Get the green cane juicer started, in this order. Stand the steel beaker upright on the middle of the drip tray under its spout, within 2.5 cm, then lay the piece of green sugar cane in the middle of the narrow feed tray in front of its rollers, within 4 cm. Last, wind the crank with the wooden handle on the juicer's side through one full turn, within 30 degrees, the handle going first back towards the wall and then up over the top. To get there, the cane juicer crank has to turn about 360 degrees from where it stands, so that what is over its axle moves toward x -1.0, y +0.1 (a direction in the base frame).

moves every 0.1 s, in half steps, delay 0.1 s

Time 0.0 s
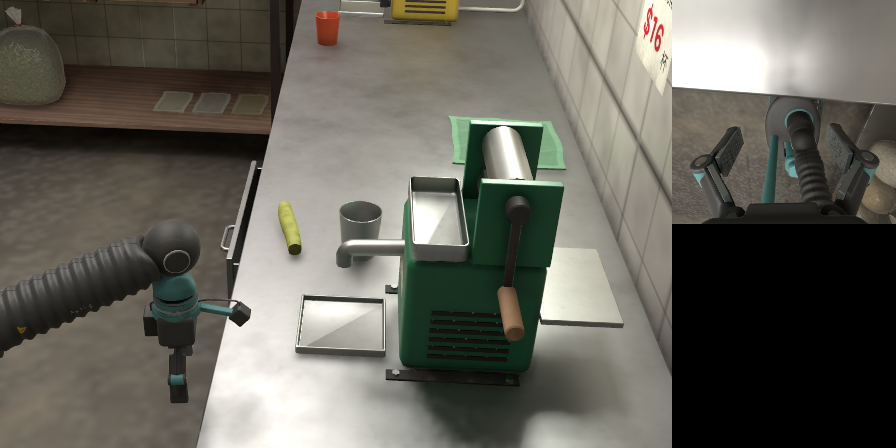C531 R447733517500600500507500400096e363712487

hold
R500496500
R500484500e500484500
R500468500e500466500
R500454500e500456500
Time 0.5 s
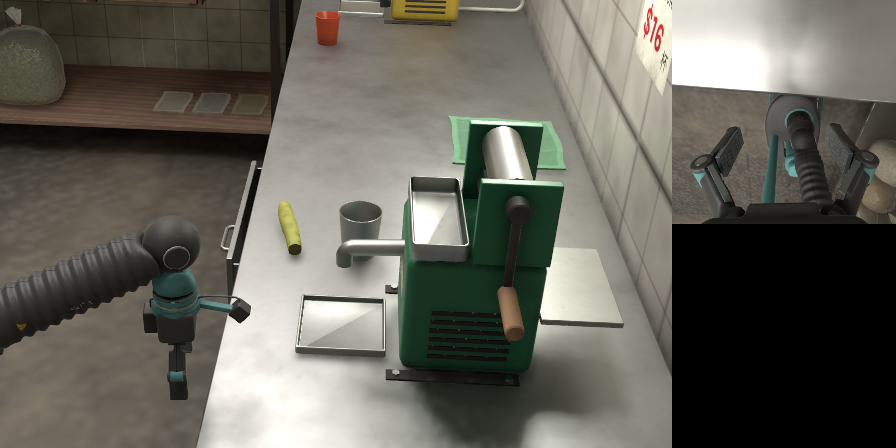C531 R447729517500600500507500400096e363708487

R500446500e504456501
R500450500e503458501
R500456500e502458499
R500462500e500458500
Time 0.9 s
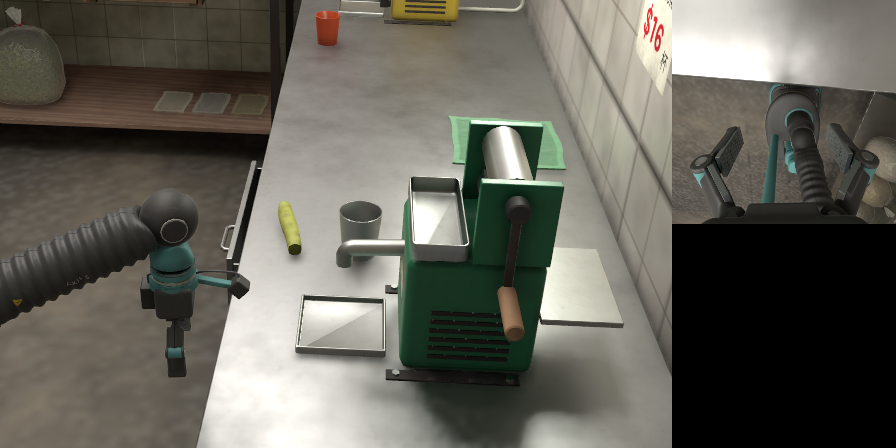C531 R447718517500600500507500400096e364699487

R500460500e500458500
R500460500e500458500
R500460500e498458501
R500470500e495458497
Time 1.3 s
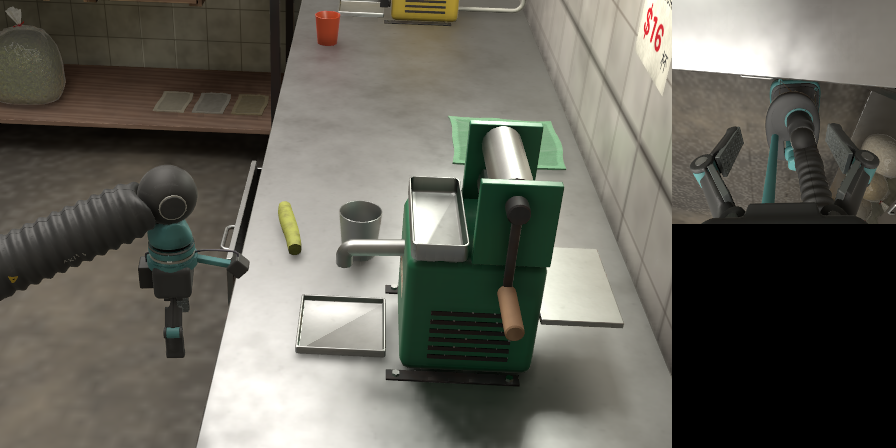C531 R447709517500600500507500400096e364690487

Re495474497
R500498500
hold
hold
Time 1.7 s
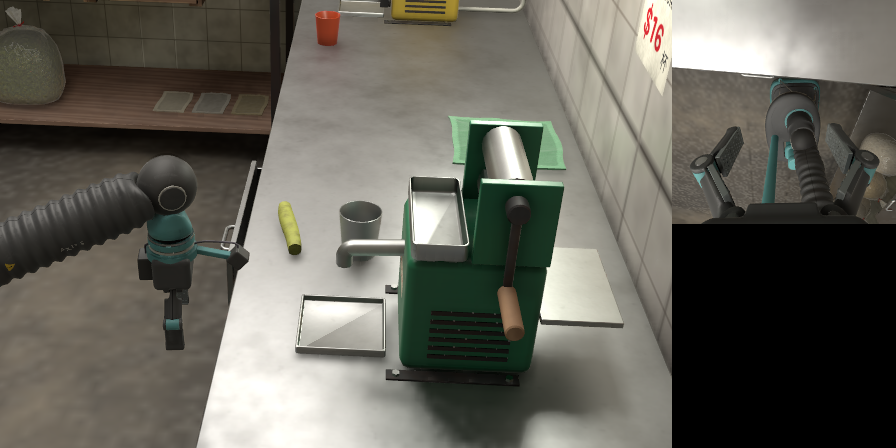C531 R447708517500600500507500400096e363687487

hold
R511502507501498496500
R525504517503494491500
R545510534506490485500
R564512546508486479500
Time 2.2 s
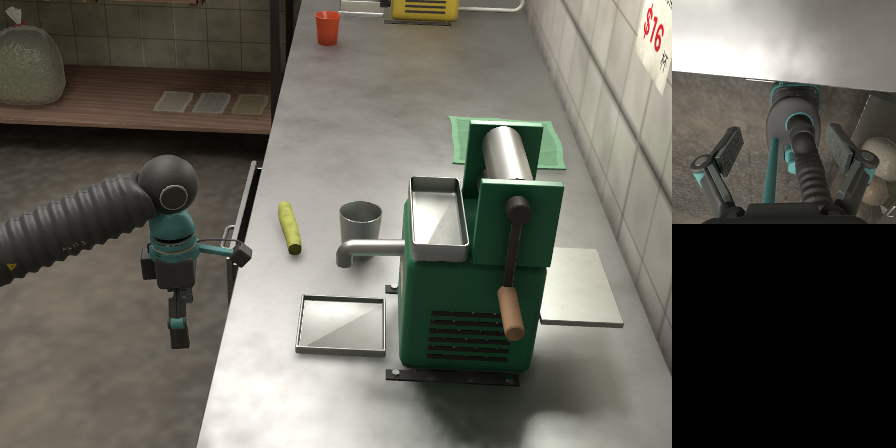C531 R451708519505600502510501401096e365686487

R576514559510484473500
R579510569513482468500
R579508575512482467500
R576504578512482467500
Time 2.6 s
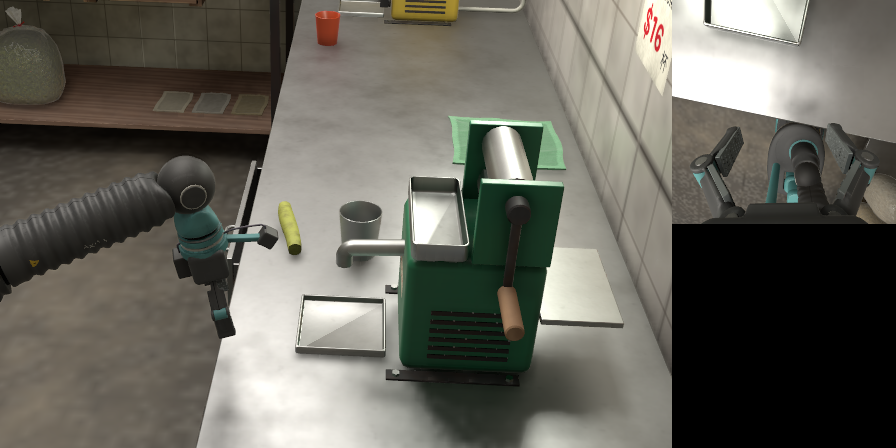C531 R467711533523597510523505403096e371686489

R575500581514480466500
R571498582514480466500
R565494582515482468500
R560492586515482468500
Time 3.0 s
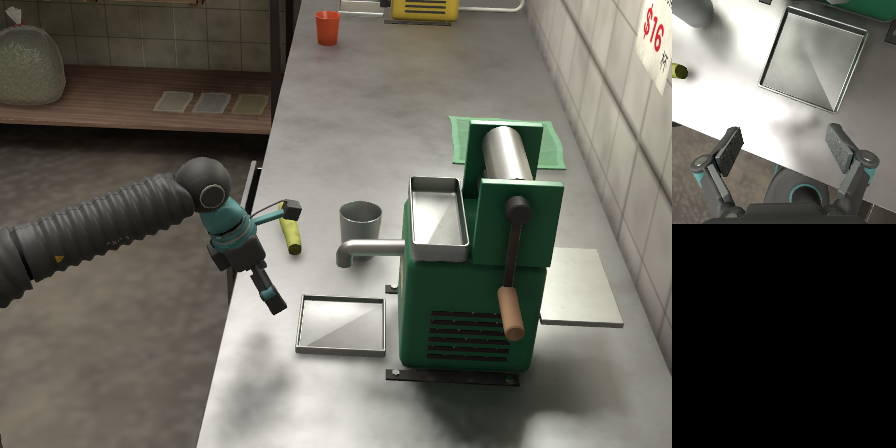C531 R483712550543587523537506407096e377686492

R554488587514482466500
R548486589514482466500
R544482589516482465500
R540480588517484467500
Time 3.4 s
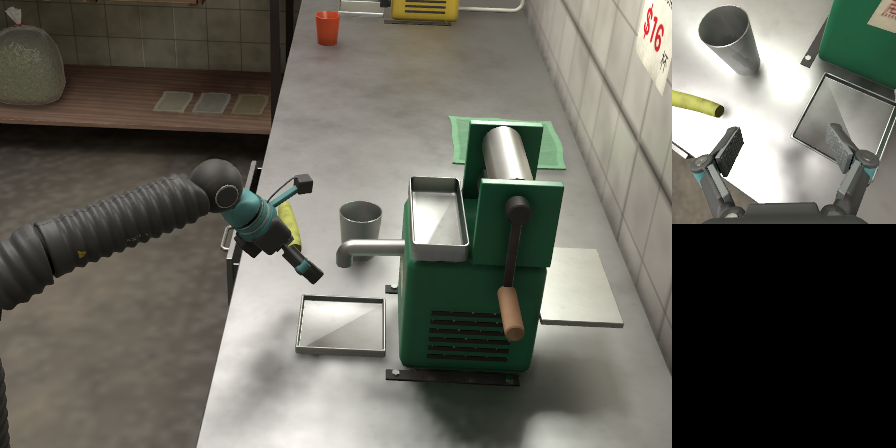C531 R494709569558573537550504414096e382686496

R531478582515486470500
R524480574512486473500
R516482554510490478500
R509490535508494487500
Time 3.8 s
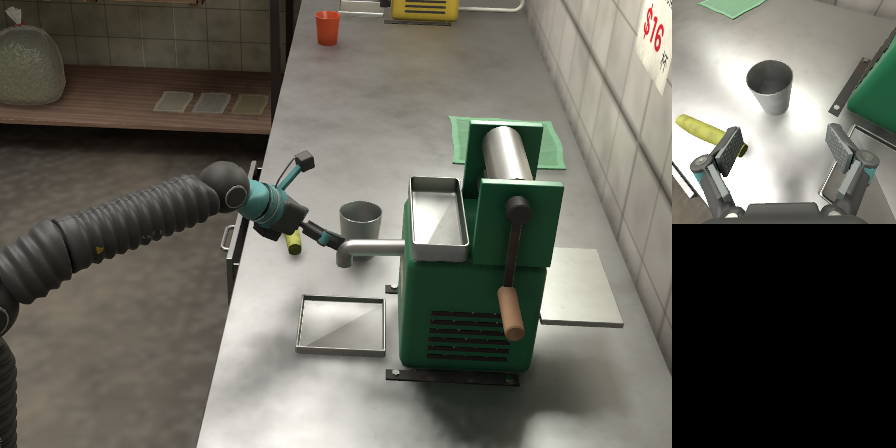C531 R500705585566556550560501420096e386687499

R502494514
R501498504501498497500
hold
hold
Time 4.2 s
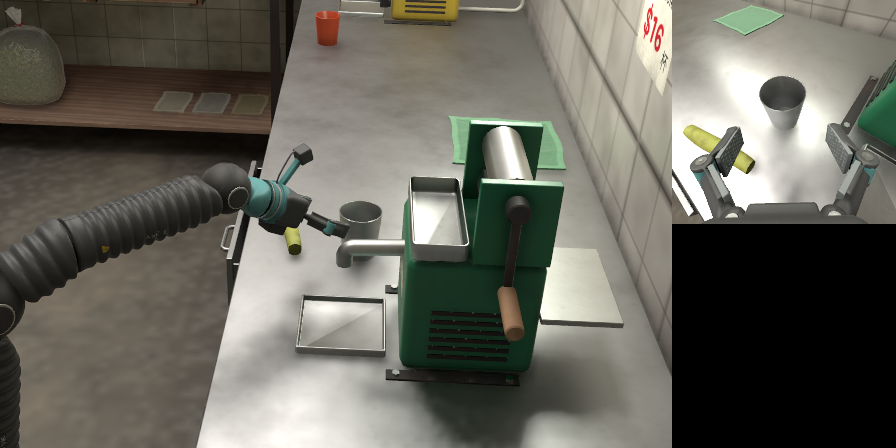C531 R501704588568552552561500421096e386687500

R506504504
R512510511
R523518520
R532524525
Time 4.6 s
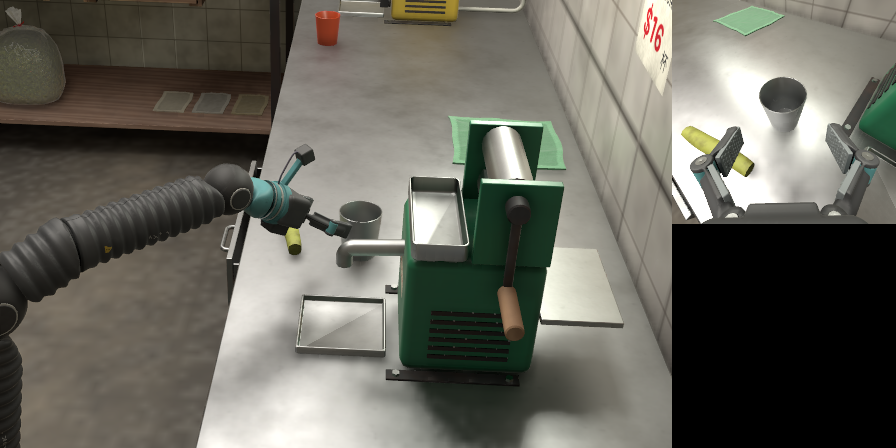C531 R503705590568552552561500421096e389687502

R539532529
R540534533
R538532532
R532530527
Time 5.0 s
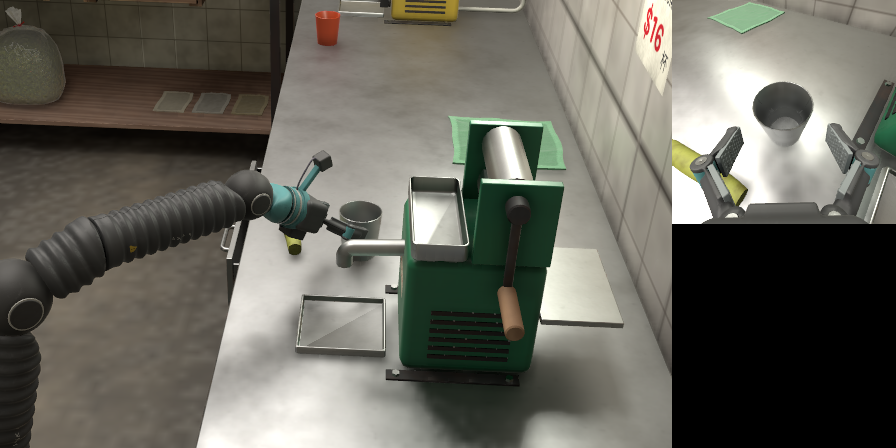C531 R511712597568552552561500421096e397690508

R528522520
R522518516
R515512512
R509506508
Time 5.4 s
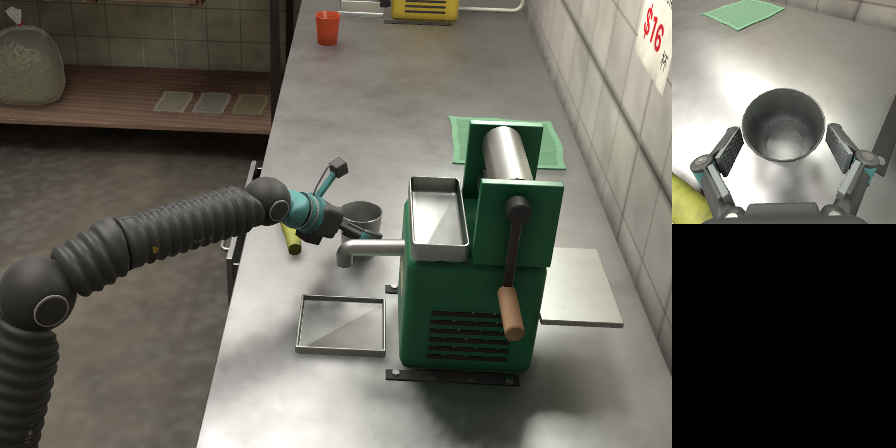C531 R517717601568552552561500421096e401691512

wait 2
R500500500500500500460
R500500500500500500460
R500500500500500500460
hold
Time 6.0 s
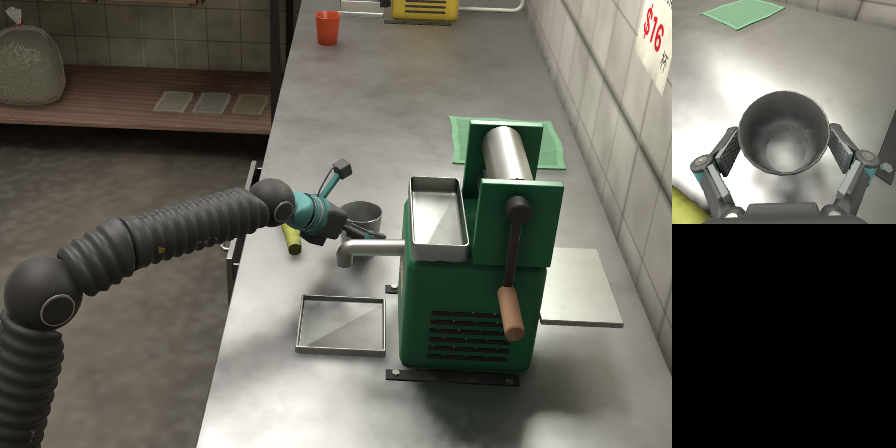C531 R517717602568552552561500421096e402692512

hold
R500500500500500500470
hold
hold
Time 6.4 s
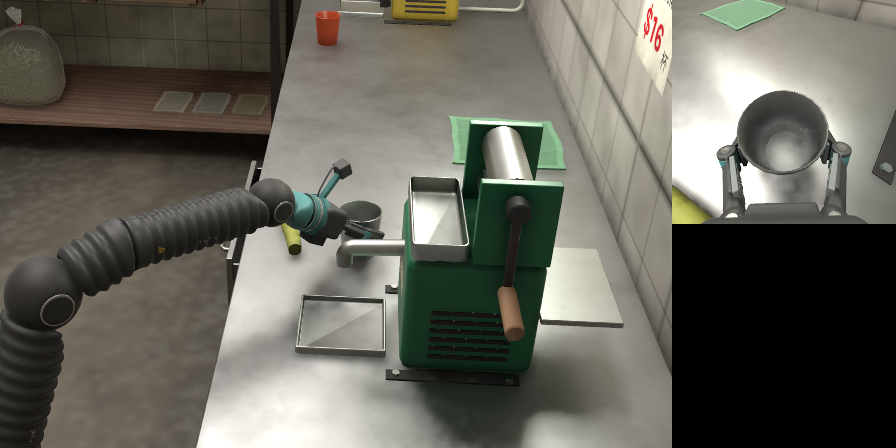C531 R517717602568552552561500421068e402692512

hold
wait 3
R499492498
R496484495
R489472487
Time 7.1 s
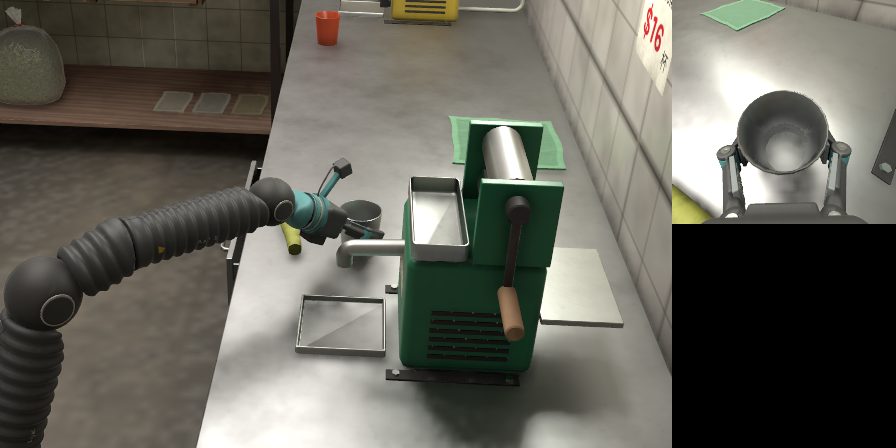C531 R517716601568552552561500421067e402692512

R484468478500502500500
R476466459500504500500
R469472443500506500500
R462482428500508500500
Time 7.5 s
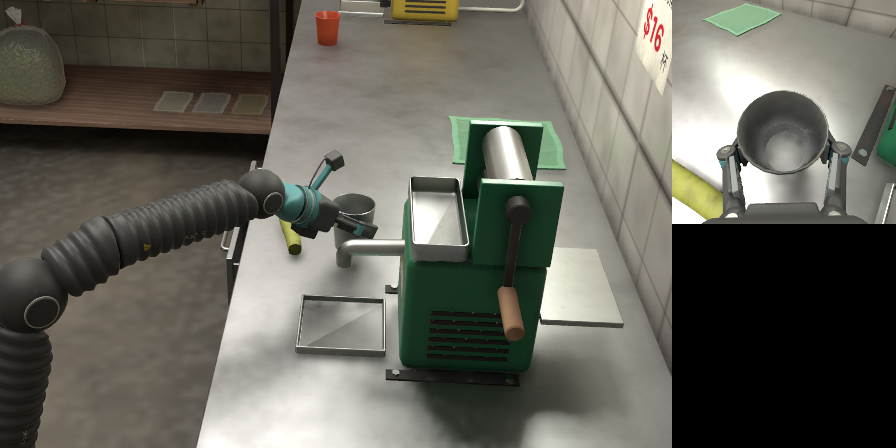C531 R512709593569551551559500419067e395689506

R458492423500510500500
R453498421500510500500
R453502421498510501500
R455504426498508501500
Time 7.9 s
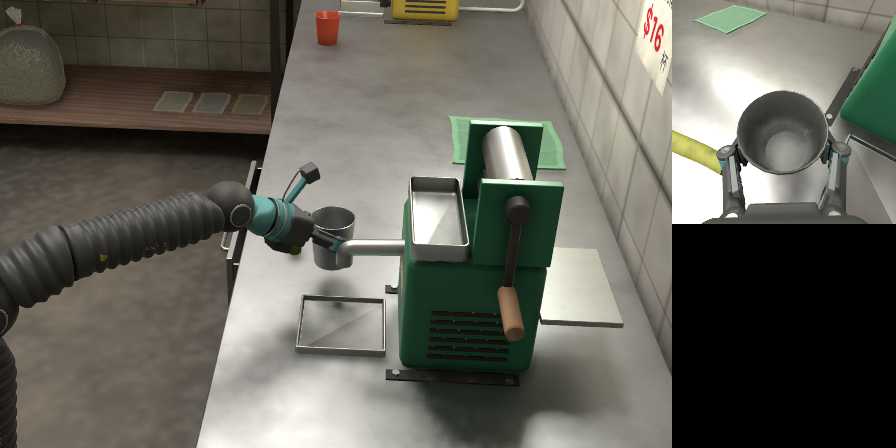C531 R502709576573551546554500416067e381686495

R458506438499506503500
R469506456501506502500
R480504473
R491502486498502501500
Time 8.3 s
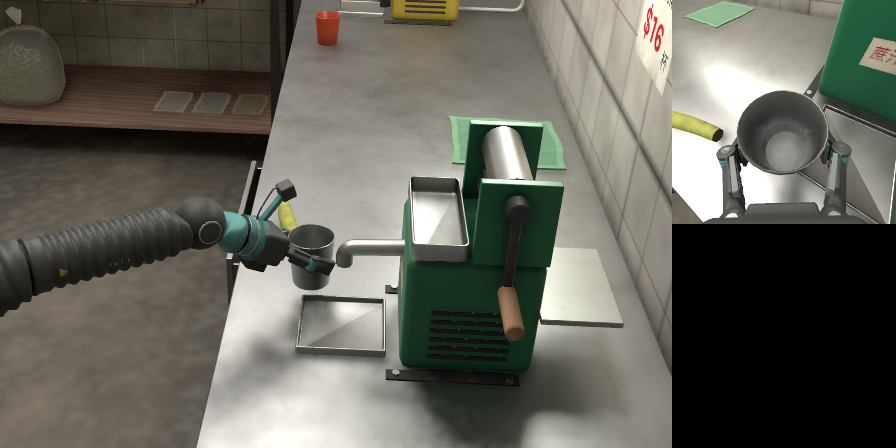C531 R496710566574551543550501414067e372686489

hold
hold
R501500502
R500500500
R504500494
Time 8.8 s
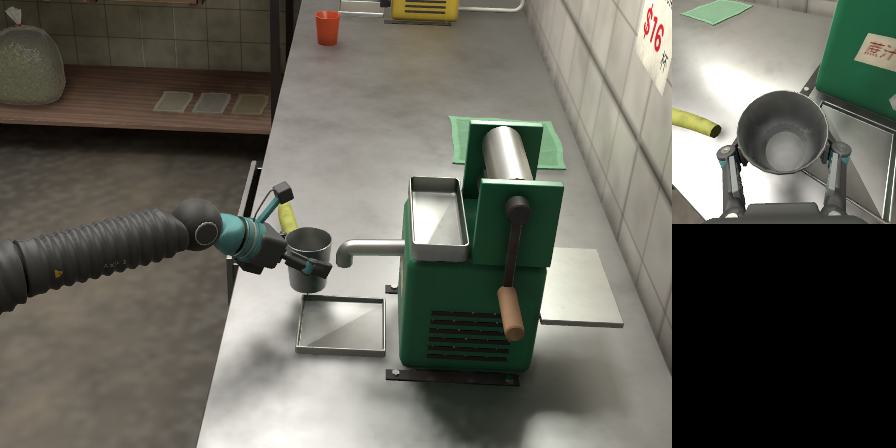C531 R495710566574552543550500413067e371686489

R510500486500502500500
R520502472500506500500
R527502462500508500500
R532502451500510500500
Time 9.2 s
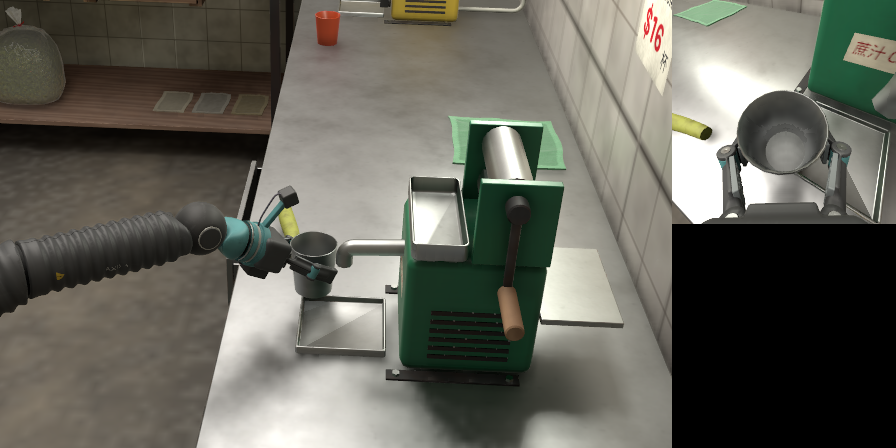C531 R499710561575552540547500412067e372686489

R534502449500510500500
R530506450500510500500
R527510455500510500500
R524514463499508498500
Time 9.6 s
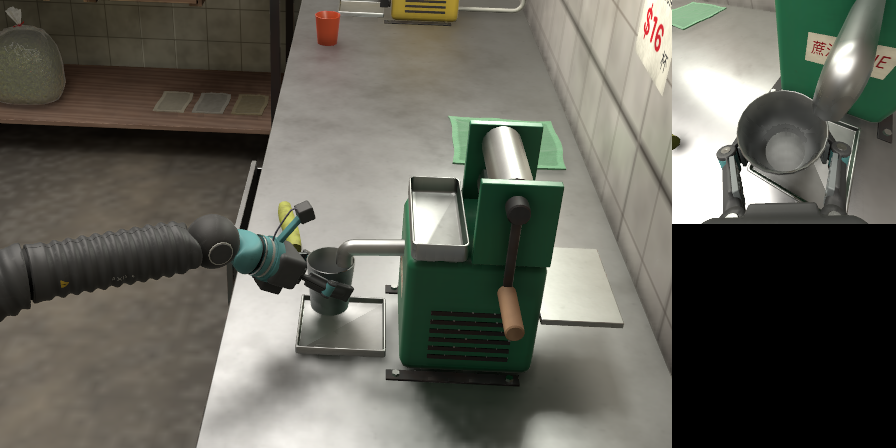C531 R506712550578552535541500409067e373686490

R520516472499506498500
R513518481500504500500
R508518485
R506512492500502500500
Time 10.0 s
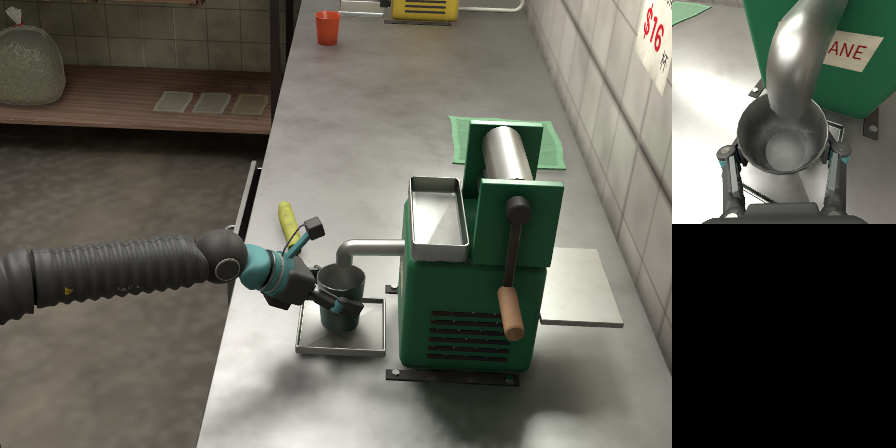C531 R509715545579552533538500408067e373686490

R503506497500502500520
hold
R499502498
hold
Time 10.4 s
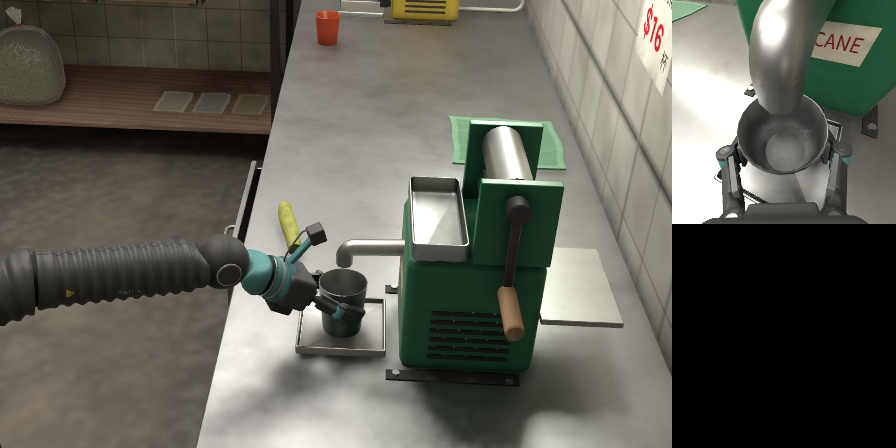C531 R509716545579552532537500407081e373686490

R500500500
hold
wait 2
R492494496
R481486494
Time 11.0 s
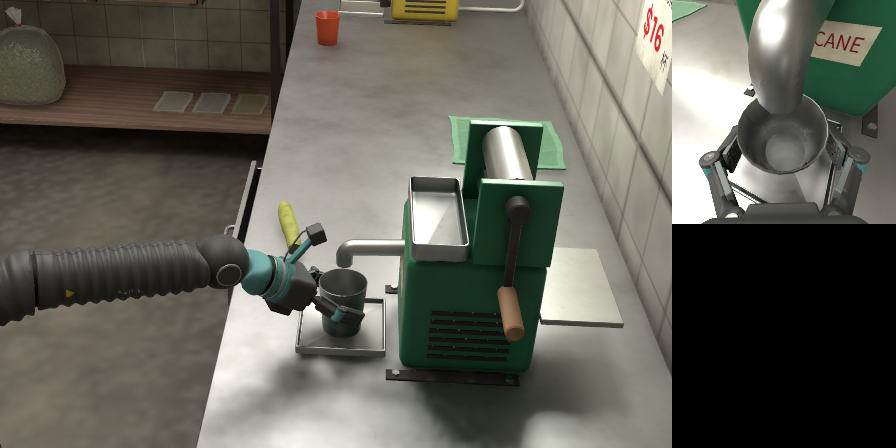C531 R509716545579552532537500407088e373686490

R467474488
R455466485498498501500
R447456492495494504500
R447450505494488506500
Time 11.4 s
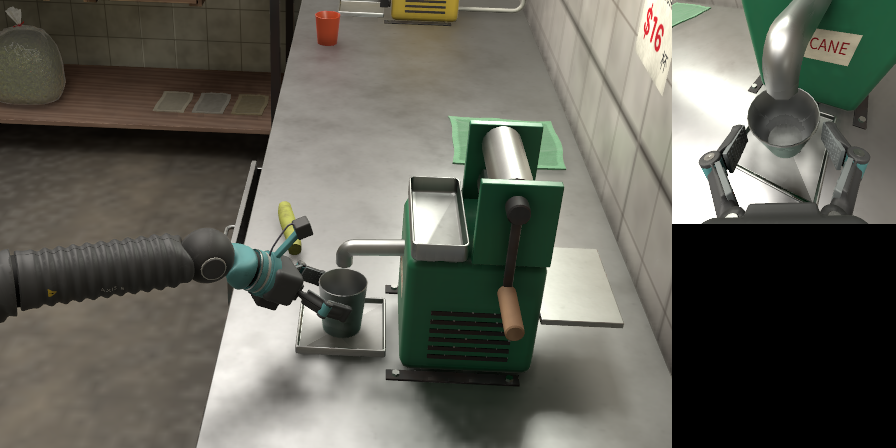C531 R501710542579552532538499408088e365686487

R452448522489480512500
R462454538484476516500
R469466548482472516500
R477478552484470516475
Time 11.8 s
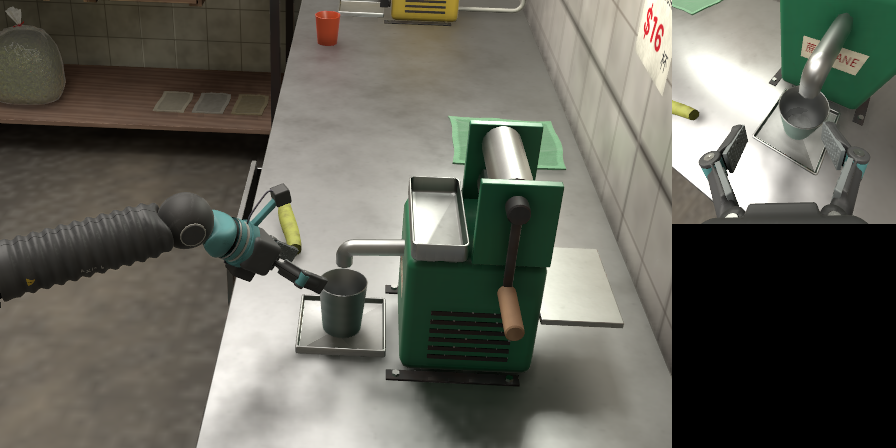C531 R492700548569562538552495414088e367686487

R484490554485468518500
R489500556485468518500
R491506556484468516500
R493510555486466515500
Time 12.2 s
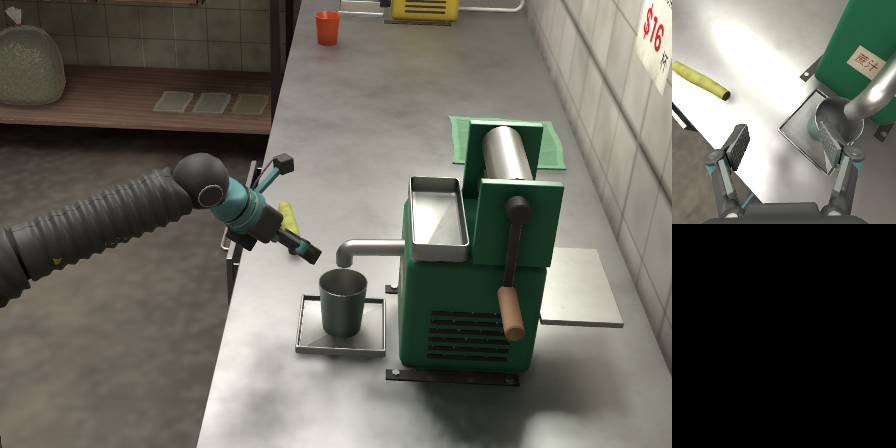C531 R488698560551574543570493429068e379686493

R497516556488466515500
R501520554487466513500
R501520554487466513500
R501522554489466512500
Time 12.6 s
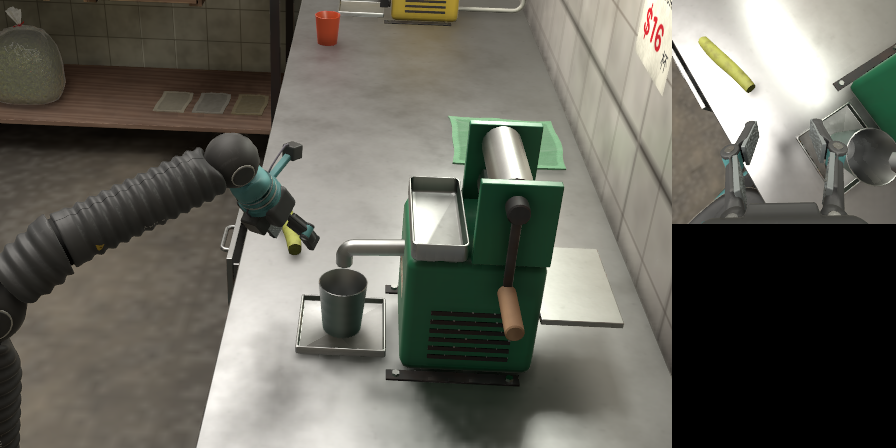C531 R487702571532583545586494450063e392688501

R503522554491464511500
R502520552490464509500
R502520550492464509500
R501518548494462506500
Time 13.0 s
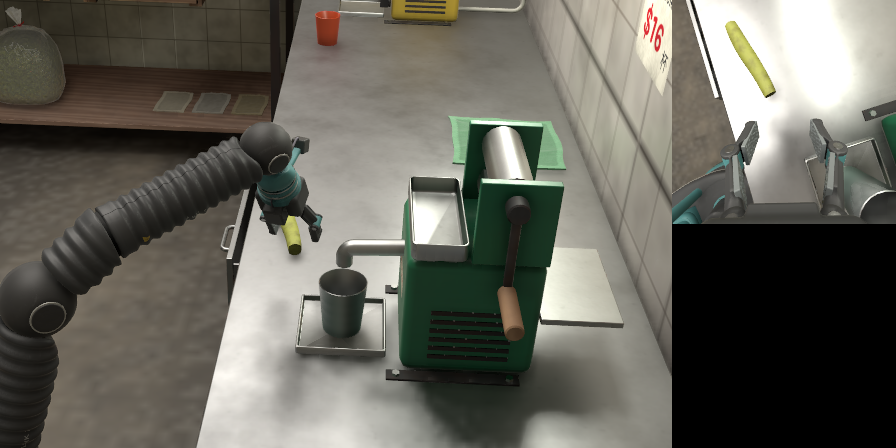C531 R488706583513589544597499475063e406693511

R502512546495462504500
R499508542497462503500
R497502535498466501500
R497500528500470500500
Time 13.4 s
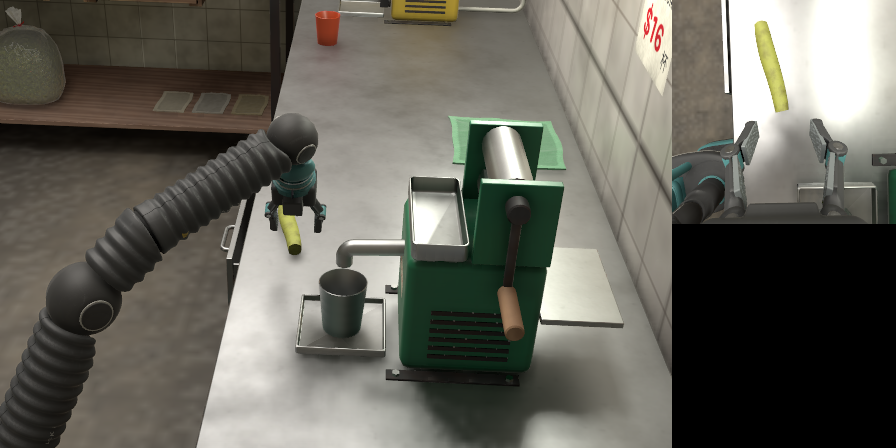C531 R488709592498590543600501503063e418700520

R496496518502476499500
R497498511502484499500
hold
hold
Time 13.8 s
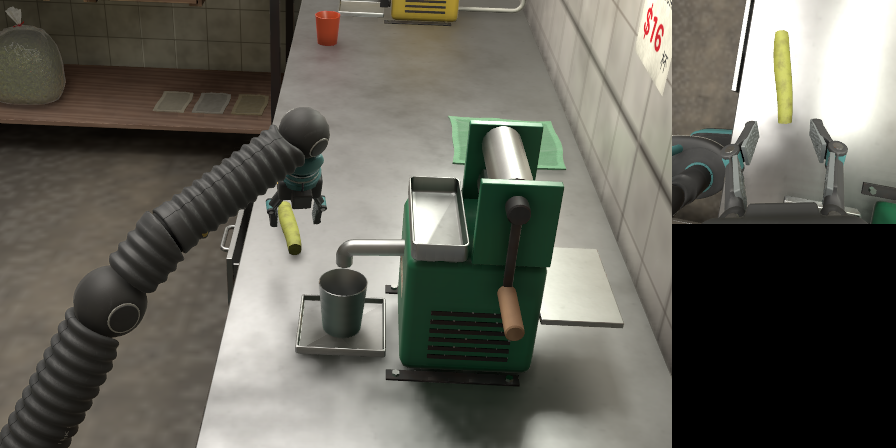C531 R487708596492590542598500518063e422703524

R500500500
hold
R500502500
R501508504
R500514506
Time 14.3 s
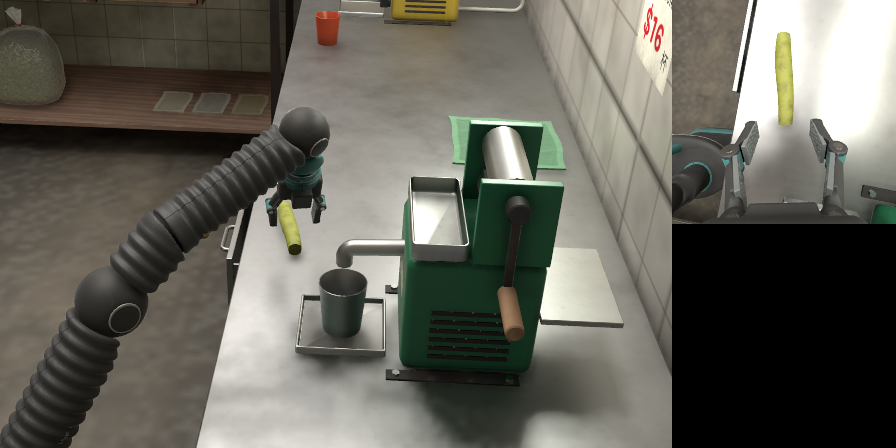C531 R487709597492590543598500518063e422703524

R499528511
R498538513
R497542516
R496540514
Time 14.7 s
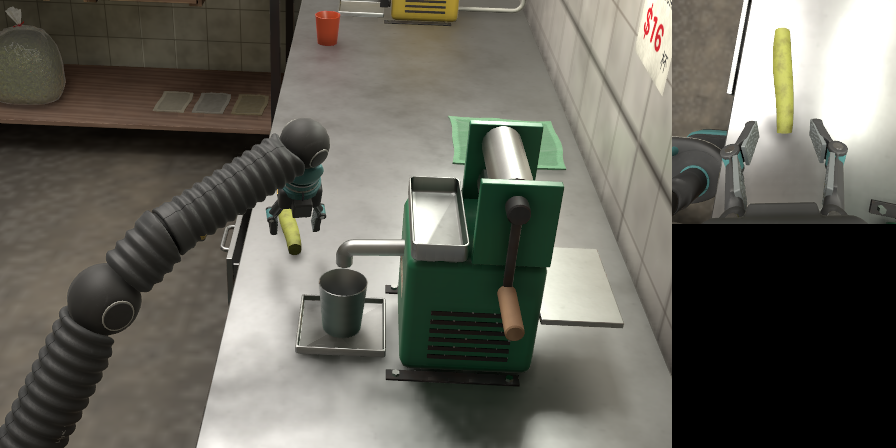C531 R487716599492590543598500518063e419701523

R497536511
R497526509
R498516507
R499510504
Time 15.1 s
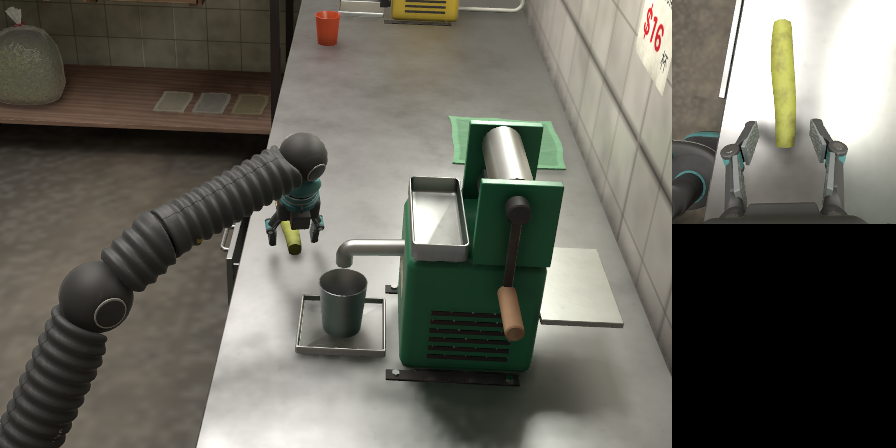C531 R486722602492590543598500518063e417700522

R501506502
hold
hold
R499498498500500500460
R499498498500500500460
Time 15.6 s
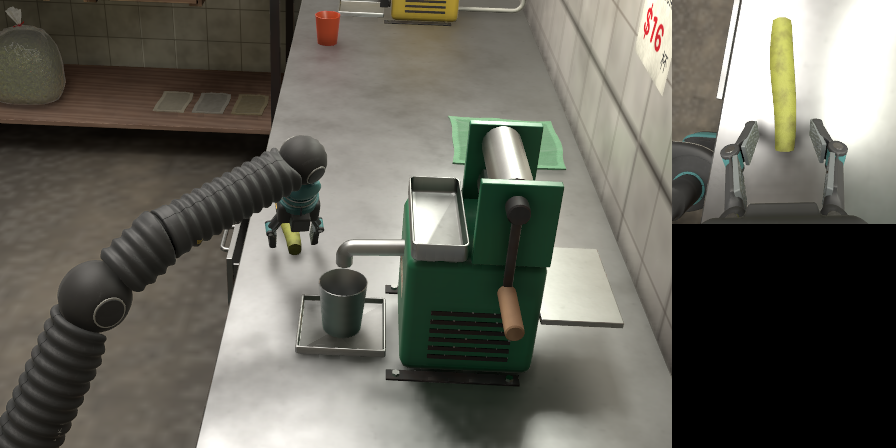C531 R486723602492590543598500518063e417700522

R500500500500500500460
hold
hold
R500498500500500500460
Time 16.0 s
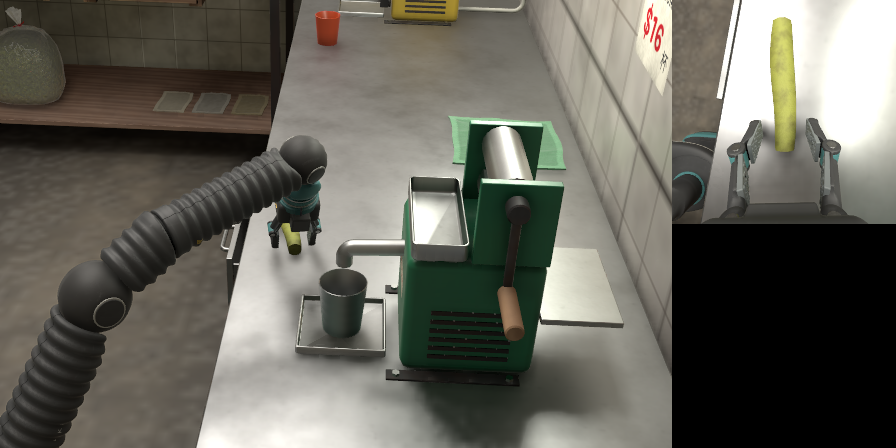C531 R486723602492590543598500518036e417700522

R500500500500500500464
hold
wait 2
R497492497
R496482495
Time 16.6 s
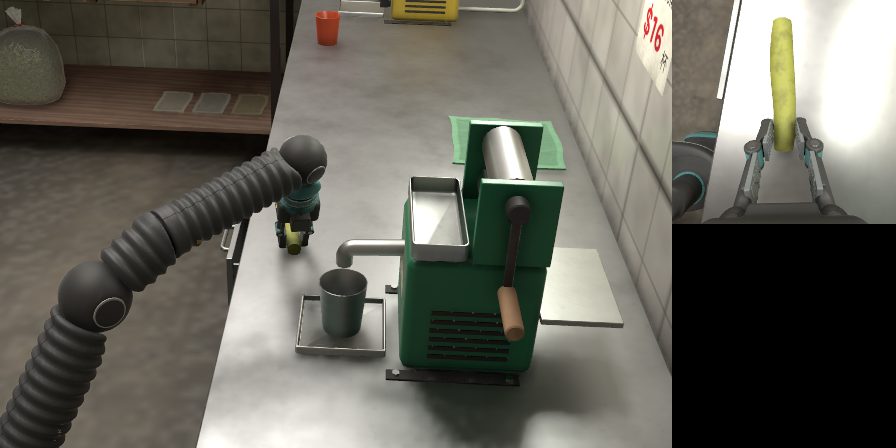C531 R486723602492590542598500518027e417700522

R499466490501500497500
R508454485504500494500
R523440474506502487500
R537434465508504480500
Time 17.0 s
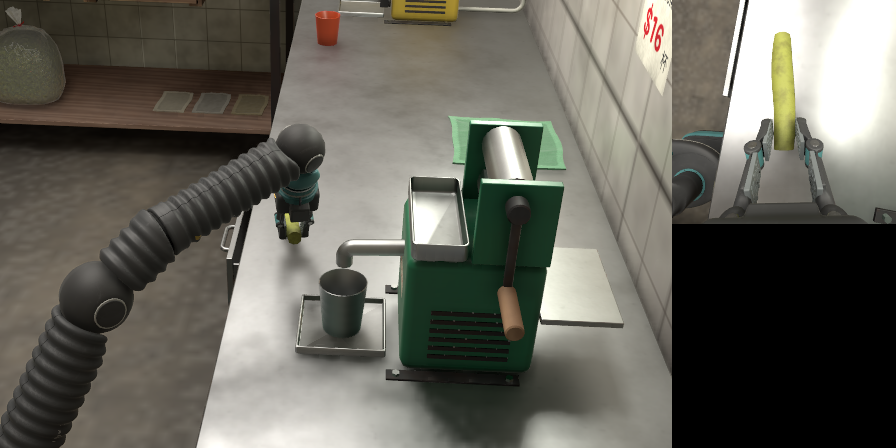C531 R488714599497590544598495517027e418700522

R550430454510506473500
R559426449511506469500
R560424445510506467500
R556424441508506466500
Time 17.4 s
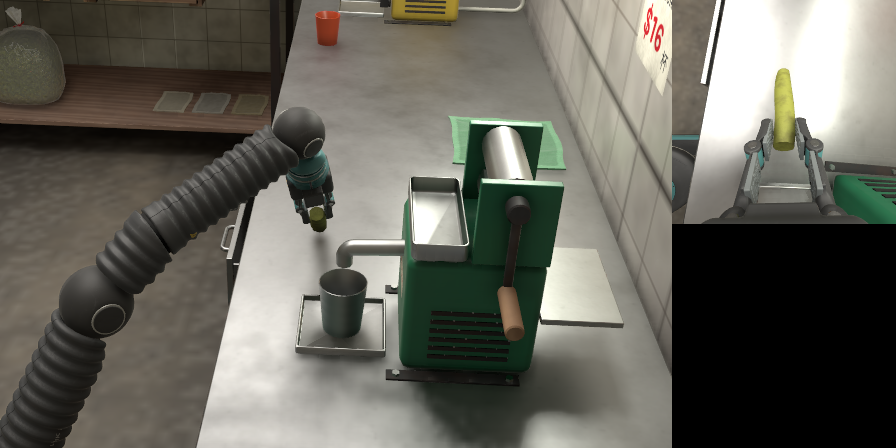C531 R500699588517585549596474512027e419699517

R551420437506506466500
R550422435506508466500
R548424434504508467500
R544426431501508466500
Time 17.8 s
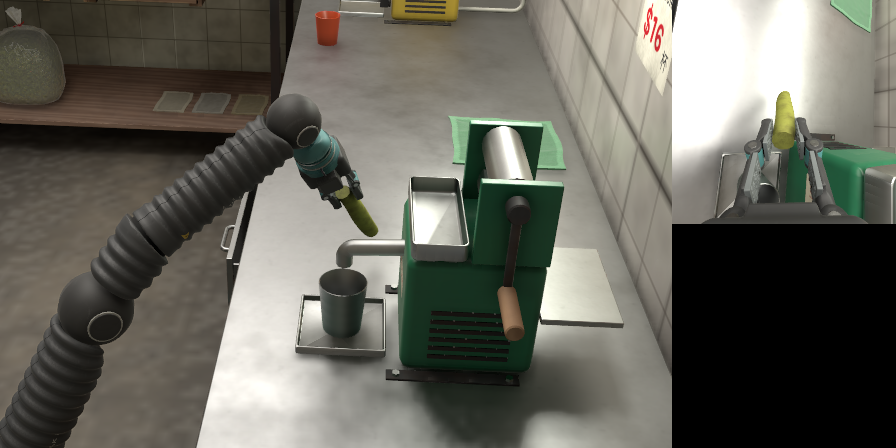C531 R510682574540576551587451506026e420698512

R543430427499510466500
R542430423498510467500
R543436419496510470500
R544442416494512470500
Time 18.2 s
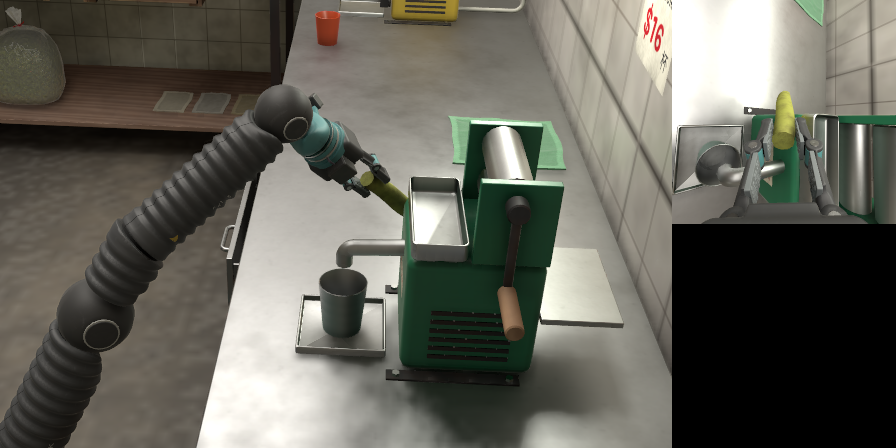C531 R519668558559566546574432503027e421698508

R548448410492514469500
R552456409488516470500
R551466412487516475500
R543478425488514483500
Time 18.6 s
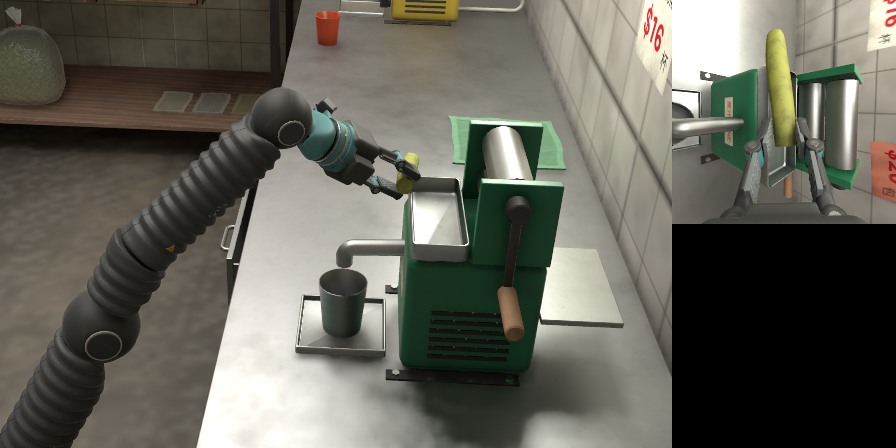C531 R530659539575556535559419503027e424699503

R531486446492510488500
R520494466495506491500
R507494483
hold
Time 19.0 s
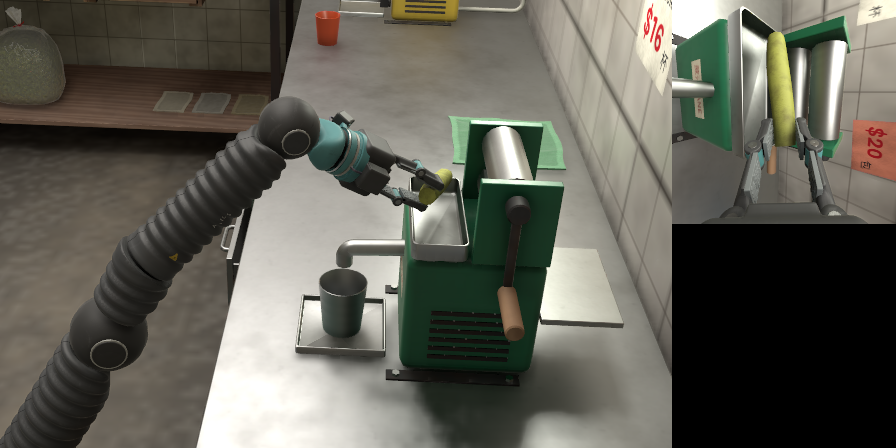C531 R534657530580552528554416504026e426700501

hold
hold
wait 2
R504502499504498501500
R508506497509496503500
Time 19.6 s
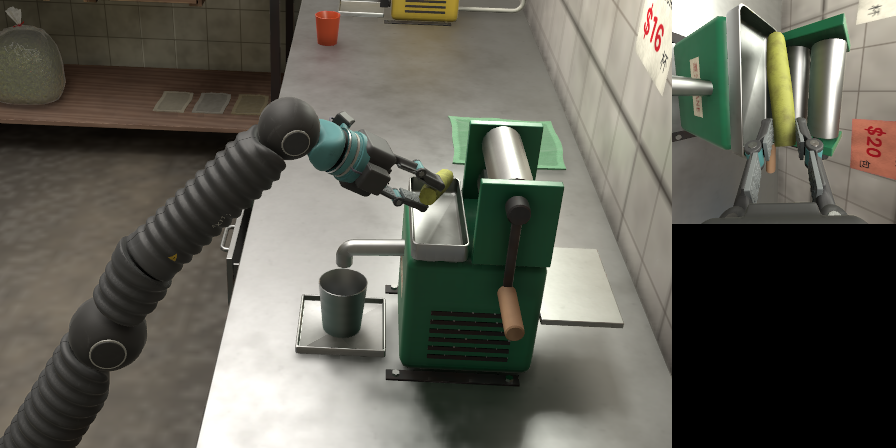C531 R534657530580553528554416504026e426700501

R513512496516494505500
R515514493521492506500
R516516491520492508500
R514518491518492509500
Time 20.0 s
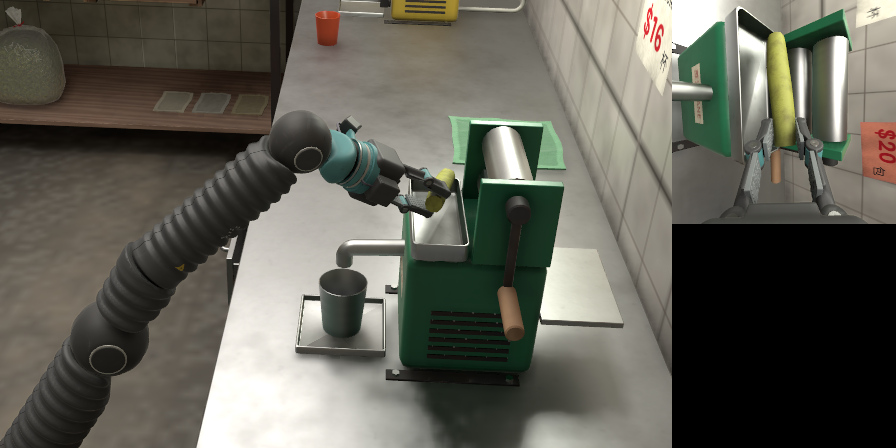C531 R537660529576552538558418497026e428701498

R511520494511494509500
R501518496504496507500
R502522499501498508500
R497516499500498506500
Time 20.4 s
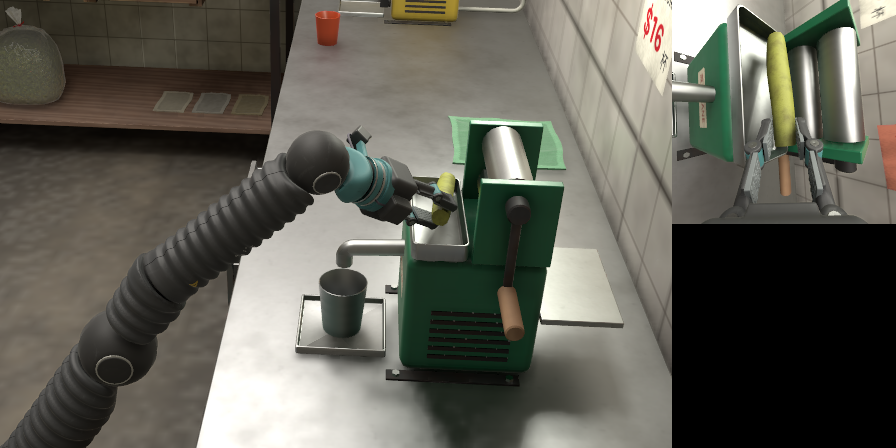C531 R539665528571555545563423495026e430702496

R500512500499498504500
R498506501499498503510
R500504500499500503509
hold
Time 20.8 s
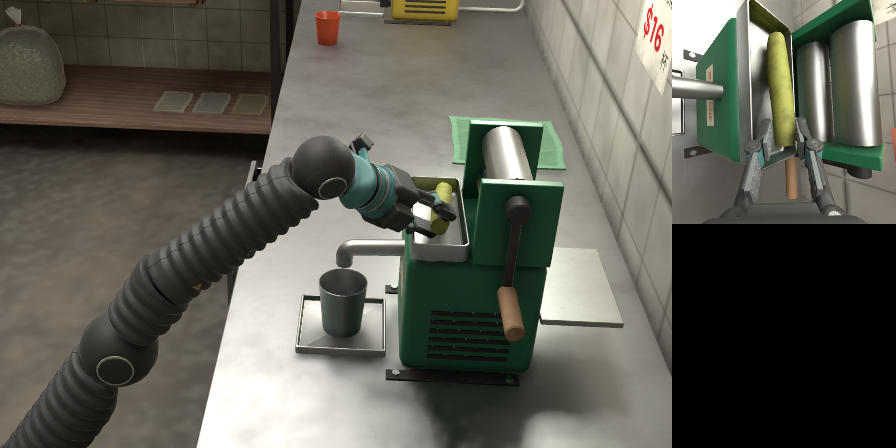C531 R539668528568558545566425497026e431703496

hold
hold
hold
hold
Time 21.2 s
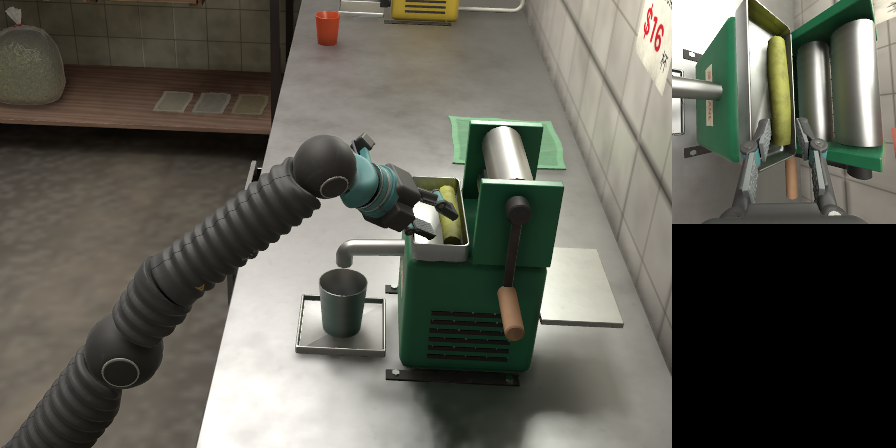C531 R539668528569558544566425496033e432703496

hold
hold
hold
R495498497500500500500
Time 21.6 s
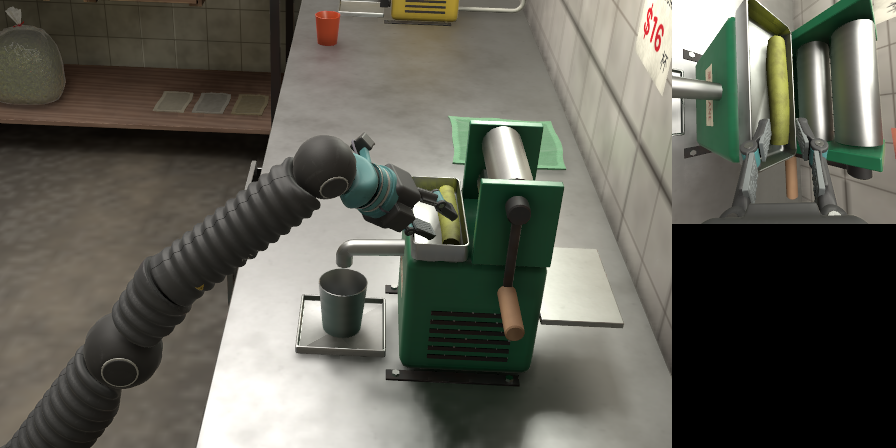C531 R539668528569558544566425496033e432703496

R491492492
R486482484499504498500
R490474476501508496500
R497468465502514493500
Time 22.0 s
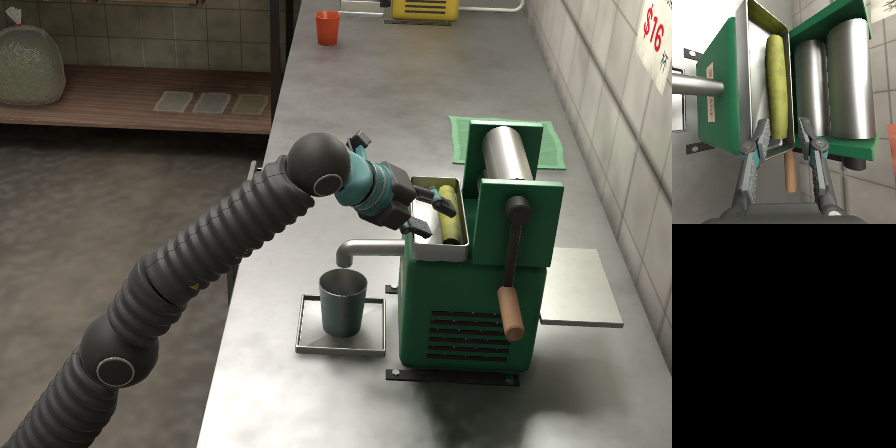C531 R537664525571556543564423494035e430702495

R510472454501522491500
R520472445502528487500
R528474438501532483500
R531476433500534481500
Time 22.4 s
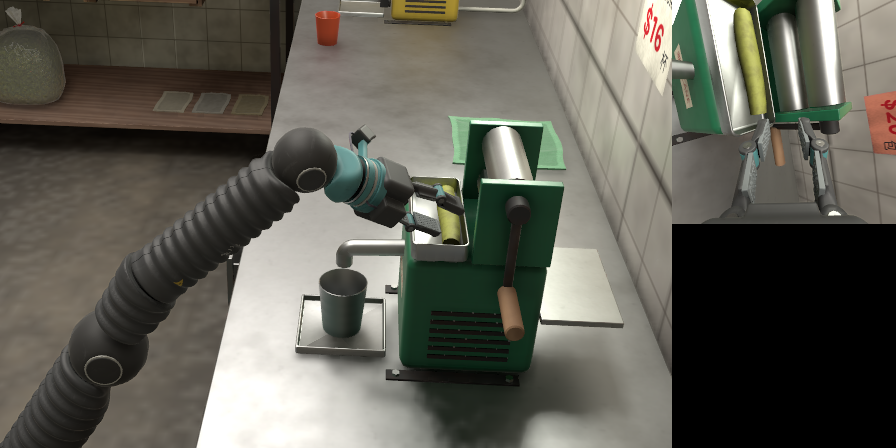C531 R541658514582549529555418482035e426699494

R531476433500534481464
R528476432499532477500
R530478431496532476500
R526476431496530474500
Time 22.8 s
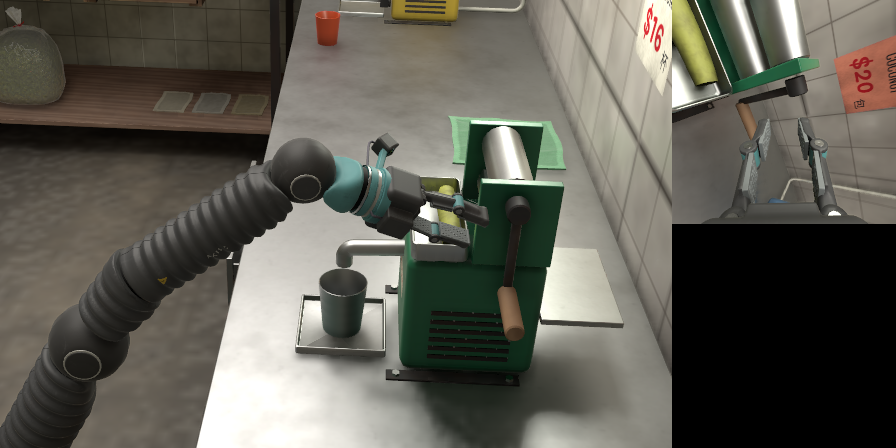C531 R547653499593535507536411471021e420696492

R528482432493528473500
R523482436491524472500
R523486442490520470500
R522490453485516467500
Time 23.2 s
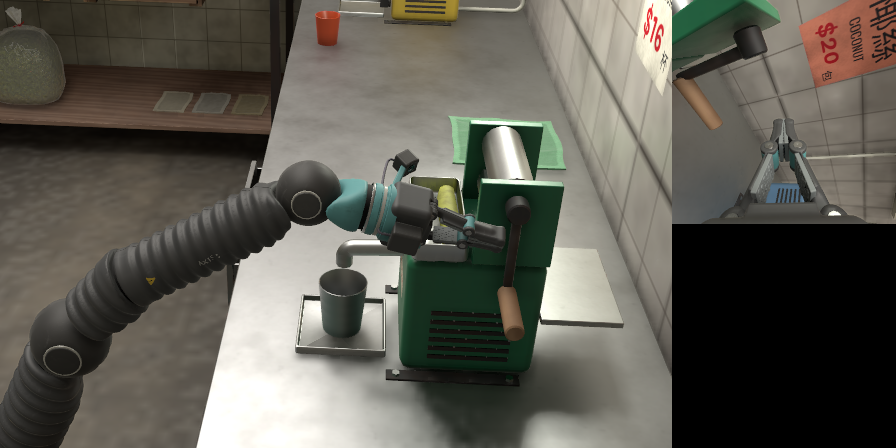C531 R552649485598515489512405472000e415694491

R520496466482510466500
R518506486481500468500
R513514502478490471500
R508526518480484477500
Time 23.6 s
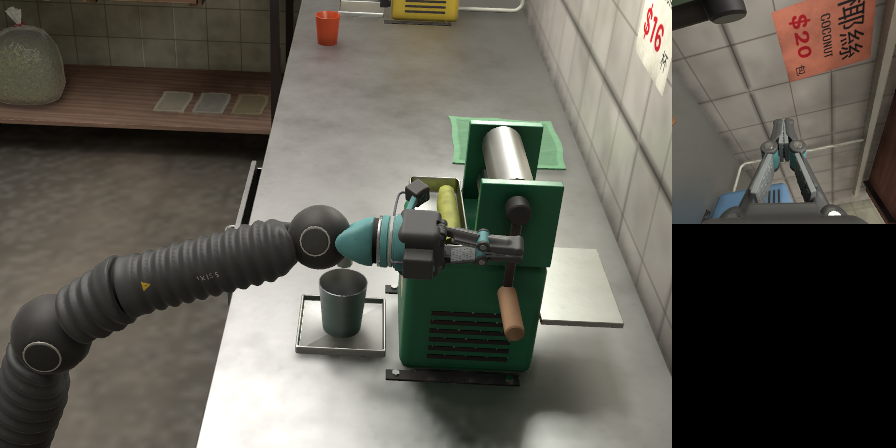C531 R556650481599491488489402486000e409692490

R504530526482482483500
R500540538483478487500
R494550551482470491500
R486562559484464495500
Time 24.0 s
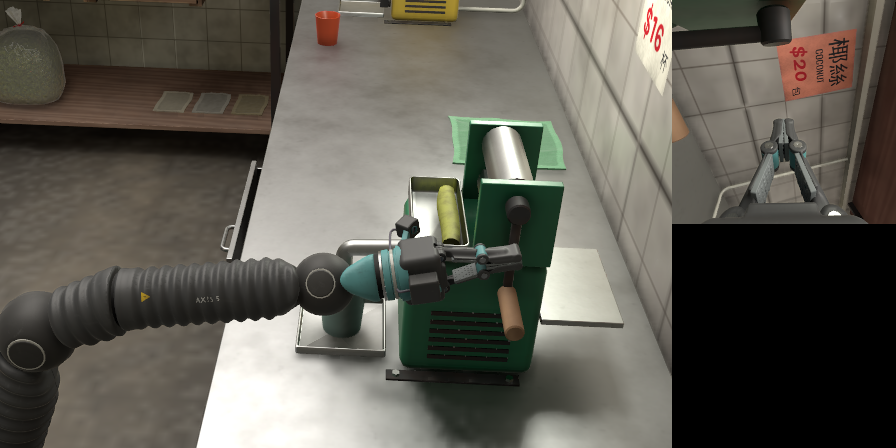C531 R556659489598479507479402497000e405690490

R480570561485462499500
R475568559488464502500
R471564554491468505500
R476552542494474506500
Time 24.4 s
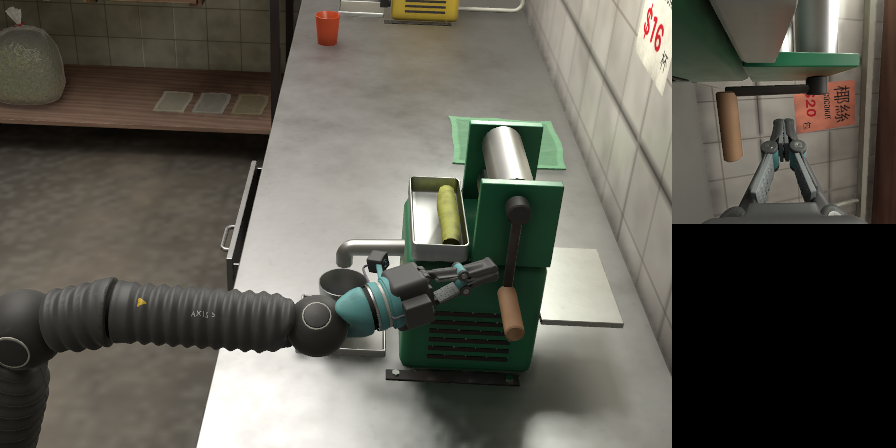C531 R551673502593482533481402500000e401689489

R482532527495482504500
R490518514497490503500
hold
hold
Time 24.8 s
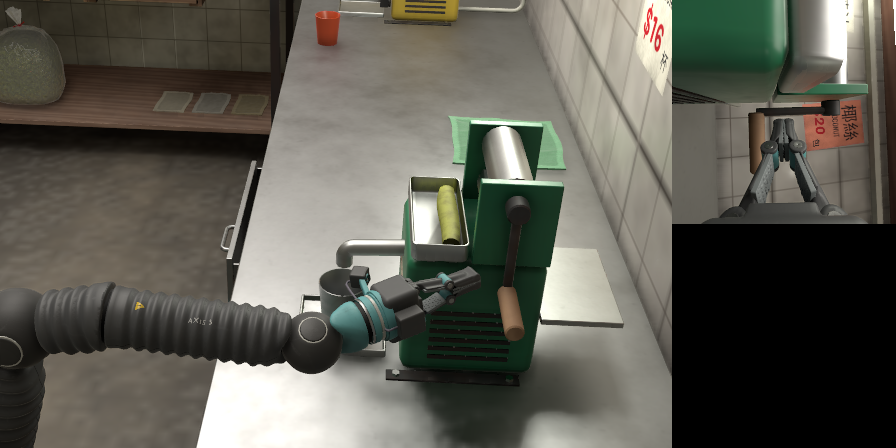C531 R548678506590485542483401501000e400689489

hold
hold
R505498503
R512498504
R523496507
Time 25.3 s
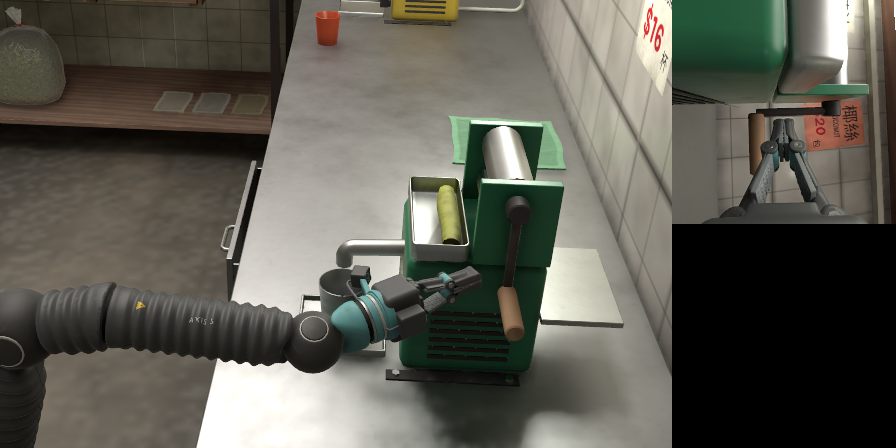C531 R550678506590485542483401501000e401689489

R530494509
R537498511
R542498512
R543498509501500496500
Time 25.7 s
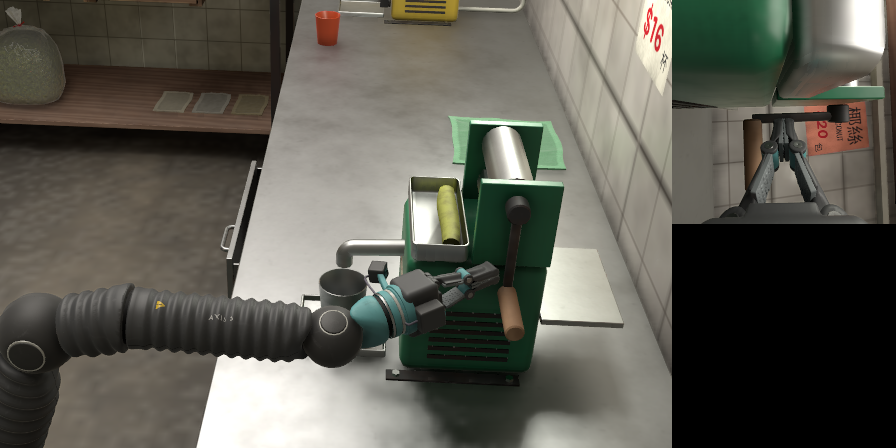C531 R557677508590485542483401501000e409692489

R542496505500500494500
R542494501501502491500
R551488500501502491500
R549480503501500489500
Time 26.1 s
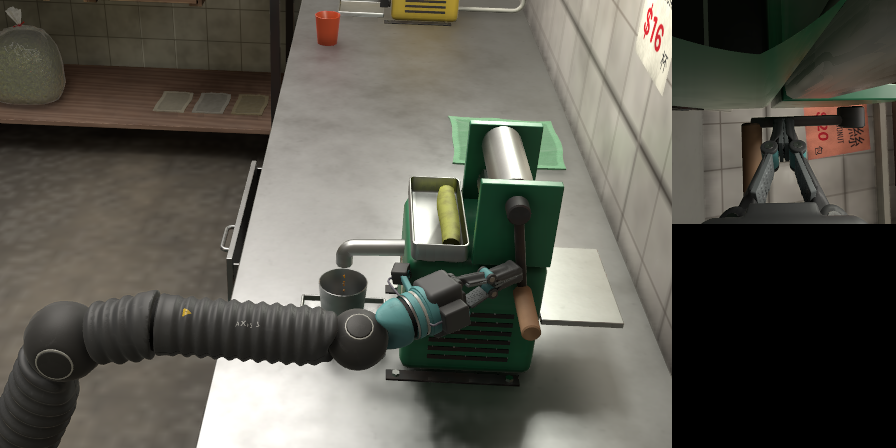C531 R565677508589480541478402501000e417695489

R547474503502500487500
R543466503502500487500
R539460504503500489500
R534452506502500487500
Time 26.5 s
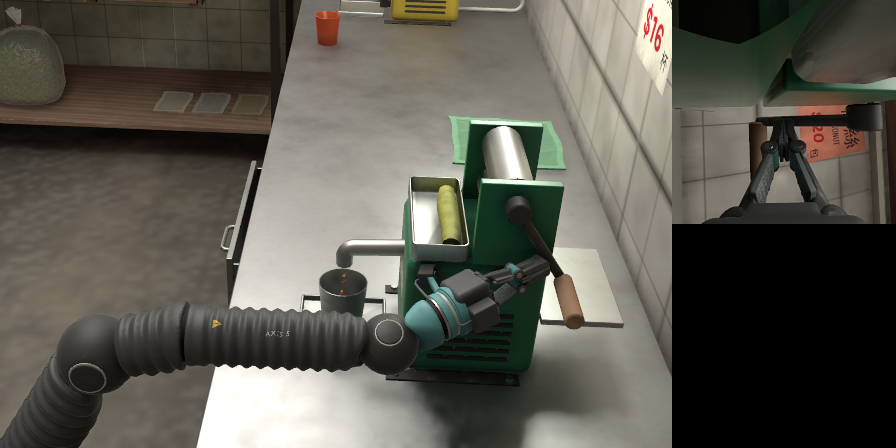C531 R574673508587474542471404501000e427700488

R528448508502500487500
R521442508502498487500
R517438507502498487500
R509434510501498485500
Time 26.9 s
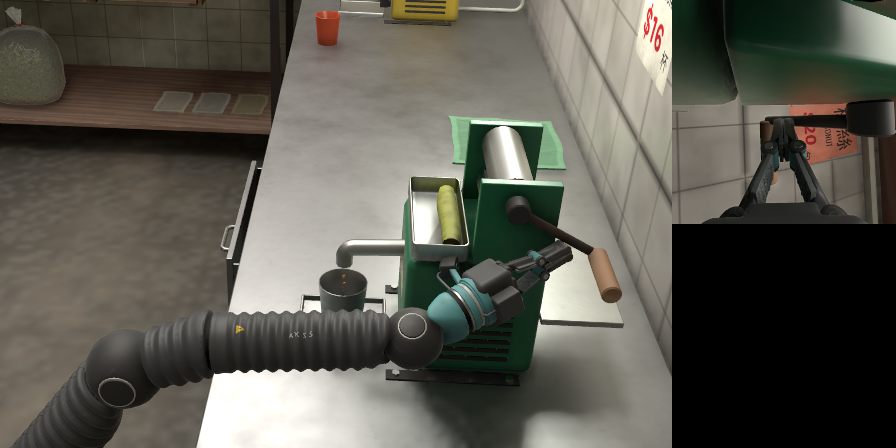C531 R580666508585468542464407501000e436706488

R504430511501498485500
R496428512503498484500
R489428512503498484500
R481428513501496483500
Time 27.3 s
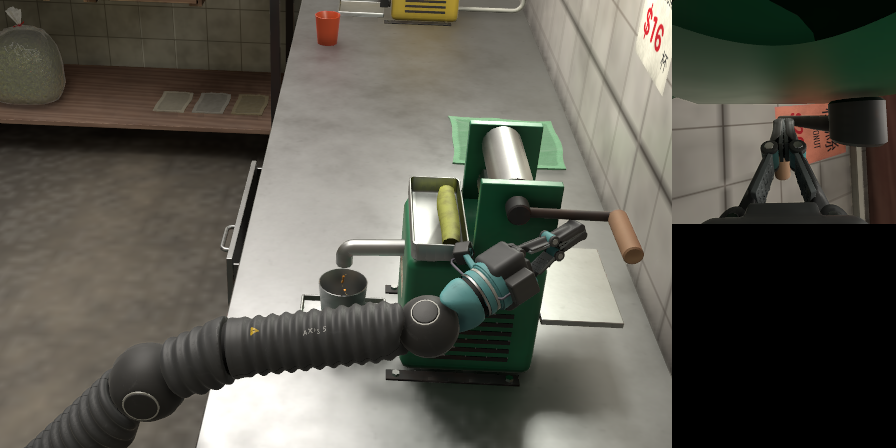C531 R582657508582462542458409501000e442711488

R475426514501494483500
R468426517501494485500
R462428519501494485500
R457430523501494485500
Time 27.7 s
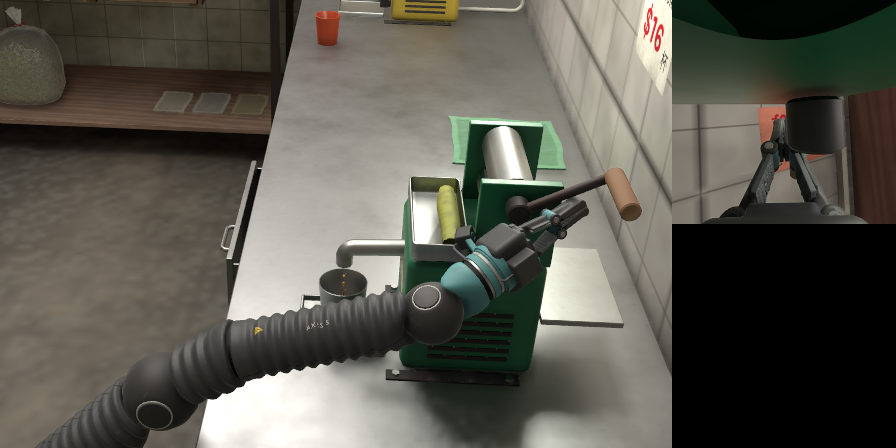C531 R580649508579457543451413501000e445713487

R451432525499494485500
R444432527498494488500
R437438527498494488500
R430442529498494488500
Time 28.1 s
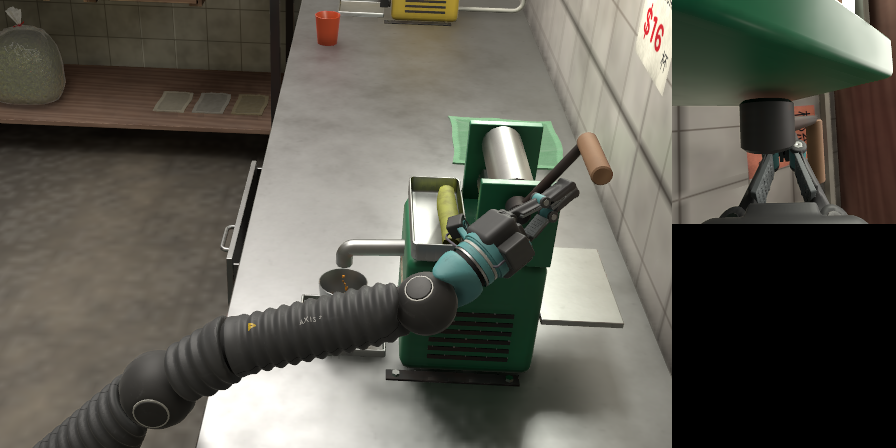C531 R575643508576453544447415501000e442711487

R428452530
R428464526497496492500
R430474519497498492500
R437488502
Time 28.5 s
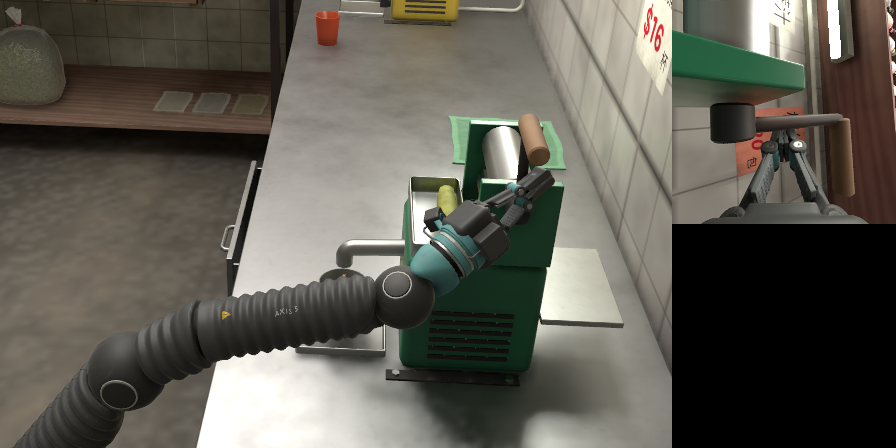C531 R566640508575451544444417502000e431702488

R444498483499502496540
R453504467502508499540
R459504459506514500540
R466490454510522499540
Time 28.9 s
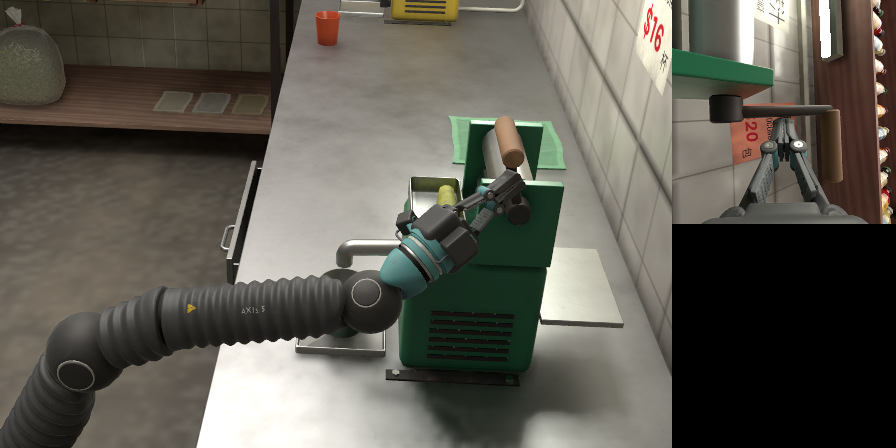C531 R556641503577449539444418503010e419696488

R466470461512528498540
R460450467513528500500
R455440471513528502500
R456440476516526505500
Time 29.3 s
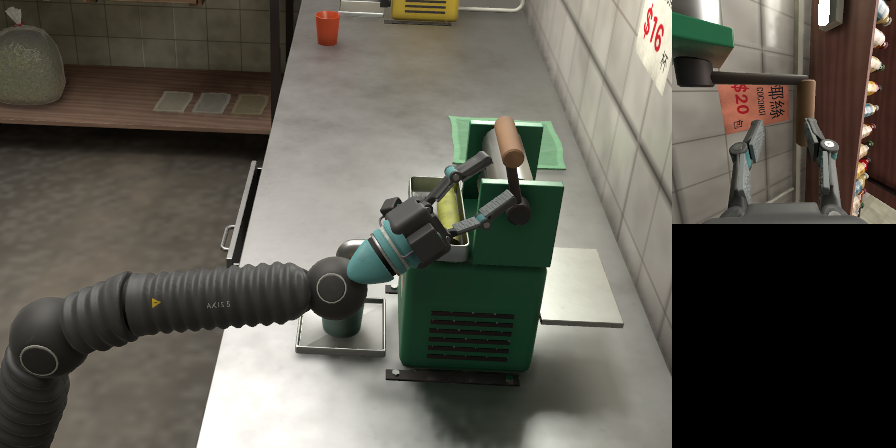C531 R548631495582446518444417507050e408691489

R465452482516522511500
R480476490514514518500
R493496498513508521500
R501508504508504518500
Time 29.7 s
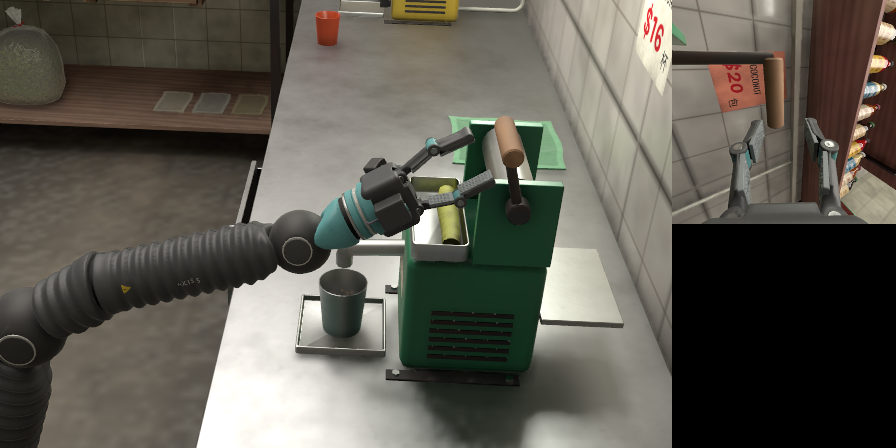C531 R543626492589455502455411504050e402690491

R504512505504500513500
R505508503
R503502501
hold
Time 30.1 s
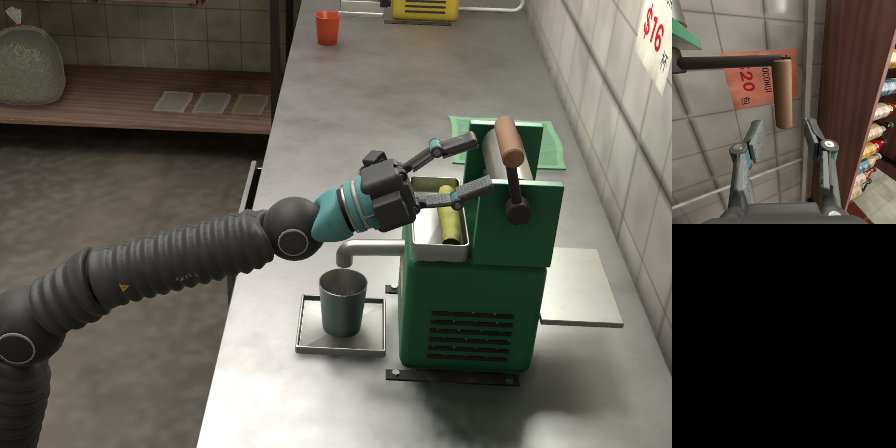C531 R544627493592460501460408502050e402690491

hold
hold
hold
hold
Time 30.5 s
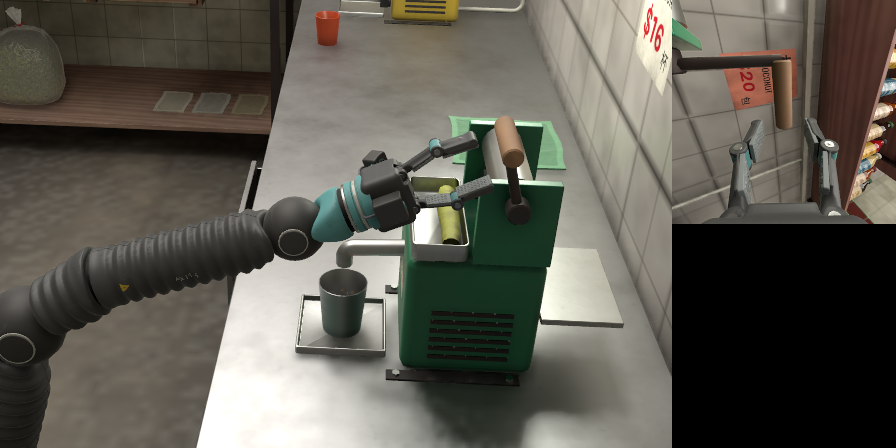C531 R544627493592460501460408502050e402690491

hold
hold
hold
hold
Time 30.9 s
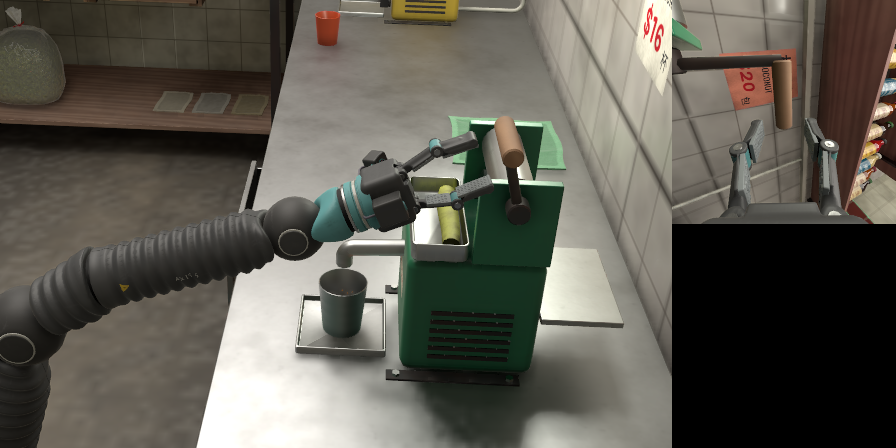C531 R544627493592460501460408502050e402690491

hold
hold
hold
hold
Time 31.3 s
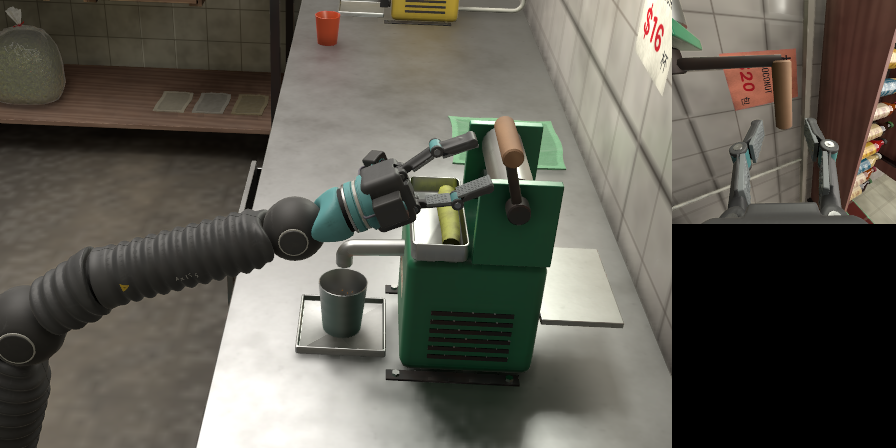C531 R544627493592460501460408502050e402690491

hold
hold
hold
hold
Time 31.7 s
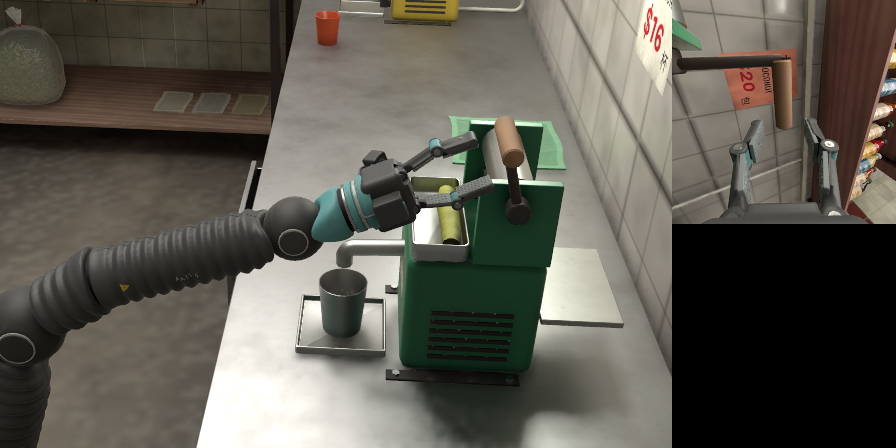C531 R544627493592460501460408502050e402690491

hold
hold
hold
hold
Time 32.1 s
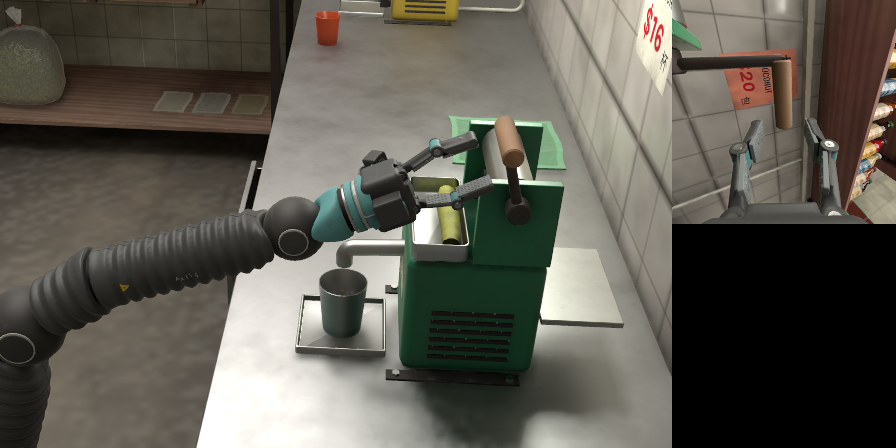C531 R544627493592460501460408502050e402690491

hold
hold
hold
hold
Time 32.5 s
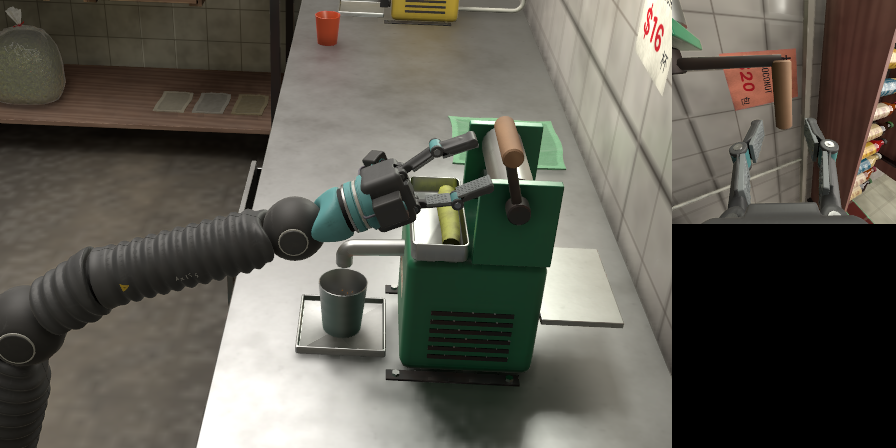C531 R544627493592460501460408502050e402690491

R504496501
R513494500499500498500
R523490499501500496500
R529484499500500494500
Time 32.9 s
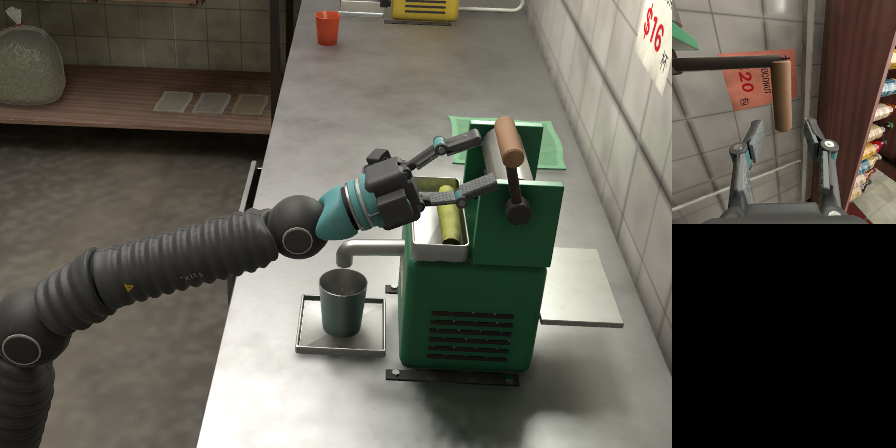C531 R546626493591459501459409502050e406691491

R534480501499502492500
R538482500499502490500
R538484500501500489500
R534486499501500491500
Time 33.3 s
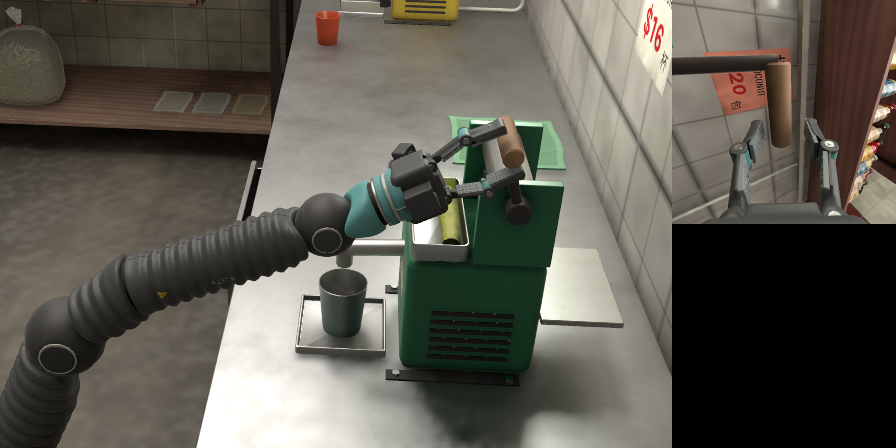C531 R554622493588453501453412502050e418695492

R525492500500500494500
R515496499
R506496500
R502498499499500498500
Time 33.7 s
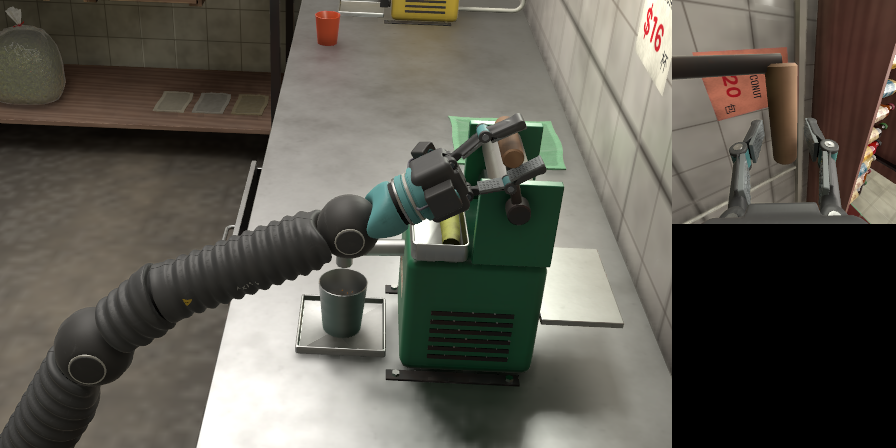C531 R558621493587451501451413502050e424698492

hold
R500500500500500500465
hold
R500500500
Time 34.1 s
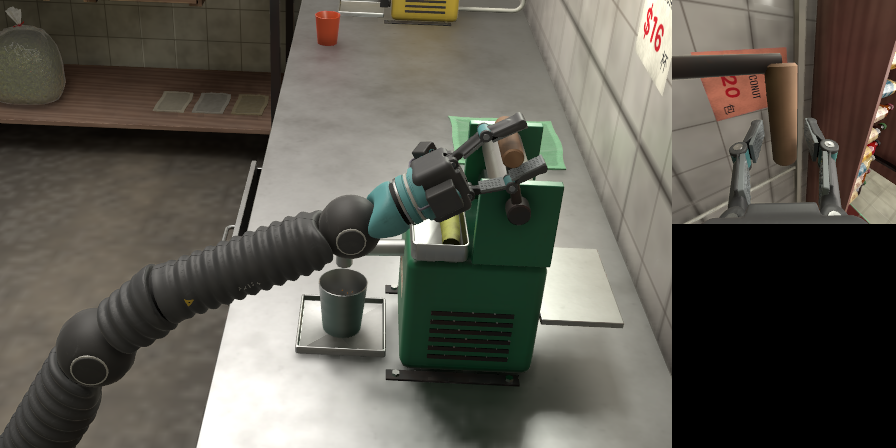C531 R558621493587451501451413502050e424698492

hold
hold
hold
hold
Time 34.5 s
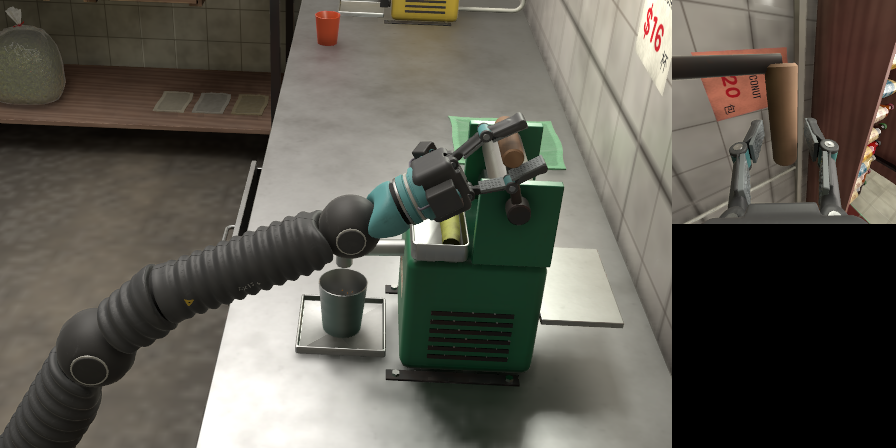C531 R558621493587451501451413502041e424698492

hold
hold
hold
hold
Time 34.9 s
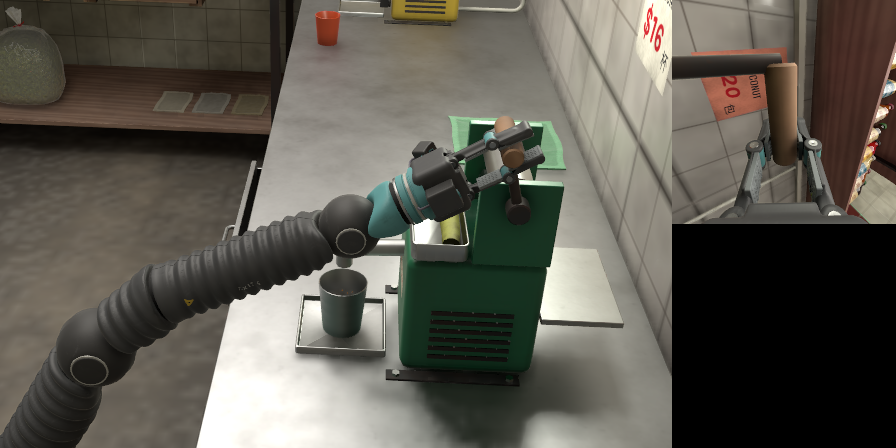C531 R558621493587451501451413502024e424698492

hold
hold
hold
hold
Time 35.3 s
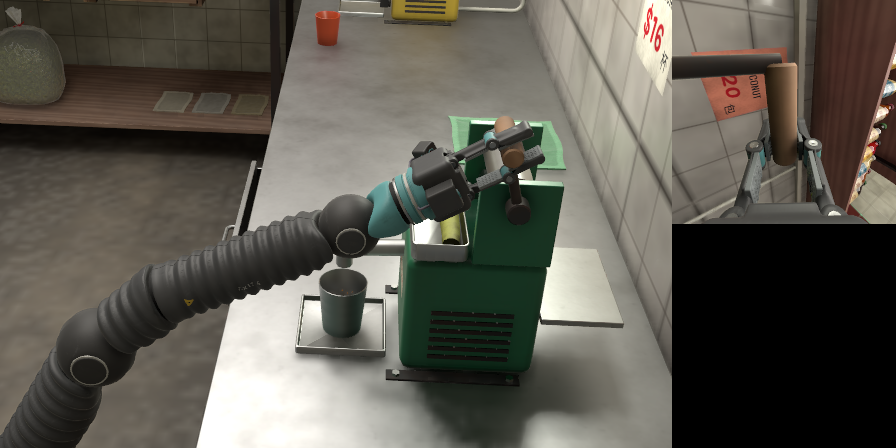C531 R558621493587451501451413502024e424698492

R488504502501500502500
R475510502500500506500
R453524503500500513500
R435540502499498517500
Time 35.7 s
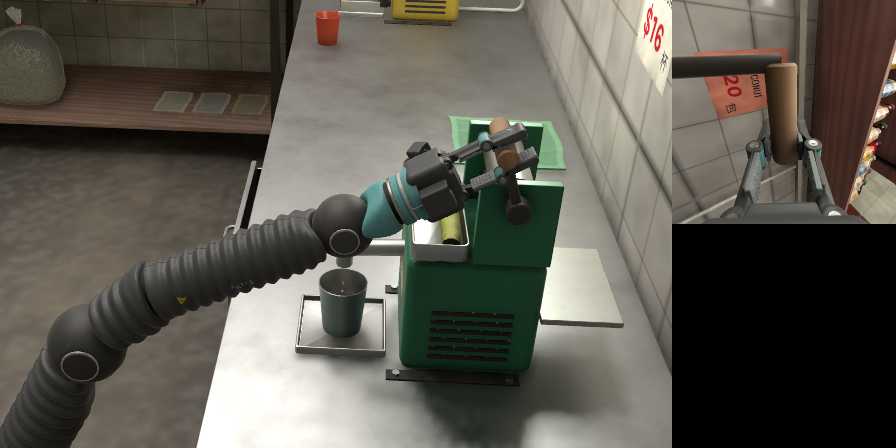C531 R554622493589453501453412502024e417695492

R430558504501498521500
R435570502501498523500
R444584504500498525500
R454594502500498525500
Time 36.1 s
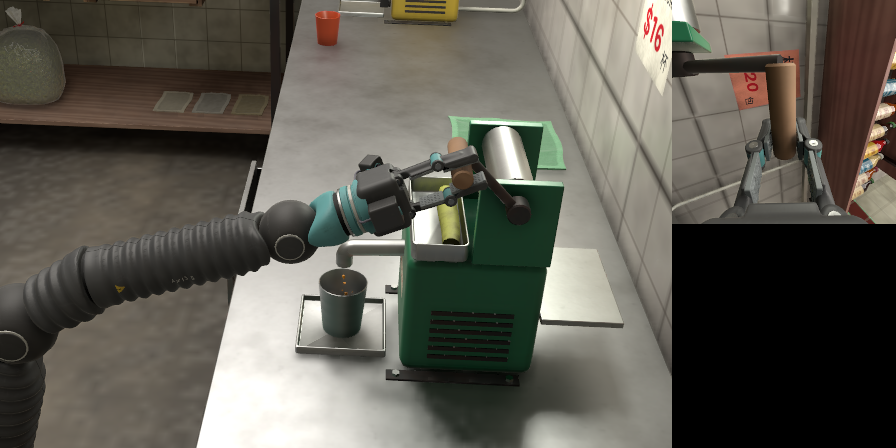C531 R539633494594465502465406502024e395688491

R467602502500500525500
R480608502500500525500
R494612500501500527500
R508614499501500529500
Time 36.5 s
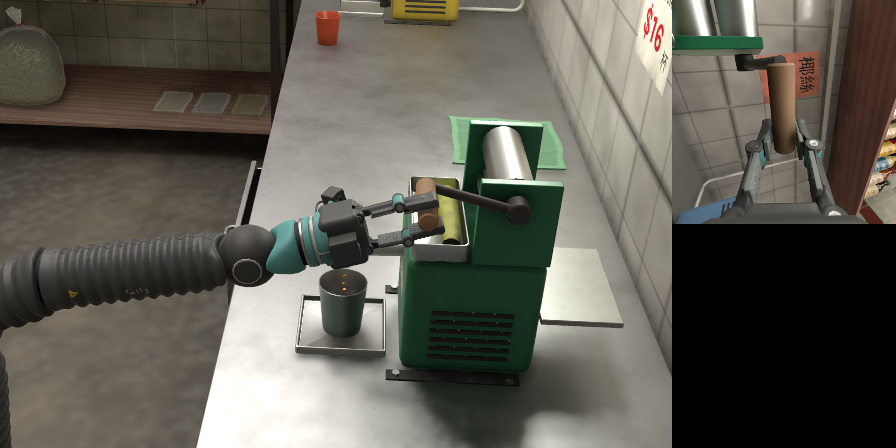C531 R531651494597476502476403501025e381686491

R520614498501500529500
R528608497500500525500
R540602495499500523500
R551592496501502521500
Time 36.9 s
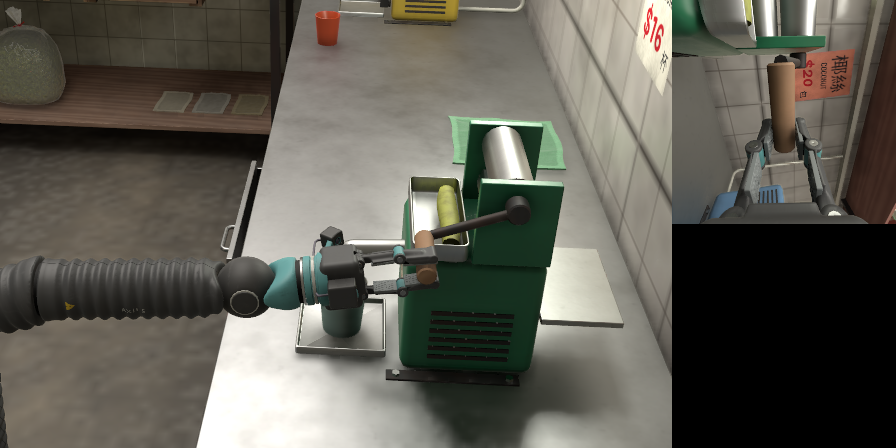C531 R534670494599489502489401501025e381686491

R564588496500502519500
R572572495501502515500
R585562495
R590548493
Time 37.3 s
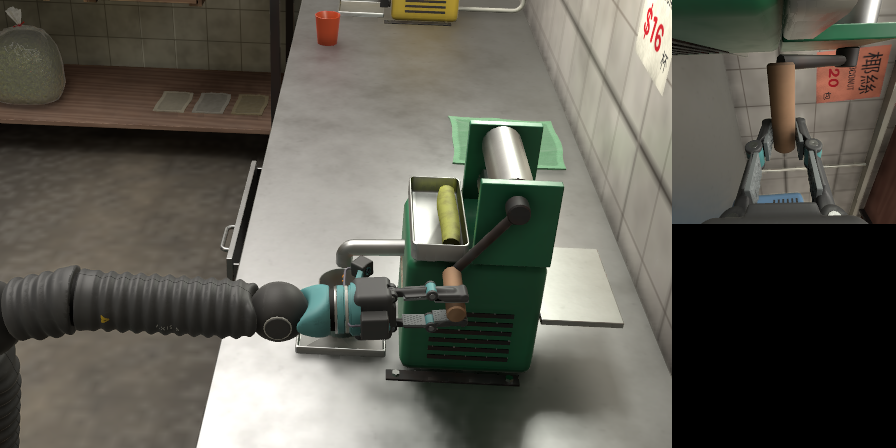C531 R547682493600496501496400500025e393687491

R590532493
R589520494499502504500
R570508494500502500500
R549502496
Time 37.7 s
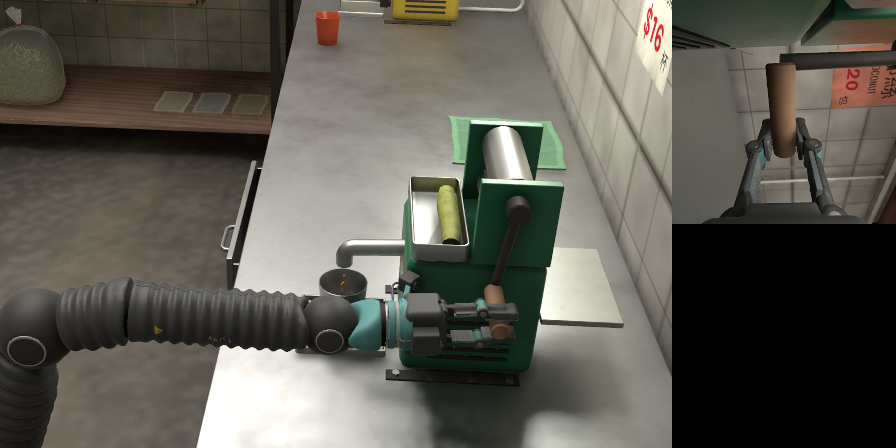C531 R563687493600496501496400500025e408691491

R528500497500502500500
R516500497
hold
R509500497
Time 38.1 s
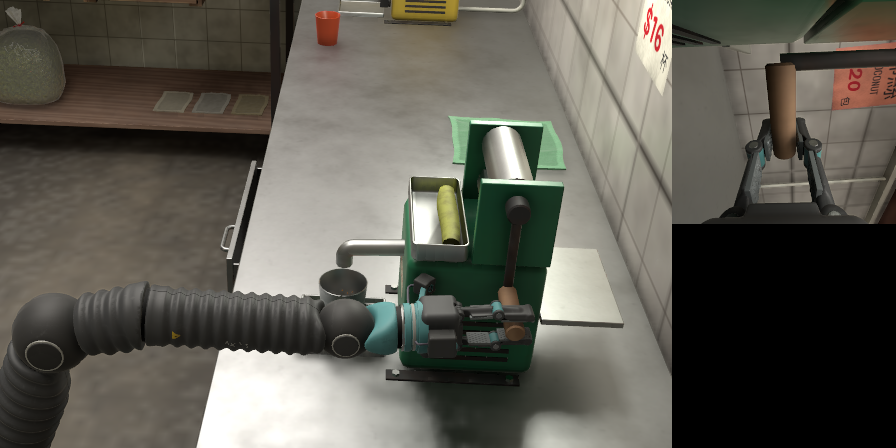C531 R565687493600496501496400500024e411692491

hold
hold
hold
R509500497501500502525
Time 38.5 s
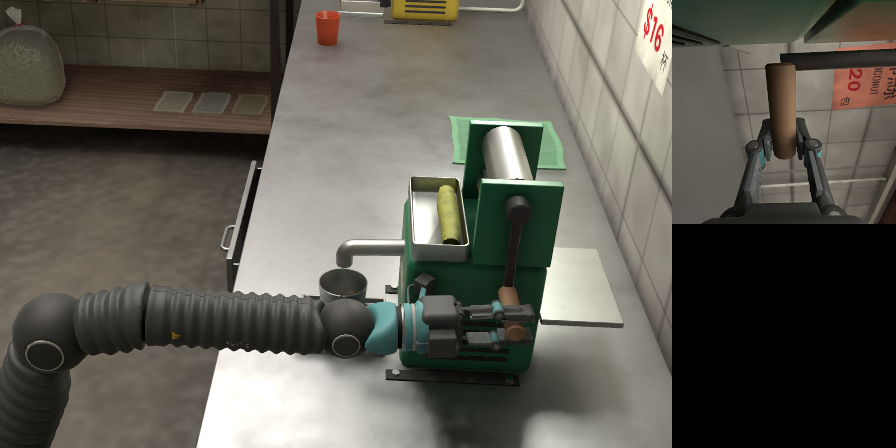C531 R565687493600496501496400500024e411692491

hold
hold
R508500499
hold
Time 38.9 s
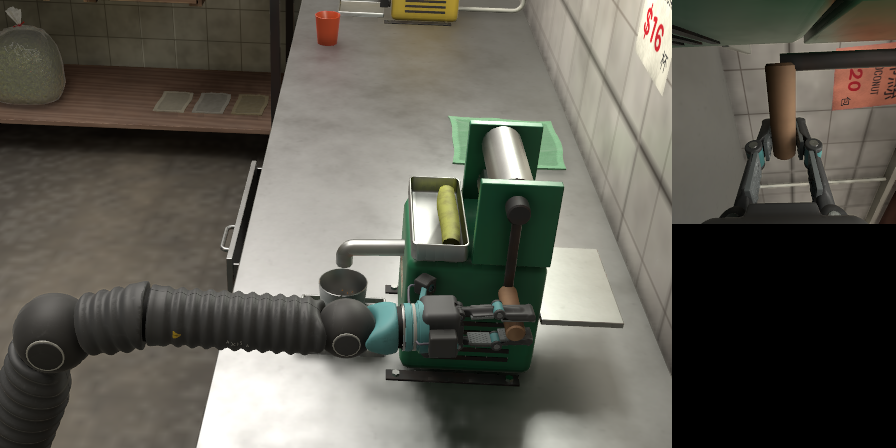C531 R566687493600496501496400500037e412693491

hold
hold
R491498499
R480498498
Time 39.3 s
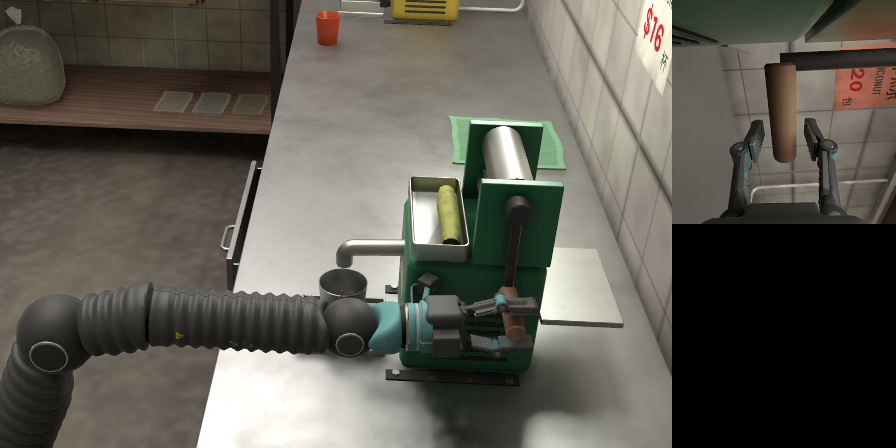C531 R566687492600497501497400500050e411692491

R463496495499500503500
R448496494
R435496494501502502500
R433500495501502504500
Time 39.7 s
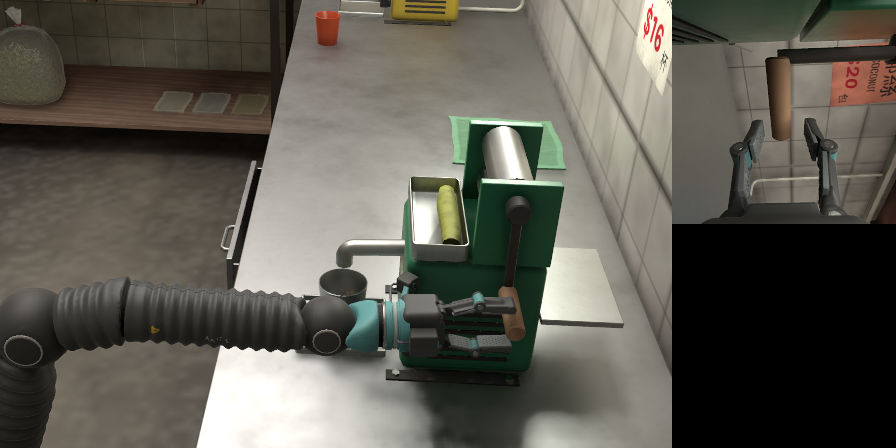C531 R556686491600498500498400500050e401689491

R435502494
R441504494499500504500
R457504497
R474502498
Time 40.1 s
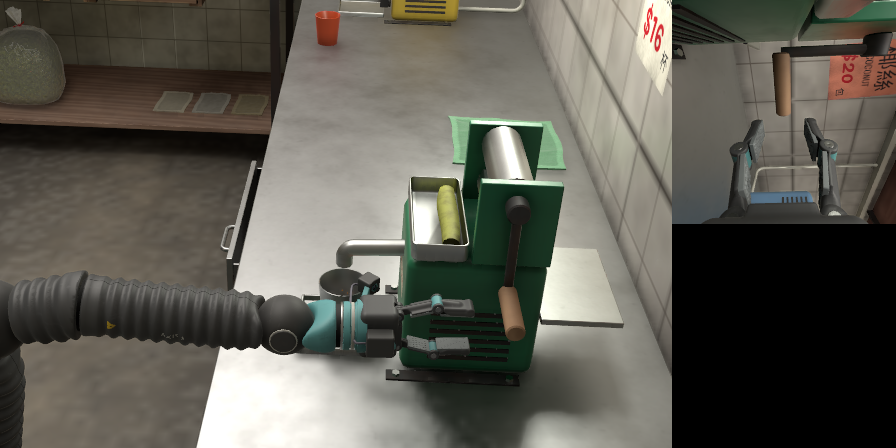C531 R543686490600500500500400500050e389687491

R489502497
hold
R500500500
hold
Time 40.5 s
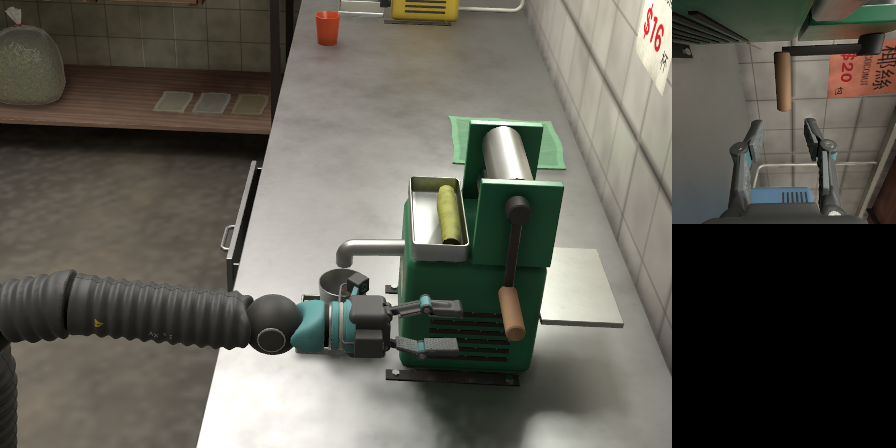C531 R542687490600500500500400500050e387687491

hold
hold
hold
hold
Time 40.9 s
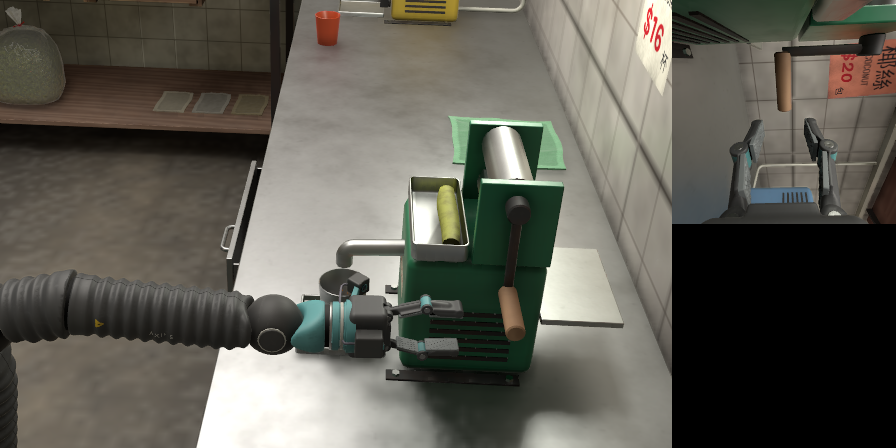C531 R542687490600500500500400500050e387687491

hold
hold
hold
hold
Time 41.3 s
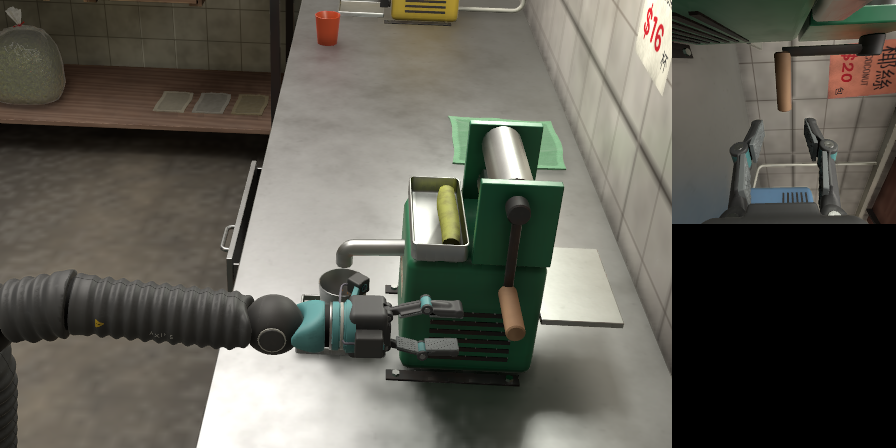C531 R542687490600500500500400500050e387687491

hold
hold
hold
hold
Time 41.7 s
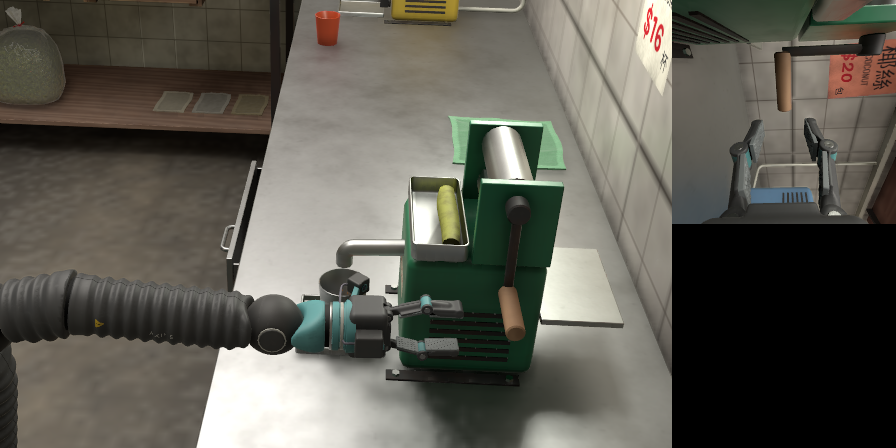C531 R542687490600500500500400500050e387687491

hold
hold
hold
hold
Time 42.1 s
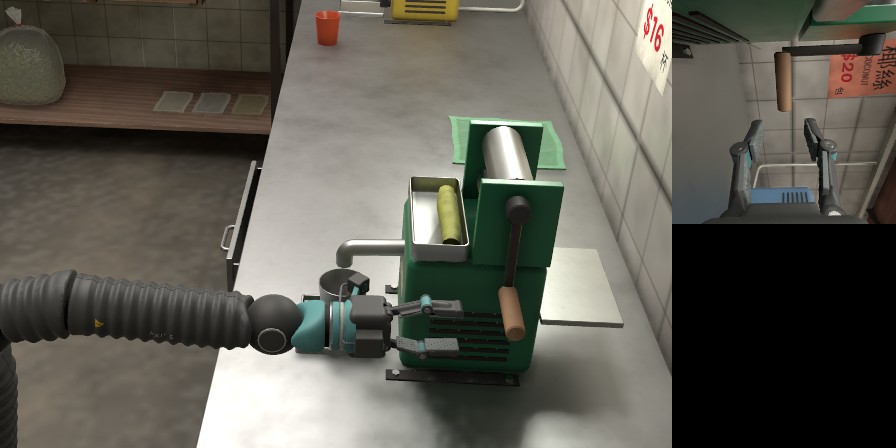C531 R542687490600500500500400500050e387687491

hold
hold
hold
hold
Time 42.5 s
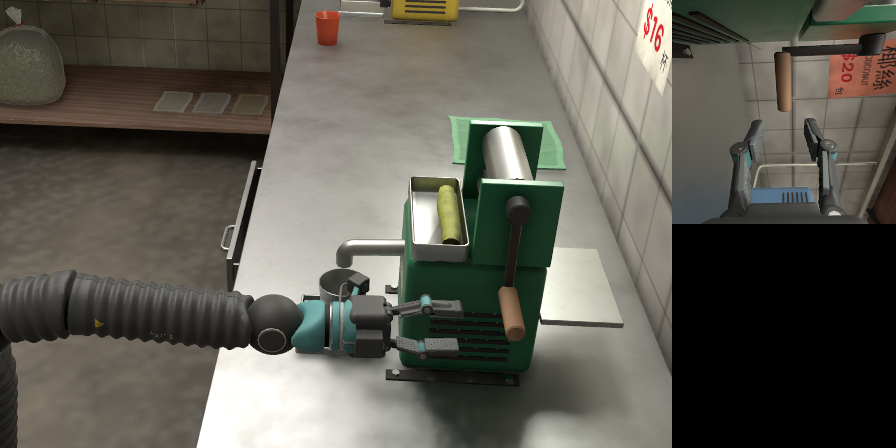C531 R542687490600500500500400500050e387687491

hold
hold
hold
hold
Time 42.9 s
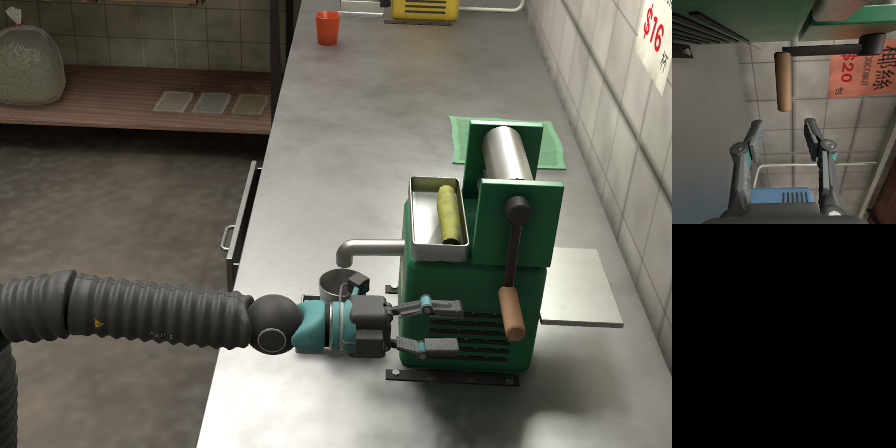C531 R542687490600500500500400500050e387687491

hold
hold
hold
hold
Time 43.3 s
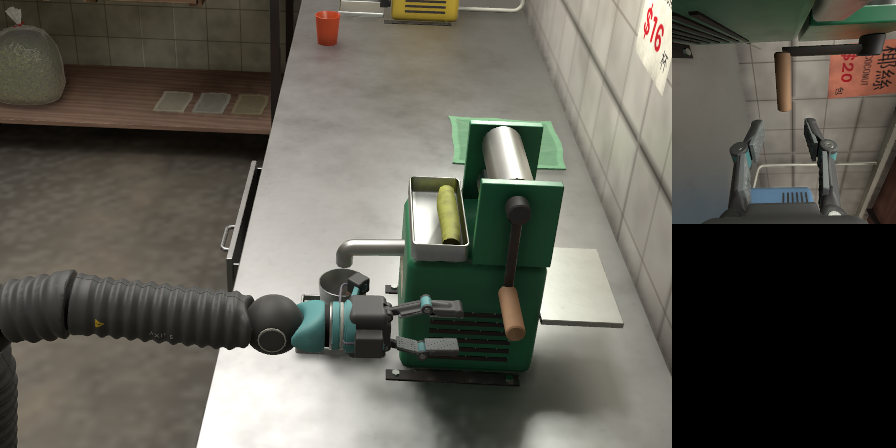C531 R542687490600500500500400500050e387687491

hold
hold
hold
hold
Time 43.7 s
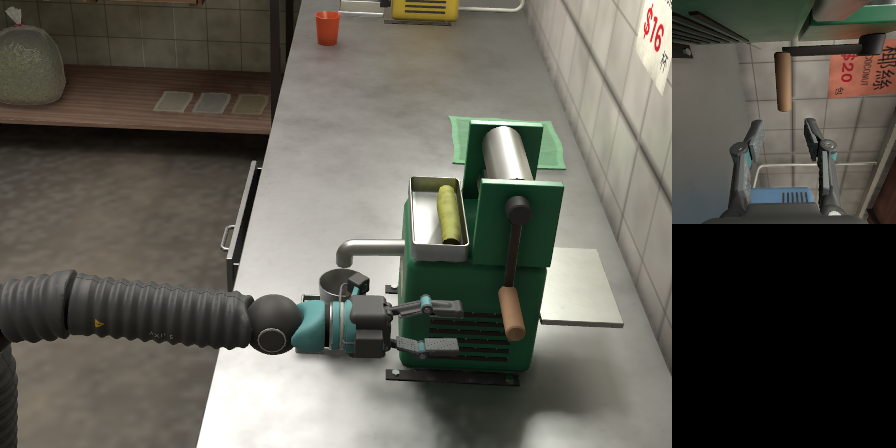C531 R542687490600500500500400500050e387687491

hold
hold
hold
hold
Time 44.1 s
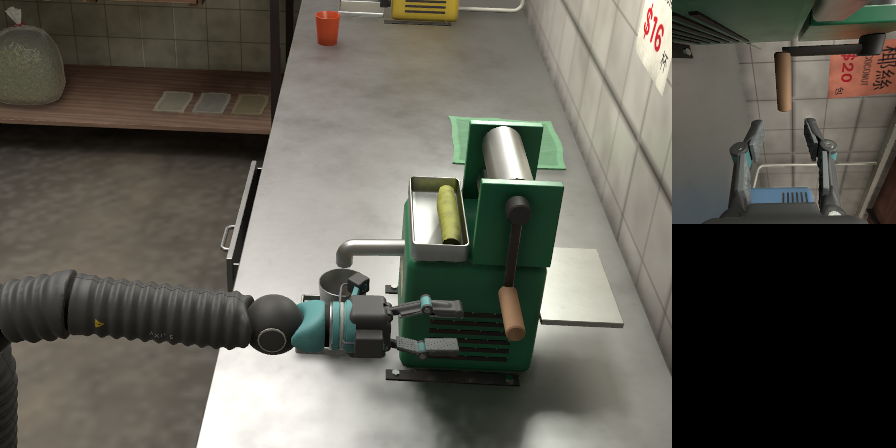C531 R542687490600500500500400500050e387687491

hold
hold
hold
hold
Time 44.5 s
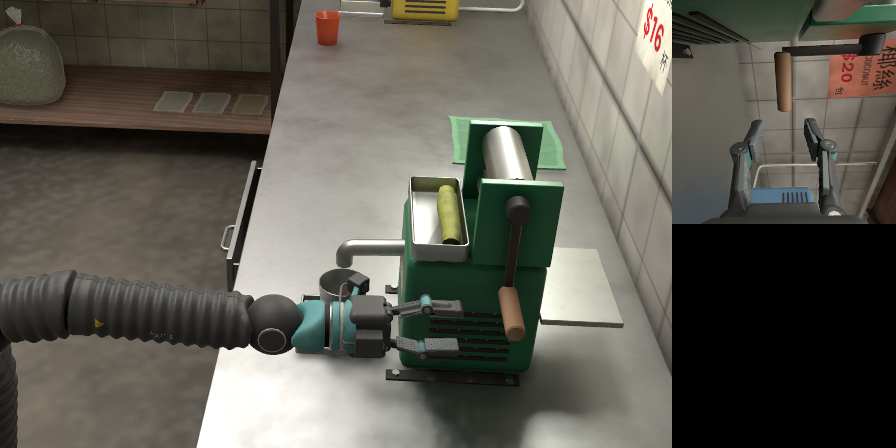C531 R542687490600500500500400500050e387687491

hold
hold
hold
hold
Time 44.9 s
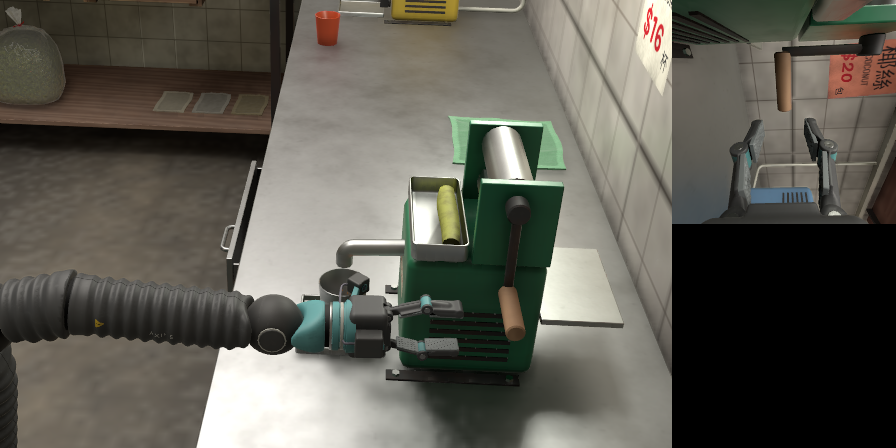C531 R542687490600500500500400500050e387687491

hold
hold
hold
hold
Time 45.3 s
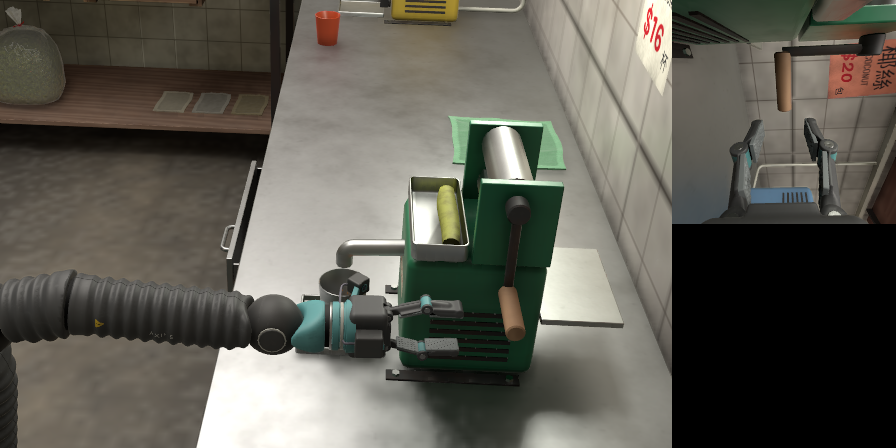C531 R542687490600500500500400500050e387687491

hold
hold
hold
hold
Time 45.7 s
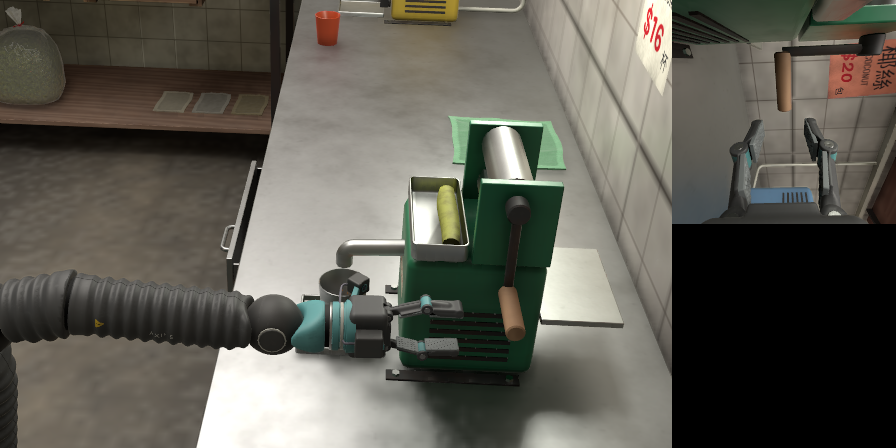C531 R542687490600500500500400500050e387687491

hold
hold
hold
hold
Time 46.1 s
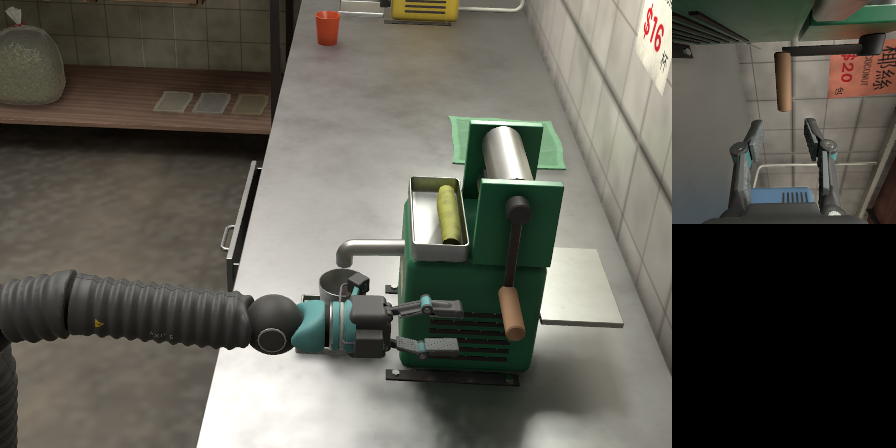C531 R542687490600500500500400500050e387687491

hold
hold
hold
hold
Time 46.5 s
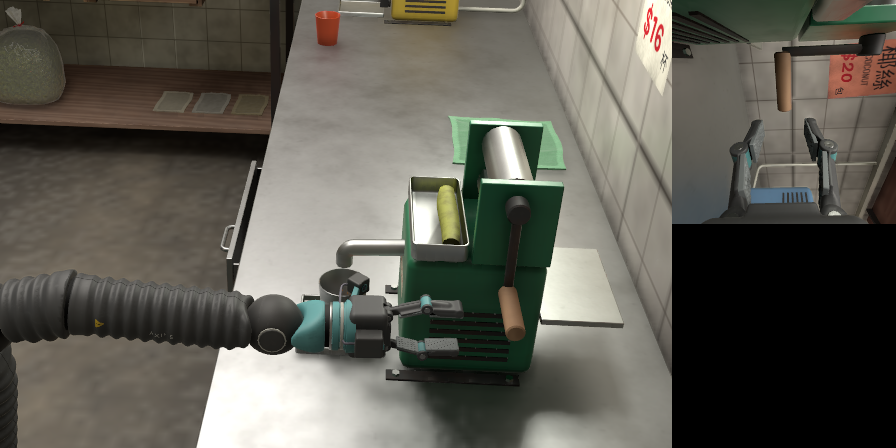C531 R542687490600500500500400500050e387687491

hold
hold
hold
hold
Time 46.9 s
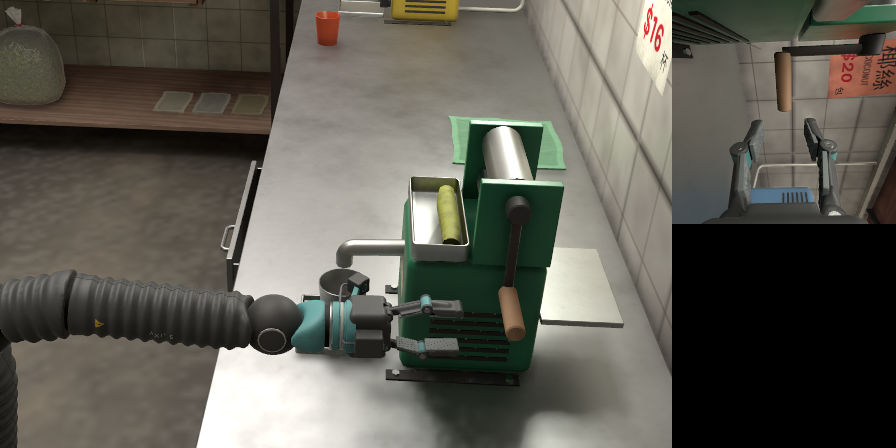C531 R542687490600500500500400500050e387687491

hold
hold
hold
hold
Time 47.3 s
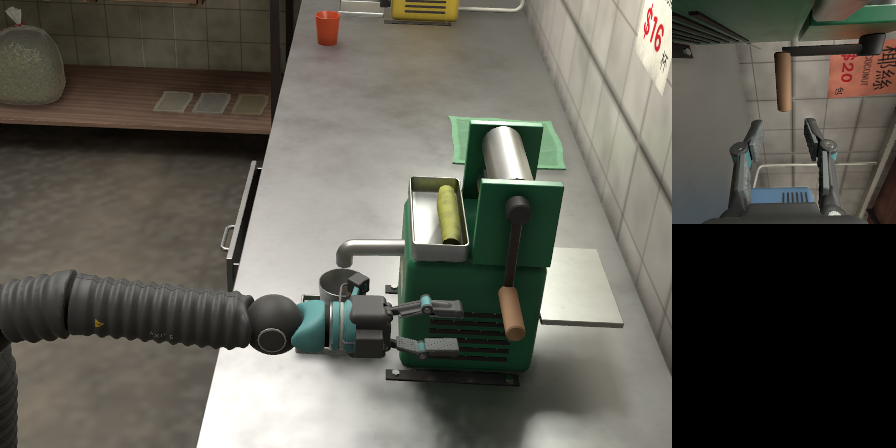C531 R542687490600500500500400500050e387687491

hold
hold
hold
hold
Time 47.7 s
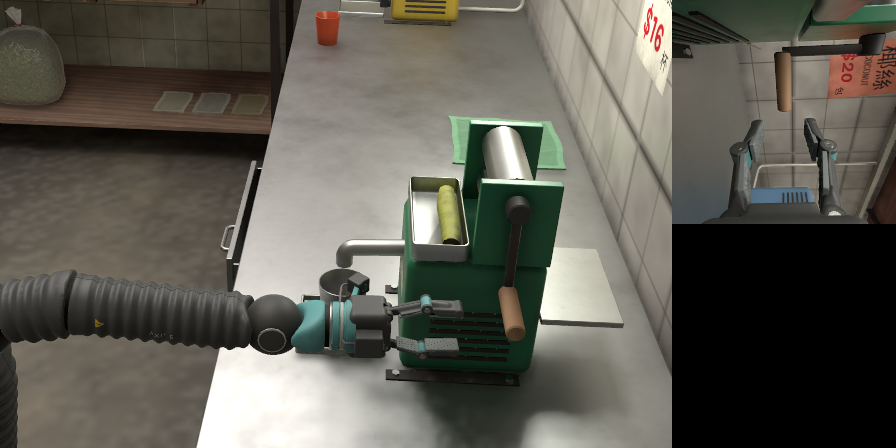C531 R542687490600500500500400500050e387687491

hold
hold
hold
hold
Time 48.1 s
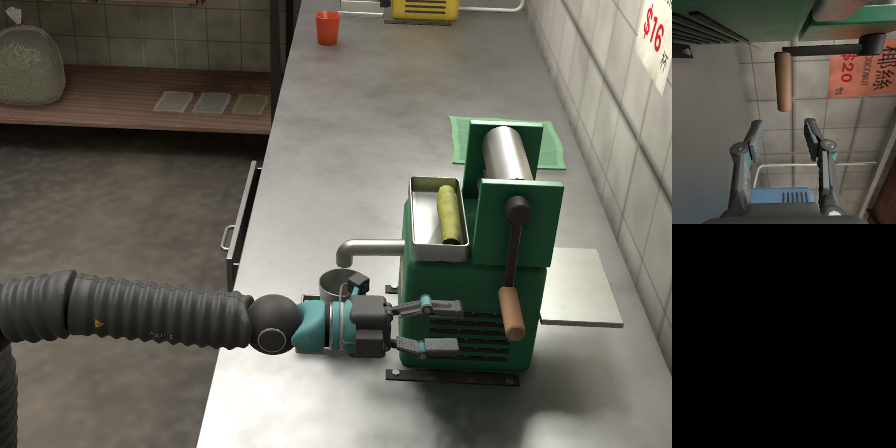C531 R542687490600500500500400500050e387687491

hold
hold
hold
hold
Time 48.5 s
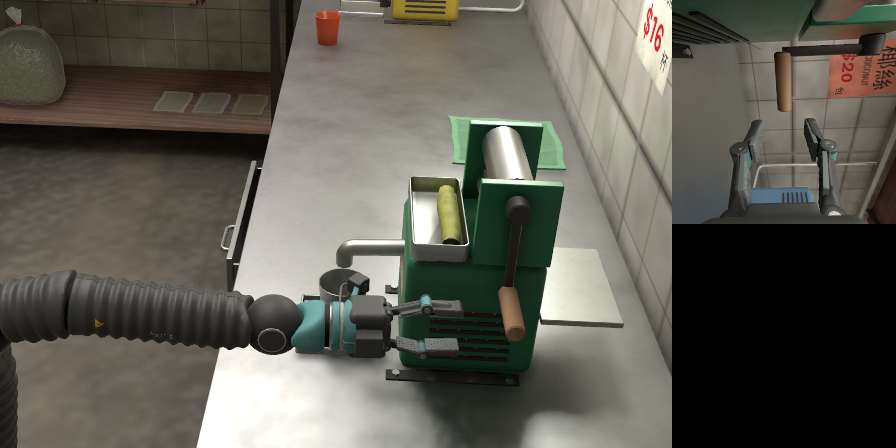C531 R542687490600500500500400500050e387687491

hold
hold
hold
hold
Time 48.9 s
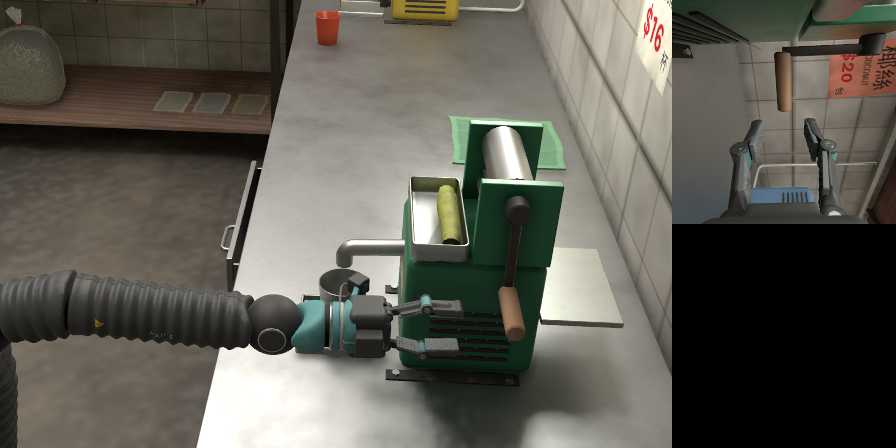C531 R542687490600500500500400500050e387687491

hold
hold
hold
hold
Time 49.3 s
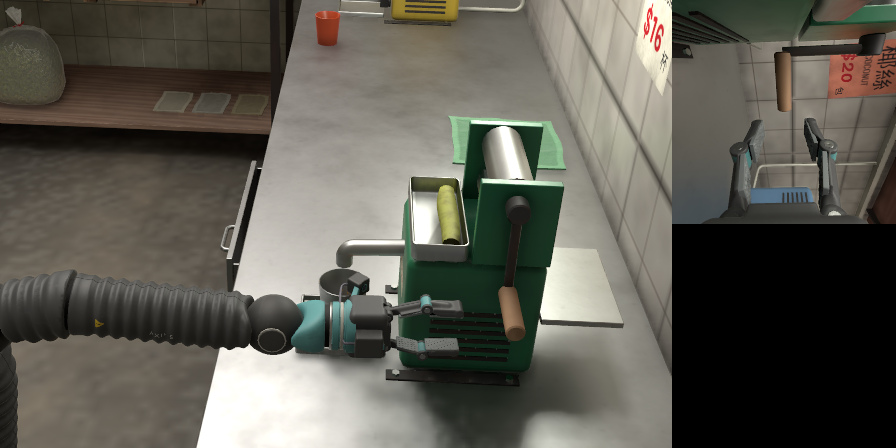C531 R542687490600500500500400500050e387687491

hold
hold
hold
hold
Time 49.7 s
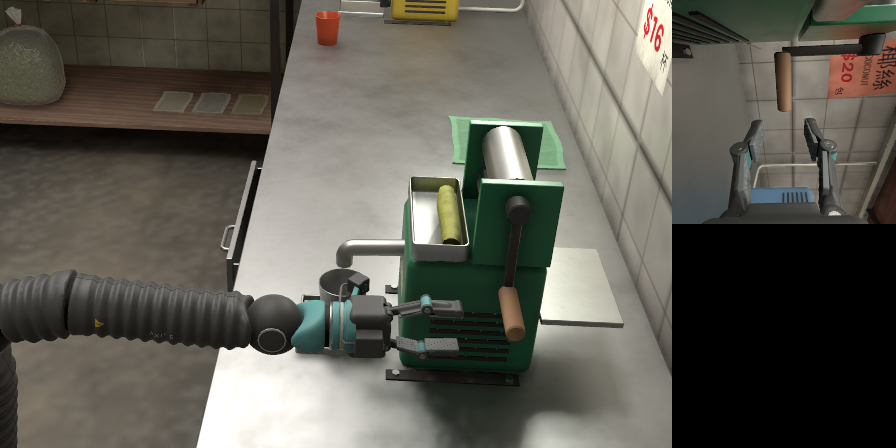C531 R542687490600500500500400500050e387687491

hold
hold
hold
hold
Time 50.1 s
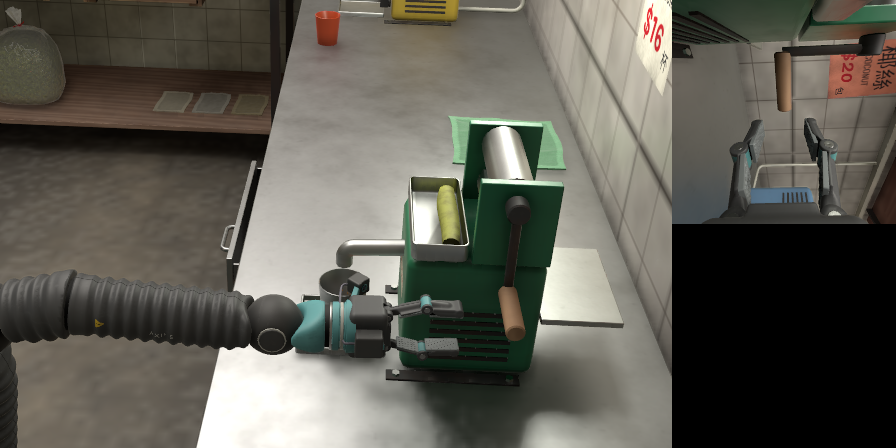C531 R542687490600500500500400500050e387687491

done
